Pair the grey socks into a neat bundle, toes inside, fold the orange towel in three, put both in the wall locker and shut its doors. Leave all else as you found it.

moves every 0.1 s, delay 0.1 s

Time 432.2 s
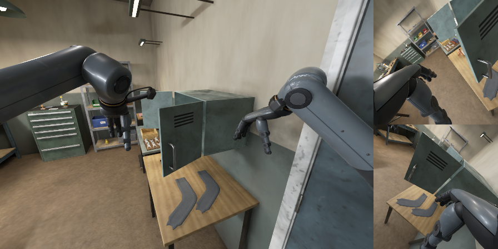C519 R555556360500600500453500588096t517487622i529606624m506607625r482607621e613568290 L450551357501600500548500412096t517513622i529394623m506393625r482393621e413529265 E471519

hold
R500501500 L500501500
R500505500e500505500 L500505500e500505500
R500510500e500511500 L500510500e500511500
R500515500e500516500 L500515500e500516500
R500519500e500519500 L500519500e499519500
R500524500e501522499 L499524500e498521499
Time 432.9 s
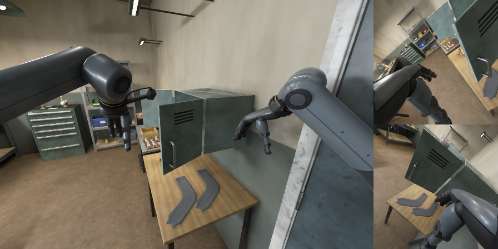C519 R555556360500600500453500588096t517487622i529606624m506607625r482607621e613569290 L450551357501600500548500412096t517513622i529394623m506393625r482393621e412531265 E471519

R500525500e501523499 L499525500e498522499
R499522499e500522500 L500522499e500521500
R499521499e500521500 L500521499e500521500
R500520500e500521500 L500521500e500521500
R500519500e500520500 L500519500e501520500
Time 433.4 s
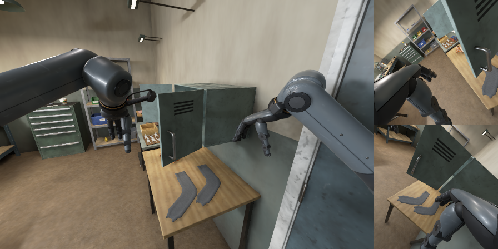C519 R555557360500600500453500588096t517487622i529606624m506607625r482607621e613570290 L450552357501600500548500412096t517513622i529394623m506393625r482393621e412531265 E471519

R500521500e500521500 L500521500e500521500
R500521500e500521500 L500521500e500521500
R500521500e500521500 L500521500e500521500
R500521499e500521500 L500521500e500521500
R500520499e500520500 L500520499e500521500
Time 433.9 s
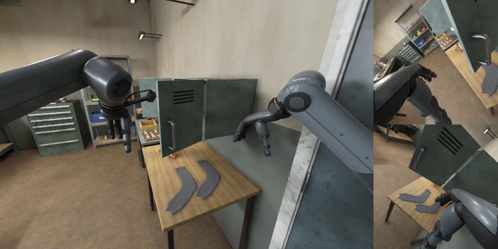C519 R555557360500600500453500588096t517487622i529606624m506607625r482607621e613570290 L450552357501600500548500412096t517513622i529394623m506393625r482393621e412531265 E471519

R500519500e500520500 L500520499e500521500
R500520500e500521501 L500520500e500521500
R500521500e500521500 L500520500e500521500
R500520500e500520500 L500520500e500520500
R500520500e500520500 L500520500e500520500
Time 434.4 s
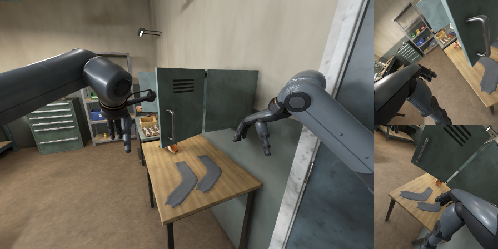C519 R556557360500600500453500588096t517487622i529606624m506607625r482607621e613570290 L450552357501600500548500412096t517513622i529394623m506393625r482393621e412531265 E471519

R500519499e500519500 L500519500e500519500
R499518499e500518500 L500518500e500519500
R499518500e500518500 L500518499e500519500
R500519500e500519501 L500519499e500519500
R500517500e500518501 L499517500e501518500
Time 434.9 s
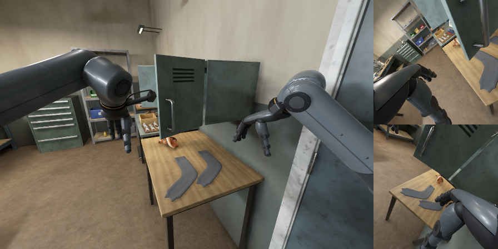C519 R555557360500600500453500588096t517487622i529606624m506607625r482607621e613570290 L450552357501600500548500412096t517513622i529394623m506393625r482393621e412531265 E471519

R500512500e499514502 L500512500e502516500
R500507500 L500507500e502510500
hold
hold
R500500499 L500500499
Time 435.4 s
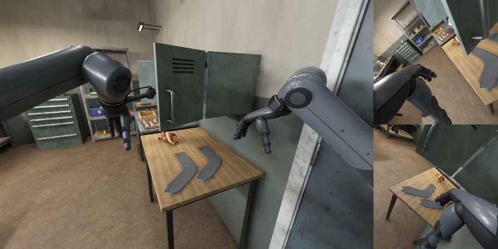C519 R555555360500600500453500588096t517487622i529606624m506607625r482607621e613567290 L450550357501600500548500412096t517513622i529394623m506393625r482393621e413529265 E471519

hold
hold
R494503501501500501500t500501500i500499500m500499500r500499500
R487507502503500502500t500502501i500498501m500497500r500497500
R478512503505500503500t500504501i500498501m500498500r500497500
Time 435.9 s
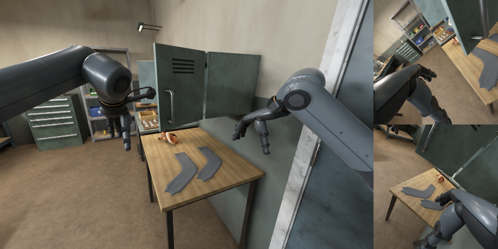C519 R553557361499600502453498588096t517488622i529605624m506606625r482606621e613568290 L450550357501600500548500412096t517513622i529394623m506393625r482393621e412529265 E471519

R469516505508500504500t500513503i499491502m500493500r501494500
R461520506510500505500t500505501i499495501m500496500r500496500
R455523507511500506500t500505500i500496500m500495500r500495500
R453525508511501506500t500501499i500502498m500495500r500495500
R452525508512501507500t500504500i500500498m500495500
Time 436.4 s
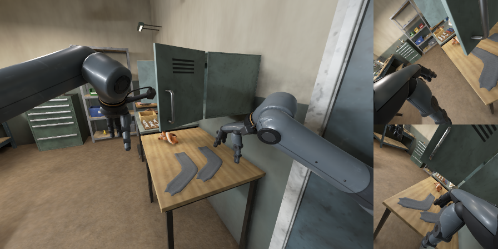C519 R531568365490598519454478586083t517497624i528594627m506599625r483598621e613571290 L450550357501600500548500412096t517513622i529394623m506393625r482393621e413529265 E471519

R452525508512500507500t500504500i500497498m500495500r500495500
R452525508512500507500t500506500i500496498m500495500r500495500
R452524508513500507500i500495499m500495500r500495500e494473512
R454523508512500507500t500505500m500495500r500495500e488455515
R464518506509500506500t500505500i500496500m500495500r500495500e485446512
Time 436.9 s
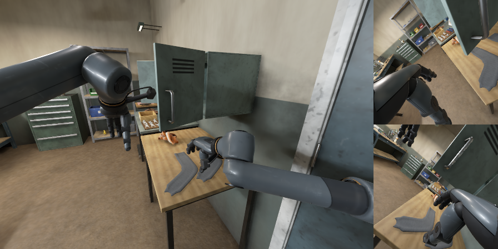C519 R505581369479589540458455579070t517504624i527589625m506591625r483591621e609557296 L450550357501600500548500412096t517513622i529394623m506393625r482393621e413529265 E471519

R476511505507500504500t500505500i500496500m500495500r500495500e478433505
R483508505506500503500i500496500m500495500r500496500e469427500
R483509504505500503500t500507500i500496500m500498500r500497500e464440502
R481509504505500503500t500501500i500499500m500498500e464461508
R471515505507500504500t500501500r500495500e453471518
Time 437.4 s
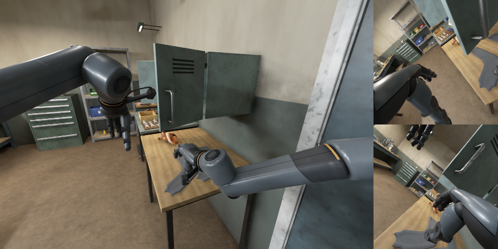C519 R494587372475584549460445574057t517511624i527584625m506586625r484585621e593525298 L450550357501600500548500412096t517513622i529394623m506393625r482393621e413529265 E471519

R459520507510499506500t500509500i500494500m500496500r501493500e441482529
R455522506510498507500t500503500i500496500r500497500e445500534
R460520505508499506500t500504500i500495500m500495500r500496500e457514531
R472515503506500505500t500501500i500497500m500495500e472517523
R483509502505500503500t500503500m500499500e487518516
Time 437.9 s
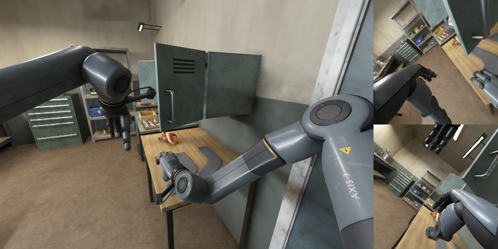C519 R474597375467573560465431564048t517515624i526579625m506580625r485579621e568525313 L450551357501600500548500412096t517513622i529394623m506393625r482393621e413529265 E471519

R493503502t500511498i500493499m500498499e497512508
R499501501t499500500i500499500m500499500e500507503
Rm500498500
Rt500495501
R500500500
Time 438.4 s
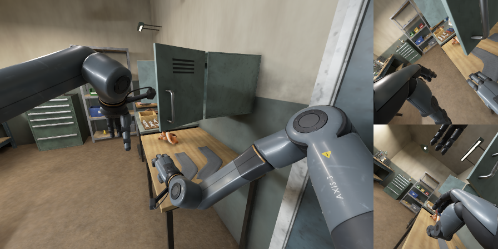C519 R471598375466571562466429562044t517517624i526577625m506578624r485578621e567528315 L450551357501600500548500412096t517513622i529394623m506393625r482393621e413529265 E471519

Re503504501
Re507509502
Re509511503
hold
hold
hold
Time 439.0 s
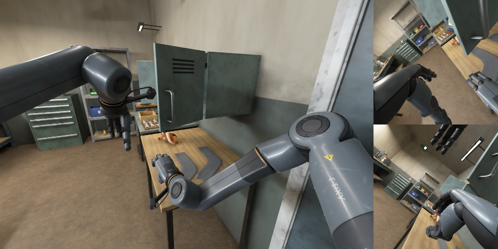C519 R471598375466571562466429562044t517517624i526577625m506578624r485578621e569532316 L450551357501600500548500412096t517513622i529394623m506393625r482393621e412529265 E471519

hold
B501500503
B502500509
B504500518
B506500528
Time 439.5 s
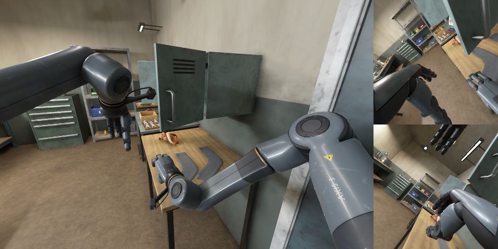C519 R471598375466571562466429562044t517517624i526577625m506578624r485578621e568532317 L450551357501600500548500412096t517513622i529394623m506393625r482393621e412529265 E471519

R498500500 B509500537
R498500500 L498500500 B511500545
R498500500 L498500500 B512501552
B513501559
L499500499 B515501564
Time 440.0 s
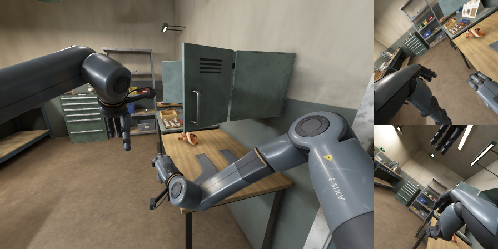C519 R471598375466571562466429562044t517517624i526577625m506578624r485578621e566532318 L450551357501600500548500412096t517513622i529394623m506393625r482393621e411529263 E471519

R499500499 B517501569
B518501574
L499501500 B518501578
L498500499 B519502580
R499499499 L499499498 B519502582
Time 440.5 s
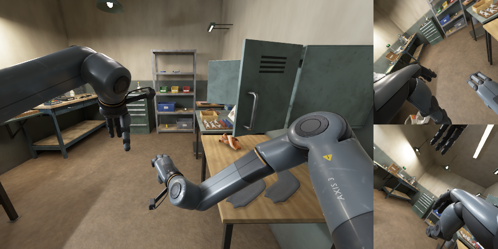C519 R471599375466571562466429562044t517517624i526577625m506578624r485578621e565532319 L450551357501600500548499412096t517513622i529394623m506393625r482393621e410529263 E471519

R499499499 B519502582
B519502581
B519502579
B519502577
B518502573
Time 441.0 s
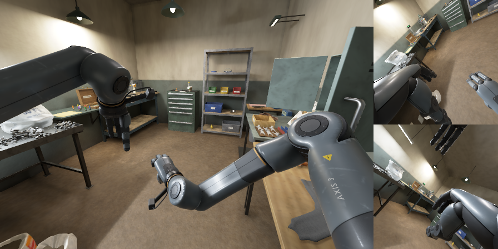C519 R471598375466571562466429562044t517517624i526577625m506578624r485578621e565532319 L450551357501600500548500412096t517513622i529394623m506393625r482393621e410529263 E471519

B517501569
B515501563
B513501557
B512501551
B511501544
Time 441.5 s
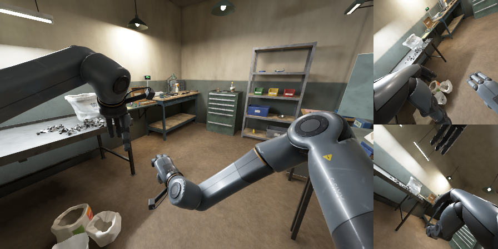C519 R471598375466571562466429562044t517517624i526577625m506578624r485578621e567532318 L450551357501600500548499412096t517513622i529394623m506393625r482393621e411529264 E471519

R501500500 L501500500 B509501536
B506501528
L502499500 B504501519
R503499499 B502501510
L502499500
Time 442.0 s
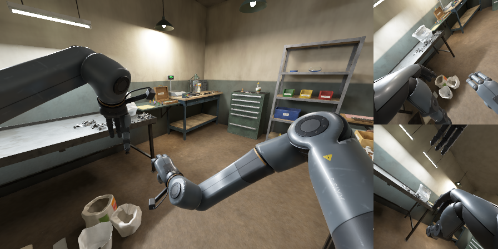C519 R471598375466571562466429562044t517517624i526577625m506578624r485578621e569532317 L450551357501600500548500412096t517513622i529394623m506393625r482393621e412529265 E472519

L502500500
hold
hold
hold
L500500500 B500500500
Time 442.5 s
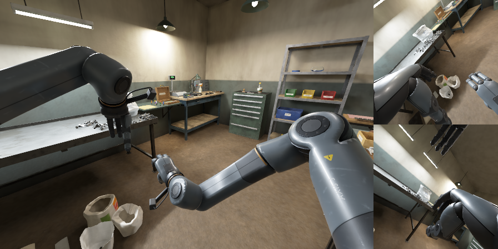C519 R471598375466571562466429562044t517517624i526577625m506578624r485578621e569532316 L450551357501600500548500412096t517513622i529394623m506393625r482393621e413529265 E471519

L502501501501500498500
L504503502502499495500
L505505503503497492500
L508507505504496488500e494506499
L511509506505496485500e492508498
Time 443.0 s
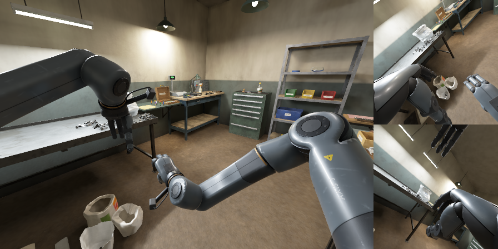C519 R471598375466571562466429562044t517517624i526577625m506578624r485578621e569532316 L452552358510599504550498414096t517513622i529394623m506393625r482393621e411531265 E471519

L513509507505495481500e490511498
L515509507506493477500e488514498
L516508507506491473500e486515496
L517507505505489469500e485518495
L517504505503487465500e484519493
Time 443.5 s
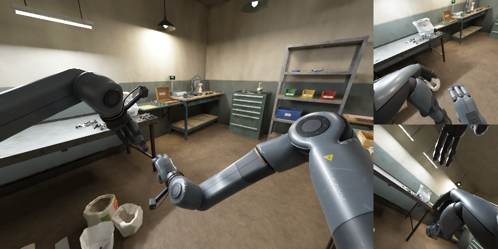C519 R471598375466571562466429562044t517517624i526577625m506578624r485578621e569532316 L462556363548586517558484420096t517513622i529394623m506393625r482393621e404539263 E471519

L516501504501486461500e483521492
L513498502500485458500e482522490
L509495501498483454500e482525489
L505491500494482451500e483527488
L499489500491482448500e483524485
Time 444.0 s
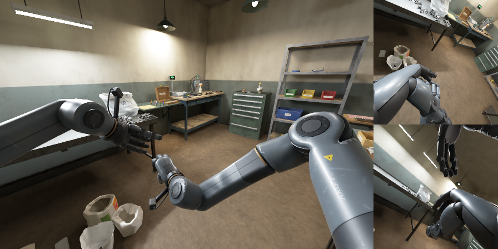C519 R471598375466571562466429562044t517517624i526577625m506578624r485578621e569532316 L470554365587530539549439437096t517513622i529394623m506393625r482393621e395551258 E471519

L491489499489482446500e484525484
L484490498487482444500e483527481
L476491497485482442500e485527480
L469495496483483440500e486527478
L464499496482484439500
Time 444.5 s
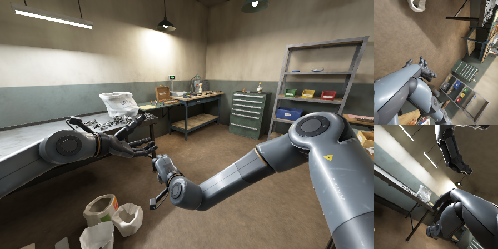C519 R471598375466571562466429562044t517517624i526577625m506578624r485578621e569532316 L461545365559459569479409464096t517513622i529394623m506393625r482393621e387564247 E471519

L459505495481485439500
L456510493481486438500
L455516491483487438500
L454521489484487440500e493522473
L455526487486487441500e494517473
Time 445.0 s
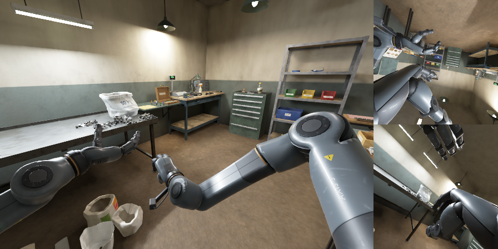C519 R471598375466571562466429562044t517517624i526577625m506578624r485578621e569532316 L435551362482463591409471471096t517513622i529394623m506393625r482393621e381576234 E471519

L457529485488487443500e495515474
L460533483490486445500e497515476
L462534482492486448500e498512477
L466534480494486452500e499510478
L469533479495486456500e499508478
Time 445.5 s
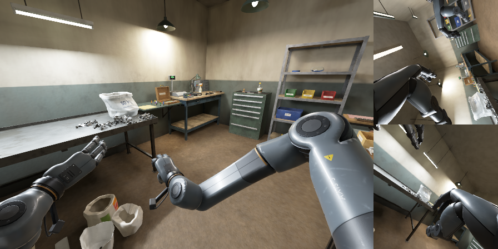C519 R471598375466571562466429562044t517517624i526577625m506578624r485578621e569532316 L411570352449521584434553447096t517513622i529394623m506393625r482393621e379583220 E471519

L473532479496485459500e499506480
L476531479498485463500e500505482
L480528480499486468500e500504484
L483525481499487473500e500503486
L485522483499488477500e501504488
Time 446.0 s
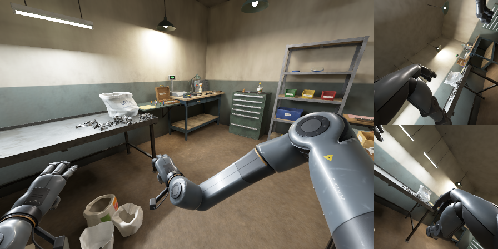C519 R471598375466571562466429562044t517517624i526577625m506578624r485578621e569532316 L398588340458559569498576435096t517513622i529394623m506393625r482393621e379586209 E471519

L488518485500489481500e501503490
L492515487500491485500e500500492
L494512490500493489500e500500494
L496508493500495493500e500500497
L498503496
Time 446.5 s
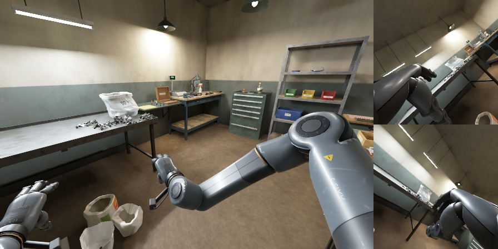C519 R471598375466571562466429562044t517517624i526577625m506578624r485578621e569532316 L393598333466570563532571438096t517513622i529394623m506393625r482393621e379586205 E471519

L499501499
hold
hold
hold
Le502506500
Le508521499
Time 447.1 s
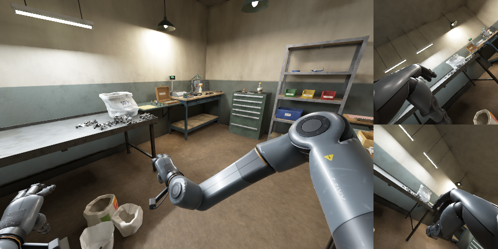C519 R471598375466571562466429562044t517517624i526577625m506578624r485578621e569532316 L392598332466571562533571438096t517513622i529394623m506393625r482393621e380587205 E471519

L501500500e514533499
Le518538500
L500499500e521539501
Le524539502
Le528538504
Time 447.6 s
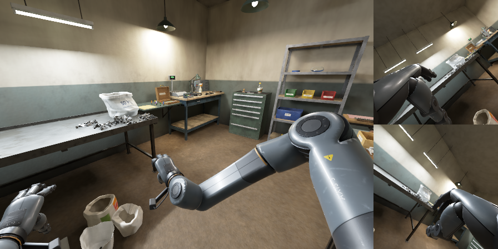C519 R471598375466571562466429562044t517517624i526577625m506578624r485578621e569532316 L393598332466571562533571437096t517513622i529394623m506393625r482393621e390606205 E471519

L500500500501499500500e531536506
L500499500e533534507
L500499500e534531509
Le524520507
hold
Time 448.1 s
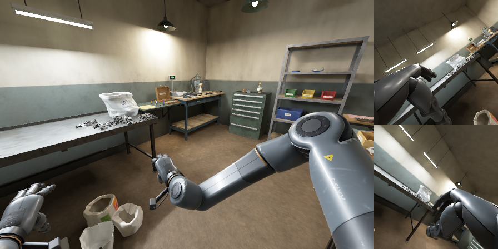C519 R471598375466571562466429562044t517517624i526577625m506578624r485578621e569532316 L393598332466571562534571438096t517513622i529394623m506393625r482393621e405623209 E471519

hold
hold
L500500500 B501500499
B505500496
B512500490
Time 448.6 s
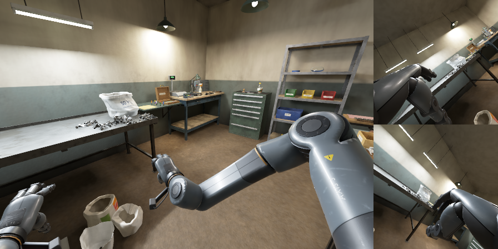C519 R471598375466571562466429562044t517517624i526577625m506578624r485578621e569532317 L392598332466570562534571438096t517513622i529394623m506393625r482393621e405623209 E471519

B518500484
B524499478
R501501501 B529499473
L501500501 B535499470
B540499468
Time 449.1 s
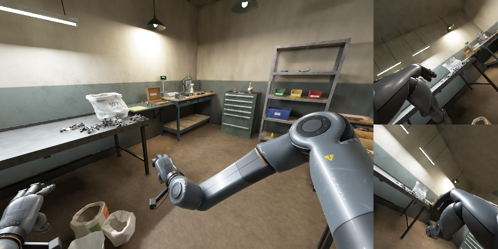C519 R472598375466571562466429562044t517517624i526577625m506578624r485578621e569532317 L393598332466570562534571438096t517513622i529394623m506393625r482393621e405623209 E471519

B545498463
B550498458
B554498455
B558497453
L500500501 B561497449
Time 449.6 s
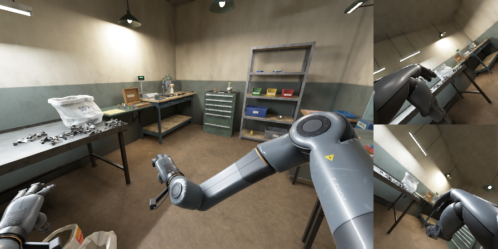C519 R472598375466571562466429562044t517517624i526577625m506578624r485578621e570532317 L393598332466570562534571438096t517513622i529394623m506393625r482393621e406623209 E471519

R501501501 B565496447
B568496446
B570496444
B571496444
B572496442
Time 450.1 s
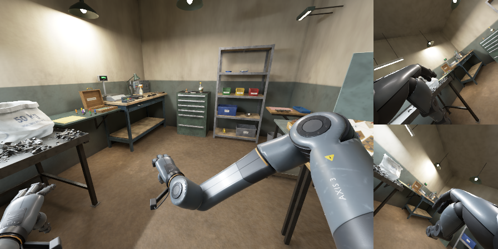C519 R472598375466571562466429562044t517517624i526577625m506578624r485578621e570532316 L393598332466571562534571438096t517513622i529394623m506393625r482393621e406623209 E472519

B573496441
B574495441
L501500501 B573495440
B572496442
R501499500 B571496445
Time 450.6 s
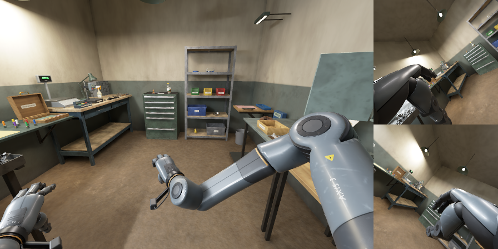C519 R472599375466571562466429562044t517517624i526577625m506578624r485578621e570532316 L393598333466571562534571438096t517513622i529394623m506393625r482393621e406623209 E472519

B570496445
B567496445
B564496449
L501499499 B561497451
B558497455
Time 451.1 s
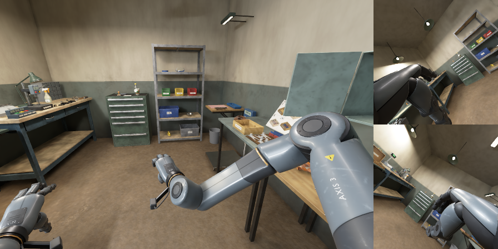C519 R472598375466571562466429562044t517517624i526577625m506578624r485578621e570532316 L393598333466571562534571438096t517513622i529394623m506393625r482393621e406623209 E471519

B554497458
B550497460
B545498465
B540498470
R500499498 L500499498 B534498474
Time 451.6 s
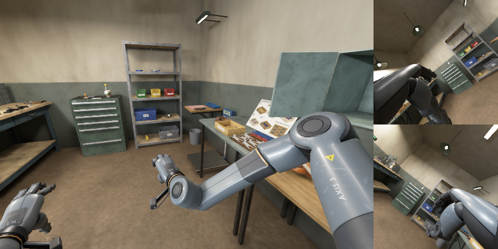C519 R472598375466571562466429562044t517517624i526577625m506578624r485578621e570532316 L393598332466571562534571438096t517513622i529394623m506393625r482393621e406623209 E471519

B528499478
R500499499 B523499485
R499499499 L500499498 B518499490
R499499499 B512499493
B505499497
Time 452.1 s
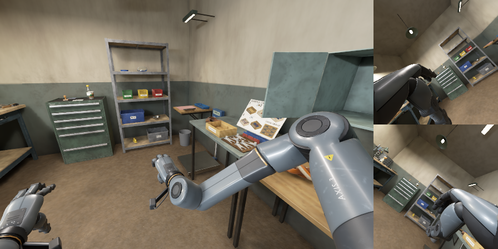C519 R471599375466571562466429562044t517517624i526577625m506578624r485578621e570532316 L393598332466571562534571438096t517513622i529394623m506393625r482393621e406623208 E471519

hold
hold
hold
hold
hold
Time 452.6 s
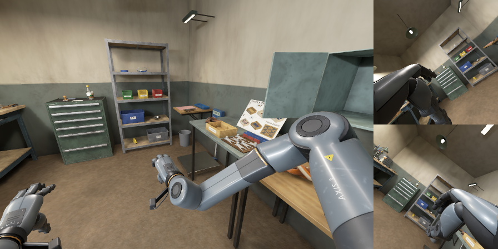C519 R471598375466571562466429562044t517517624i526577625m506578624r485578621e569532316 L393598332466571562534571438096t517513622i529394623m506393625r482393621e406623209 E471519

hold
hold
hold
hold
B500500500
R502498501
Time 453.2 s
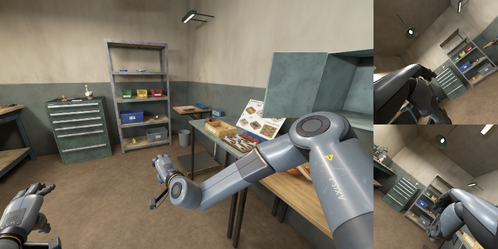C519 R471598375466571562466429562044t517517624i526577625m506578624r485578621e569532316 L393598332466571562534571438096t517513622i529394623m506393625r482393621e406623209 E471519

R506495504501500499500
R512491508503501498500e509495495
R518487512504501498500e512493492
R524484514505501497500e517493489
R529481516505502496500e522494487
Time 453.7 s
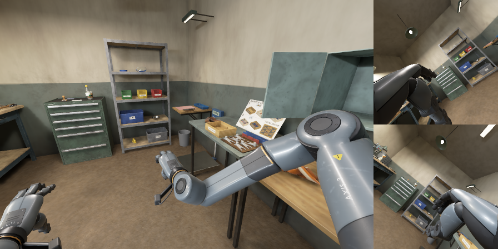C519 R478594380469569566464428559044t517517624i526577625m506577624r485578621e575529313 L393598332466571562534571438096t517513622i529394623m506393625r482393621e406623209 E471519

R533479516505502496500e526496485
R536479516505502497500e529498482
R538480514504502497500e531502481
R539483512503502497500e532507480
R537488509502501498500e532513481
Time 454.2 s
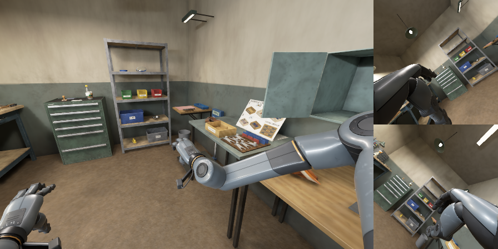C519 R497583388475565572461425554044t517517624i526577625m506577624r485578621e591530303 L393598332466571562534571438096t517513622i529394623m506393625r482393621e406623209 E471519

R533493505502500500500e532519482
R528498503e530526485
R522503501500500502500e526534488
R516506501500501504500e523541492
R509508502500502505500e516545498
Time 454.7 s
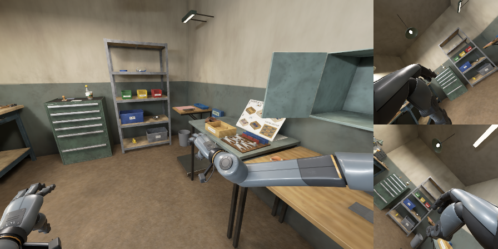C519 R512581390475563574462424552044t517517624i526577625m506577624r485578621e606546296 L393598332466571562534571438096t517513622i529394623m506393625r482393621e406623209 E471519

R500511503499503506500e510548503
R494516502498504507500e503550507
R484517500497504507500e494549512
R475518497496503505500e486546517
R466518493495502503500e481542519
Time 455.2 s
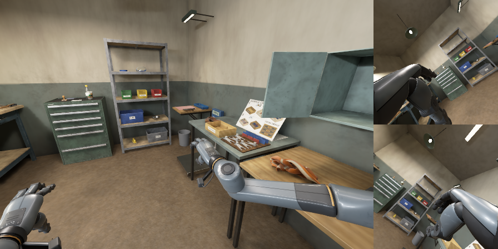C519 R508589391472562573475422557044t517517624i526577625m506577624r485578621e606572301 L392598332466570562534571438096t517513622i529394623m506393625r482393621e406623209 E471519

R459517489495499501500e477537520
R455514485495497500500
R455511482495496499500
R457508480496495498500
R462506480497494498500e477513514
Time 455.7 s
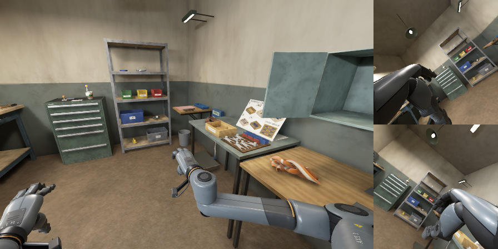C519 R485596383469568566473427563044t517517624i526577625m506577624r485578621e592589311 L393598332466571562534571438096t517513622i529394623m506393625r482393621e406623209 E471519

R468504482498495498500e481508512
R476502486499496499500
R484501490499497499500
R493501495
R498500499500499500500
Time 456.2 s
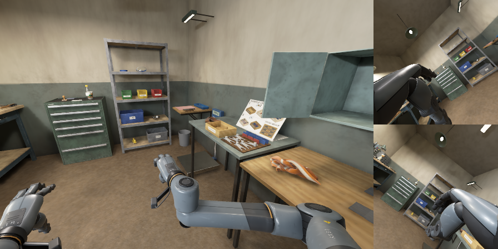C519 R471598375466571562466429562044t517517624i526577625m506577624r485578621e584592316 L393598332466571562534571438096t517513622i529394623m506393625r482393621e406623209 E471519

hold
R501500500
hold
B501500499
B503500494
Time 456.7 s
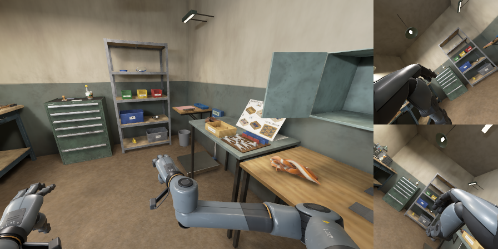C519 R471598375466571562466429562044t517517624i526577625m506577624r485578621e584592315 L393598332466571562534571438096t517513622i529394623m506393625r482393621e406623209 E471519

B507500485
B511500476
R501501502 B515500469
L501500502 B519499463
B522499456
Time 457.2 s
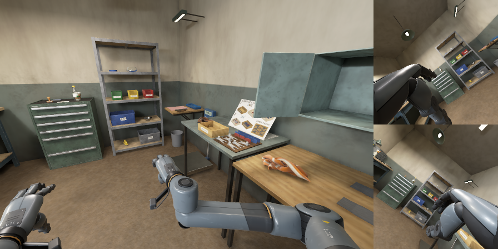C519 R472598375466571562466429562044t517517624i526577625m506577624r485578621e586592315 L393598332466570562534571438096t517513622i529394623m506393625r482393621e405623212 E471519

B525499450
R501500500 B528499445
B531498438
R501500501 L501501501 B533498432
B535498428
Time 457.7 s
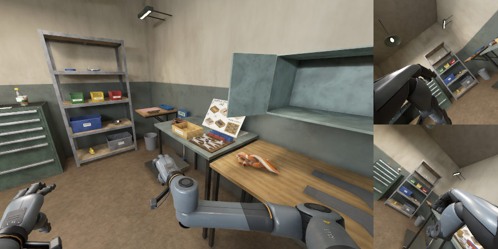C519 R472598375466571562466429562044t517517624i526577625m506577624r485578621e587592315 L393598333466571562534571438096t517513622i529394623m506393625r482393621e405623214 E472519

B537498425
B538497420
B539497417
B540497417
B540497419
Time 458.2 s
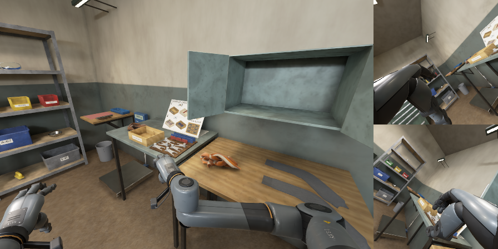C519 R472598375466571562466429562044t517517624i526577625m506577624r485578621e587592315 L393598333466571562534571438096t517513622i529394623m506393625r482393621e405623214 E472519

B539497419
L501499500 B538497420
B538497422
B537497425
L500500500 B535497429
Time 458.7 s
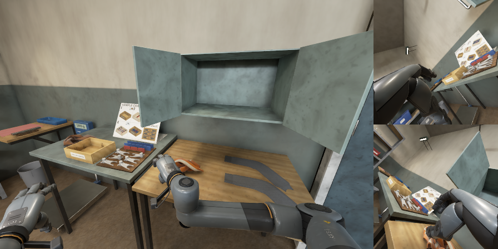C519 R472598375466571562466429562044t517517624i526577625m506577624r485578621e587592315 L393598333466571562534571438096t517513622i529394623m506393625r482393621e405623214 E471519

B532497433
B529497439
L500499498 B527498446
B524498453
B521498459
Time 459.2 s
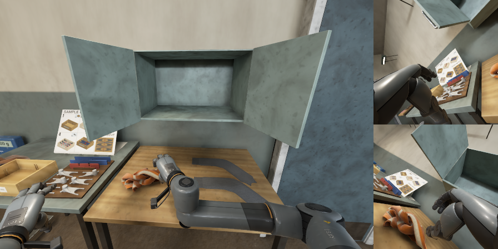C519 R472598375466571562466429562044t517517624i526577625m506577624r485578621e586592315 L393598332466571562534571438096t517513622i529394623m506393625r482393621e405623212 E471519

R499499499 B517498465
B513499474
L500499499 B509499482
L499499498 B506499488
R499500499 B503499492
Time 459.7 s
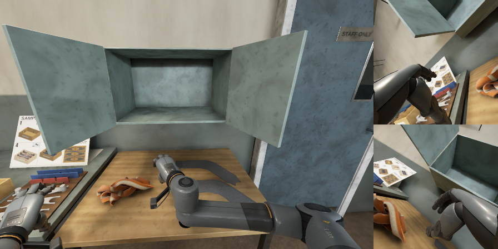C519 R472598375466571562466429562044t517517624i526577625m506577624r485578621e585592315 L393598332466571562534571438096t517513622i529394623m506393625r482393621e406623209 E471519

R499500499 L500500499 B505499487
B513499473
R501501501 B522498457
R502503504 L501502505 B529498449
B534498445
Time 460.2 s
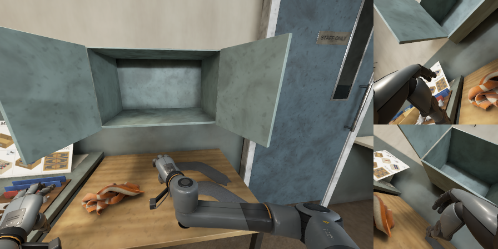C519 R472598375466571562466429562044t517517624i526577625m506577624r485578621e586592316 L393598332466570562534571438096t517513622i529394623m506393625r482393621e405623213 E471519

B537497441
B537497437
B535498441
B530498451
B523499461
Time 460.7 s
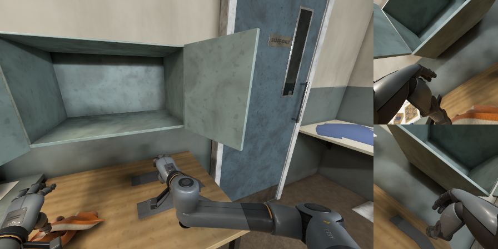C519 R472598375466571562466429562044t517517624i526577625m506577624r485578621e586592314 L393598332466571562534571438096t517513622i529394623m506393625r482393621e405623212 E471519

B515499475
L500498497 B507500491
R498498498 L499499497
L499499497
hold
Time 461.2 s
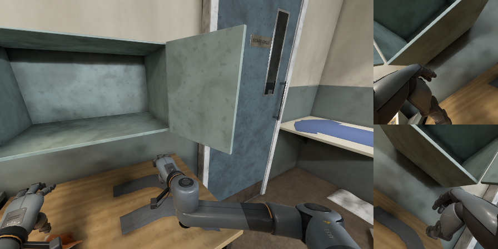C519 R471598375466571562466429562044t517517624i526577625m506577624r485578621e584592315 L393598332466571562534571438096t517513622i529394623m506393625r482393621e406623209 E471519

R501501500
hold
hold
hold
hold
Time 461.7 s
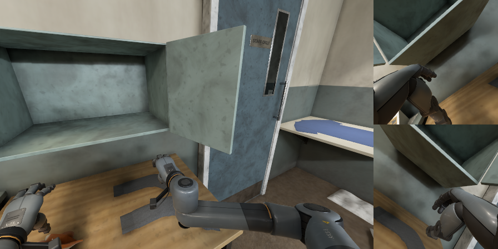C519 R471598375466571562466429562044t517517624i526577625m506577624r485578621e584592315 L393598332466571562534571438096t517513622i529394623m506393625r482393621e406623209 E471519

hold
E506505
E527525
E558553
E585578
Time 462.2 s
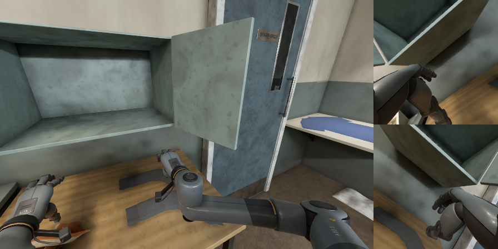C524 R486596377472571565472429565044t517517624i526577625m506577624r485578621e592590307 L403596342472571565528571435096t517513622i529394623m506393625r482393621e405621218 E477524

E596588
E585577
E556550
hold
hold
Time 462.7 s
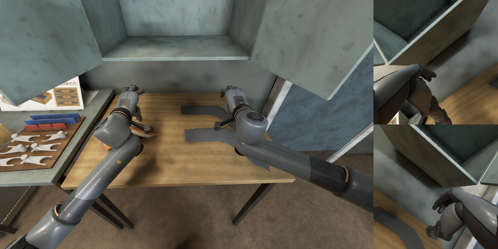C544 R544588374499571571499429571044t517517624i526577625m506577624r485578621e616582269 L454588373499571571501571429096t517513622i529394623m506393625r482393621e408613258 E499544

hold
hold
hold
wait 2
Re494515497
R499500500e487530493
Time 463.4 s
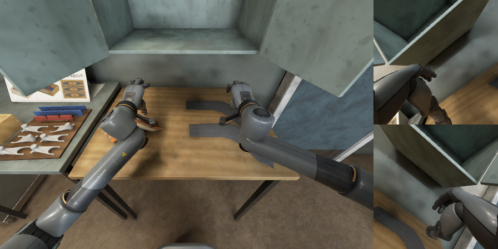C545 R546588374500571571500429571044t517517624i526577625m506577624r485578621e616584267 L456588374500571571500571429096t517513622i529394623m506393625r482393621e409613259 E500545

Re482536492
R500500500500500500500e479536491
R500501499e477535491
Re474533491
R500501500500500500500e471532491
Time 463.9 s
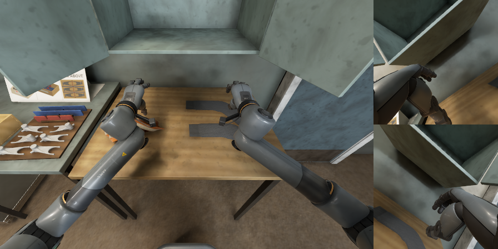C545 R546588374500571571500429571044t517517624i526577625m506577624r485578621e604603262 L456588374500571571500571429096t517513622i529394623m506393625r482393621e409613259 E500545

Re473526493
hold
hold
hold
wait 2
R501500500499499500500 L502501502500502501500r500504500
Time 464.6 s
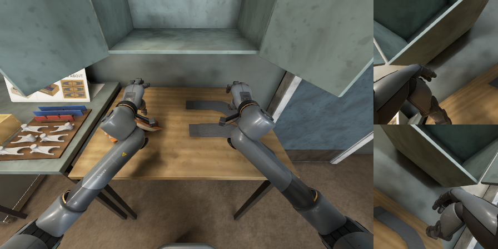C545 R546588374500571571500429571044t517517624i526577625m506577624r485578621e597610260 L456588374500571571500571429096t517513622i529394623m506393625r482393621e409613259 E500545

R503501500498498499500 L505502504500503503500t500493502i500504501m500502500r501506500
R505503501496497498500 L510503506499506505500t500498501i500502501r500502500
R507505501494495498500 L514505509499509507500t500494501i499506501m500508500r500504500
R509506501493494497500 L517507512499511509500t500491500i499510500m500512500r501509500
R511506501492493497500 L519508514498513511500t500488501i499513500m500512500r501512500
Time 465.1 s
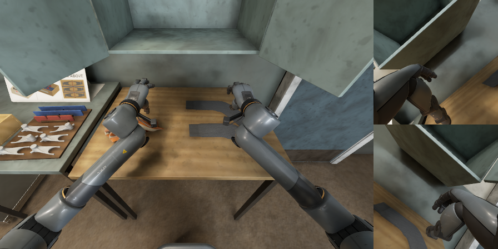C545 R548590374498575566494434575044t517517624i526577625m506577624r485578621e603605260 L461590377501571570486569429094t517509623i529399625m506398625r483399621e406609264 E500545

R512506501492493497500 L520507515498514511500i499511500m500512500r501512500
R511507501493493497500 L520507514499514511500i499511500m500512500r501512500
R511508502494492497500 L520508514499513511500i499512500m500512500r501512500
R512508502494492498500 L520508514498513511500t500498498i499511500m500512500r501512500
R512507502495493498500 L520508514498513511500t500494499i499506500m500510500r500505500
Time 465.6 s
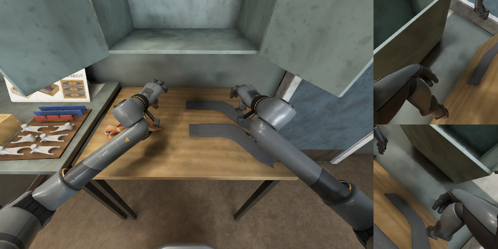C545 R554594375494584555479445581044t517517624i526577625m506577624r485578621e613595259 L472594385503574567455561435062t517497624i527419625m506417625r484418621e402598275 E500545

R511507501495493498500 L520507514498514510500t500491499i500505500m500505500r500505500
R511508501495493498500 L520507514498514510500t500490500i500504500m500503500r500503500
R511508501495493498500 L520507514498513511500i500501500
R511508501494493498500 L520508515499513511500t500490499i499507499m500505499
R511507502494493498500 L520508515499514511500t500499500i500501500m500501500r500501500
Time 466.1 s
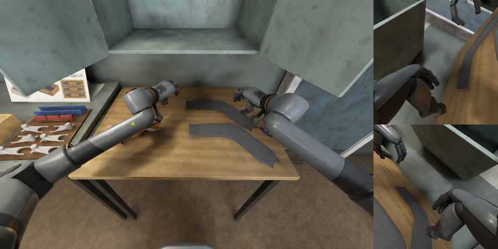C545 R560599375491589545466454582044t517517624i526577625m506577624r485578621e619584259 L483599393504577563429546447044t517485624i526425625m506425625r485425621e403584288 E500545

R511507502494493497500 L520508515498514510500t500499500
R511507501493493497500 L521507515498513510500t500499500
R512508502491493496500 L522508515499512510500
R513508502490493495500 L523509516499512509500
R512508502488493494500 L524509517498512508500
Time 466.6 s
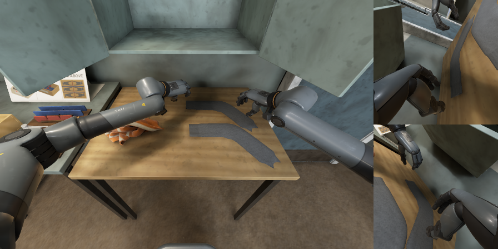C545 R567603376492595531453469583044t517517624i526577625m506577624r485578621e623572262 L494604402504580560410529467039t517481623i526427625m506426625r485426621e412567301 E500545

R512508502486494494500 L523508517499511508500
R511507503487494494500 L521508516499510507500
R509507502489495494500 L518507513499508506500
R506505501492497496500e495494513 L514504509499506504500
R503502500495498498500 L509503505500504503500
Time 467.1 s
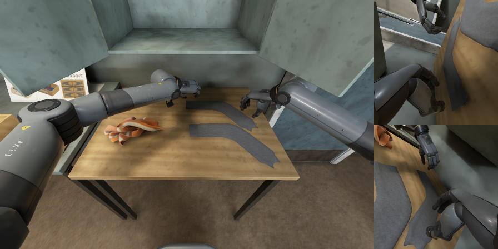C545 R573608376500600509442493581044t517517624i526577625m506577624r485578621e620567271 L506608410504581558403517483038t517481623i526427625m506426625r485426621e429558309 E500545

L504501502
hold
R500500500500500499500
hold
hold
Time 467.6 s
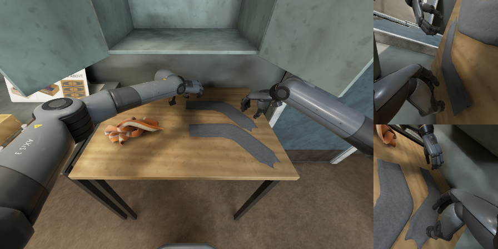C545 R574609376502600506441496581044t517517624i526577625m506577624r485578621e619567272 L507609411504581558402515486038t517481623i526427625m506426625r485426621e431558310 E500545

R500503500 L500503500
R500508501 L500507501
R500514502 L500513502499501501500
R499518503500501501500 L500517503499501502500
R499520502 L500520503
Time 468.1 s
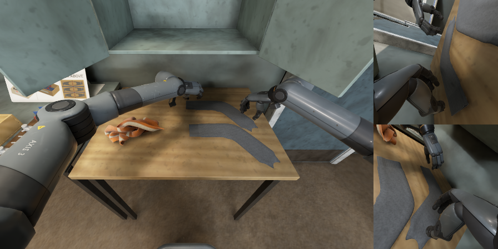C545 R574613377502600506441496581044t517517624i526577625m506577624r485578621e619569272 L507613412504582557402514487038t517481623i526427625m506426625r485426621e434561310 E500545

R499521502 L500521503500500501500
R500519501 L499518502500500501500
R500515501 L500514501
R499509500 L500510500
R499505500t500503500i500497500m500497500r500497500 L500506499t500498500i500503500m500503500r500503500
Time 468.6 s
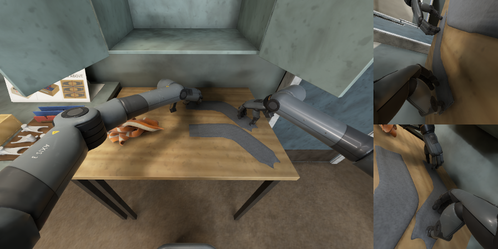C545 R573623378501600506442496581044t517517624i526577625m506577624r485578621e617573272 L507622413503582557402512487038t516481623i526427625m506426625r485426621e437565310 E500545

R499505501t500506500i499494500m500495500r500495500 L500506500t501495501i500505500m500505500r500505500
R499504503 L501505501r500505500
R499504503i499494500m500495500r500495500 L502505501t502495500i499506500m500505500r500505500e503498502
R499504503t501505500i499494500m500495500r500495500 L503505501t502494500i499506500m500505500r500505500
R498504503i499494500m500495500r500495500 L502505501t502494500i499506500m500505500r500505500
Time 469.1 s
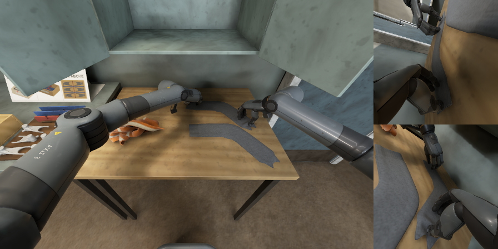C545 R573622379501600506442496581034t516520624i526570625m506572624r485572621e617573274 L508622413503582558402512487029t515477624i525432625m506432625r486432621e438565311 E500545

R498504504t500505500i499494500m500495500r500495500 L502505502t502495500i499506500m500505500r500505500
R498504504t500505500i499494500m500495500r500495500 Lt502495500i499507500m500505500r500506500
R498504503t500506500i499494500m500495500r500495500 L501506501499500501500t501495500i499507500m500505500r500506500
R498504503t501506499i499493499m500495500r500495500 L501506501t501495500i499507499m500505500r501506500
R498504504t501506499i499493499m500495500r500495500 L501506502t501495500i499508499m500505500r501506500
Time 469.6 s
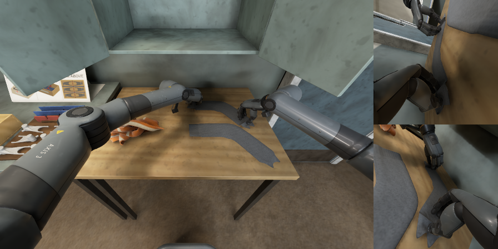C545 R572622380501600506442496581020t516526624i525561625m506564624r486564621e616574275 L510622413503582557402513487014t516470624i525439626m506440625r486440621e440565311 E500545

R498504504t501506500i499494500m500495500r500495500 L501506502t500495500i499508499m500505500r501506500
R498504504i500495500m500495500r500495500 Lt500495500i499507499m500505500r501506500
R498503504t500504500i500495500m500495500r500495500 L499506502t500495500i499508499m500505500r501506500
R497504503t500506500i499494499m500495500r500495500 L500506502t500495500i499508499m500505500r501506499
R497504503t500506500m500495500r500494500 L500506502t500494500i499508499m500506500
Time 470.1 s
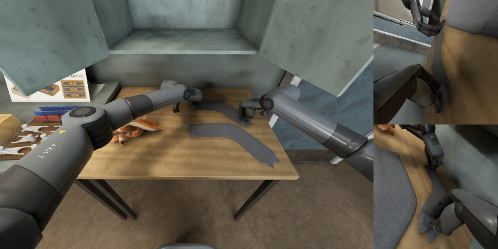C545 R571623381501600506442496581006t516532624i524552625m506556625r487557621e615574277 L511621413503582557402513487001t516464624i524446626m506447625r487449622e441565311 E500545

R498504503t501506500i500496499m500495500r501494500 L500506502t500492499i500503499
Rt501507500m500495500r501494500 L501506502t501488497i499508498m500504498
Rt501504500m500495500r500495500 Lt504473489i499517493m500509495
Rt502517495i499492497m500496498 Lt506461480i498524488m500513492
Rt504532487i499483493m500491495 Lt507457477i498526487m500514492
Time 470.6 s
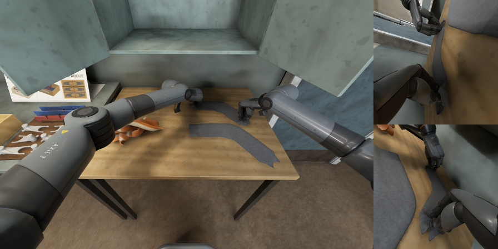C545 R570622382501600506442496581000t516535625i524550625m506550626r487548621e615575277 L512622414503582557402513487000t516464625i524449625m506449626r487452621e443565311 E500545

R501504501t507542477i498477488m500488492
Rt507539479m500488493
Rt508536480m500486493
hold
L498505501
R501501501t508536480m500486492 L498503501
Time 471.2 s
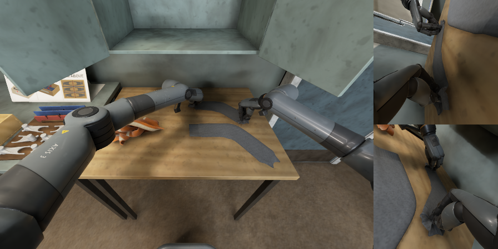C545 R570623382501600506442495581000t514542623i523544623m506552626r487547621e615575277 L512622414503582557402513487000t514463624i524450625m506450625r487452621e442565311 E500545

R501498500 L498500500
R500494499 L499496499
R500489497 L499490497500500499500
R500484493 L500485494t507463482i498521490m500512494
R501483491 L499483492500500499500t506469487i499517492m500510495
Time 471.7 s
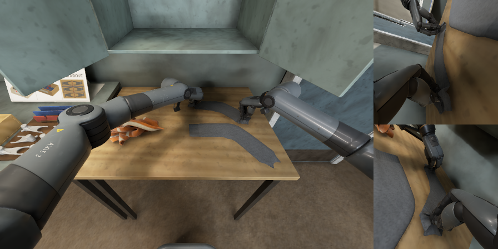C545 R570618380501600506442496581000t514542623i523544623m506552626r487547621e616572275 L511618412503582557402513487000t514463624i524451625m506450625r487452621e438563310 E500545

R501485491 L501484490500500498500t505477492i499512495m500508497
R501487493 L501487492
R501491495 L500491495500500499500m500508496
R500495497 L500495497
R500498498 L500498498
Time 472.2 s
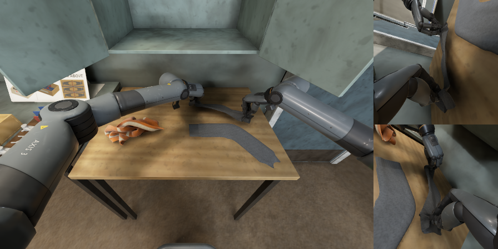C545 R571612377501600506442496581000t514542623i523544623m506552626r487547621e618570273 L512612408505582557402515487000t514463625i524450625m506449626r487452621e433560310 E500545

hold
hold
hold
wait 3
B493500500
B479500500
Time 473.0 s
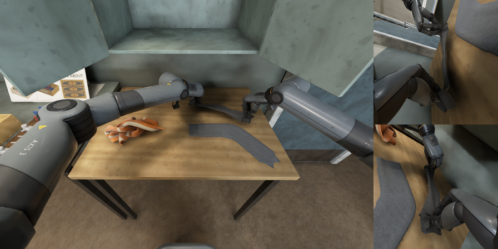C545 R571613376501600506442496581000t514542623i523544623m506552626r487547621e618569272 L512612408505582557402515487000t514463625i524450625m506449626r487452621e432559309 E500545

R500498498 B465500500
B461500500
B468500500
B483500500
hold
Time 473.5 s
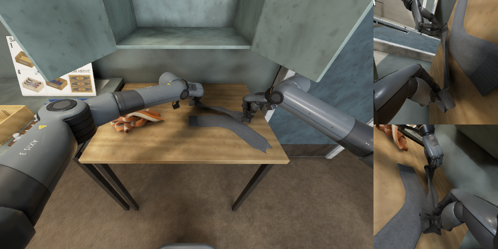C544 R571611378501600507442495581000t514542623i523544623m506552626r487547621e618570275 L512610409505581558402515487000t514463625i524450625m506449626r487453621e432560313 E500545

hold
hold
hold
hold
hold
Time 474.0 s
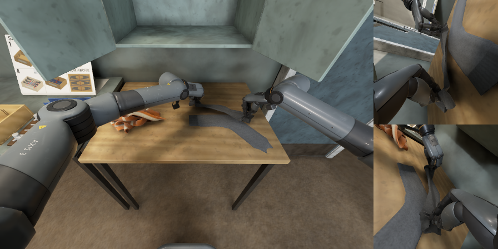C545 R571612377501600506442495581000t514542623i523544623m506552626r487547621e618570273 L512611408505582557402515487000t514463625i524450625m506449626r487452621e432560311 E500545

hold
hold
hold
hold
hold
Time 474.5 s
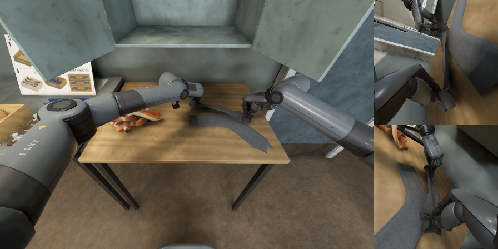C545 R571612377501600506442496581000t514542623i523544623m506552626r487547621e618570273 L512612408505582557402515487000t514463625i524450625m506449626r487452621e432559310 E500545

R501500496501500500500 L500500496
R502499490502499501500 L501499490500499501500
R503498483503499502500 L502498481
R505498477503499503500 L504498473500499502500
R505499471502498502500 L504500468
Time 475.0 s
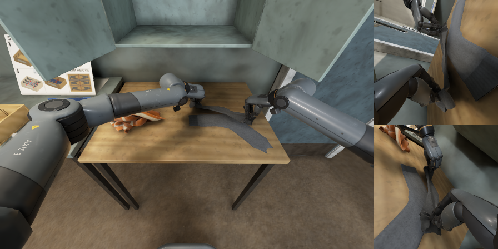C545 R572612370498599510441491580000t514542623i523544623m506552626r487547621e623567265 L513611401502582557402513485000t514463625i524450625m506449626r487453621e426559309 E500545

R505501469 L504501465500498501500
R505504471499498499500 L504503467t505475490i499514494
R504507475497498497500 L504506472500498500500t506471488i499516493m500510495
R504511481496499497500 L503511478t506472489i499515493m500509495
R503514486497500498500 L502514484t505477492i499513495m500508496
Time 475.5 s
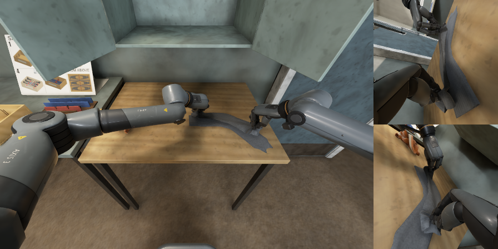C545 R575614356501600508438494578000t514542623i523544623m506552626r487547621e627560253 L515614385500582557402512482000t514463625i524450625m506449626r487453621e418566305 E500545

R501514491498500499500 L501515490e497507497
R501513494 L501513494e499506498
R501510497 L500510496
R500506498 L500507498
R500503499 L500503499
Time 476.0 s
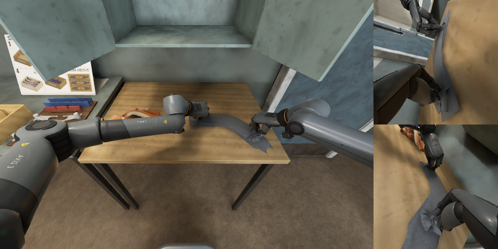C545 R575620353501600506438496579000t514542623i523544623m506552626r487547621e628560251 L515620381500582557402512482000t514463625i524450625m506449626r487453621e417570303 E500545

hold
hold
hold
R501500498t507532483i499485491m500488493r500501500 L497500500t505480492i499511495m500506496r500499501
R503500496t505520492i499494497m500493496r500503500 L495500499t504486495i500506497m500504497r500498500
R504500495t503500499i501510502m500504498r499508500 L494500499t503498498i501493501m500495498r499492500
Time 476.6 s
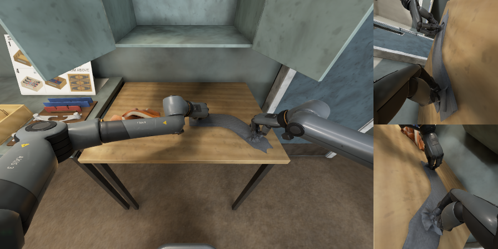C545 R576620352501600506438496579000t514542623i523546623m506552625r487548621e628560250 L514620381500582557402512482000t514462624i524449625m506449626r487452621e416570303 E500545

R504500495t503487501i502518502m500512500r499515500 L494500499t503508500i501489500m500487500r499485500
Rt503479501i502523501m500517499r498518500 L496500499t503516499i501485498m500479499r498481501
R501500499i502517501m500517500r499513500 Lt501517500i502483499m500485500r499487500
Rt500491500i501509500m500508500r499508500 Lt500509500i501490500m500493500r499492500
Ri500502500m500501500 Lt499502500i500496501
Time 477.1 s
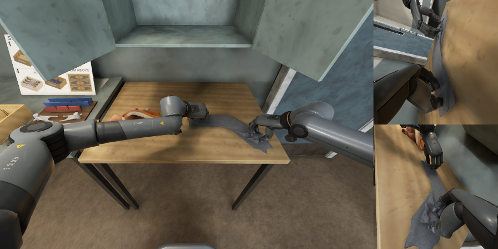C545 R577620350501600506438496579031t517523624i526569625m506571625r486568621e628558249 L512620381500582557402512482031t517477623i526430624m506430625r486432621e415570302 E500545

Rt500501500 Lm500501500
Li500501500
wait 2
R500497500 L500495500
R500493499i500501500r500501500 L499490500
R500488499 L496484500500499500500
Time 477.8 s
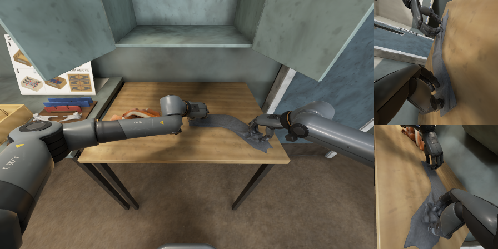C545 R577619350501600506438496579029t517524624i526569625m506570625r485569621e628557249 L512618381500582557402512482029t517476623i526431625m506430625r485431621e415568302 E500545

R500486499t500498500i500503500m500502500r500503500 L492479499499498499500
R500485499t500497500m500503500r500503500 L483475500498495496500
R500487498t500498500m500502500r500502500 L473473500498492494500
R500490498t500494500i501506500m500506500r499506500 L462475500497490492500
R500494498t500498500i500502500m500502500r500502500 L455477500496488491500
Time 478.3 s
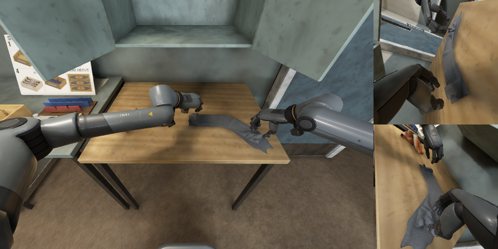C545 R577612350501600506438496579035t517521624i526573625m506573625r485573621e628552248 L501605381500584555406519471029t517476623i526431625m506430625r485431621e405563297 E500545

R501496499t500493500i501506500m500507500r499506500 L452479500496487490500
R501496500t500498500i500501500m500501500r500501500 L451481500496487490500
R501497499t500493500i501506500m500506500r499506500 L450484500496487491500e472487473
R501498499t500499500i500501500m500501500r500501500 L449487500496487490500r500499500
Rt500494500i501506500m500506500r499506500 L450491500498489489500
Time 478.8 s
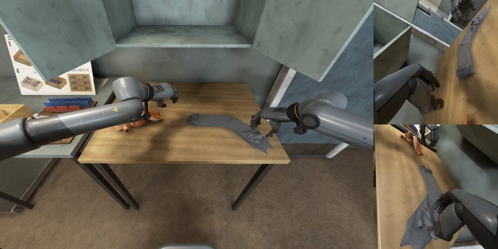C545 R578611349501600506438496579049t517514624i526579625m506579625r485580621e628551247 L474595380504587549421533448029t517476623i526431625m506430625r485431621e388559282 E500545

R500499500t500495500 L453497499500490489500i500499500m500499500
Rm500504500 L455499499502491488500
L457499499503492488500t500501500r500499500
L456499499502492489500
L454499499500491490500i500499500
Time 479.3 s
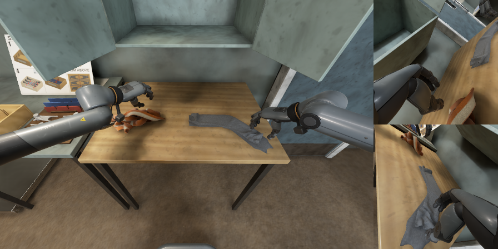C545 R578610349501600506438496579057t517510624i527583625m506584625r484584621e628551247 L449594379514584553440550437030t516477623i526430625m506429625r485429621e379560265 E500545

L451499499496490492500
L449499500493490495500t500501500i500499500m500499500r500499500
L448498501491490496500
L448497500491490496500
L452497500492490496500
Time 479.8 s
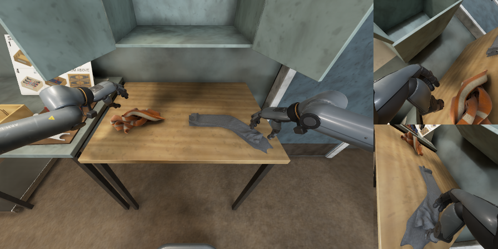C545 R578610349501600506438496579058t517510624i527583625m506584625r484584621e628551247 L422593379515588545459547422032t516477623i526429625m506429625r485428621e376546255 E500545

L459498500493491497500t500501500i500499500
L471498500495494498500
L482499500497496498500
L491500500
hold
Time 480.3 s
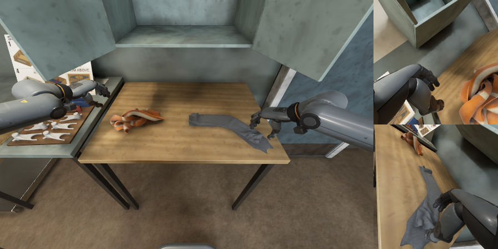C545 R578610349501600506438496579058t517510624i527583625m506584625r484584621e628551247 L408592378515590540470543415033t516478623i526428625m506429625r485428621e376540253 E500545

hold
hold
R501502499t500499500i500502500m500501500r500502500
R501504499500500501500t500498500i500503500m500503500r500503500
R502506498501500501500t500496500i500504500m500504500r500504500
R503509497501500501500t500497500i500502500m500503500r500502500
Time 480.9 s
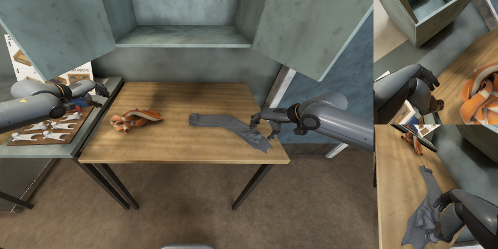C545 R578612349501600507438495579062t516508624i527586625m506586625r484586621e629550247 L408592378514591540470542415034t516478623i526428625m506429625r485428621e376540253 E500545

R503512496501500501500t500495500i500505500m500505500r500505500
R504513496502500502500t500497500i500503500m500503500r500503500
R504515496t500495500i501505500m500505500r499505500
R503515497501499501500e500501499
R501514499t500496500i500503500m500503500r500503500
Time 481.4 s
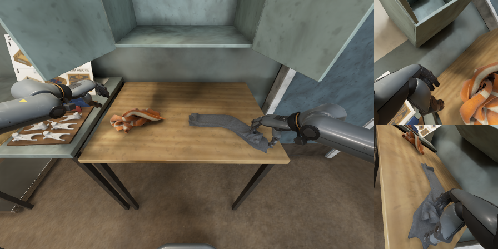C545 R580619347498600509438492578074t516502624i528592625m506592625r483592621e629550245 L408592378514591540470542415034t516478623i526428625m506429625r485428621e376540254 E500545

R501512500
R500510500
R500508499t500502500i500499500m500497500r500498500
Rt501504500i500497500m500495500r500496500
R501508500
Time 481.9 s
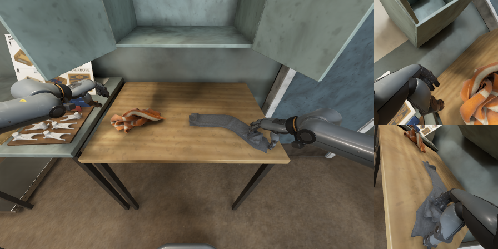C545 R580622348499600509438492578075t516500623i528592625m506591625r483591621e629553246 L408592379514590540470543415034t516478623i526428625m506429625r485428621e376540254 E500545

R500507501t501505500i500496500m500495500r500496500
R499507502t501506500i500496500m500495500r500496500
R498507502t501507501m500495500r500496500
R498507502t501508501i500496500m500495500r500496500
R498507503i500496500m500495500r500495500
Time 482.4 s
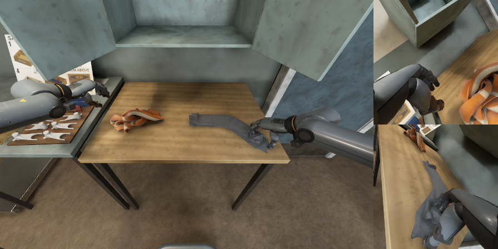C545 R580622348499600509438493578071t516498623i527587625m506584625r484585621e629554247 L408592379514590540470543415034t516478623i526428625m506429625r485428621e376540254 E500545

R498507503t501508501i500496500m500495500r500495500
R498507503i500496500m500495500r500495500
R498506503i500496500m500495500r500495500
R498506503i500495500m500495500r500495500
R498506503t501503501i500495500m500495500r500495500
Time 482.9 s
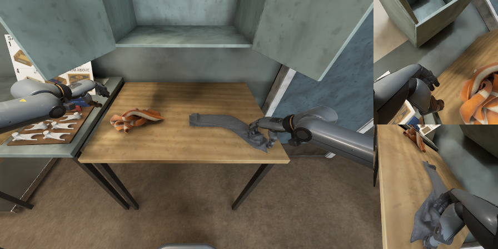C545 R579622349499600509438493578065t516498623i527581625m506577625r485578621e629556248 L408592379514590540470543415034t516478623i526428625m506429625r485428621e376540254 E500545

R499507503i500495500m500495500r500495500
R499506503i500495500m500494500r501494500
R499506502t501503501i500495500m500495500r501494500
R498506502t501503501i499494500m500494500r501494500
R498506502i499494500m500494500r501494500
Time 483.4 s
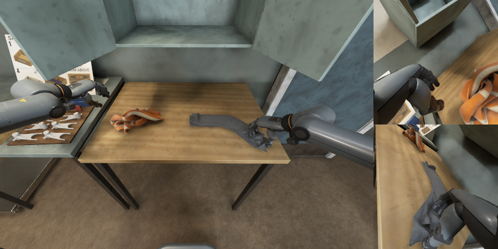C545 R578622351499600509438492578062t515494623i526574625m506570625r485569621e629558248 L408592378514590540470543415034t516478623i526428625m506429625r485428621e376540254 E500545

R499506503t501503501i499494500m500494500r501494500
R499506502i499494500m500494500r501494500
R498506502i499494500m500494500r501494499
R498506502t501504501i499494500m500494500r501494499
R499506502i499493499m500494499r501494500
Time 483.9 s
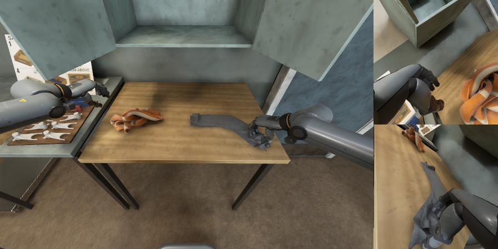C545 R577622352499600509438492578055t515492622i525566625m506561625r486560621e628559250 L408592378514590540470543415034t516478623i526428625m506429625r485428621e376540254 E500545

R499507502i499493499m500494499
R499507502i499494500m500494500r500495500
R499506502i500495500r501494500
R499506502i500495500m500495500r501494500
R499507502i499494500m500495500r500495500
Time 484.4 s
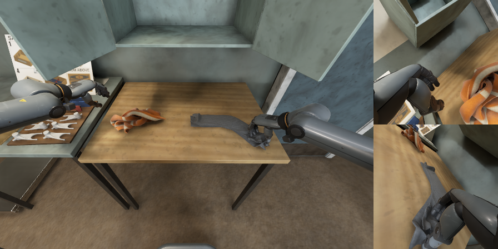C545 R576622353499600509438492578048t516492622i524558625m506553625r487552621e628561251 L408592378514590540470543415034t516478623i526428625m506429625r485428621e376540254 E500545

R499506502i499495500m500495500r500496500
R499507502500501501500i499494500m500496500
R499507502i499494499
Ri500496499
R500507501t501520503i499493497m500496498
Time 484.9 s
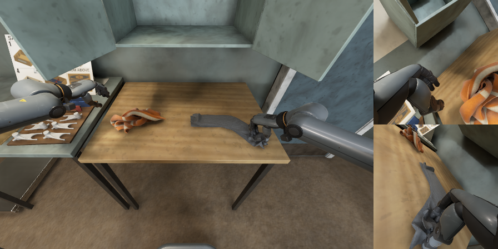C545 R575622354498600510438491578040t516492623i524550625m506547624r487548621e628562252 L408592379514590540470543415034t516478623i526428625m506429625r485428621e376540254 E500545

Rt502536502i499486493m500493496
Rt503547498i499482490m500491494
hold
Rt505539487i499490495m500496498
Rt505535487
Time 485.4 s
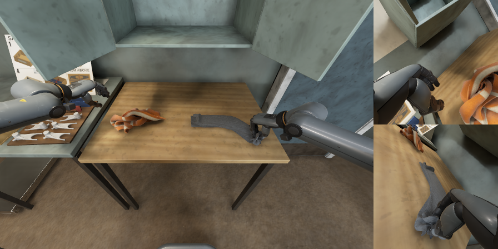C545 R575622354499600509438492578003t515520625i523537619m506541620r487548621e627562252 L408592379514590540470543415034t516478623i526428625m506429625r485428621e376540254 E500545

hold
L500500501
R499506501
Rt505534488 L501501501
R500506500
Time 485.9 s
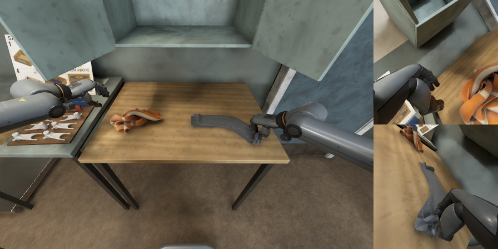C545 R575622354498600509438492578002t515521623i523538620m506541621r487548621e627562252 L408592378514590540470543415034t516478623i526428625m506429625r485428621e376540254 E500545

R500506500
hold
Ri499489493m500495497
R499503501
R497499502500499501500
R494492505501497501500
R491484508502496501500
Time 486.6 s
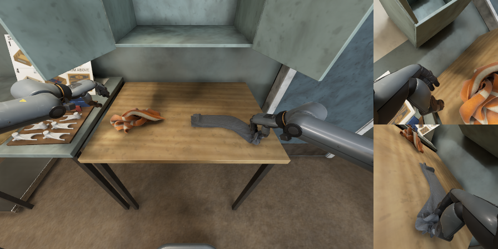C545 R573621355498600510437491577002t515521623i523538620m506542621r487548621e627562252 L408592378514591540469542415034t516478623i526428625m506429625r485428621e376540253 E500545

R487479511503494503500
R483478514504492504500
R480482517504491504500
R478488519503490503500
R478496520502490502500
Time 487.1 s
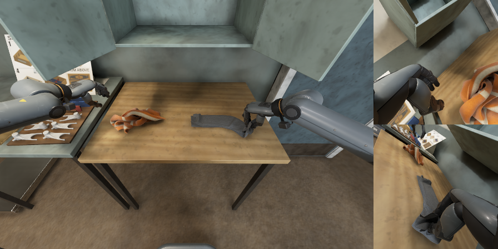C545 R564611363490598515427483566002t515522623i523538620m506542621r487548621e624567261 L408592378514591540469542415034t516478623i526428625m506429625r485428621e376540253 E500545

R478502520501490501500
R480506518499492499500 L500500500
R483509516498493497500
R486509513498494495500
R488509510497495495500
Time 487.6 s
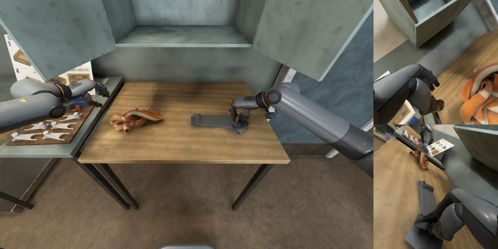C545 R554615373491599511417486555002t515522623i523539620m506542621r487548621e615574275 L408592378514591540470542415034t516478623i526428625m506429625r485428621e376540253 E500545

R491507507498496497500
R495504504499498498500
R498502502
hold
R500500500500499500500
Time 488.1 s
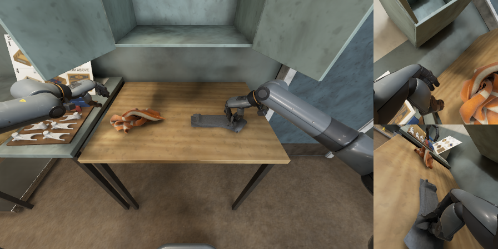C545 R551617375494599508415491552002t515522623i523539620m506542621r487548621e612575280 L408592378514591540470542415034t516478623i526428625m506429625r485428621e376540253 E500545

hold
R500500500500500500500
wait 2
R500499500
Rt504531490i499492495m500498498r500501500
R500499500t503520496i501508502m500509502r499508500
R500499500t502505500i502526504m500521503r499515500
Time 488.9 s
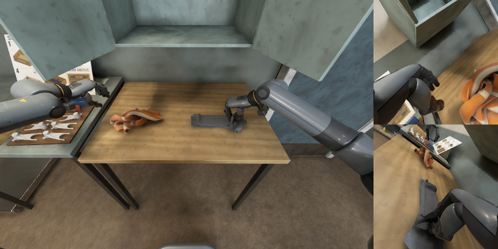C545 R551617375494599508415491552002t515523623i523540621m506543621r487548621e612575280 L408592378514591540470542415034t516478623i526428625m506429625r485428621e376540253 E500545

Rt501499501i503529505m500524503r498517500
Rt501494501i502522501m500520501r499511500
Rt500495501i501513500r499510500
Ri500503499m500504500
hold
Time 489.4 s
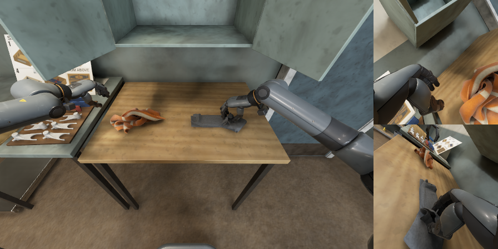C545 R551616375494599508415491552031t517523624i526571624m506571624r486568621e612575280 L408592378514591540470542415034t516478623i526428625m506429625r485428621e376540253 E500545

Rm500499500
hold
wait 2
R500495499501500502500
R500490499502500504500
R498485500504499506500
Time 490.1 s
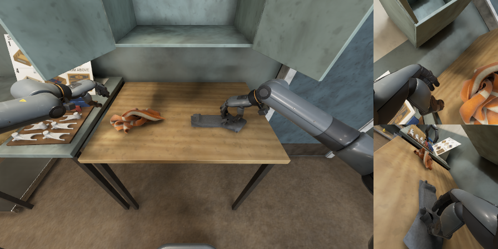C545 R551614375491599510415488551031t517523624i526570624m506570624r485571621e613574279 L408592378514591540470542415034t516478623i526428625m506429625r485428621e376540253 E500545

R494482500506497508500t500499500i500501500m500501500r500501500
R486483501506494509500
R476486503506490509500t500497500i500503500m500503500r500503500
R465491505505486508500m500503500e484507516
R458496506504484507500
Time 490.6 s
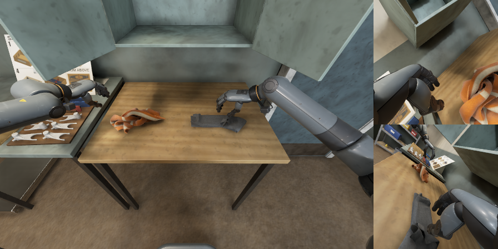C545 R540607376474595517412469537035t517521624i526573624m506573624r485573621e609577282 L408592378514591540469542415034t516478623i526428625m506429625r485428621e376540253 E500545

R454499507503483506500t500497500i500503500m500503500r500503500
R453501507502482504500
R456501507501483502500t500496500i500503500m500503500r500503500
R461503506500485501500t500498500
R469506504499488498500t500497500i500502500m500503500r500502500
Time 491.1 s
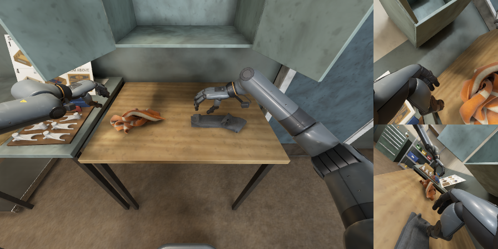C545 R516607380463593510408463507043t517517624i526576624m506576624r485577621e591580296 L408593378514591540470542415034t516478623i526428625m506429625r485428621e376540253 E500545

R478508503499492496500m500502500
R488508502500496495500m500501500
R495508501500498495500
hold
hold
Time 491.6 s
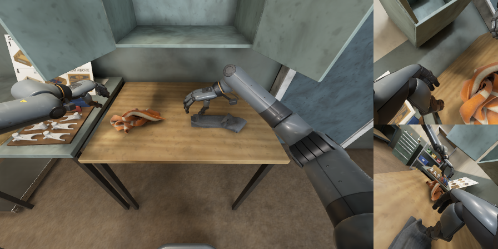C545 R509611381470595506405470499046t517515624i526578624m506578625r485578621e583578302 L408593378514591540470542415034t516478623i526428625m506429625r485428621e376540253 E500545

hold
R501500500
hold
R500501500500500498500
R500503499500501496500
R499504499500501493500
R498506498501500490500
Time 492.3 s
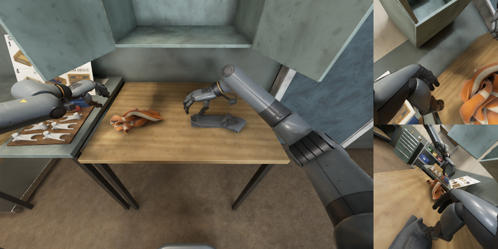C545 R510613380474596506404474500046t517515624i526578624m506578625r485578621e583577302 L408593378514591540470542415034t516478623i526428625m506429625r485428621e376540253 E500545

R498508498501500487500
R498511498500500486500e496488506
R498512498500500486500e494490506
R499512499500501488500
R498512499500500491500
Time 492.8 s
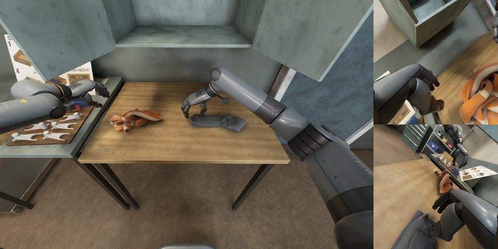C545 R509618380497600506400497500046t517515624i526578624m506578625r485578621e580573305 L408592378514591540470542415034t516478623i526428625m506429625r485428621e376540253 E500545

R499511500500500493500
R500508500500500495500
R500505499t500503500i500498500m500497500r500497500
R501503499500500499500t500506500i500496500m500495500r500495500
R503501500i500496500m500495500r500494500
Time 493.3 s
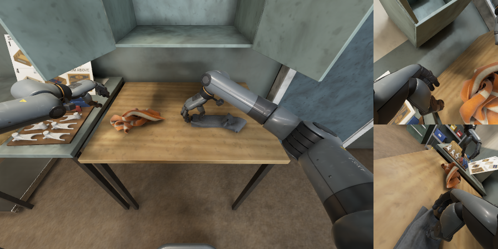C545 R509622379507600506400507500044t517516624i526577624m506577625r485577621e578573305 L408592378514591540470542415034t516478623i526428625m506429625r485428621e376540253 E500545

R504500500t500505500i500496500m500495500r501494500
R503500500t500505500i500496500m500495500r501494500
R503500500i500496500m500495500r501494500
R503500500t500504500i500496500m500495500r501494500
R503500500t500505500i500496500m500495500r501494500
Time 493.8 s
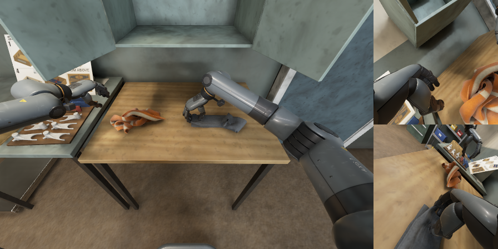C545 R511622379507600506400507500030t517524624i526571624m506569625r486567621e579573305 L408592378514591540470542415034t516478623i526428625m506429625r485428621e376540253 E500545

R503500500t500505500i500496500m500495500r501494500
R503500500t500505500i500496500m500495500r501494500
R503500500t500505500i500496500m500495500r501494500
R503500500t500505500i500496500m500495500r501494499
R503500500t500505500i500496500m500495500r501494499
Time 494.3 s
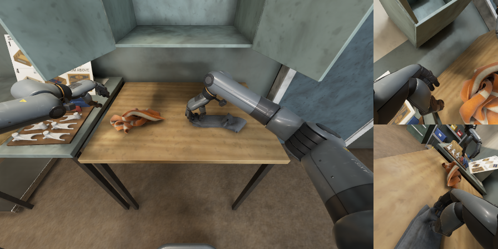C545 R513622379507600506400507500017t517530624i525565624m506562625r486558621e579573305 L408592378514591540470542415034t516478623i526428625m506429625r485428621e376540253 E500545

R503501500t500506500i500496500m500495500r501494500
R503501500t500506500i500496500m500494500
R503500500t500506499i500495500m500494499r500495500
R503500500t500507499i500495500m500494499r500495500
R502501500t500507499i500495500m500494499
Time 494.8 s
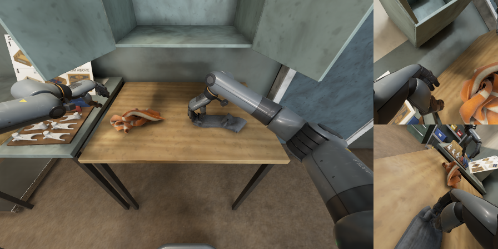C545 R514622379507600506400507500005t517536624i525559625m506555625r487550621e580573304 L408592378514591540470542415034t516478623i526428625m506429625r485428621e376540253 E500545

Rt500502499i499494499m500494499
Ri499493499m500498499
Ri499493499
Ri499494500
Ri499493499
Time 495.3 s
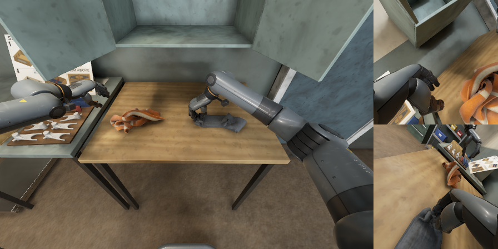C545 R514622379507600506400507500004t516534624i524554625m506554626r487547621e580573304 L408592378514591540470542415034t516478623i526428625m506429625r485428621e376540253 E500545

Rt501511497i499494497m500496498
Rt503525491i499486494m500491496
Rt505538482i498480489m500488494
Rt506540479i498477488m500486493
hold
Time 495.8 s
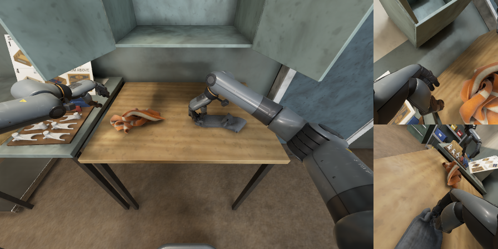C545 R514622379507600506400507500001t516536624i524553625m506555626r487547621e580573304 L408592378514591540470542415034t516478623i526428625m506429625r485428621e376540253 E500545

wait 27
R502499500501500502500
R503496500501500505500
R504493499500501508500
R506490499500501512500t506539480
R508488498501501515500
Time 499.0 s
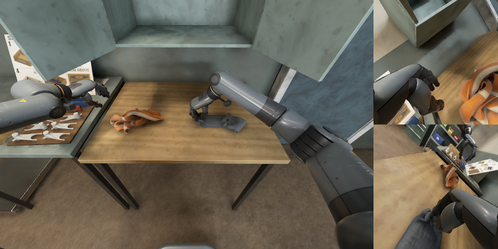C545 R515620379498600507400498501001t516537624i524553625m506555626r487547621e585575302 L408592378514591540470542415034t516478623i526428625m506429625r485428621e376540253 E500545

R508486498501501517500
R509485498501501517500i498476488
R509486498502501517500
R511485498502501517500e514509487
R513484497502502516500e514508487
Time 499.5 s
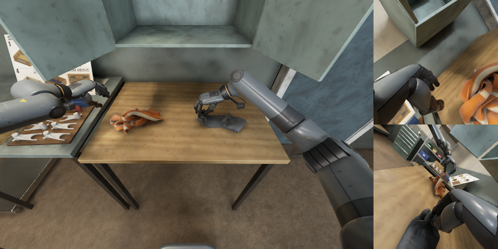C545 R519613378468594510405468503000t516538623i524554625m506555626r487547621e593580295 L408592378514591540470542415034t516478623i526428625m506429625r485428621e376540253 E500545

R517481496502503514500m500484492e516507484
R521480494502504512500
R525480493503505509500
R527483493503506506500i498475488
R529488493502507502500
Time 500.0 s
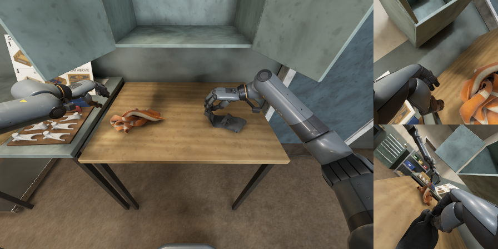C545 R530602376449584518415448507000t516538623i524554625m506556627r487547621e603584285 L408593378514591540469542415034t516478623i526428625m506429625r485428621e376540253 E500545

R529494493502507499500
R529501493501506496500
R529506493501506495500t507538480e518493482
R526509494500505495500
R523511494500504495500
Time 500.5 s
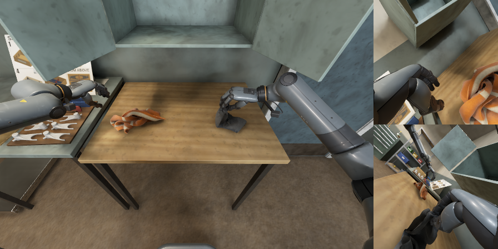C545 R546601373456586527414451516000t515538623i524553626m506556627r487547621e613581274 L408592378514591540470542415034t516478623i526428625m506429625r485428621e376540253 E500545

R520513496500504496500
R517514497500503497500
R515515497500502498500
R514515497500502498500
R512513497500502499500
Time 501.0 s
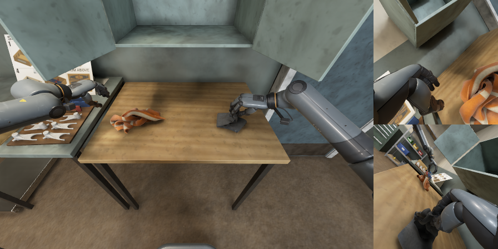C545 R556609370463588529413456521000t515538623i524553626m506555627r487547621e616582269 L408592378514591540469542415034t516478623i526428625m506429625r485428621e376540253 E500545

R511511498500502499500
R508508499500502499500
R505505499
Ri498475488
hold
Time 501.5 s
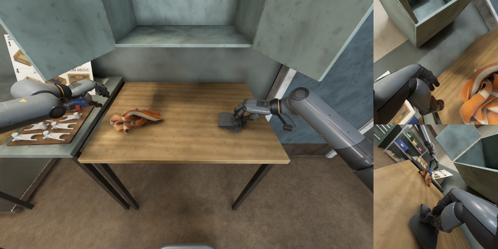C545 R561613370465589530413457524000t515538623i524553625m506555627r487547621e617583266 L408592378514591540469542415034t516478623i526428625m506429625r485428621e376540253 E500545

hold
hold
R501500500498500499500t506536482i498478489m500485492r500501500
R502500500496499497500t504523491i499487494m500491495r500504500
R503501500495498496500t502503498i500503498m500502497r499510500
R503501499493498495500t502501500i500502499m500500498r499507500
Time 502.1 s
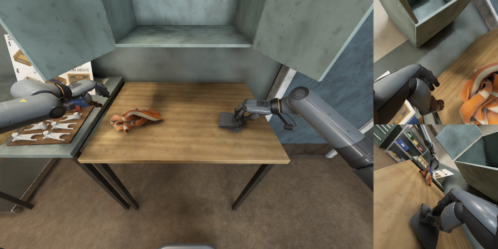C545 R561613370467591526411461525001t515537624i524553625m506556626r487550621e616581269 L408592378514591540469542415034t516478623i526428625m506429625r485428621e376540253 E500545

R504501500492499494500t502495500i501507499m500505498r499508500
R504500500492498494500t502496500i500504499m500502499
R504501500492498494500t501491500i501510499m500508499r499508500
R504501500492498495500t500497500i500503500m500503500r500504500
R503501500494499496500t499493501i501506501m500507501r499508500
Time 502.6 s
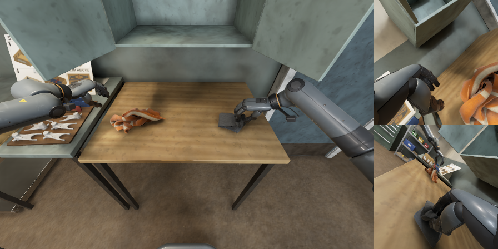C545 R563614369476596512407474526015t517531623i525563624m506562624r486561621e615577275 L408592378514591540470542415034t516478623i526428625m506429625r485428621e376540253 E500545

R502501500496499497500t500490500i501509501m500510501r499510500
R501500500498499498500t500489500i501511500m500511500r499510500
Rr499508500
hold
Ri500501500
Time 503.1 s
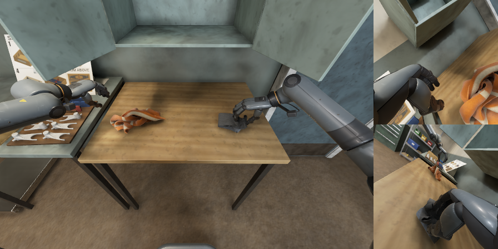C545 R564615369480598506406479526038t517520624i526575624m506574624r485573621e614576277 L408592378514591540470542415034t516478623i526428625m506429625r485428621e376540253 E500545

hold
hold
R501501499
R504502499
R507502498
R510503497
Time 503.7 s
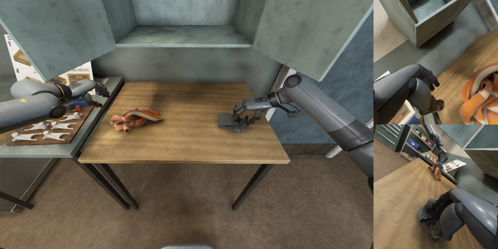C545 R566615368480598506406479526040t517519624i526575624m506575624r485575621e614576276 L408592378514591540470542415034t516478623i526428625m506429625r485428621e376540253 E500545

R512502497e504496496
R513499497500500501500
R512493497500500504500
R511488496501500506500
R509484497502500506500
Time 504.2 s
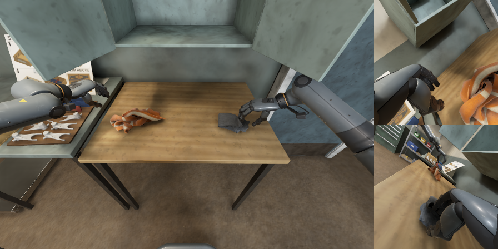C545 R572613366475597507407474526040t517519624i526575624m506575624r485575621e616575273 L408592378514591540470542415034t516478623i526428625m506429625r485428621e376540253 E500545

R505483498502500506500
R502486499501500506500
R502491500501500504500
R501496500
hold
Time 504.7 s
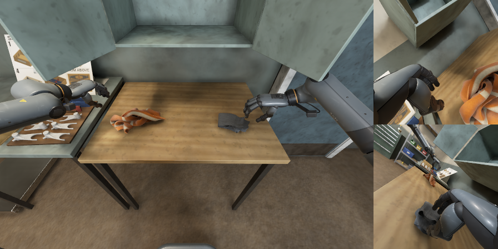C545 R574607366467594509409466525040t517519624i526575624m506575624r485575621e617575272 L408592378514591540469542415034t516478623i526428625m506429625r485428621e376540253 E500545

hold
hold
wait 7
Le499504499
Le498510499
Le498513499
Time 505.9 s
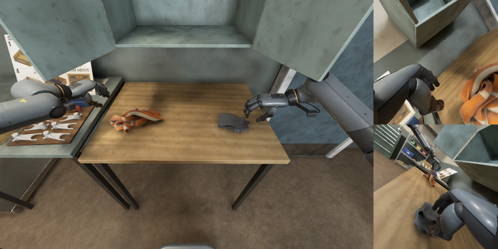C545 R574607366467594509409466525040t517519624i526575624m506575624r485575621e617575272 L408593378514591540469542415034t516478623i526428625m506429625r485428621e376542253 E500545

Le498515499
R500499500 Le498517499
Le498519498
Le498525498
Re500499501 Le499528498
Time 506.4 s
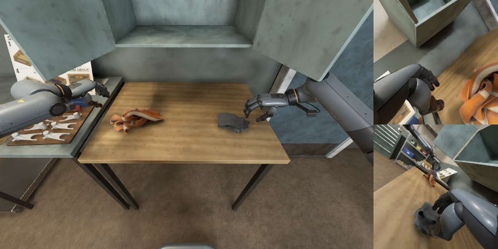C545 R574607366467594509409466525040t517519624i526575624m506575624r485575621e617575272 L408593378514591540469542415034t516478623i526428625m506429625r485428621e374552252 E500545

Le501532500
L500499501e503536501
Le505537501
Le508540503
Le512542505
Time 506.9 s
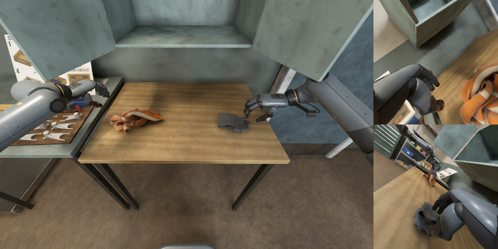C545 R574607366467594509409466525040t517519624i526575624m506575624r485575621e617574272 L408592378515591540469542415034t516478623i526428625m506429625r485428621e377571252 E500545

Le516542506
Le519540508
Le522538510
Le518528509
hold
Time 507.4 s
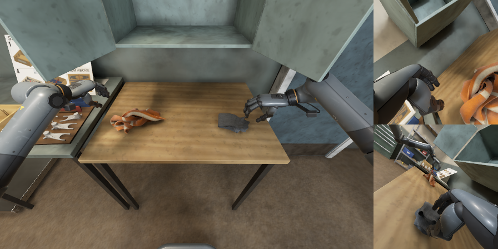C545 R574607366467594509409466525040t517519624i526575624m506575624r485575621e617575272 L408593378515591540469542415034t516478623i526428625m506429625r485428621e386592256 E500545

L500499500
hold
hold
R495499497500500502500
R488499494501501503500
R478497489502503505500
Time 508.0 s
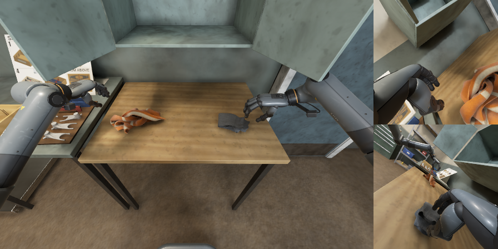C545 R572607365466593509410464525040t517519624i526575624m506575624r485575621e618575270 L408593378515591540469542415034t516478623i526428625m506429625r485428621e387592257 E500545

R469495484502504508500
R460495481502505509500e508504478
R454496481502506508500t500501500
R450497483501507504500i500499500
R449498487498508499500t500502500i500498500m500498500r500499500
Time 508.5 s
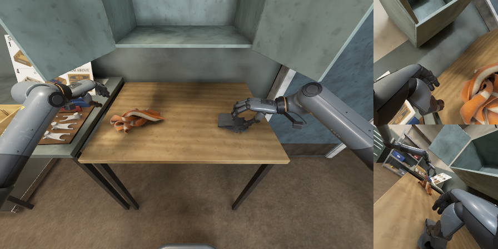C545 R551605357455588517418452532039t517519624i526575624m506575624r485575621e621577261 L408593378515591540469542415034t516478623i526428625m506429625r485428621e387592257 E500545

R449499492496509494500t500504500m500499500
R449499496494509490500t500502500m500498500r500498500
R449499497493509487500t500503500i500499500
R450499498493509486500t500507499i500496500m500498500r500497500
R449499499493509486500t499500500i500500501m500501500
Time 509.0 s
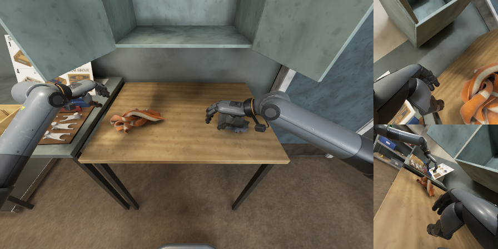C545 R524604353472595513418470548034t517523624i526573624m506573624r485573621e617571274 L408593378514591540469542415034t516478623i526428625m506429625r485428621e387592257 E500545

R448499499494510487500t500504499i500497500m500498500
R447499499496512488500t500497500i500499500
R446500499499513491500
R446500499502515494500
R447501499504517495500
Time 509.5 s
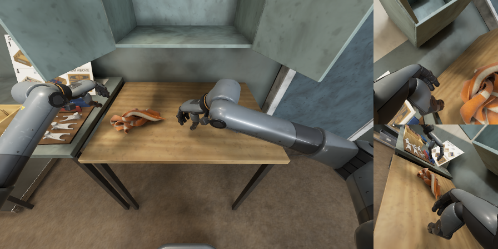C545 R496604352495600508426491566030t517524623i526570625m506571624r485571621e594576296 L408593378514591540469542415034t516478623i526428625m506429625r485428621e387592257 E500545

R447501499506517496500
R446501499506517497500
R447501499506517498500
R448502500506517497500
R451503501506515497500
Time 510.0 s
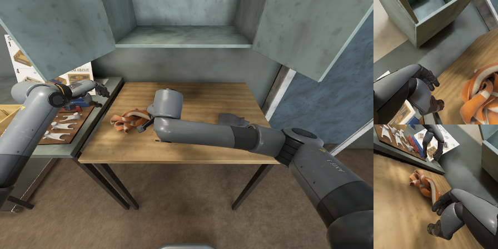C545 R467605351505598517449488585031t517523623i526570625m506571624r485571621e561578307 L408593378514591540469542415034t516478623i526428625m506429625r485428621e387592257 E500545

R453504503505512498500e443491502
R457506505504510499500e448490498
R460506506503508499500
R466506506502506499500e458489492
R471506506502505499500e467482493
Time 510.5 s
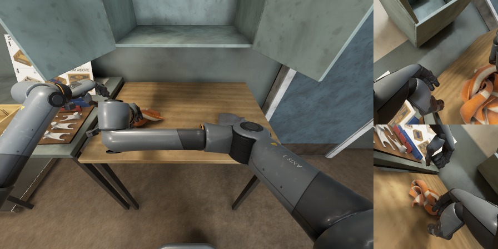C545 R443607353513597522467483593031t517523623i526570625m506571624r485571621e533572305 L408592378514591540469542415034t516478623i526428625m506429625r485428621e387592257 E500545

R480504505502503500500e476483496
R488502503501502501500e486490497
R495501502e492495499
hold
R501501500500500500500
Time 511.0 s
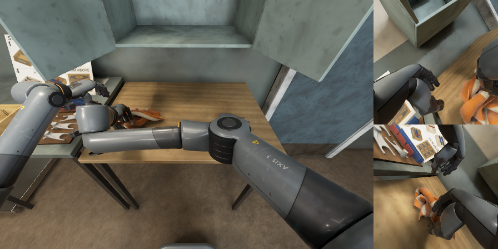C545 R435608355515596524471481594031t517523623i526570625m506571624r485571621e525567303 L408593378515591540469542415034t516478623i526428625m506429625r485428621e387592257 E500545

R501501500
hold
R499502501500498500500
R498505503499496500500i500501500m500501500r500501500e502495502
R497509505499494501500e504492504
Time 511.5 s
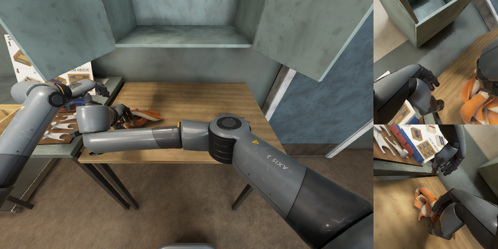C545 R434609355514596524469481593031t517523623i526570625m506571624r485571621e525566304 L408593378515591540469542415034t516478623i526428625m506429625r485428621e387592257 E500545

R495511507500492501500t500499500e506490504
R494514506500490501500i500501500e505491504
R495516506499491501500e503492503
R497517505499494502500e501498502
R498516503500496501500e500500500
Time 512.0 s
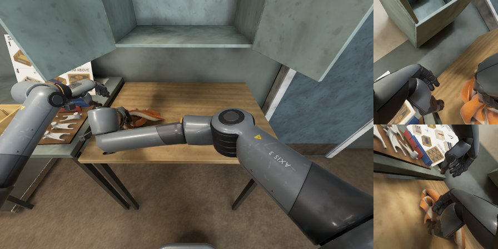C545 R432617359509596525456482588033t517522623i526572625m506571624r485572621e527562305 L408593378515591540469542415034t516478623i526428625m506429625r485428621e387592257 E500545

R499514501e500499499
R499512500e497497499
R500509500e499497499
R500508500t500502501i500497500m500498501r500497500e500497499
R499509502t500503501i500495500m500496501r500495500e497497499
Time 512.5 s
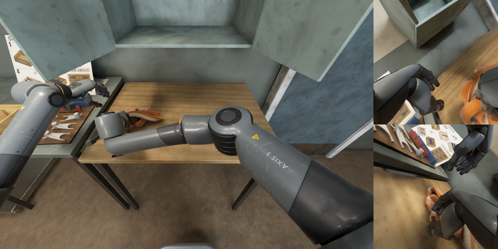C545 R431622359508596526454481587033t517523623i526572625m506572624r485572621e526561306 L408592379514591540469542415034t516478623i526428625m506429625r485428621e386592257 E500545

R499509503r500495500e496497499
R500509505499500500500t502505500i499495500m500495500r500494500e498497499
R500509505t502506500i499495500m500494500r500494500e499496499
R499509506i499494500m500494500r500494500
R499508505t502506500i499494500m500494500r501494500
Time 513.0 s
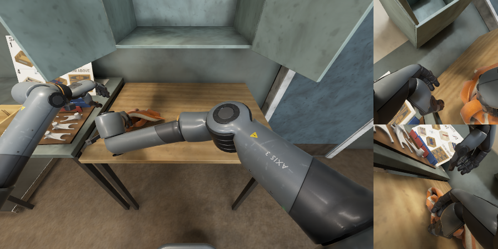C545 R430622360508597525453482587024t514525624i525565625m506565625r486563621e524557306 L408592379514591540469542415034t516478623i526428625m506429625r485428621e386592257 E500545

R499508505t502506500i499494500m500494500r501494500
R499508505t502506500i499494500m500494500r501494500
R499508504t502506500i499494500m500494500r501494500
R499508504t502506500i499494500m500494500r501494500
R499508504t502506500i499493500m500494500r501494500
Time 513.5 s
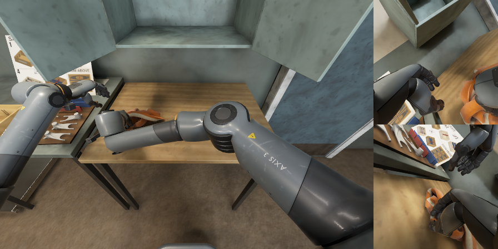C545 R430622362508596525453481587009t515531624i524556625m506557625r487555621e523558305 L408592379514591540469542415034t516478623i526428625m506429625r485428621e386592257 E500545

R499508503t502507500i499493499m500494499r501494500
Rt502508499m500493499
R500508503t502510499
Rt502508499i500499500m500497499
Rt504520494i499491497m500495497
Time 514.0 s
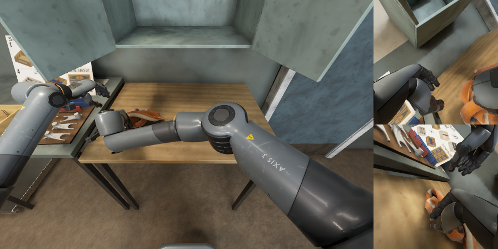C545 R429622363508597525453482586002t514532625i524550625m506551626r487548621e522558305 L408592379514591540469542415034t516478623i526428625m506429625r485428621e386592257 E500545

R501508502t506534486i499483492m500490494
Rt508544478i498478488m500486492
R501505502t508540479
R501503502i499485491
R501501502
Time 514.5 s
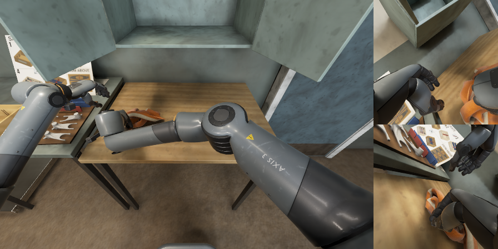C545 R429622362508596525453481586000t513539624i523542622m506553626r487548621e522558304 L408592378515591540469542415034t516478623i526428625m506429625r485428621e387592257 E500545

R501499501
R502497499
R504493497
R507488495
R509485494t509530485i499488493m500485492
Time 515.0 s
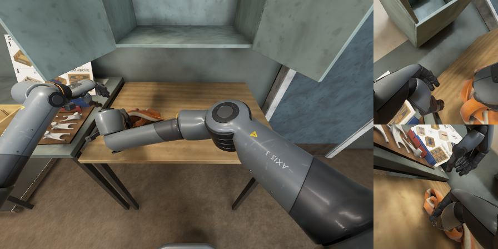C545 R431619361508597525453482587000t512541623i523542622m506554627r487548621e526556306 L408593378515591540469542415034t516478623i526428625m506429625r485428621e387592257 E500545

R508487495t507523490i499492496m500487494
R505490496t507517494i500496498m500489495
R503495498
hold
hold
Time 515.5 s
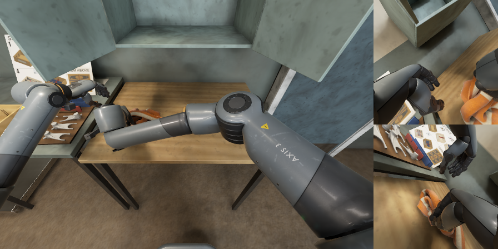C545 R433615359508597525454482587000t513540623i523544622m506554627r487548621e529553307 L408593378515591540469542415034t516478623i526428625m506429625r485428621e387592257 E500545

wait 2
R504497500499501501500
R510493500499503501500t505514496i500498499m500492496r500501500
R519489501498505502500t504502499i501511503m500501497r499508500e517489506
R526486502496507502500t504500500i501509502m500500498r499506500
R533486506495509503500t504493500i501513502m500506498r499507499
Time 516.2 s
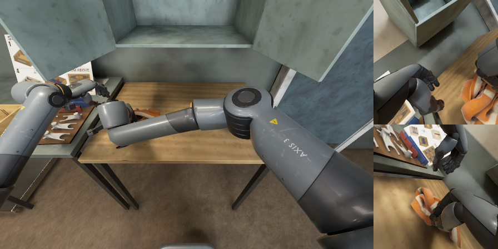C545 R441610360507598521460484590000t514541623i524550624m506554625r487553621e536550310 L408593378515591540469542415034t516478623i526428625m506429625r485428621e387592257 E500545

R537487509495510504500t503497500i501507500m500502499r500503500
R539491514494512504500t501493500i501511500m500508499r499508500
R539495518493512504500t500490500i501511500m500510500r499512500e527496503
R534497521494511504500t500485500i501515500m500515500
R529499522495510503500t500483500i501515500m500515500r499512500
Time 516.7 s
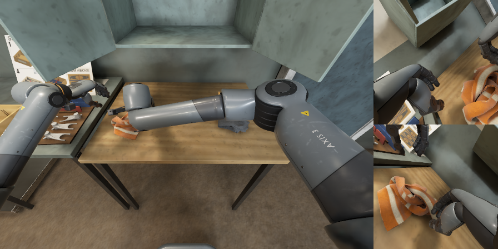C545 R461607368502600509481491598022t517528623i525567625m506567624r486565621e552549312 L408593378515591540469542415034t516478623i526428625m506429625r485428621e387592257 E500545

R522501520496508502500m500511500r499512500
R516501518497507502500
R511501513497505502500
R507500509
R503500504500501500500
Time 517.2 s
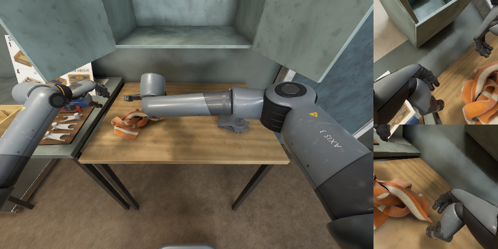C545 R469607376499600503492497600045t517516623i526577624m506577624r485577621e555550312 L408593378515591540469542415034t516478623i526428625m506429625r485428621e387592256 E500545

hold
R499500500500500500500
hold
R500499499
R498499495
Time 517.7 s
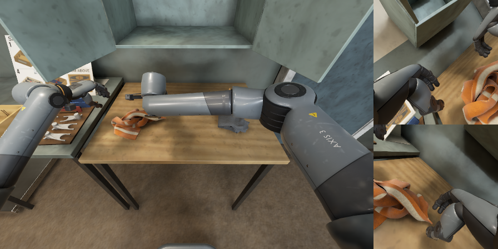C545 R469608376499600503493497600045t517516623i526577624m506577624r485577621e555550312 L408593378515591540469542415034t516478623i526428625m506429625r485428621e387592256 E500545

R494498490t500499500i500501500m500501500r500501500
R488497483501499499500
R482497478t500498500i500502500m500502500r500502500e491496500
R475500473501498498500e483495499
R471502470
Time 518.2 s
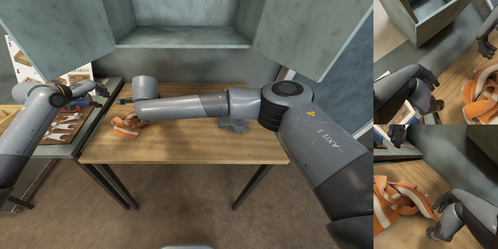C545 R461606367501600504491496599048t517515623i526579624m506579624r485579621e550548312 L408593378515591540469542415034t516478623i526428625m506429625r485428621e387592257 E500545

R468504472501498498500
R467507475
R469511480501499499500
R472513484501499499500
R478513490
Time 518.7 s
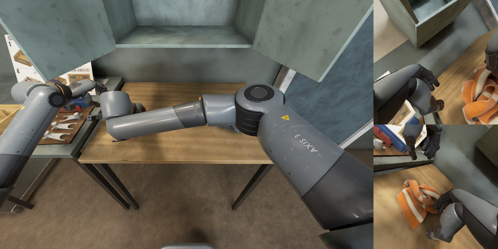C545 R444611354503600506488495599049t517514623i526579624m506579624r485579621e536551310 L408593378514591540469542415034t516478623i526428625m506429625r485428621e387592257 E500545

R484512494500499500500e483504495
R490510497
R494506499
R498503500
hold
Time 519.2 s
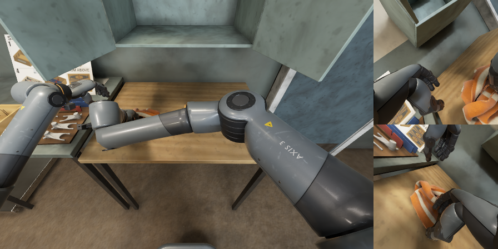C545 R439615352504600506487495599049t517514623i526579624m506579624r485579621e530553308 L408592378515591540469542415034t516478623i526428625m506429625r485428621e387592257 E500545

hold
R500503501
R500507502
R500510503
R501512504
R501514504
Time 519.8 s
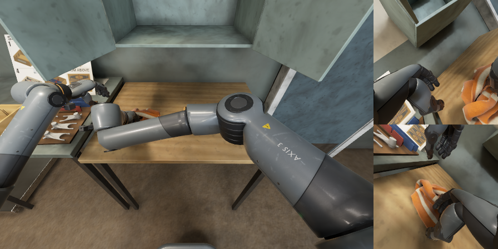C545 R439618353503600506487495599049t517514623i526579624m506579624r485579621e529555307 L408592378515591540469542415034t516478623i526428625m506429625r485428621e387592257 E500545

R501514505
R500511504
R500508503t500503500i500497500m500498500r500497500
R500508503t500506500i500495500m500496500r500495500
R500508504500501499500m500496500
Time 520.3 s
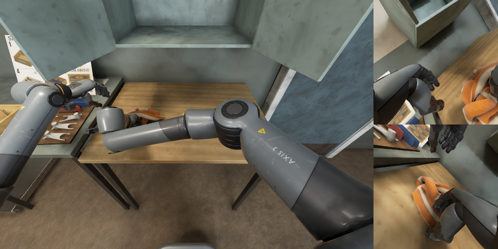C545 R439622356503600506487495599049t516513623i526578624m506579624r485578621e528558307 L408592379514591540469542415034t516478623i526428625m506429625r485428621e386592257 E500545

R501507504i500495500m500496500r500495500
R501507505t501506500i500496500m500496500r500495500
R501507505i500496500m500496500r500495500
R501507505501500500500t502502500i500496500m500496500r500496500
R501507505i500496500m500496500r500496500
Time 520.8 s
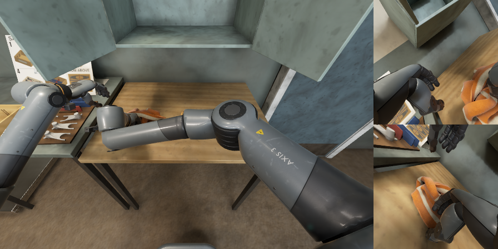C545 R438622357504600505488496599045t515511623i526572625m506572624r485570621e527558307 L408592379515591540469542415034t516478623i526428625m506429625r485428621e386592257 E500545

R501507505i500496500m500496500r500496500
R501507504i500496500m500496500r500496500
R501507504t501504500i500496500m500496500r500496500
R501507505i500496500r500496500
R501507505i500496500m500496500r500496500
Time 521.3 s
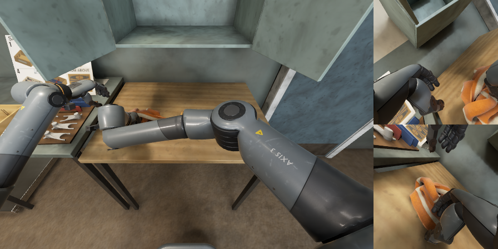C545 R438622359503600505488495599043t516507623i525566624m506566624r486564621e527558306 L408592379514591540469542415034t516478623i526428625m506429625r485428621e386592257 E500545

R501507505i500496501m500496501r500496500
R501507504i500496501r500496500
R501507504i500495500m500496501r500496500
R501507504i499494500m500495500r500495500e499499499
R501507504i499494500m500495500r500495500e498497499
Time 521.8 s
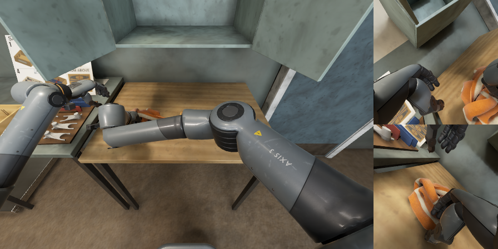C545 R438622360503600506487495599035t516507623i525559625m506560625r486558621e526558306 L408592379514591540469542415034t516478623i526428625m506429625r485428621e386592257 E500545

R501507504i499494500m500495500r500495500e498496499
Ri499494499m500495500r500495500
Ri499494499m500495500r500495500
Rm500495500r500495500
Rm500495500
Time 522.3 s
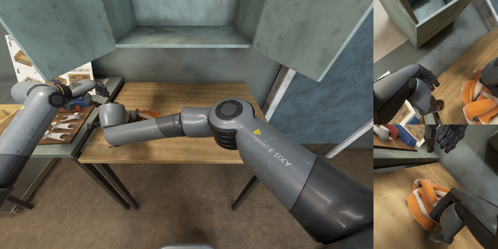C545 R438622361503600506488495599027t516508623i524551625m506552624r487550621e525556306 L408592378515591540469542415034t516478623i526428625m506429625r485428621e386592257 E500545

Rt501516499i500495498m500498499
Rt502532496i499488495m500495497
Rt504545489i498481490m500492495
Rt505542487i499481490m500490495
Rt504535487m500490496
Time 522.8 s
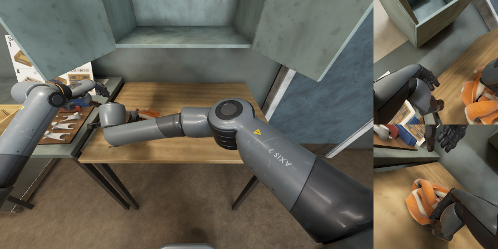C545 R438623361503600505488495599002t517526622i523543622m506546622r487548621e525556306 L408592378514591540469542415034t516478623i526428625m506429625r485428621e386592257 E500545

Rt504535486
Rt504536485
Rt505537485
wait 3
R500504501
R500502501
R500501501
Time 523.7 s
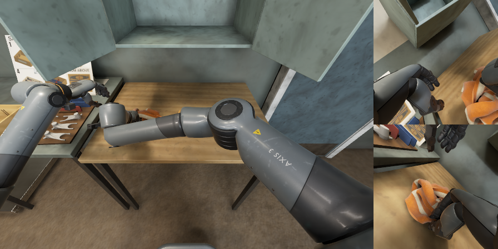C545 R438623361504600506488495599001t517527623i523544623m506546623r487548621e525556306 L408592378514591540469542415034t516478623i526428625m506429625r485428621e387592257 E500545

R501499500
R503496498t505537485
R506492497
R510488495
R513485493
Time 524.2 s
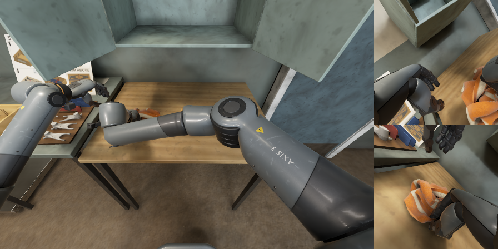C545 R440620360504600506488495599001t517528623i523545623m506546624r487548621e529554307 L408593378515591540469542415034t516478623i526428625m506429625r485428621e387592257 E500545

R514483492
R513484492
R510487493m500490494
R507491495
R504495498
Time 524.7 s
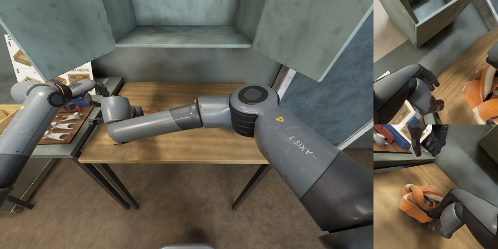C545 R447612356504600506488494599001t517528623i523545623m506546624r487548621e537550310 L408592378515591540469542415034t516478623i526428625m506429625r485428621e387592257 E500545

Re501496501
hold
hold
hold
hold
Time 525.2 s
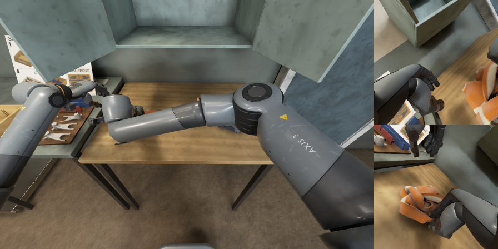C545 R447612356504600506488495599001t517528623i523545623m506546624r487548621e538549310 L408593378515591540469542415034t516478623i526428625m506429625r485428621e387592257 E500545

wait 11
R504498499501500500500 L501500498
R509497499501499501500 L501499495
R517495498502498502500 L503499490499499501500
R523492497503498502500 L504499487m500499500r500499500
R529491497504497502500e535491503 L505499483499499501500
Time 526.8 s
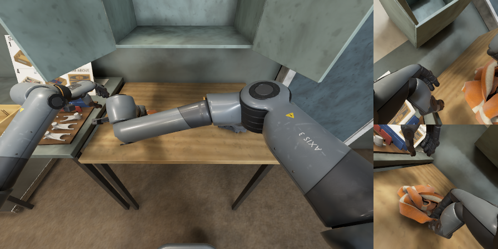C545 R452611355502600508486492599001t517528623i523545623m506546624r487548621e546548312 L409593375514591539470541414034t516478623i526428625m506429625r485428621e386592253 E500545

R532490498504497502500 L506499481498499501500t501502500i500499500m500498500r500498500
R534490498504497502500 L507501479497499500500
R534491499504497502500t504536484 L508501478498499500500t500503500i500497500m500498500r500498500
R535494499504496502500 L510504476498499501500t500503500i500497500m500497500r500498500
R534494500505496501500e536495493 L510505476497499501500r500498500
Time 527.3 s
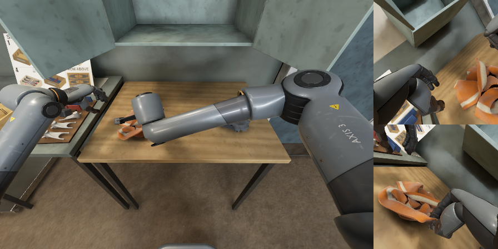C545 R470604355497599516481483597001t517529623i523546623m506546624r487548621e568543311 L412591364512592537471538412038t517481623i526426625m506426625r485426621e385593245 E500545

R531495501505497500500e533494492 L509505478497500501500t500503500i500497500m500497500r500497500
R526497501503498501500e526497492 L508504481498500501500
R518499500502498501500e520499493 L506504486t500502500m500498500r500498500
R512499500 L504503492499500500500
R506499500 L502502496
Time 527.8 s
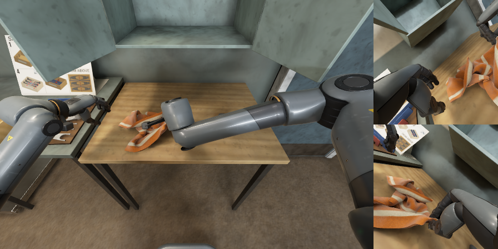C545 R483603355494597523476476594001t517529623i523546623m506546624r487548621e581543307 L416595354510594534471535411045t517484623i526423625m506422625r485422621e385595237 E500545

hold
hold
hold
hold
hold
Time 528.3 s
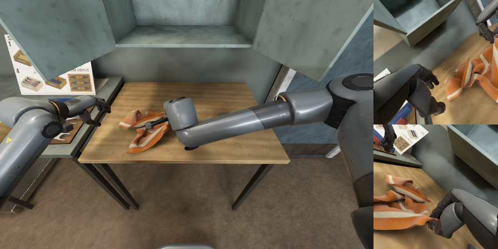C545 R484603355494597523476476594001t517529623i523546623m506546624r487548621e582542307 L417595354510594533471534411045t517484623i526423625m506422625r485422621e385595237 E500545

R500500500501500500500
hold
hold
L505502497499499500500
L510505494497499501500t500501500i500499500r500499500
L518510489495498502500
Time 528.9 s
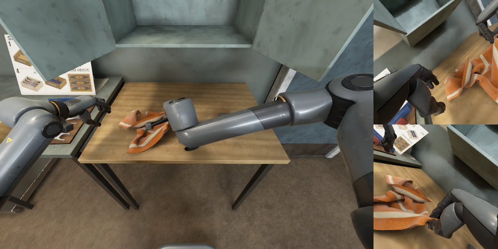C545 R484603355494597524476476594001t517529623i523546623m506546624r487548621e582543307 L418596353510594532472533410045t517484623i526422625m506422625r485422621e385595237 E500545

L526514485494498503500m500499500
L531518482492497503500t500501500i500499500r500499500
L533520480491497504500
L533521481491497504500
L531520483491497503500
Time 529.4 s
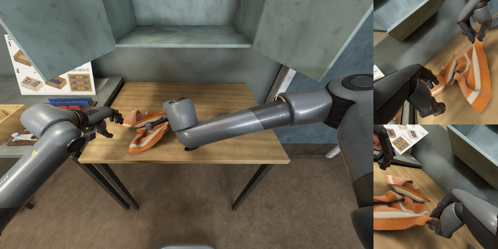C545 R484603355494597524476476594001t517529623i523546623m506546624r487548621e582543307 L433605344502598519475519405048t517485623i526421625m506421625r485421621e386596239 E500545

L526518485492498503500
L521515488493498503500
L515511491495499502500
L510507494497499501500
hold
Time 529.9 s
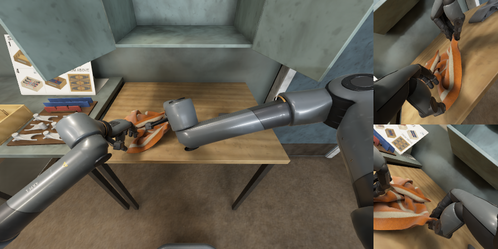C545 R484603355494597524476476594001t517529623i523546623m506546624r487548621e582543307 L444613336497600507478506403048t517485623i526421625m506421625r485421621e387597243 E500545

L501501499
hold
L500500500
hold
L500503500
L500507500
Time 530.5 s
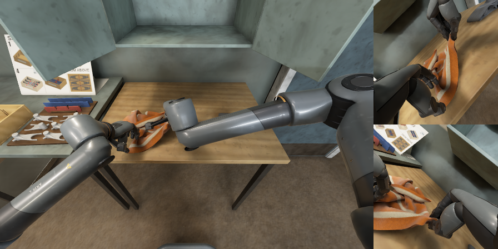C545 R484603355494597524476476594001t517529623i523546623m506546624r487548621e582543307 L445614336497600506479505402048t517485623i526421625m506421625r485421621e387598243 E500545

L500511501
L500514501500501500500
L499515500
L499515500
L500513500
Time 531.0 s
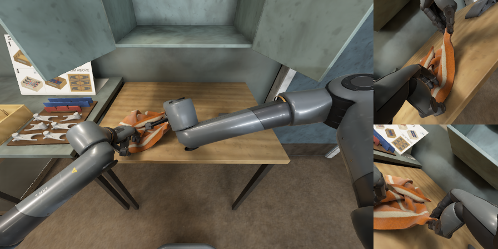C545 R484603355494597524476476594001t517529623i523546623m506546624r487548621e582543307 L444621337497600507478506403047t517485623i526422624m506421625r485421621e388599241 E500545

L500511500499500500500t500497500i500502500m500503500r500503500
L500511501t500495500i500505500m500505500r500505500
L499511503
R499501502 L499511503m500505500r500505500
L499511503t501494500i500504500m500505500r500505500
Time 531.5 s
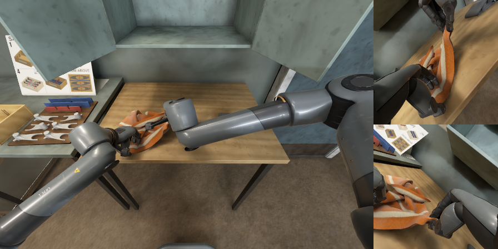C545 R484603355494597524476475594001t517529623i523546623m506546624r487548621e581543308 L444621338497600506478505403045t516487623i526424625m506426625r485426621e388599242 E500545

L499511504t501494500i500504500m500505500r500505500
L499511504t501498500i500504500m500505500r500505500
L499511504i500504500m500505500r500505500
L499511504i500504500m500505500r500505500
L499511503t501497500i500504500m500505500r500505500
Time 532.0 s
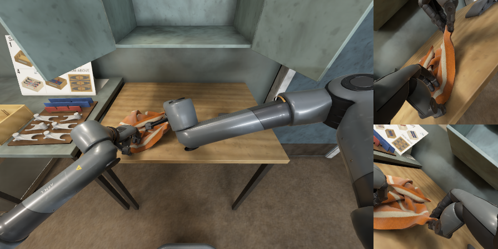C545 R484603355494597524476475594001t517529623i523546623m506546624r487548621e581543308 L445621339497600506478505403042t516490623i526430624m506433625r486434621e388600244 E500545

L499511503t501496500i500503500m500505500r500505500
L499511504i500503500m500505500r500505500
L499511504t501495500i500503500m500505500r500505500
L499511503i500502501m500505500r500506500
L499511503i500502501m500505500r500506500
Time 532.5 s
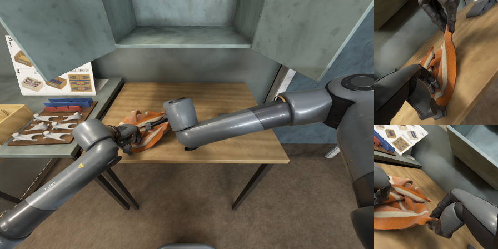C545 R484603355494597524476475594001t517529623i523546623m506546624r487548621e581543308 L445621341497600506477505403039t515493623i525435624m506439624r486441621e389600245 E500545

L499511504i500502501m500505500r501506500
L499511504i500503500m500505500r501506500
L498511503i500502501m500504501r501506500
L498511503i500502501m500504500r501506500
Li500502501m500505500
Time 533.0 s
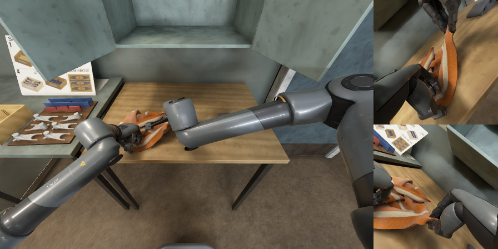C545 R484603355494597524476475594001t517529623i523546623m506546624r487548621e581543308 L446621342497600507477506403030t516491623i524442624m506447624r487451622e389600247 E500545

L498511501i500502501m500505500
Li500503501
Li500503500m500504500
Lt501491500i500499500m500499500
Lt502476497i499507497m500504498
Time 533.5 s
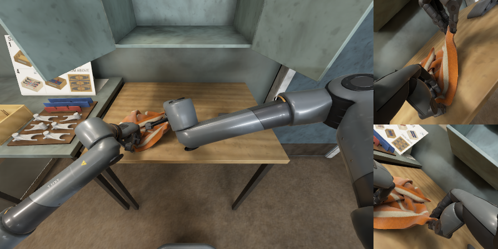C545 R484603355494597524476475594001t517529623i523546623m506546624r487548621e581543307 L446621343497600508477507403022t516488623i524446624m506452624r487453621e389600246 E500545

L497511498498500500500t503462492i499515494m500508496
Lt505458485i498521490m500512494
Lt504467487i498521491
Lt504468487
Li498521491
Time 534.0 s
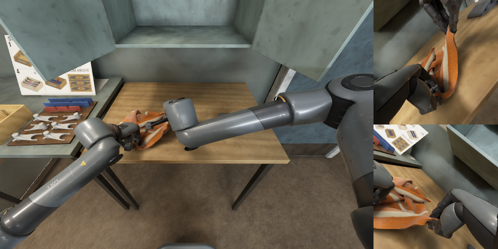C545 R484603355494597524476475594001t517529623i523546623m506546624r487548621e581543307 L446621343498600508477507403002t516470622i524450624m506453624r487453621e389600246 E500545

Lt505467485i498522489m500511494
Lt505466485i498523489
hold
Lt505465484i498522488
Lt505463484
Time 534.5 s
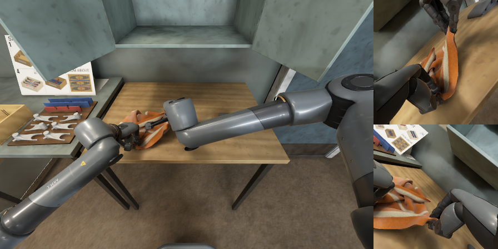C545 R484603355494597524476475594001t517529623i523546623m506546624r487548621e581543307 L446621343498600508477507403001t516471623i523453624m506453624r487453621e389600246 E500545

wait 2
L498510499
L498509499
L498507499
L498505499
L497501500
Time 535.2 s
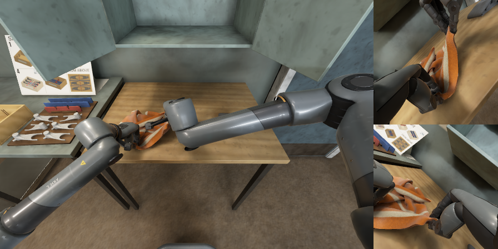C545 R484603355494597524476475594001t517529623i523546623m506546624r487548621e582543307 L446621342497600507477506403001t516470623i524452624m506453624r487453621e389600246 E500545

L496495502
L496485504
L496475507
L497474507
L497479506
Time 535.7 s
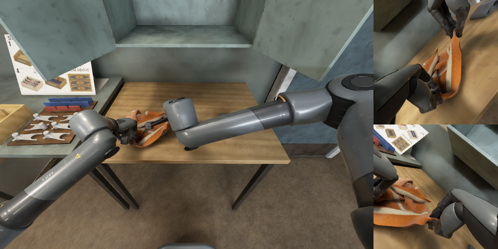C545 R484603355494597524476476594001t517529623i523546623m506546624r487548621e582543307 L444613344497600506477505403001t516469623i524452624m506453624r487453621e389597251 E500545

L498488503
L499495501
hold
hold
hold
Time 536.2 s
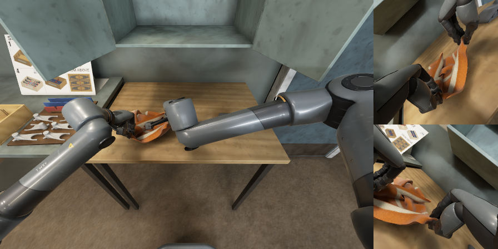C545 R484603355494597524476476594001t517529623i523546623m506546624r487548621e582543307 L443609345497600506477505403001t516469623i524452624m506453624r487453621e388596253 E500545

Re503510500
Re505530500
Re504543499
R500501500e501548497
R500501500500500500500e499550494
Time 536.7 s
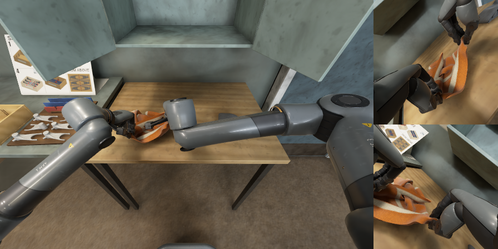C545 R484603355494597524476476594001t517529623i523546623m506546624r487548621e583559306 L443609345497600506477505403001t516469623i524452624m506453624r487453621e388596253 E500545

R500501499e496548492
R500501499500500500500e493546490 L500500500
Re489548487
Re485547485
Re482545483
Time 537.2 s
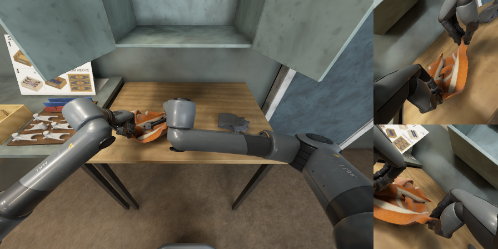C545 R484603355494597523476476594001t517529623i523546623m506546624r487548621e579584300 L443609345497600506477505403001t516469623i524452624m506453624r487453621e388596253 E500545

Re478542481
Re475540479
R500501499500500500500e479529483
Re490513491
hold
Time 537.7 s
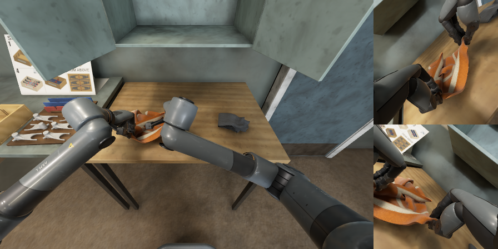C545 R484603355494597523476476594001t517529623i523546623m506546624r487548621e569601291 L444609346497600506477505403001t516469623i524452624m506453624r487453621e388596253 E500545

hold
R500500500
hold
R503500501 L501499501501500499500
R507501502502499500500 L502499502503501499500
R513502503504499501500 L503498503507501498500
R519503505505500501500 L504497504510502496500
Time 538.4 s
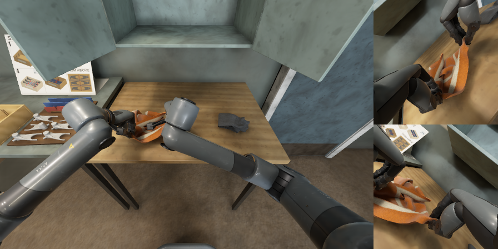C545 R486603356494596526476474593001t517529623i523546623m506546624r487548621e572602290 L444609346498600509477509403001t516469623i524452624m506453624r487453621e389597251 E500545

R525504507506500502500 L505496506513502495500
R529504509507499502500 L506495508515503494500
R531500510508499502500 L509491511516503494500i498523488
R531494512509499502500 L512487513515503494500
R531486514509499503500 L517482517514503495500
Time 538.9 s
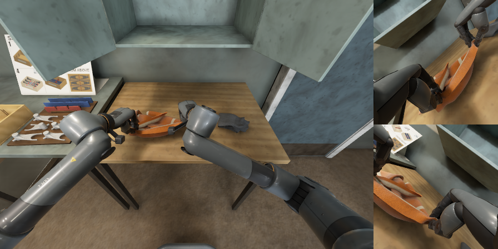C545 R500604361490592538476461589001t517529623i523546623m506547624r487548621e586604281 L448605352509593534475536410001t516469623i524451625m506452625r487453621e392604244 E500545

R531478516510500503500 L520476521512503496500
R530472516510500503500e522490493 L523470524511503496500
R530468516510499502500 L524467525511503497500
R527464515510499502500 L523464522510503497500
R523461512509500503500 L520461518508503497500
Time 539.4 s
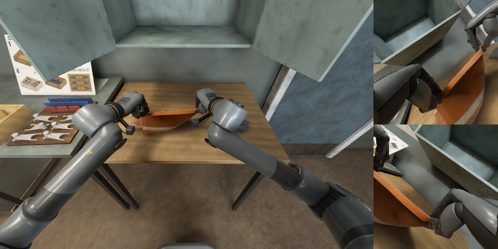C545 R516590370485583554477444580001t517530623i523547624m506547624r487548621e597599277 L461590365518583553473556422001t517468622i524451625m506452625r487453621e399606258 E500545

R517457507507500502500 L514457513507502498500
R512453503506500501500 L509453508506501498500
R508449499505500501500e506479513 L505451504505501498500
R506448498504500501500e505477515 L504449502504501499500
R505448498503500501500e502477517 L503448502503501499500
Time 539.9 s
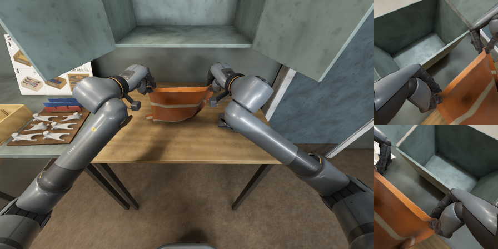C545 R523565372482576563478435573001t517530623i523547624m506547624r487548621e601590282 L467566370524576561473565429001t517468622i524451625m506451625r487453621e402599273 E500545

R504449499503500501500e500476518 L502448503503501499500
R503449501 L501450505
R502450504501500500500 L501450507501500500500
R501451508 L500451510
R501453512 L499453512
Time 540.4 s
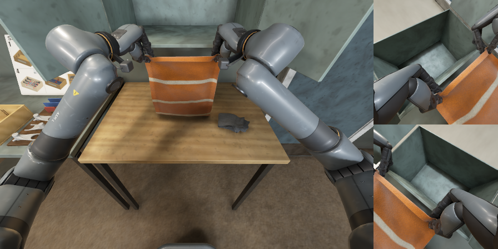C545 R525538374481573566479432570001t517530622i523547624m506547625r487548621e599576293 L469538374525573564473568432001t517468622i524451625m506451625r487453621e404584289 E500545

R500453513499500500500 L499453514499500500500
R500453513 L499453514
R500457512499500500500 L498457512499500501500
R500463510499500500500 L498463510
R500472507499500500500 L499472507
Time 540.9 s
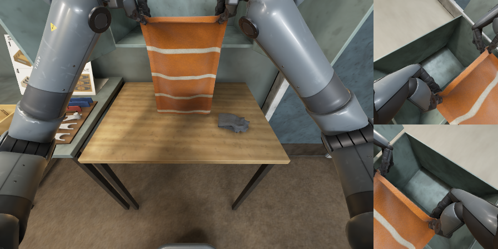C545 R525514381481574565479433571001t517530622i523547624m506547625r487548621e592560302 L469515381525574562472567431001t517468622i524451625m506451625r487453621e409566300 E500545

R499482505 L499482505
R499491502 L499490502
R500497501
hold
hold
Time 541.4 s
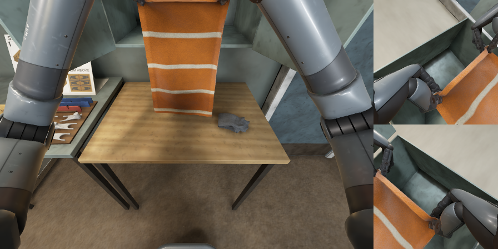C545 R525508383481574564479433571001t517530622i523547624m506547625r487548621e590556303 L469508383525574562472567431001t517468622i524451625m506451625r487453621e410562301 E500545

hold
hold
hold
hold
hold
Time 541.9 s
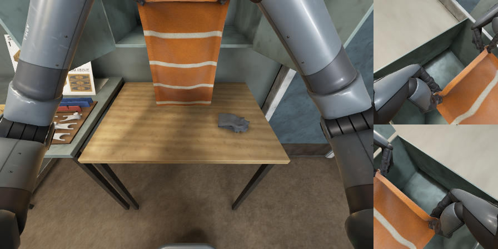C545 R525508383481574564479433571001t517530622i523547624m506547625r487548621e590556303 L469508383525574562472567431001t517468622i524451625m506451625r487453621e410562301 E500545

hold
hold
hold
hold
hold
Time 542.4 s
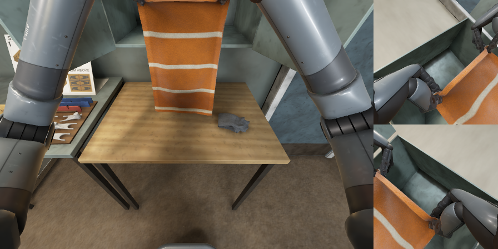C545 R525508383481574564479433571001t517530622i523547624m506547625r487548621e590556303 L469508383525574562472567431001t517468622i524451625m506451625r487453621e410562301 E500545

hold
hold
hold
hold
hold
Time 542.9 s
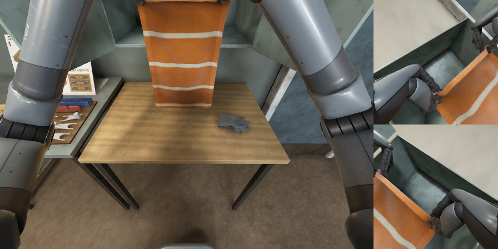C545 R525508383481574564479433571001t517530622i523547624m506547625r487548621e590556303 L469508383525574562472567431001t517468622i524451625m506451625r487453621e410562301 E500545

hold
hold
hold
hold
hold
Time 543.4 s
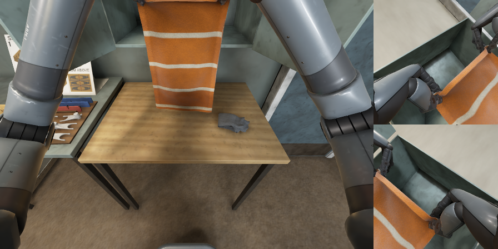C545 R525508383481574564479433571001t517530622i523547624m506547625r487548621e590556303 L469508383525574562472567431001t517468622i524451625m506451625r487453621e410562301 E500545

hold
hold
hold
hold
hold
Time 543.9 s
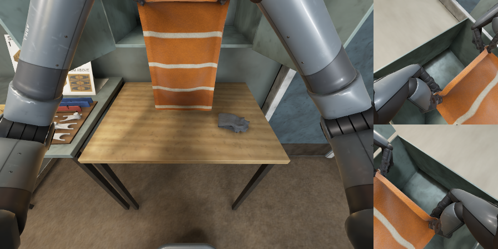C545 R525508383481574564479433571001t517530622i523547624m506547625r487548621e590556303 L469508383525574562472567431001t517468622i524451625m506451625r487453621e410562301 E500545

B499500500
B490500500
B475500500
B459500500
L499495491 B450500500
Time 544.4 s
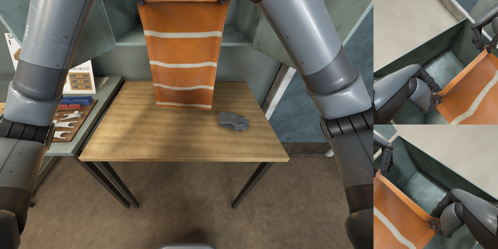C545 R525509383481575564479434572001t517530622i523547624m506547625r487548621e590556298 L469509383525575562472566431001t517468622i524451625m506451625r487453621e410562296 E500545

B447500500
B451500500
B461500500
B477500500
hold
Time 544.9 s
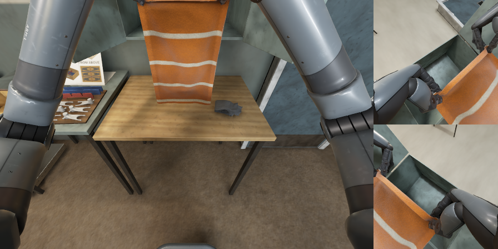C545 R525507383481574565479433571001t517530622i523547624m506547625r487548621e590556304 L469508383525574563472567432001t517468622i524451625m506451625r487453621e410562302 E500545

hold
hold
hold
L499498497
hold
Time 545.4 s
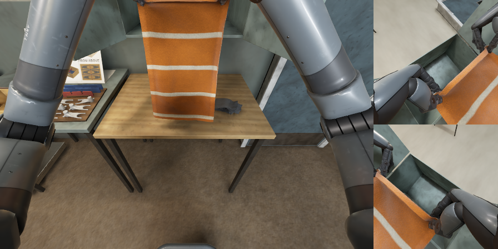C545 R525508383481574564479433571001t517530622i523547624m506547625r487548621e590556303 L469508383525574562472567431001t517468622i524451625m506451625r487453621e410562301 E500545

hold
hold
R500500500 L500500500
hold
hold
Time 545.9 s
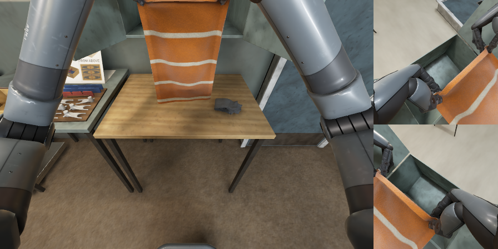C545 R525508383481574564479433571001t517530622i523547624m506547625r487548621e590556303 L469508383525574562472567431001t517468622i524451625m506451625r487453621e410562301 E500545

hold
hold
hold
hold
hold
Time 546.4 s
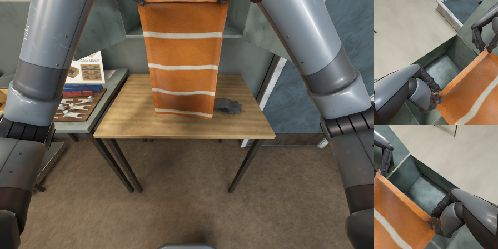C545 R525508383481574564479433571001t517530622i523547624m506547625r487548621e590556303 L469508383525574562472567431001t517468622i524451625m506451625r487453621e410562301 E500545

hold
hold
hold
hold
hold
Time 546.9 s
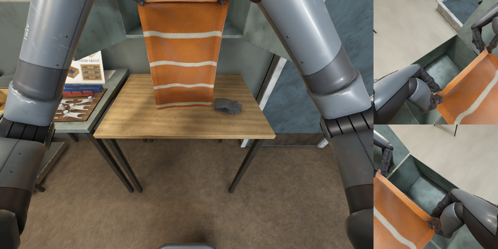C545 R525508383481574564479433571001t517530622i523547624m506547625r487548621e590556303 L469508383525574562472567431001t517468622i524451625m506451625r487453621e410562301 E500545

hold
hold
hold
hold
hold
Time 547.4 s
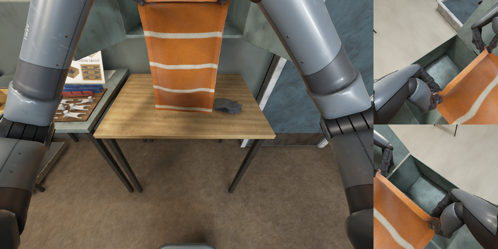C545 R525508383481574564479433571001t517530622i523547624m506547625r487548621e590556303 L469508383525574562472567431001t517468622i524451625m506451625r487453621e410562301 E500545

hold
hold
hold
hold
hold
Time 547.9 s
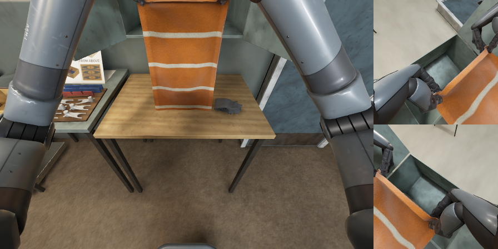C545 R525508383481574564479433571001t517530622i523547624m506547625r487548621e590556303 L469508383525574562472567431001t517468622i524451625m506451625r487453621e410562301 E500545

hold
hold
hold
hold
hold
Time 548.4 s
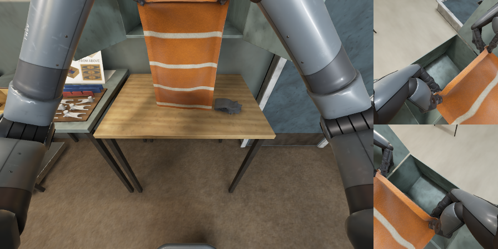C545 R525508383481574564479433571001t517530622i523547624m506547625r487548621e590556303 L469508383525574562472567431001t517468622i524450625m506451625r487453621e410562301 E500545

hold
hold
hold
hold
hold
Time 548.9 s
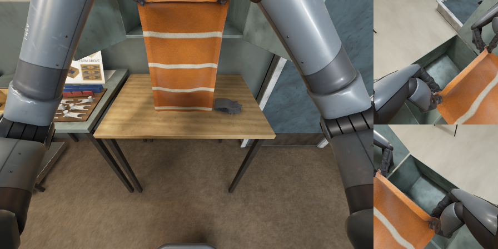C545 R525508383481574564479433571001t517530622i523547624m506547625r487548621e590556303 L469508383525574562472567431001t517468622i524450625m506451625r487453621e410562301 E500545

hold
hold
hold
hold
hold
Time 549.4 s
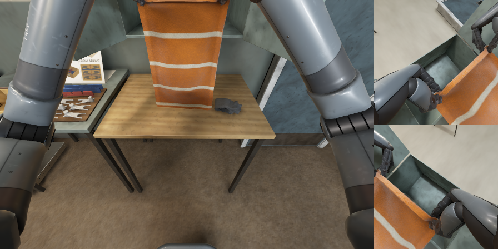C545 R525508383481574564479433571001t517530622i523547624m506547625r487548621e590556303 L469508383525574562472567431001t517468622i524450625m506451625r487453621e410562301 E500545

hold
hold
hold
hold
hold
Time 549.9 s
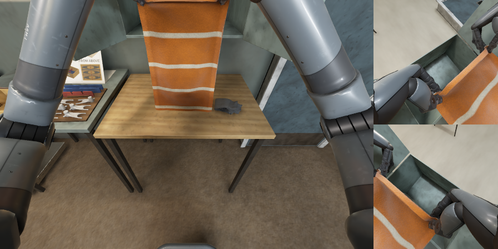C545 R525508383481574564479433571001t517530622i523547624m506547625r487548621e590556303 L469508383525574562472567431001t517468622i524450625m506451625r487453621e410562301 E500545

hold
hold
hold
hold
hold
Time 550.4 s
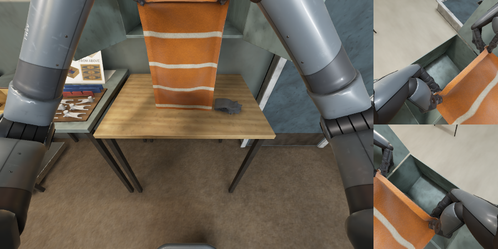C545 R525508383481574564479433571001t517530622i523547624m506547625r487548621e590556303 L469508383525574562472567431001t517468622i524450625m506451625r487453621e410562301 E500545

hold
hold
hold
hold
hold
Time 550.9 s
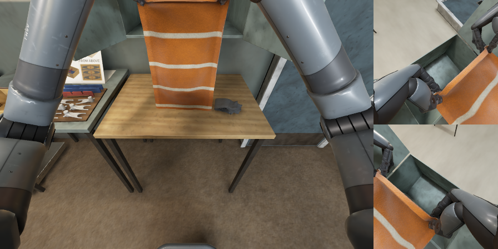C545 R525508383481574564479433571001t517530622i523547624m506547625r487548621e590556303 L469508383525574562472567431001t517468622i524450625m506451625r487453621e410562301 E500545

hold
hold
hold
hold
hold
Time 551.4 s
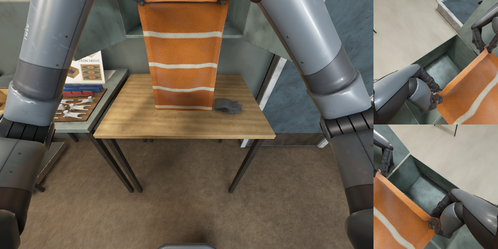C545 R525508383481574564479433571001t517530622i523547624m506547625r487548621e590556303 L469508383525574562472567431001t517468622i524450625m506451625r487453621e410562301 E500545

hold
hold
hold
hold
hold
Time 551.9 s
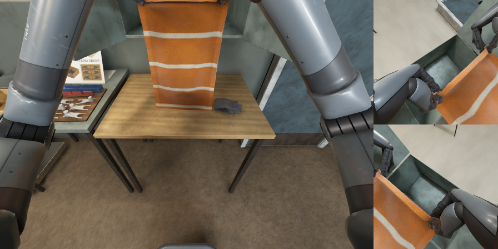C545 R525508383481574564479433571001t517530622i523547624m506547625r487548621e590556303 L469508383525574562472567431001t517468622i524450625m506451625r487453621e410562301 E500545

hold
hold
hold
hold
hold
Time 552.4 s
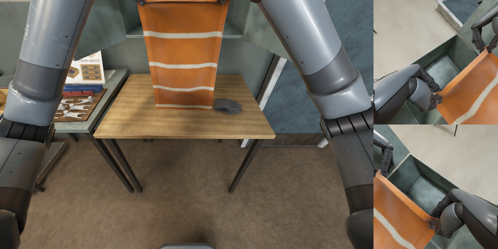C545 R525508383481574564479433571001t517530622i523547624m506547625r487548621e590556303 L469508383525574562472567431001t517468622i524450625m506451625r487453621e410562301 E500545

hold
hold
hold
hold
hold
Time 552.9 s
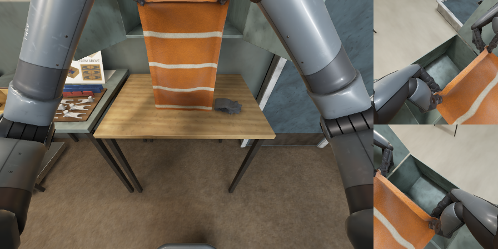C545 R525508383481574564479433571001t517530622i523547624m506547625r487548621e590556303 L469508383525574562472567431001t517468622i524450625m506451625r487453621e410562301 E500545

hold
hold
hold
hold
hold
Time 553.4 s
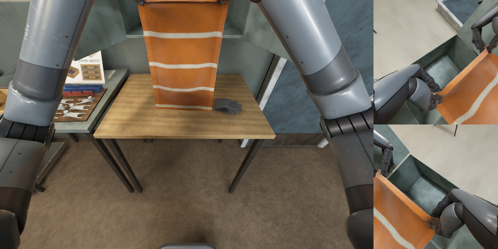C545 R525508383481574564479433571001t517530622i523547624m506547625r487548621e590556303 L469508383525574562472567431001t517468622i524450625m506451625r487453621e410562301 E500545

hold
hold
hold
R500503499 L499503498
R500507499499500500500 L499508495499500501500
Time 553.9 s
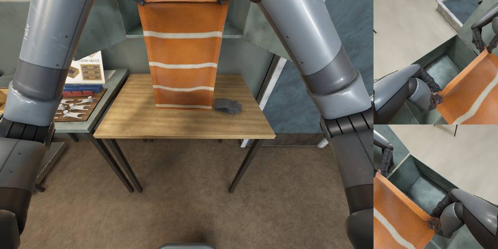C545 R525508383481574564479433571001t517530622i523547624m506547625r487548621e590556303 L469508383525574562472567431001t517468622i524450625m506451625r487453621e410562301 E500545

R500513496497500499500 L498514491497500501500
R499519493495500498500 L498519487496500501500
R499524488494500498500 L498523482495500502500
R500526482494500498500 L498526477493500503500
R501526475493500498500 L499526473492500503500
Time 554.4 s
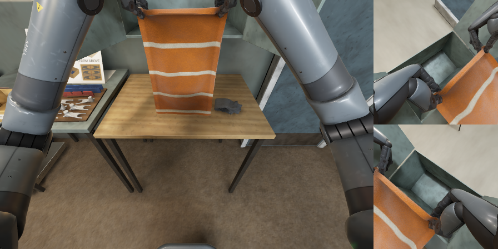C545 R524518379483579559478439576001t517530623i523547624m506547624r487548621e592561301 L468518376523579557471562427001t517468622i524451625m506451625r487453621e406568297 E500545

R501524471492500498500 L499525471492500503500
R501523469491500497500 L499524471492500504500
R501524470491500497500 L499524471491500504500
R501527472490500497500 L499526473490501504500
R501529474489500496500 L499529477490500504500
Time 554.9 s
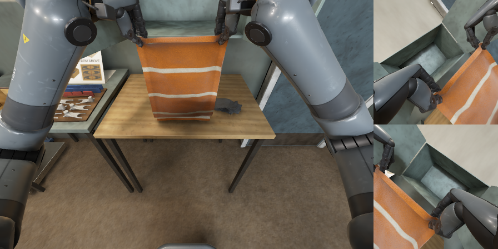C545 R524531363486587546475451584001t517530623i523547624m506547624r487548621e597566298 L468532360518587545468548419001t517468622i524451625m506452625r487453621e401573292 E500545

R501532476489501496500 L499532480490500505500
R502534479489501497500 L500534482489500505500
R502534484491500497500 L499534486490500504500
R502532491493500497500 L499533492493500503500
R501529502497500499500 L499529504
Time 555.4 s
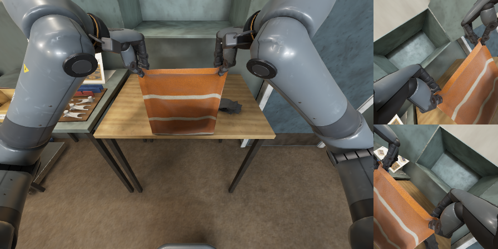C545 R524549351491595531473468591001t517530623i523546624m506547624r487548621e599573294 L468550350512595529465532412001t517469623i524451624m506452625r487453621e399579287 E500545

R501524513501500500500 L498525515501500500500
R502521524505500501500 L498521526505500498500
R502519532508500503500 L498519533508500497500
R502520535509500503500 L499520536509500497500
R501522535508501502500e501513492 L499522536509499497500
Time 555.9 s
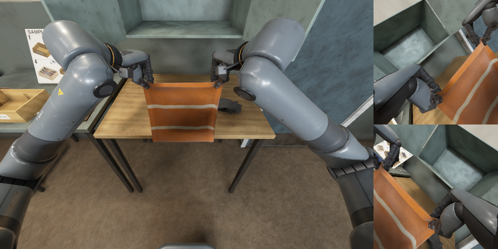C545 R524561362489592537474461588001t517530623i523546624m506547624r487548621e600581289 L468562361515592536466539414000t517468623i524451624m506452625r487453621e399587282 E500545

R501524535507501502500 L498524535507499497500
R501525535507501502500 L499526534506499498500
R502526534506501502500 L499527534506499498500
R502526533505501501500 L499526534505498498500
R501526533504501501500 L499526533504498499500
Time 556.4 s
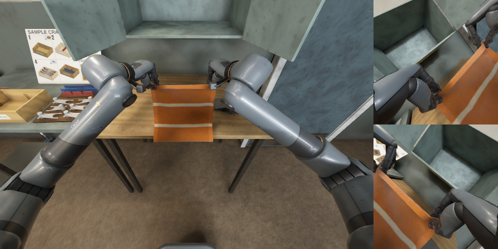C545 R524574380487587547477451584001t517530623i523547624m506547624r487548621e598588287 L468575380518587546469550419000t517468622i524451625m506452625r487453621e404595281 E500545

R501525532503501501500 L499525531503498499500
R501524530502502500500 L500525529502497499500
R501522527502502500500 L500523526502497500500
R501520517501502500500 L500521517501496500500
R501518505501503500500 L499518505501495500500
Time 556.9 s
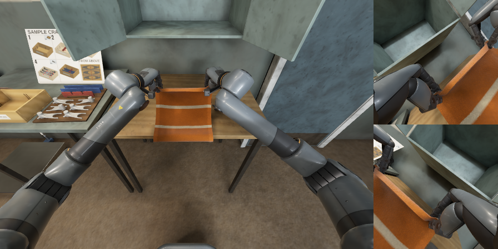C545 R524588396487585551479448583001t517530623i523547624m506547625r487548621e591592289 L468588395516585550474553419000t516468622i524451625m506452625r487453621e411598283 E500545

R501514490501503500500 L500514490501495500500
R500511478501503500500 L500511477501495500500
R501510470501504500500e508514482 L500510470501495500500
R501512467501504501500e509514479 L500511467501495500500
R501514468502503500500 L500513467502495500500
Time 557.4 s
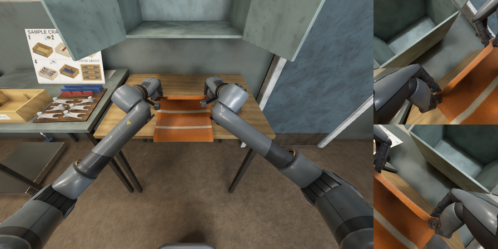C545 R524594387490584553485446583001t517530622i523547624m506547625r487548621e593599281 L468595386512584553482554418001t516468622i524451625m506451625r487453621e412607273 E500545

R501515469503503500500 L500515469502496500500
R501517470503503500500 L500517470503496499500
R501518472503502500500 L499517471503496499500e501516467
R501519473504502501500 L499518473504496500500e501514466
R501519475504502501500 L500519475505497500500
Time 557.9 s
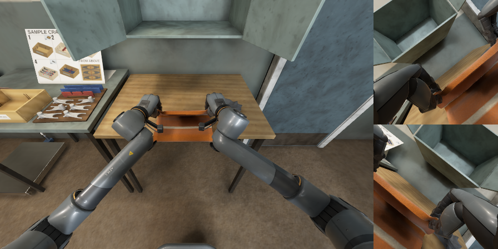C545 R524603370492581558489442580001t517530622i523547624m506547625r487548621e596608266 L468603370509581558489558420001t516468622i524451625m506451625r487453621e413617255 E500545

R501520477505502500500 L500520477505498499500
R500521479506502500500 L499521479505498499500
R500522481506501501500 L499521482505499500500
R501521484505500501500 L500520485505499500500
R501519489504500500500e501504480 L500519489504499500500
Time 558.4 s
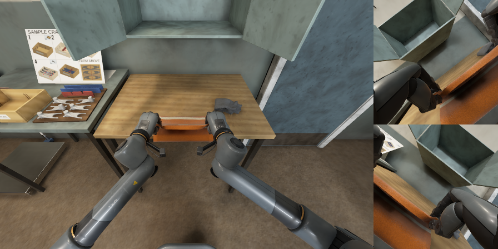C545 R524613359492575566492434575001t517530622i523547624m506547625r487548621e595615251 L468614359507575565492566425001t516468622i524451625m506451625r487453621e418622236 E500545

R501517493503500500500e500503486 L500516493503500500500
R501513496502500500500e500503490 L500512497502500499500
R501509498e499502494 L499508499502500499500
R501505499e500500497 L499504499501500500500
Re500500499
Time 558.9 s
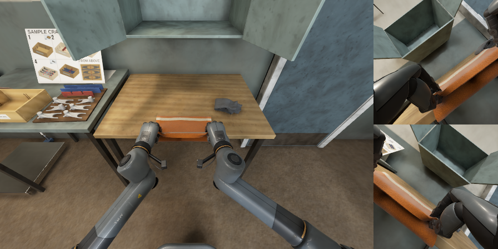C545 R524620356492572569492431572000t517530622i523547624m506548625r487548621e595616246 L468620356507572569493570429001t516468622i524450625m506451625r487453621e422624230 E500545

hold
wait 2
Rt504533486 Lt505467485
Rt503527490i499487493m500494495r500503500 Lt504474490i499516492m500508495r500496500
Rt501514497i500502499m500505498r499508500 Lt502488498i500501498m500497498r499489501
Rt500503501i501513502m500512500r499513501 Lt501498501i501490500m500489500r499491500
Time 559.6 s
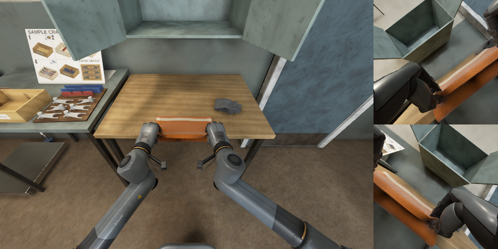C545 R524620355492572569492431572002t517532622i524549624m506550624r487550621e595616246 L468620356507572569493570429002t516467622i524448625m506449625r487449621e422624230 E500545

Rt500501501i501515501m500511500r499511500 Lt501501501i501487500m500490499r499490499
Ri501510499m500509500 Li501492499m500492499
Rt500498501m500504500 Lt500503501i500495499m500496499
Ri500500499m500501500 Li500501500m500499500
Rt499494501i500502500m500503500r500504500 Lt500507501i500498500m500497500r500495500
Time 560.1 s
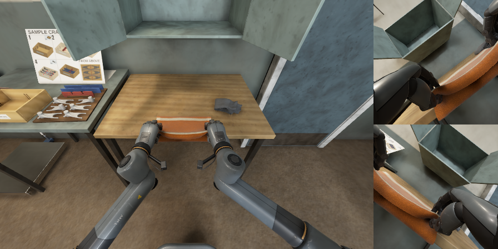C545 R524620356492572569492431572012t517534623i525563624m506562624r486561621e595616246 L468620356507572569493569428012t517466623i525437624m506438624r486439620e422624230 E500545

Rt499491501i500503501m500504500r500505500 Lt500510501i500497501m500496501r499494500
Rt499490501 Lt500511500
Rt499490500 Lt500509500i500498500m500498500
Rt500491500i500502500m500502500r500502500 Lt499506500i500498500m500498500r500499500
Rt500487500i501506500m500506500r499506500 Lt499509500i501494500m500494500r499494500
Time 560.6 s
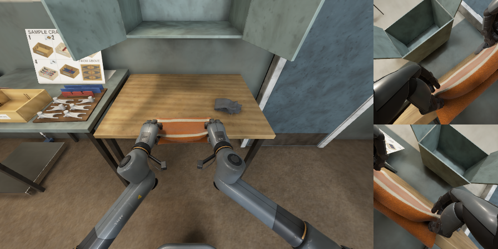C545 R524620356492572569492431572025t517525623i525566625m506566624r486566621e595616246 L468620356507572569493569428027t517477623i525434625m506434625r486433620e422624230 E500545

Rt500489500 L500500501
Rt500491500 Lt500506500
Rt500497500 Lt500499500
Rt500504500 Lt500495500
Rt500507500
hold
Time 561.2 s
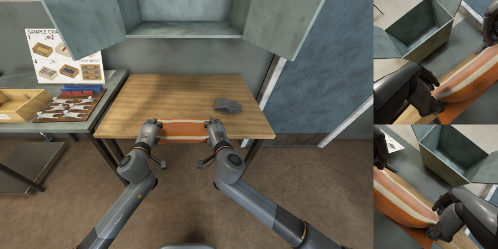C545 R524620356492572569492431572039t517516623i526572625m506572624r485572621e595616246 L468620356507572569493569428037t516481624i526428625m506428625r485428621e422624230 E500545

hold
Rt500503500 Lt500498500
R500500500501500500500t500501500i500501500m500501500r500501500 Lt501499500i500499500m500499500
R500501499502500500500t500501500 L500501499501500500500
R499502497503501501500t500499500i500503500m500503500r500503500 L500502497503500500500t501501500i500498500m500498500r500498500
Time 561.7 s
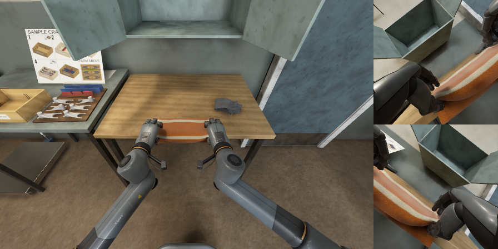C545 R524620355492571570492430571035t517521624i526572625m506573625r485573621e595616245 L468620356507572569493570429035t517479624i526428625m506427625r485428621e422624229 E500545

R499503494505501501500t500498500m500502500 L500503494505500499500t500502500i500498500m500498500
R499505492507500501500t500497500m500502500 L501504491507500499500r500498500e521503477
R499506490508500501500t500496500i500504500m500503500r500504500 L501505489508500499500t500505500i500496500m500496500r500496500e527502473
R498506489509500501500t500499500i500500499m500501500r500500501 L501505489509500499500t499500500i500500499m500499500r500500501e540501470
R498506490508500501500t500495500i500505500m500505500r500505500 L501508490507500499500t500505500i500496500m500496500r500496500e522499479
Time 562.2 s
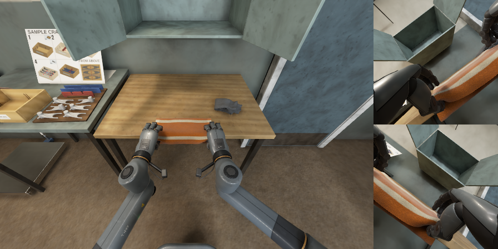C545 R523623351492562578494421562043t517517624i526576625m506576625r485577621e594618238 L468622351508561579494579439042t517483624i526424625m506424625r485424621e436625217 E500545

R498506492507500501500 L502510491506500500500t500504500i500496500m500496500r500496500e480495494
R498505494507500501500 L501508492507500499500e454492506
R497505496508499501500t500497500i500503500m500503500r500503500 L501506495508501498500t500503500i500497500r500497500
R498507498510499501500 L501507497510501499500t500503500i500497500m500498500r500497500
R499507503513500501500t500498500i500502500r500502500 L502507502513500499500m500498500
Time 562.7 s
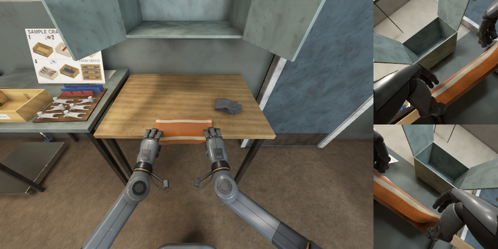C545 R522626348490549587495413549052t517513624i527581625m506581625r484581621e595617237 L469626348508549587495587451051t517487624i527419625m506420625r484419621e418621220 E500545

R499507508515500501500 L501508508514500498500
R498506512514500502500 L500507512514501498500
R499505513513500502500 L501506513513501498500
R499504511510500501500 L501505511510500498500
R500503507507499500500 L501503508507500499500
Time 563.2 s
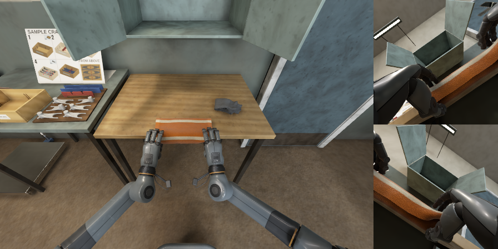C545 R522628354490526596497404526054t516512624i527582625m506582625r484583621e593616248 L470628354510526596498597474054t517488624i527418625m506418625r484418621e411619234 E500545

R500502504504499500500 L501501504504500500500
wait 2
L500500500
R500500500t501500500
Rt500506500i500495500m500495500r500495500 Lt500494500i500505500m500505500r500505500
R500499500 L500499500499500500500
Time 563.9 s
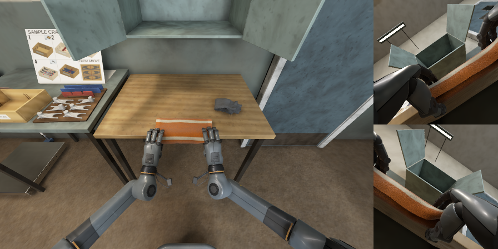C545 R521629355489523597497403523053t517512624i527581625m506581625r484582621e593616250 L470629355510523597498597477053t517488624i527419625m506419625r484418621e411619237 E500545

R500498500499501500500m500495500r500495500 L500498500m500506500r500505500
R500497500t500505500i500495500m500495500r500495500 L500498500498500500500t500496500i499505500m500506500r500505500
R500496500498500500500i500495500m500495500r500495500 L500498499t500496500i499505500m500506500r500505500
R500496499t501500500i499495500m500495500r500495500 L500498499498500500500i499506500m500506500r500505500
R500496499498500500500i499495500m500495500r500495500 L500498499498500501500t500496500i499506500m500507499r500505500
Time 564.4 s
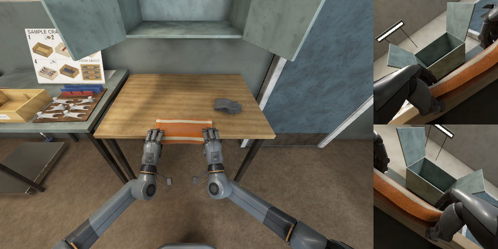C545 R521628355489526596497403526045t516512624i526573625m506573625r485574621e593616248 L470628355510526596498597474039t517481624i526426625m506426625r485426621e411619235 E500545

R500496499498500500500t500502500i499494500m500495500r500495500 L500497499498500501500t500495500i499507500m500507499r500505500
R500497499498500500500t500502500i499494500m500495500r500495500 L500497499498500500500i499507499m500507499r500505500
R500497499498500500500i499494500m500495500r500495500 L500497499498500500500t500494499i499508499m500507499r500505500
R500497499497500500500t500503500i499494500m500495500r500495500 L500497500497500500500t500498499i499508499m500507499r500505500
R500497499497500499500t500503500i499494500m500494500r500495500 L500498500497500500500m500506499r500505500
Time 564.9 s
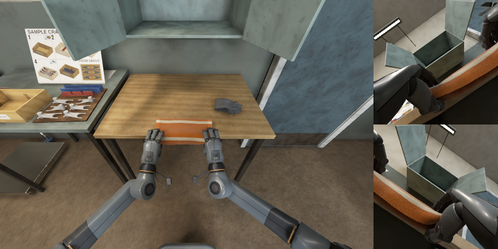C545 R521626355489530595497405530042t517508624i525565625m506566625r486566621e594616247 L470626354510530595497595470029t517478624i525433625m506433625r486433621e411619234 E500545

R500497500496500499500t500503500i499493500m500494500r500495500 L500498500496500500500i499506500m500506500r500505500
R500497501496500499500i499493500m500494500r500495500 L500499500496500501500i499506499m500506499r500505500
R500497500495500500500i499492499m500494499r500494500 L500498499495500501500i499507499m500506499r500506500e506503491
R500497500494500500500i499492499m500493499r501494500 L500498500494500500500i499507499m500507499r501506500
R500498501493500499500i499492499m500493499r501494500 L500499500493500500500r501506500
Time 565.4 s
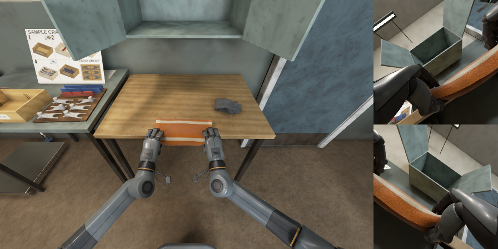C545 R521625354490538592496408538033t517508624i524557625m506559625r486559621e594617245 L470625354509538592496593462024t517479623i525439625m506438625r486440622e413620230 E500545

R500498501492500499500i499493499r501494500 L500498500492500501500i499506499m500507499r501506499
R500499500493500499500i499492499m500494500r501494499 L500499500492500501500i499507499m500507499r501507499
Rm500494499r501494499 Lm500507499r501507499
R500501500m500493499r501494499 Li499506500m500507499r501506499
Rt500513499i499494498m500496498 Li499507499m500503498r501507499
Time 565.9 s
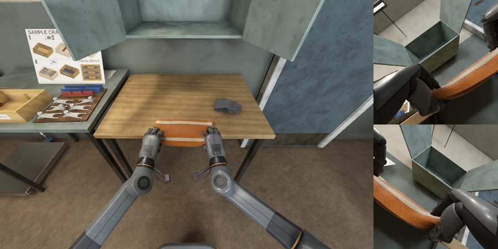C545 R521623355490546588495411546026t517509624i524551625m506553626r487551621e593618242 L470623354509546588495589454020t517480623i524443626m506443626r487446622e418622227 E500545

R500503500499500500500t502529495i499486494m500493496 Li499508499m500502498
Rt503542489i498478489m500488493 Lt501492500i499507498m500505498
Rt504542486i498476487m500486493 Lt502478495i499513494m500509496r500506497
Lt504464488i498521489m500514494r501507497
Rt503536486m500485493 Lt504462484i498526487m500515493r501508496
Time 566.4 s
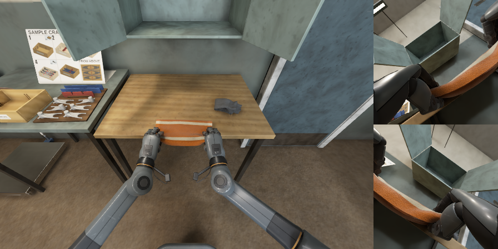C545 R521623354490546588495411546009t518525623i524550625m506551625r487550621e593618242 L470623355509546589495589455008t517470622i524446625m506445625r487449622e418622227 E500545

Rt503536486 Lt504467486i498526488
Rt503537485 Li498527488m500515493
Lt504467485i498528487m500517493
Lt504465484i498528486
Rt503537485 Li498528486m500518492
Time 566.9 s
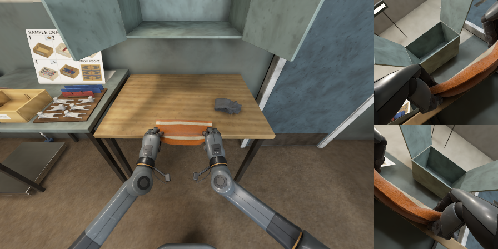C545 R521623354490546588495411546008t518526623i524550625m506551626r487550621e593618242 L470623355509545589495589455006t517470623i524447626m506447626r487451621e417622227 E500545

hold
Lt505463483e488495507
Le476490515
L499507501e472487520
Le473485522
Le474483523
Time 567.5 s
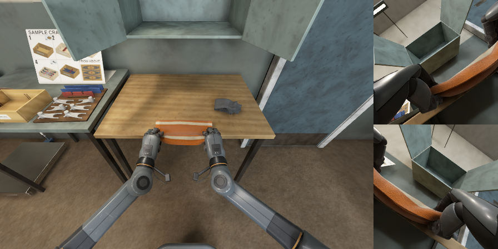C545 R521623354490546588495411546008t518526623i524550625m506551626r487550621e593618242 L470622355509545589496589455006t517469623i524447626m506447627r487452621e407616235 E500545

Le482487517
hold
hold
R501500504499500500500 L499503502
R500495505498500500500 L499498503497500500500
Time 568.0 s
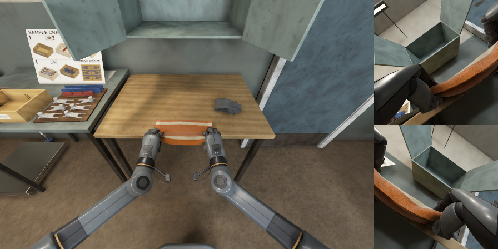C545 R521623354490546588495411546008t518526623i524550625m506551626r487550621e593618242 L470622355509545589495589455006t517469623i524447626m506447627r487452621e402613240 E500545

R500488506496500500500 L499489505495499501500
R501479508496500500500 L500480507495499501500
R501470511496501499500r500499500 L500471509495499500500
R500466511495501499500 L499465510495499500500e505502509
R500462511495500499500 L499461511496499500500e501498517
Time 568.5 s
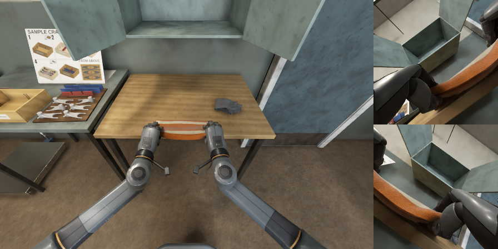C545 R521613357491553584494415553007t518527623i524550625m506550626r487548621e589620243 L470612357508553585496585447006t517470623i524447626m506448627r488455619e405615240 E500545

R500461512496500499500 L499461512496499501500e497495524
R500461514496500499500 L500461514496499501500e496492529
R500461516497500499500 L500460516497500501500e496489533
R500460517498500500500 L500459519498500501500e496486535
R500460518498500500500 L500460520e498485535
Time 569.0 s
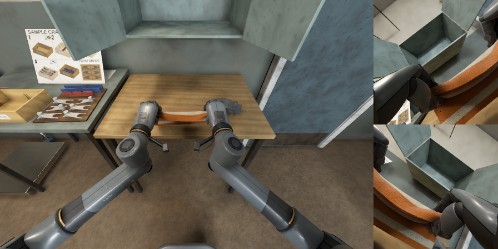C545 R521591365491558581493419558007t518526623i524549625m506550626r487548621e588616259 L470591365507559581495581442006t517470623i524448626m506448626r488455619e403610256 E500545

R500463518 L500464518499500500500t505462483e500485532
R500469516499500500500 L499469516499500500500e500487527
R500478512499500500500 L499477512e501489520
R500485507 L500486507
R500493503 L500493503
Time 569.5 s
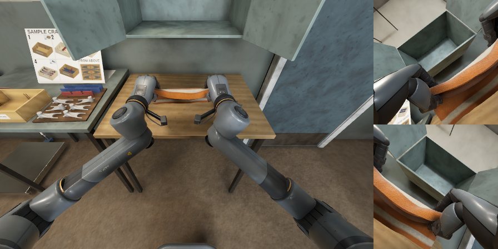C545 R521575374491560579494420560007t518526623i524549625m506550626r487548621e587610272 L470575374507560580495580440006t517470623i524448626m506448626r488455619e403604269 E500545

hold
R500500500
hold
hold
hold
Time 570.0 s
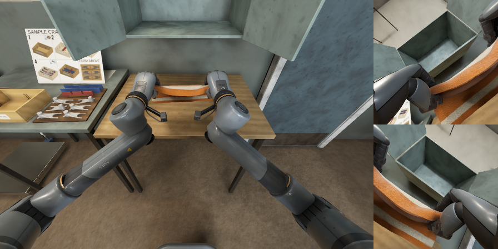C545 R521574375491560579494420560007t518526623i524549625m506550626r487548621e587610273 L470574374507560580495580440006t517470623i524448626m506448626r488455619e403603269 E500545

hold
hold
hold
hold
hold
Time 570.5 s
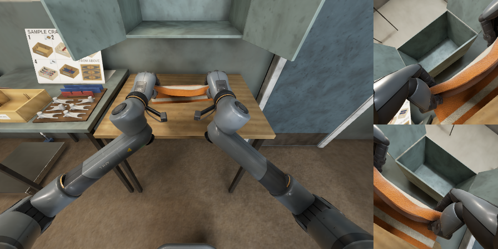C545 R521574375491560579494420560007t518526623i524549625m506550626r487548621e587610273 L470574374507560580495580440006t517470623i524448626m506448626r488455619e403603269 E500545

hold
hold
hold
hold
hold
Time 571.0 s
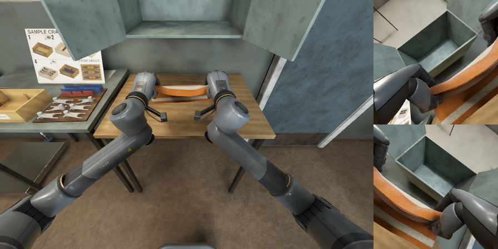C545 R521574375491560579494420560007t518526623i524549625m506550626r487548621e587610273 L470574374507560580495580440006t517470623i524448626m506448626r488455619e403603269 E500545

hold
hold
hold
hold
hold
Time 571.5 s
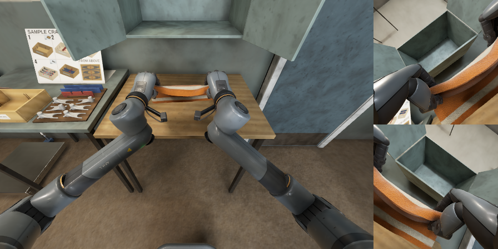C545 R521574375491560579494420560007t518526623i524549625m506550626r487548621e587610273 L470574374507560580495580440006t517470623i524448626m506448626r488455619e403603269 E500545

hold
B504500500
B516500500
B531500500
L500503505499500500500 B545500500
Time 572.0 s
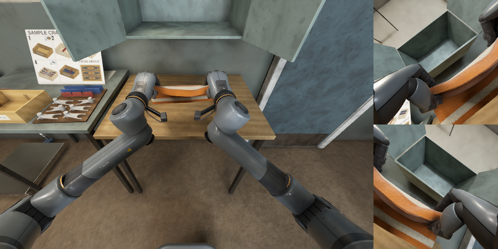C545 R521573375491560580494420559007t518526623i524549625m506550626r487548621e587610277 L470573375507559580495580441006t517470623i524448626m506448626r488455619e403604273 E500545

B552500500
B553500500
B547500500
B535500500
B519500500
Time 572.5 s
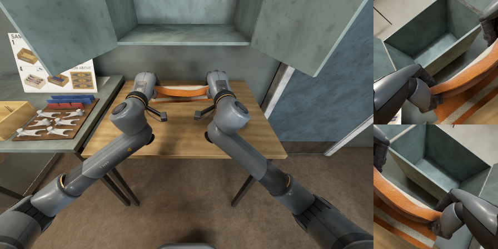C545 R521574374491560579494420560007t518526623i524549625m506550626r487548621e587610274 L470574374507560579495580440006t517470623i524448626m506448626r488455619e403603270 E500545

hold
hold
hold
hold
hold
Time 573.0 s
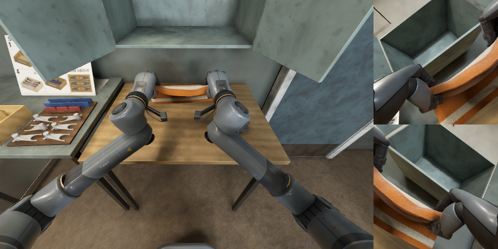C545 R521574375491560580494420560007t518526623i524549625m506550626r487548621e587610273 L470574374507560580495580440006t517470623i524448626m506448626r488455619e403603270 E500545

hold
hold
hold
hold
hold
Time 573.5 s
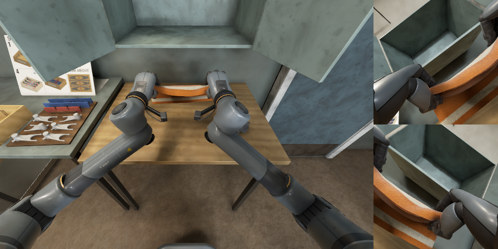C545 R521574375491560579494420560007t518526623i524549625m506550626r487548621e587610273 L470574374507560580495580440006t517470623i524448626m506448626r488455619e403603269 E500545

hold
hold
hold
hold
hold
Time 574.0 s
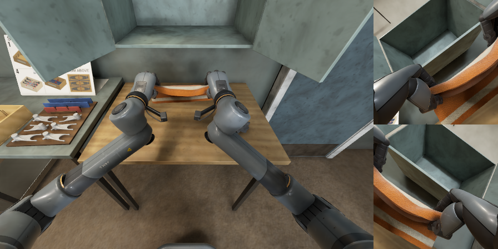C545 R521574375491560579494420560007t518526623i524549625m506550626r487548621e587610273 L470574374507560580495580440006t517470623i524448626m506448626r488455619e403603269 E500545

hold
R500494499 L500494499
R499486498 L499486498
R498475496501500500500 L498475496501500500500
R497466494 L497466494501499500500
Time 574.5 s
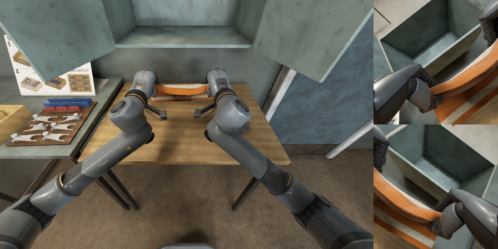C545 R521570374491560580494420560007t518526623i524549625m506550626r487548621e586608276 L470570374507560580495580440006t517470623i524448626m506448626r488455619e403601271 E500545

R496457492501501500500 L496457493501499500500e496482517
R496451492501501500500 L496451493502499500500e496478520
R495449494501501499500 L496448494e499476523
R496449496 L496448497501499500500e501475525
R496448499501500500500e489469531 L496448500501498500500e504472526
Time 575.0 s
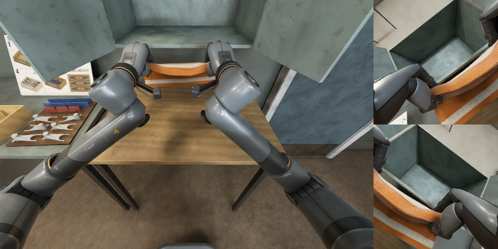C545 R519545371493558581494419558007t518526623i524549625m506550626r487548621e581597291 L468545371506558581496581442006t517470623i524448626m506448627r488455619e402590283 E500545

R495449503e488466529 L495449504e506470526
R495450508500500500500e486464527 L495451508500498501500e507468524
R495453512 L495454513e510468523
R495460520 L495460520500498500500e511471520
R496467527 L496467528e510473517
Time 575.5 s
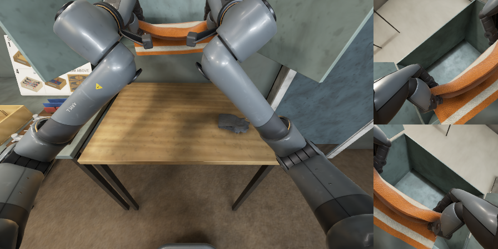C545 R516519376493558581495419558007t518526623i524549625m506550626r487548621e573579305 L465519376503558581497581442006t517470623i524448626m506448627r488455619e406573296 E500545

R496475535 L496475536501499500500e513480515
R495482541 L495482541501499500500e514484513
R496488544 L496489544501499500500e515486512
R497492544 L497492544e515486511
R499496544 L499496544501499500500e516488510
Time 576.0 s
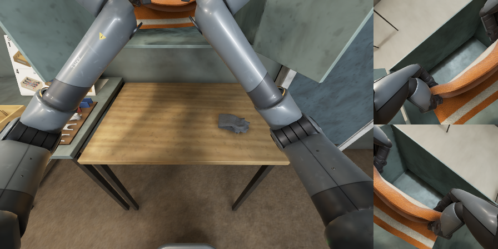C545 R514508396493559581495419558007t518526623i524549625m506550626r487548621e567565310 L463508396501558581499581442006t517470623i524448626m506448627r488455619e414563303 E500545

R500499544502500501500 L500499543
R500502544 L501503544
R500503544 L500503544
R500503544 L500504544501499500500
R500503543 L501503543
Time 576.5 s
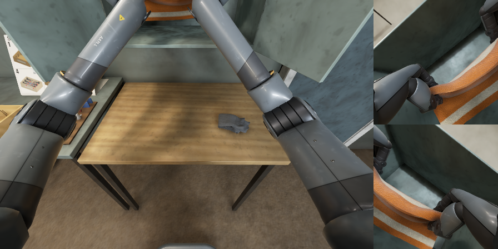C545 R513508420493558581495418558007t518526623i524549625m506550626r487548621e558555312 L462508420501558581500581442006t517470623i524448626m506448627r488455619e426556309 E500545

R500504541 L501504540
R500506537 L501506536
R501509526 L500510526
R501512514500500500500 L500513515
R500516502499500500500 L501516501500499500500
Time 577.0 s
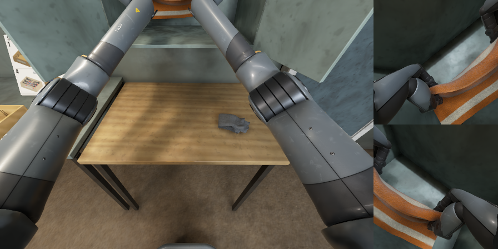C545 R513511438493558581495418558007t518526623i524549625m506550626r487548621e546544311 L462511438500558581500581442006t517470623i524448626m506448627r488455619e438548311 E500545

R500518492499500499500 L501519491499499500500
R501520485498500499500 L500519484498500500500e478520497
R501519481498500500500 L499519481498500500500e477521495
R499519479498500500500 L500519479498500500500
R500518479498500500500 L500519479498500500500
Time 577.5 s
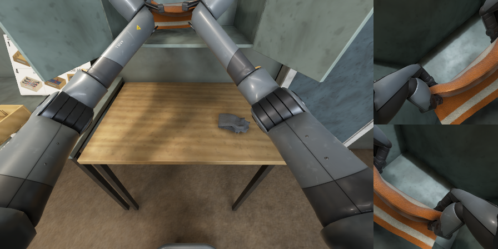C545 R513521432493560580495420560007t518526623i524549625m506550626r487548621e555559312 L462521432499560580501580440006t517470623i524448625m506448627r488455619e429560309 E500545

R501519480497500500500e517522496 L500518480497500500500
R500519481 L500518481
R500518483498500499500 L500518483498500500500
R500516485498500499500 L500517485498500500500
R500513487 L500513487
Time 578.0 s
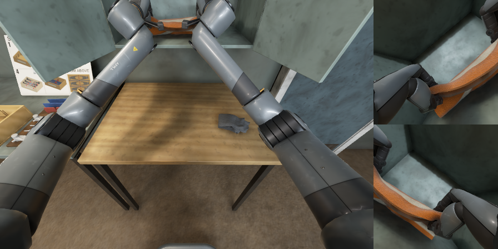C545 R513531422493563578494422562007t518526623i524549624m506550626r487548621e562571309 L462531422500563578501578437006t517470623i524448625m506448627r488455619e421570305 E500545

R500511489498499500500t504538484 L499511489499500501500
R500508493 L500507493
R500505496 L500504496499500500500
R500502498 L500503498
L500501499
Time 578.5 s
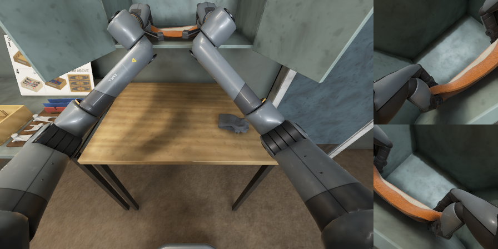C545 R513536417493564576494423564007t518526623i524549624m506550626r487548621e564575308 L462536417499564577500577436006t517470623i524448625m506448627r488455619e419573303 E500545

hold
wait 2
R500499500t503537485i498477488 L500499500t505462484i498526487
R500498500t502532489i499484492m500491494r500502500 L500498500t504468488i498519491m500511493r500498500
R500497499t500516497i500501499m500505498r499511501 L500497500t501485496i500502497m500498497r499488502
R500497499t499511500i501508500m500507498 Lt500491500i500497499m500496498r499491501
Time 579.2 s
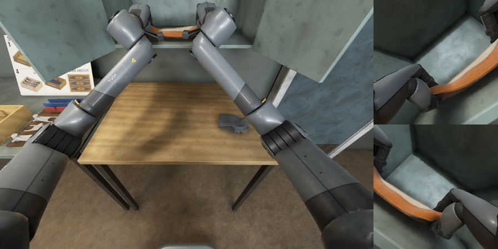C545 R513535417493564576494423564008t518527623i524550625m506551626r487549621e564574308 L462535417499564577500577436006t517470623i524447626m506447627r487454619e419573303 E500545

R500497500t499503500i501514500m500512499r499514501 L500498499t500499500i501490499m500490498r499488501
R500498500t499495500i502516498m500515498r499514500 L500497499t500507501i501486499m500487498r499487500
Rt499490499i502517497m500516498r499509499 Lt500512499i502484497m500484497r499484501
R500499499t499490500r499508499 Lt500513499i501487497m500487498r499489500
Rt500495500i500503500m500502500 Lt500506500i500497500m500496500r499494500
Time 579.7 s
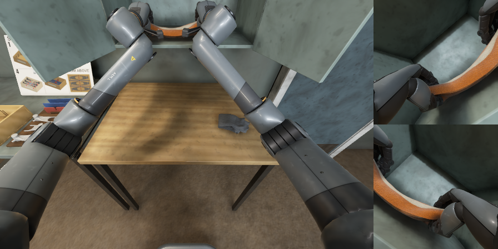C545 R513534417493564576494423564032t517524623i526573623m506573623r486568621e564574308 L462534417499564577500577436030t517475623i526428624m506428624r486433621e419572303 E500545

Rt500499500i500497501m500497501 L500500500t500501500i500502501m500502501r500498500
Rt500502500i499495501 Lt500498501i500504502
Ri500497501 Lt500498500m500503501
hold
Lt500499500
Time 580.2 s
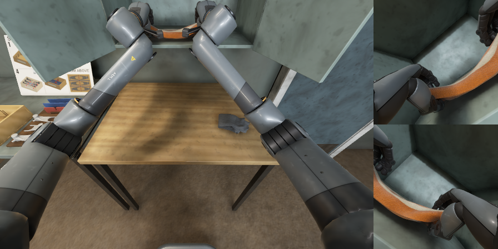C545 R513534417493564576494423564033t517523623i526571625m506571624r485571621e564574308 L462534417499564577500577436033t517478624i526429625m506429625r485429621e419572303 E500545

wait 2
R500500498 L500500498
R500500496 L500500496
R500499492 L500499492
R500499488 L500499488
R500499484 L499499483
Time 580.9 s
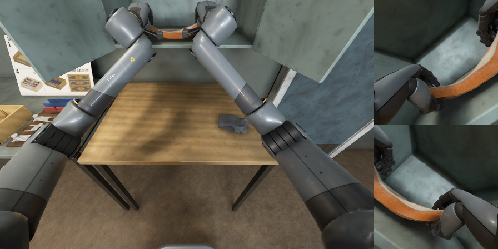C545 R513534415493564576494423564032t517523623i526571625m506571624r485571621e565575307 L462534415499564577500577436032t517478624i526429625m506429625r485429621e418573302 E500545

R500499480 L499498480e488502494
R500497475 L500497475
R500496469499500500500 L500496469
R500495462497500500500e509506496 L500495463
R500495457496500499500 L499494457
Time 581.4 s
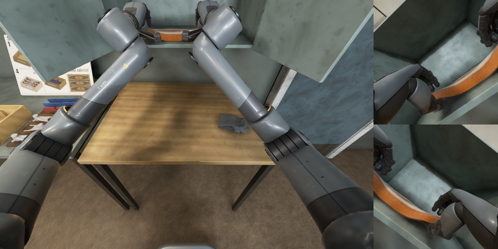C545 R513533401493565576494424564032t517523623i526571625m506571624r485571621e569580305 L462533401499564577500577436032t517478624i526429625m506429625r485429621e411577297 E500545

R500500456496499499500 L499498455499501500500
R500508458495498499500 L499503456
R501519466493498499500 L498512462501501500500
R502530474492497498500 L498521468502501500500e484519476
R503541482492496498500 L497529475502501500500
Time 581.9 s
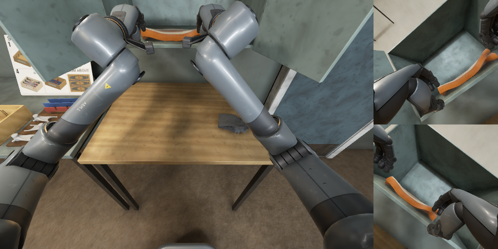C545 R514537380491571570492430571032t517523623i526571625m506571624r485571621e573588300 L462535379501563578499578437032t517478624i526429625m506429625r485429621e403584288 E500545

R503548486492496499500e514525480 L497534479502502499500
R504552489492496499500e515525477 L496536481503502499500
R505551490491496498500 L495535482503502500500
R507549492491494498500 L493530484502502500500
R509549494490492497500 L491526487502502500500
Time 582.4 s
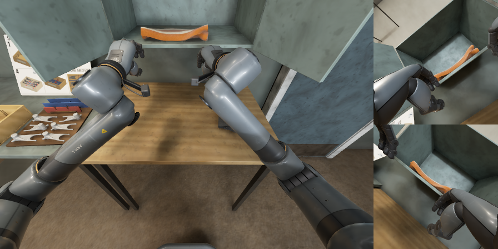C545 R516564372489581557483442579032t517523623i526571625m506571624r485571621e581601287 L460553367504559581498581441032t517478624i526429625m506429625r485429621e397598269 E500545

R513548497490490496500 L489521491503502500500
R517546500489488496500t500499500 L487517494502502500500
R519544502489487496500 L485513496502503500500e490503473
R520542502490486497500t500497500i500502500m500502500r500502500e524497484 L484512497502503500500e491502474
R522537501493486498500i500503500m500503500r500503500 L485511498502502500500e495503477
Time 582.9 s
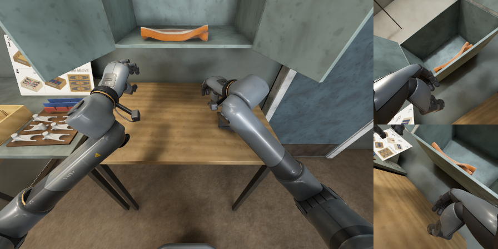C545 R524590371485591538462459583033t516522623i526571625m506571624r485571621e592604276 L453562363508555583495584446032t517478624i526429625m506429625r485429621e393602253 E500545

R527530501497486500500i500502500m500502500 L487509498502502500500
R531522500502486502500t500494500i501506500m500506500r499506500 L489507498
R535515500505486504500t500498500i500502500m500502500r500502500 L490506499501502499500
R536509500504487503500t500493500i501506500m500506500r499506500 L491505500501502499500
R535506500502487501500t500499500i500501500m500501500r500501500 L492504500501502500500
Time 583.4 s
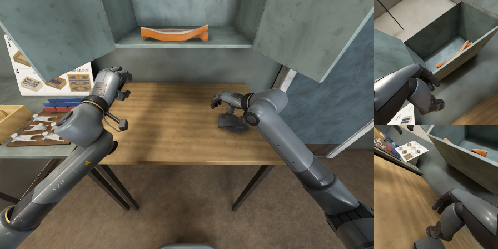C545 R540603371474591533443458571043t516517623i526577625m506577624r485577621e605601264 L446566362511552585494585448032t517478624i526429625m506429625r485429621e392603245 E500545

R534506500498487497500t500494500i501506500m500506500r499506500 L492504500501502500500
R532505501495488494500t500499500i500501500m500501500r500501500 L492505500501502500500
R528503501493489493500t500494500i501506500m500506500r499506500 L493504500
R524503501492490492500t500499500i500501500m500501500r500501500 L494503500501501500500
R518502501494493494500t500494500i501506500m500506500r499506500 L495501501
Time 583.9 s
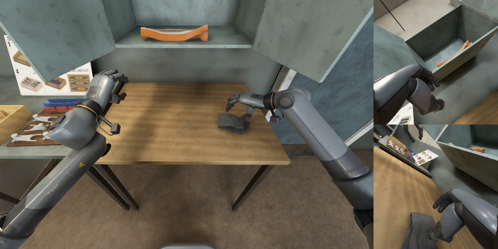C545 R557606371475595521426468559055t516511623i527582625m506582624r484583621e611591268 L443568362514551585492586450032t517478624i526429625m506429625r485429621e392604240 E500545

R512501500496496496500t500490500i501510500m500510500r499510500 L497501501500501500500
R506501500498498498500 L499501500
hold
R500500500
hold
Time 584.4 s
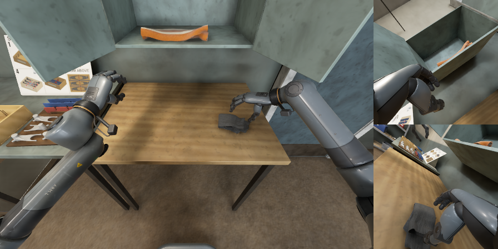C545 R562607371479597515421474556075t516501623i528593625m506593624r483593621e612589270 L441569362515550585491586450032t517478624i526429625m506429625r485429621e392603240 E500545

Rt501498500i500501500m500501500r500501500
R501503500500499499500
R502506500499498498500m500501500r500501500
R503511500499497498500t500498500i500502500m500502500r500502500
R503515500498497498500t500499500i500501500
R503518499498497498500t500498500i500502500m500503500r500503500
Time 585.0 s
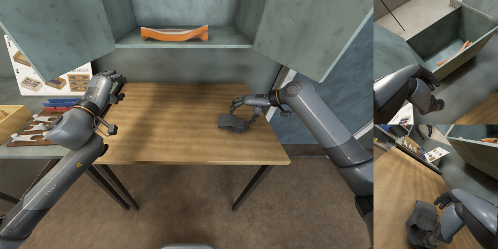C545 R563611371481598512418478553080t517498623i528595625m506595624r483595621e611589271 L442569362515550585491586450032t517478624i526429625m506429625r485429621e392603240 E500545

R503519500499498498500i500502500r500502500
R502517500
R501514500
R500510500
R500506500
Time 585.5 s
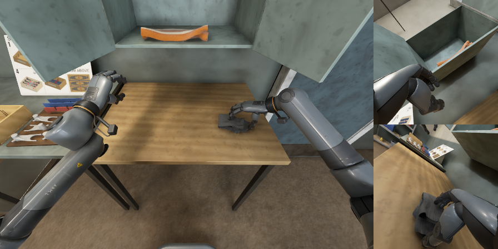C545 R564620371483598511417480552083t517497623i528597625m506597624r483597621e610591270 L442569362515550585491586450032t517478624i526429625m506429625r485429621e391603240 E500545

R500503500
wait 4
Ri500499500
hold
Rt500506500i500495500m500495500r500495500
R499500501
R498500501501499501500i500495500m500495500
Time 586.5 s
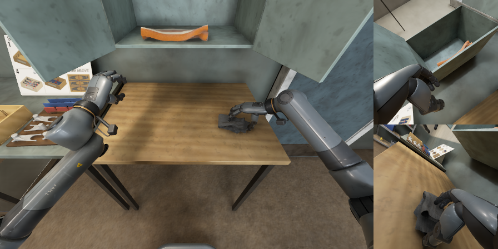C545 R564620371483598511417480552076t517501624i528593625m506594624r483593621e610591270 L442569362515550585491586450032t517478624i526429625m506429625r485429621e392603240 E500545

R497501502t500505500i500495500m500495500r500495500
R497501502501500502500t500505500i500495500m500495500r500495500
R497500501t500505500i500495500m500495500r500495500
R498500501501500502500t500505500i499495500m500495500r500495500
R498500502501500502500t500505500i499495500m500495500r500495500
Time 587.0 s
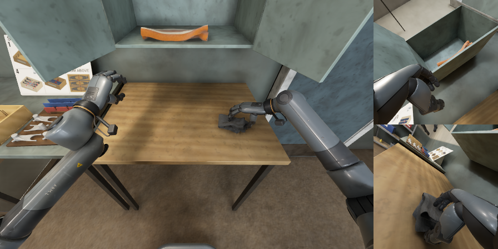C545 R562620372480597513417476551063t517508623i527587625m506587624r484586621e609592270 L442569362515550585491586450032t517478624i526429625m506429625r485429621e392603240 E500545

R498500502501500502500t500505500i499495500m500495500r500495500
R497500501502500502500t500504500i499495500m500495500r500495500
R497501501502500502500t500504500i500495500m500495500r500495500
R498500501502500503500t500504500i500495500m500495500r500495500
R498500501502500503500t500504500i500495500m500495500r500495500
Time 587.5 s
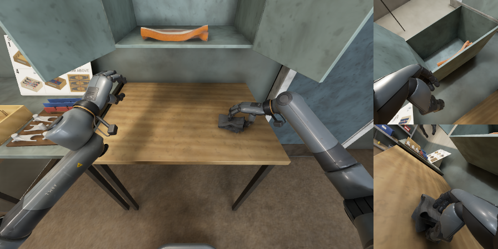C545 R561620373475596516418471550050t517514623i527580625m506580624r485579621e608594270 L442569362515550585491586450032t517478624i526429625m506429625r485429621e392603240 E500545

R498501501502500503500t500504500i500495500m500495500r500495500
R498500502502500504500t500504500i500495500m500495500r500495500
R498500502502500504500t500504500i500495500m500495500r500495500
R497501501502500504500t500504500i500495500m500495500r500495500
R498501501503500505500t500504500i500495500m500495500r500495500
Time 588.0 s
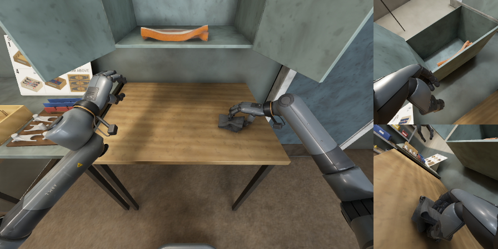C545 R559620373469593519421463549038t517519624i526573625m506573624r485571621e607596269 L442569362515550585491586450032t517478624i526429625m506429625r485429621e392603240 E500545

R498501501503500505500t500504500i500495500m500495500r500495500
R498501501504500506500t500504500i500495500m500495500r500495500
R498501502505500507500t500504500i500495500m500495500r500495500
R498502502505500508500t500504500i499495500m500495500r500495500
R497502501505500509500t500505500i499494500m500495500r500495500
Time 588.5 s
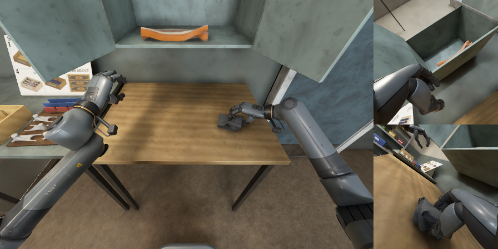C545 R558620374458587527426450545026t517524624i525567625m506566625r486564621e604600267 L442569362515550585491586450032t517478624i526429625m506429625r485429621e392603240 E500545

R497502501505500510500t500504500i499494500m500495500r500495500
R498501501505500508500t500505500i499494500m500495500r500495500
R498500501t500505500i499493500m500494500r500495500
R497499502t500505500i499492499m500494499r500495500
Rt501506500i499491499m500493499r500494500
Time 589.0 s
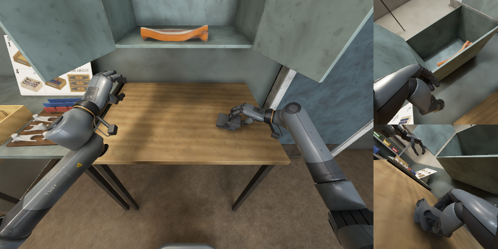C545 R557620375450580532432440542016t516527624i525560626m506560625r487556621e602604265 L442569362515550585491586450032t517478624i526429625m506429625r485429621e391603240 E500545

R498499501t501502500i499491499m500493499r501494500
Ri499491499m500493499r501494500
Rt501503499i500496499m500493499r500495499
Ri500497498m500493499
Rm500492499
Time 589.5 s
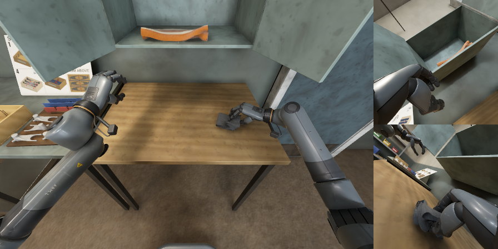C545 R556620375450580532432440542013t516524625i524554626m506554626r487549621e602604266 L442569362515550585491586450032t517478624i526429625m506429625r485429621e392603240 E500545

Rt502519496i499489496m500495497r500499500
Rt504534489i498481492m500491494
Rt506547480i498474487m500487492
hold
hold
hold
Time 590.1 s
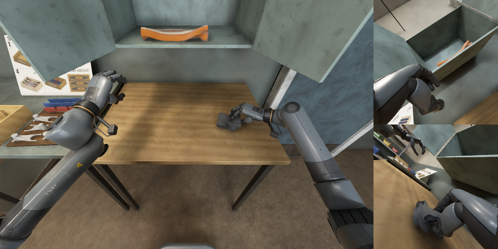C545 R556620375450580532432440542008t515528624i524551625m506553626r487549622e601604266 L442569362515550585491586450032t517478624i526429625m506429625r485429621e392603240 E500545

Rt507544480m500485492
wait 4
R499497501
R497492502499502499500
R493485503498504497500
R490480503497506496500
R486476502497510496500
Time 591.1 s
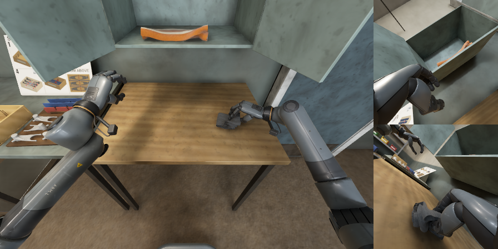C545 R554615376453582532432443546008t514528624i524551625m506553626r487550622e603602266 L442569362515551585491586450032t517478624i526429625m506429625r485429621e391603240 E500545

R483476500497513496500
R479478497498515497500
R476480494498516498500
R475481492499517499500
R474481491500518500500
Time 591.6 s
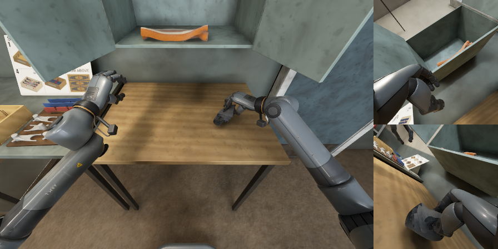C545 R544603375467586538443450565008t513528624i524551625m506553626r487550622e605602264 L442569362515550585491586450032t517478624i526429625m506429625r485429621e391603240 E500545

R474481490502518501500
R474479489504517502500
R475476488507516503500e464526499
R475475487509515503500
R477477487509513503500r501492496
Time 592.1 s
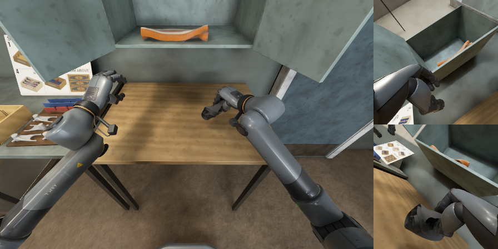C545 R530591369477582553467442575008t512528624i524551625m506553626r487550622e588614263 L442569362515551585491586450032t517478624i526429625m506429625r485429621e391603240 E500545

R480480489508511503500
R486486492506508502500
R491491495504505501500
R496496498
hold
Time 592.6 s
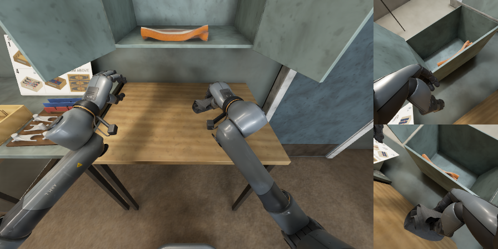C545 R522583365484574565481433572008t511528624i524551625m506554626r487549621e578619263 L442569362515550585491586450032t517478624i526429625m506429625r485429621e392603240 E500545

hold
hold
hold
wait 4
R502494499501502500500
R504486499502503500500
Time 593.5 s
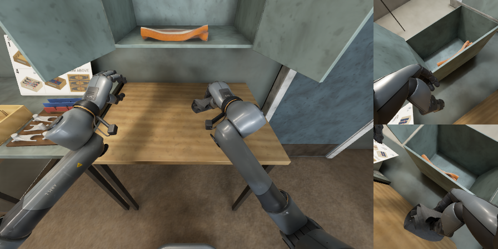C545 R522582365484574565482433572008t511528624i524551625m506554626r487549621e577619263 L442569362515550585491586450032t517478624i526429625m506429625r485429621e391603240 E500545

R507476499503504501500
R510467499503505501500
R513458499504507501500
R514451500505508501500
R513450502505508501500
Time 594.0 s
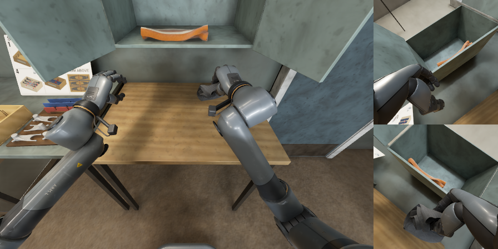C545 R528562365490569571490428569007t511528624i524551625m506554626r487549621e575615273 L442569362515550585491586450032t517478624i526429625m506429625r485429621e391603240 E500545

R513450506504508501500
R511451511504508500500
R509451514504507500500
R508452518504506500500
R508454521504505500500
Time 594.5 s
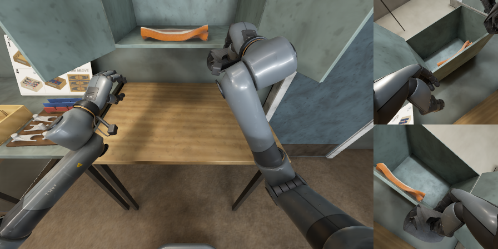C545 R534536372500564577500423564007t511528624i524551625m506554626r487549621e570600292 L442569362515550585491586450032t517478624i526429625m506429625r485429621e392603240 E500545

R509461526504505500500e498469524
R509468532503505500500e500470520
R510477540503504500500 L500500500
R510485545503503500500
R509493548503502500500
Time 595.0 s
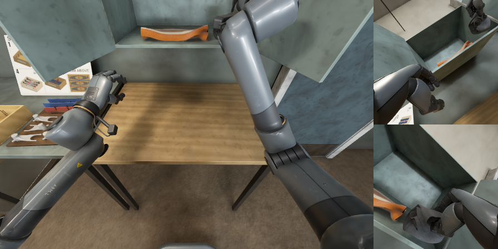C545 R539520392506561579504420560007t510529624i524551625m506554627r487549621e568584303 L441569362515550585491586450032t517478624i526429625m506429625r485429621e392603240 E500545

R507497548
R504500547502500500500
R502502545
R500504544
R499505542501500501500
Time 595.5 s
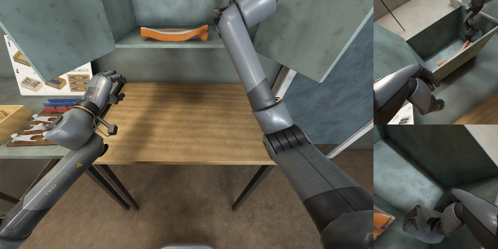C545 R542520417507559580505419559007t510529624i524551625m506554627r487549621e564574308 L441569362515550585491586450032t517478624i526429625m506429625r485429621e392603240 E500545

R499508535500500501500
R500511525499500500500
R500515512497500500500
R500518501496500500500
R500520493495500500500
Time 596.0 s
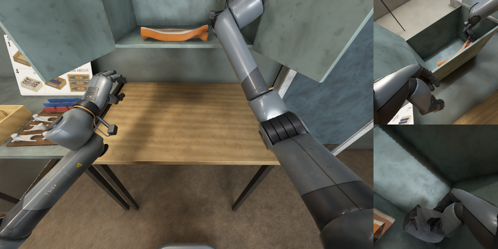C545 R541527428507563577505422563007t510529624i524550625m506554627r487549621e561570309 L441569362515550585491586450032t517478624i526429625m506429625r485429621e392603240 E500545

R499518488495500501500
R499516487495500501500
R500513489496500500500
R500509492497500500500
R500505495
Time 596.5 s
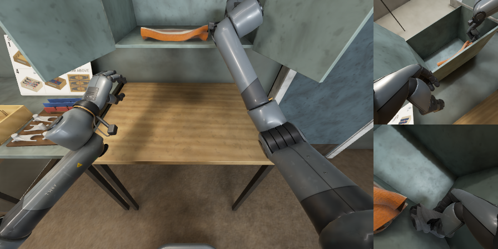C545 R541535422507569572506427568007t510529624i524550625m506554627r487549621e562576307 L441569362515550585491586450032t517478624i526429625m506429625r485429621e392603240 E500545

R500502497
R500501499499500500500e504499500
hold
hold
hold
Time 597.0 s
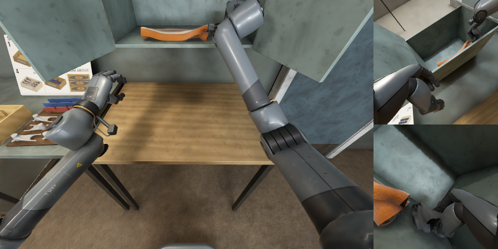C545 R541535421506569572506428569007t510528624i524550625m506554627r487548621e564576307 L441569362515550585491586450032t517478624i526429625m506429625r485429621e391603240 E500545

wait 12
R500498500t511543482r500495497
Rt510536487i499482491m500488493r500498498
R500497499t507518496i500499498m500500497r499508500
R500497499t507510500i500505500m500501498r499507500
R500497500t506503500i501513501m500507498r499511500
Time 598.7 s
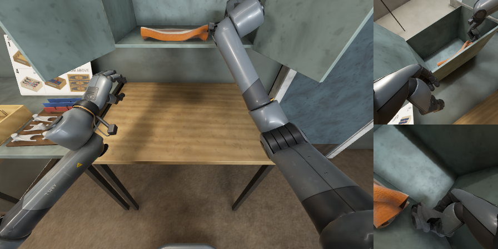C545 R541534421506569572506428569010t512530624i524556626m506558626r487555621e563576307 L441569362515550585491586450032t517478624i526429625m506429625r485429621e391603240 E500545

R501497500t506506500i500504499m500501498r500505500
R501497500t505501499i501507498m500505498r499508500
R500497500t504494498i501510496m500510498r499510500
Rt503486498i502517496m500517498r499510500
Rt501484498i501515498m500516499r499511500
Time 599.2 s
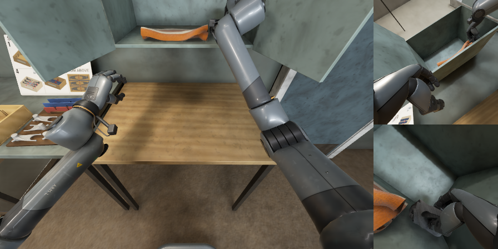C545 R541533421506569572506428569029t519526623i526571623m506570623r486568621e563574308 L441569362515550585491586450032t517478624i526429625m506429625r485429621e391603240 E500545

R500500499t498490500i501506502m500507501r499508500
Rt497497501i500499503m500500502
Rm500497501
hold
hold
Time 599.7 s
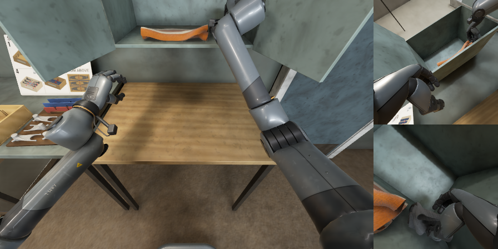C545 R541533421506569572506428569043t517517624i526576625m506576624r485576621e563575308 L441569362515550585491586450032t517478624i526429625m506429625r485429621e391603240 E500545

Ri500499500
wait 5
R500500498
R500500496
R500499493
R500498489
R500497485
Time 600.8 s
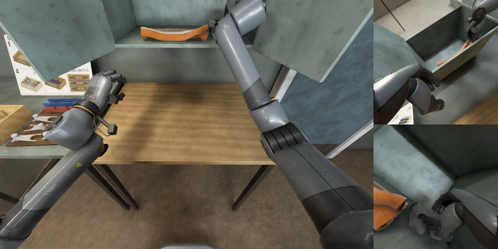C545 R541533419506569572506428569043t517517624i526576625m506576624r485576621e564576307 L441569362515550585491586450032t517478624i526429625m506429625r485429621e391603240 E500545

R501496483
R501494482
R500491480
R499488478
R500484477
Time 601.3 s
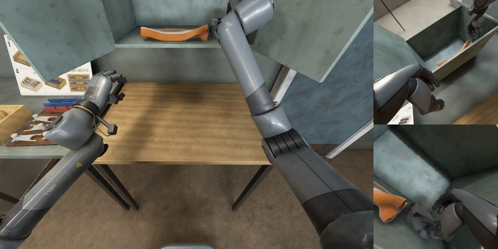C545 R541529409506569572506428569043t517517624i526576625m506576624r485576621e566580306 L441569362515550585491586450032t517478624i526429625m506429625r485429621e391603240 E500545

R500482478
R500483481
R500487486
R500492491
R500496496
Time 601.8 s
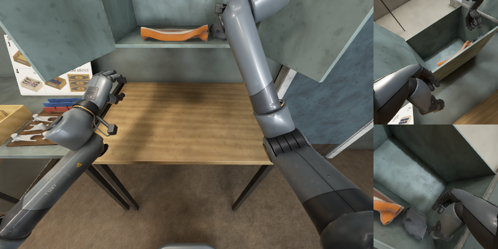C545 R542521399506569572506428569043t517517624i526576625m506576624r485576621e566578306 L441569362515550585491586450032t517478624i526429625m506429625r485429621e391603240 E500545

hold
hold
hold
R499500493t500501500i500499500r500498500 L499501500t500497500i500502500m500501500r500502500
R497500486500499500500t500508499i500496499m500498500r501494500 L497502500t501491498i500505499m500503499r501506500
R495501476t500502500i500498500r500498500 L495503499t500495500i500505500m500505500r500505500
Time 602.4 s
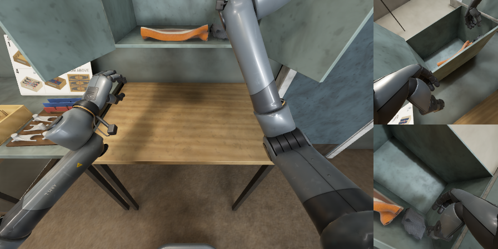C545 R541520397506569572506428569042t517517624i526575625m506576624r485575621e566579306 L441569362515551585491586450030t517476624i526430625m506430625r485430621e391603239 E500545

R494503467499498500500t500506500i499493500m500493500r501494500 L494503499t500496500i500505500m500505500r500505500
R494510463500498500500t500509500i499489500m500488500r501490500 L493504500i500504500m500504500r500505500
R495519464501497500500t500511500i499488500m500488500r501488500e508525486 L493505500t500497500i500505500m500505500r500505500
R496532470502497500500t500510500i500495500m500490500r500495500 L494505500t500497500i500505500m500505500r500505500
R498542477503496500500t500502500i500495500m500495500r500496500 L494504500t500496500i500504500m500505500
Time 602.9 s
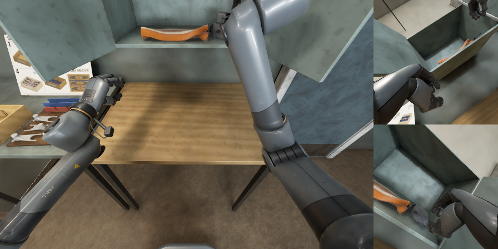C545 R538526379503568573503427568017t517530623i525563625m506563624r486562621e569591299 L438571362515550585491586450017t517470623i525437625m506437625r486438621e392604237 E500545

R499549482504496500500t500503500m500497500 L494503500t500496500i500503500
R500552484505496500500t500505498i500496499m500499499 L495504500t500495499i500503499
R500553485505495500500t501512497i499493498m500497499 L495504500t501489497i499507498m500503499
R502551486505495500500t500499500i500499500m500500501r500499500 L495503500501500500500t500499500i500501500m500501500
R509547488505496500500t501503500i500498500m500499500 L495503500t500496499i500502499m500501499
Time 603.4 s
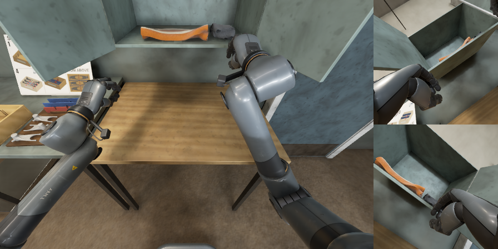C545 R538552369497561579498421561002t517539622i524556623m506558624r486560621e575615273 L435573362515550585491586450002t518461622i524444623m506442624r486441621e392605234 E500545

R516542489505495500500t500495502i500503501m500501501e518520443 L494504500t499505502i500496502m500499501
R528535491505495500500e524510446 L494504500i500497501
R538528493505495501500 L493504500
R545522495504494501500 L491504499
R550518495504493501500 L487504498500501499500
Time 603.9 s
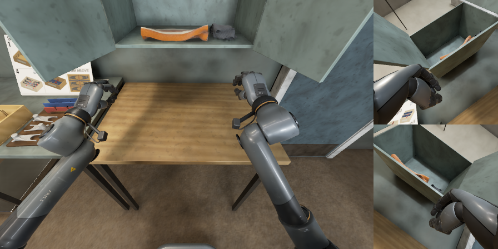C545 R551572364489554584493416553008t517535624i525559624m506559625r486559621e588620245 L431576362515550585491587451008t517465624i525441625m506441625r486441621e393605232 E500545

R553513495504493501500 L478503497501504499500
R553509494504492501500 L469503496502506499500
R553504493504491501500 L458502494503508499500
R554501492504490501500 L451502493503509499500
R552498492504490501500 L449499492503510499500
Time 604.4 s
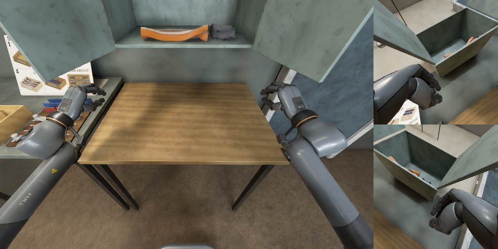C545 R579577361475547585487412545008t517535624i525559624m506559625r486559621e613600226 L415577360525547585488588455008t517465624i525441625m506441625r486441621e387598224 E500545

R549493492504490501500 L451495491504510499500e486478495
R541484492504491501500e524450493 L458486491504510499500e488480499
R532475491504492502500 L467477490503508499500
R522464490504493502500 L478465490503507498500
R514455489503494502500 L486456489503506498500
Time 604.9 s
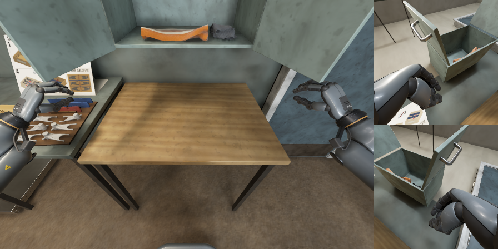C545 R601569356459541582482409536008t517534624i525559624m506559625r486559621e626574222 L393569354540540582483591463008t517465624i525441625m506441625r486441621e380586223 E500545

R509450489503495502500 L490451489503505499500
R507449489504495501500 L492449490503505499500
R505448491503495501500 L495448491503505498500
R502448493502496502500 L498448493502504498500
R499447495502497502500 L500448495502503499500
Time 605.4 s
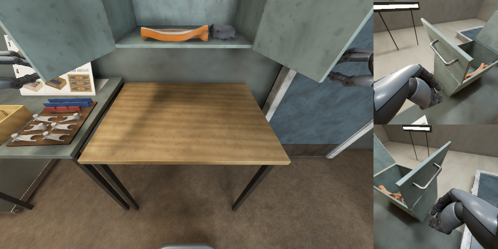C545 R605541350450535579481406530008t517534624i525559624m506559625r486559621e628560221 L389541349550535580482594470008t517465624i525441625m506441625r486441621e375572224 E500545

R497447495502497501500 L502447496502503499500
R496446496502496500500 L504447497501503499500
R495447497501497501500 L504447497501503500500
R495447497501497501500 L505447497501503500500
R496447497502497501500 L504448497501503499500
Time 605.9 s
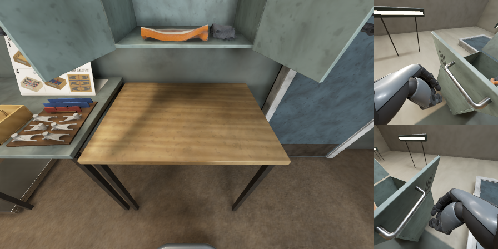C545 R603512348445533577481406527008t517534624i525559624m506559625r486559621e629548226 L391512347555532577481595474008t517465624i525441625m506441625r486441621e373557229 E500545

R496452497501497501500 L504453497501502499500
R496460497501498501500 L503460498501502499500
R497472498 L502471499
R498481499501499500500 L501482499501501500500
R500491500 L500491499
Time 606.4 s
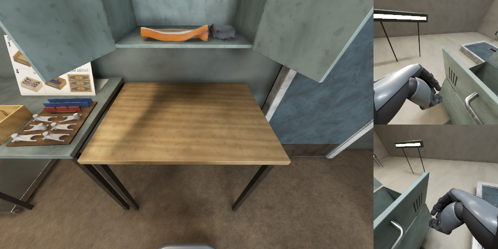C545 R601491347441531575481405525008t517534624i525559624m506559625r486559621e628540231 L393491346558531575481595475008t517465624i525441625m506441625r486441621e373546234 E500545

hold
hold
R500500499
L501500500
R497500499 L503500500
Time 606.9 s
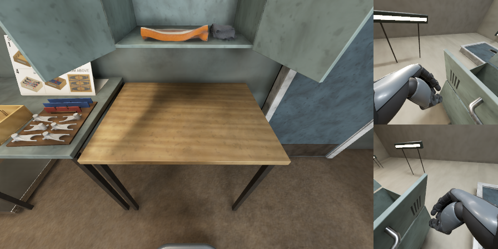C545 R601490347441531574480405524008t517534624i525559624m506559625r486559621e628540231 L393490346558531575481595476008t517465624i525441625m506441625r486441621e373546234 E500545

R494500498500499500500 L506500499500501500500
R489500497500498500500 L511500497500502500500
R484500495500497500500 L516500495500503500500
R480500494500496500500 L520500495500504500500
R477500493500496500500 L523500494500504500500
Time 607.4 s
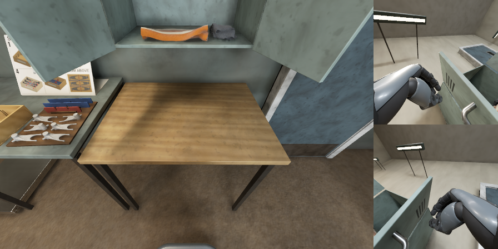C545 R594490345438531572479405523008t517534624i525559624m506559625r486559621e628541231 L400490344562530573480595477008t517465624i525441625m506441625r486441621e373547233 E500545

R475500493500496501500 L526500494499504500500
R473500492500497500500e500501496 L528500493499504500500
R470500491500498500500e500501495 L531500491500502500500
R465500490 L534500490
R460500490500501500500 L540500491500499500500
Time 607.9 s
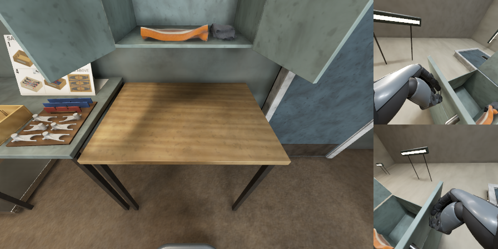C545 R578490341434531569479405522008t517534624i525559624m506559625r486559621e628542229 L416490340565531570479595477008t517465624i525441625m506441625r486441621e373549232 E500545

R456500491500502500500 L544499492500498500500
R454500494500503500500 L547500494500497500500
R454500498500503500500 L546500497501497500500
R461501502500503500500i500501501 L539500501501498500500
R469501504 L531500505500498500500
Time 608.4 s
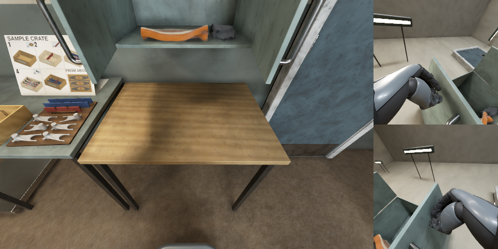C545 R555489339438530572481405523008t517534624i525559625m506559625r486559621e629544234 L440490338561530573481595477008t517465624i525441625m506441625r486441621e373548234 E500545

R473501505500502499500 L527500506500498500500
R474500507500502499500i500501500 L527500507500498500500i500499500
R474499509500502500500e499507532 L527499508500498500500
R473499510500502501500 L527500510500498500500
R473500511500502500500 L527500512500498500500
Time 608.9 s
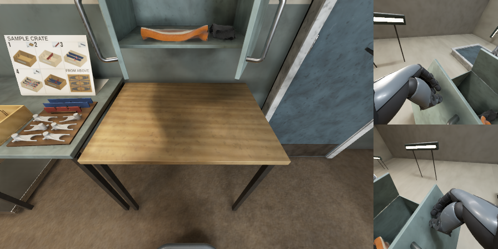C545 R541490343441531575481405524008t517534624i525559625m506559625r486559621e628547250 L454490343558531575481595475008t517466624i525441624m506441625r486441621e374544242 E500545

R475499513500502500500 L525500513500498500500
R476499514500502500500 L524499514500498500500
R475499515500502500500 L524499516500498500500i500498501
R474500520500503500500 L526499520501498500500e509502539
R473500525500503500500i500502500 L528500525501497500500e513509548
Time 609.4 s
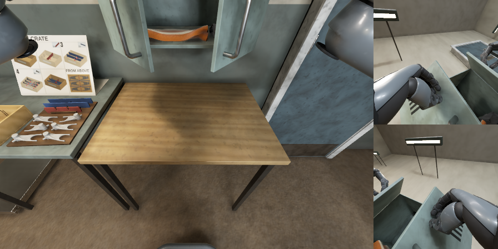C545 R527489352445531577482405525008t517534624i525559625m506559625r486559621e622547269 L467489352555530578483595475008t517466624i525441625m506441625r486441621e377542258 E500545

R472500530500502500500 L530501530500497500500e518509551
R473500533501503500500 L528500533500497500500
R476500534501503500500 L525500534500497500500
R480499534500503500500 L521500533500497500500
R484499532i500499500m500501500 L517500531500498500500i500501500m500499500
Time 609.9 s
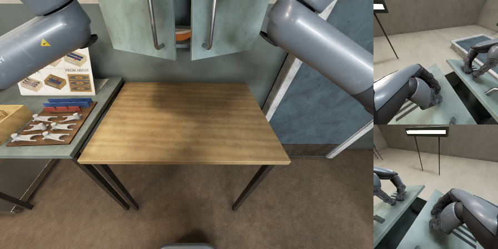C545 R513489369449531580483405526009t517534624i525561625m506559625r486558621e607549290 L481489369551531580484595473008t517466624i525440625m506442625r486441621e388545282 E500545

R488500529500502500500r500501500 L513500529500498500500
R491500526500502501500 L509500526500498500500
R494500522500502501500r500502500 L506500522500498500500r500498501
R496500516 L504500516
R498499510r500502501 L503500511
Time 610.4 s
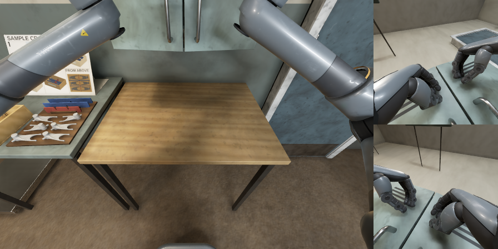C545 R509489382451531582485405527009t517534624i525559625m506559625r486558620e598550298 L485490382548532582484595473008t517466624i525441625m506441625r486442621e397546292 E500545

R499500505e499498501 L501500506
Rr500502501
hold
R500499499r500499500
L500499499r500501500
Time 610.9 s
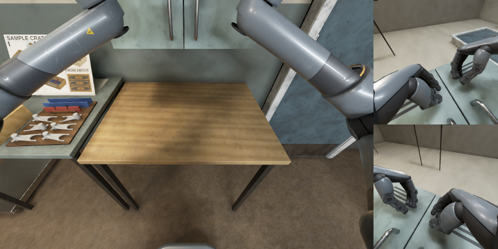C545 R508489383451531582485405527009t517534624i525559625m506559625r486560621e598549299 L486490383548531582484595473008t517466624i525441625m506441625r486440621e398546293 E500545

hold
L500500499
R501499496 L499500496
R502499491r500501500 L497500492t500501500i500499500r500499500
R504500485500501500500 L496500486500499500500e490499491
R507502480500501499500t500497500i500503500m500503500r500504500 L494501480t500502500i500498500m500497500r500497500e486496486
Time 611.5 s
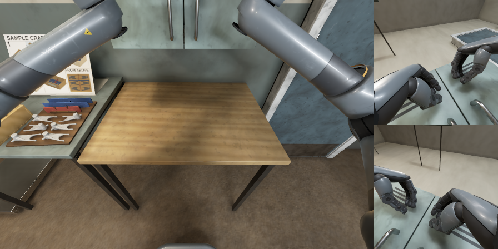C545 R509489381451531582485405527009t517534624i525559625m506559625r486560621e600549297 L485490381548531582485595473009t517466624i525440625m506441625r486441621e396546291 E500545

R511505475499502499500t500496500i500504500m500504500r500504500 L489504475499498500500t500504500i500496500m500496500r500496500
R516508472498503499500i500503500m500503500r500502500 L484508472498497501500t500502500i500498500m500498500r500498500
R520512471496504498500t500493500i501507500m500507500r499506500 L479512471497496502500t500507500i501494500m500494500r499494500
R523514472496505497500t500497500i500503500m500503500r500502500 L476515472496496502500t500502500i500498500m500498500r500498500
R522515475496505497500t500493500i501507500m500507500r499507500 L478515475496496502500t500507500i501493500m500493500r499493500
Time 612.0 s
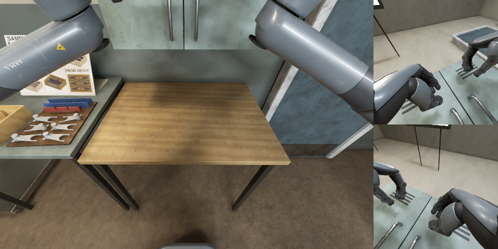C545 R518494367457535583484406531020t517529624i525565625m506565624r486565621e612549285 L477494367543534584485594469019t516471624i525436625m506436625r486435621e384544275 E500545

R519514479496504498500t500498500i500502500m500502500r500502500e521491469 L481513479496496502500t500501500i500499500m500499500r500499500
R514510486497503498500t500493500i501507500m500507500r499507500 L486510486497496502500t500506500i501494500m500494500r499494500
R510506492498502499500t500489500i501510500m500511500r499511500 L491506492498498501500t500510500i501490500m500490500r499490500
Rt500489500i501510500r499511500 L496503497t500512500i501488500m500488500r499489500
R501501500m500507500 Lm500491500r499492499
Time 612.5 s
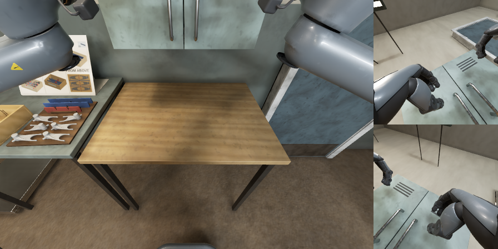C545 R526499358463540584483408536040t517519624i526575625m506576625r485576621e619546275 L469499358537540584484592464037t516480624i526426625m506426625r485426622e379540263 E500545

Ri500503500
hold
Lr500499500
R500500500
hold
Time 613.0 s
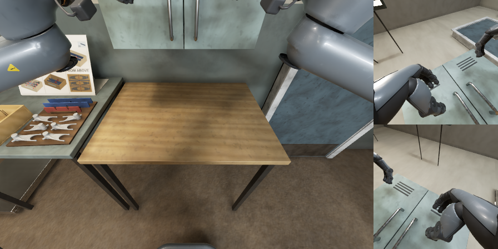C545 R526499358463540584483408537050t517514624i527580625m506580625r484580621e619546274 L469500358537540584484592464050t516486624i527420625m506420625r484420621e379540263 E500545

hold
hold
hold
hold
hold
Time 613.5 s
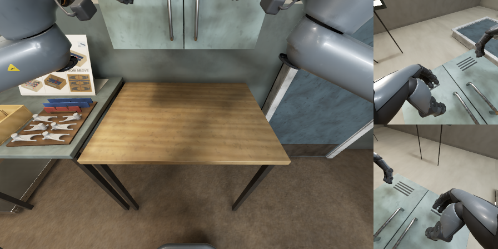C545 R526499358463540584483408537050t517514624i527580625m506580625r484580621e619546274 L469500358537540584484592463050t516486624i527420625m506420625r484420621e379540263 E500545

hold
hold
hold
hold
hold
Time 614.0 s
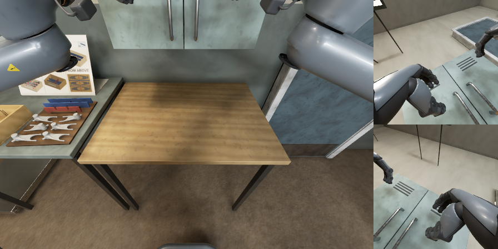C545 R526499358463540584483408537050t517514624i527580625m506580625r484580621e619546274 L469500358537540584484592463050t516486624i527420625m506420625r484420621e379540263 E500545

done
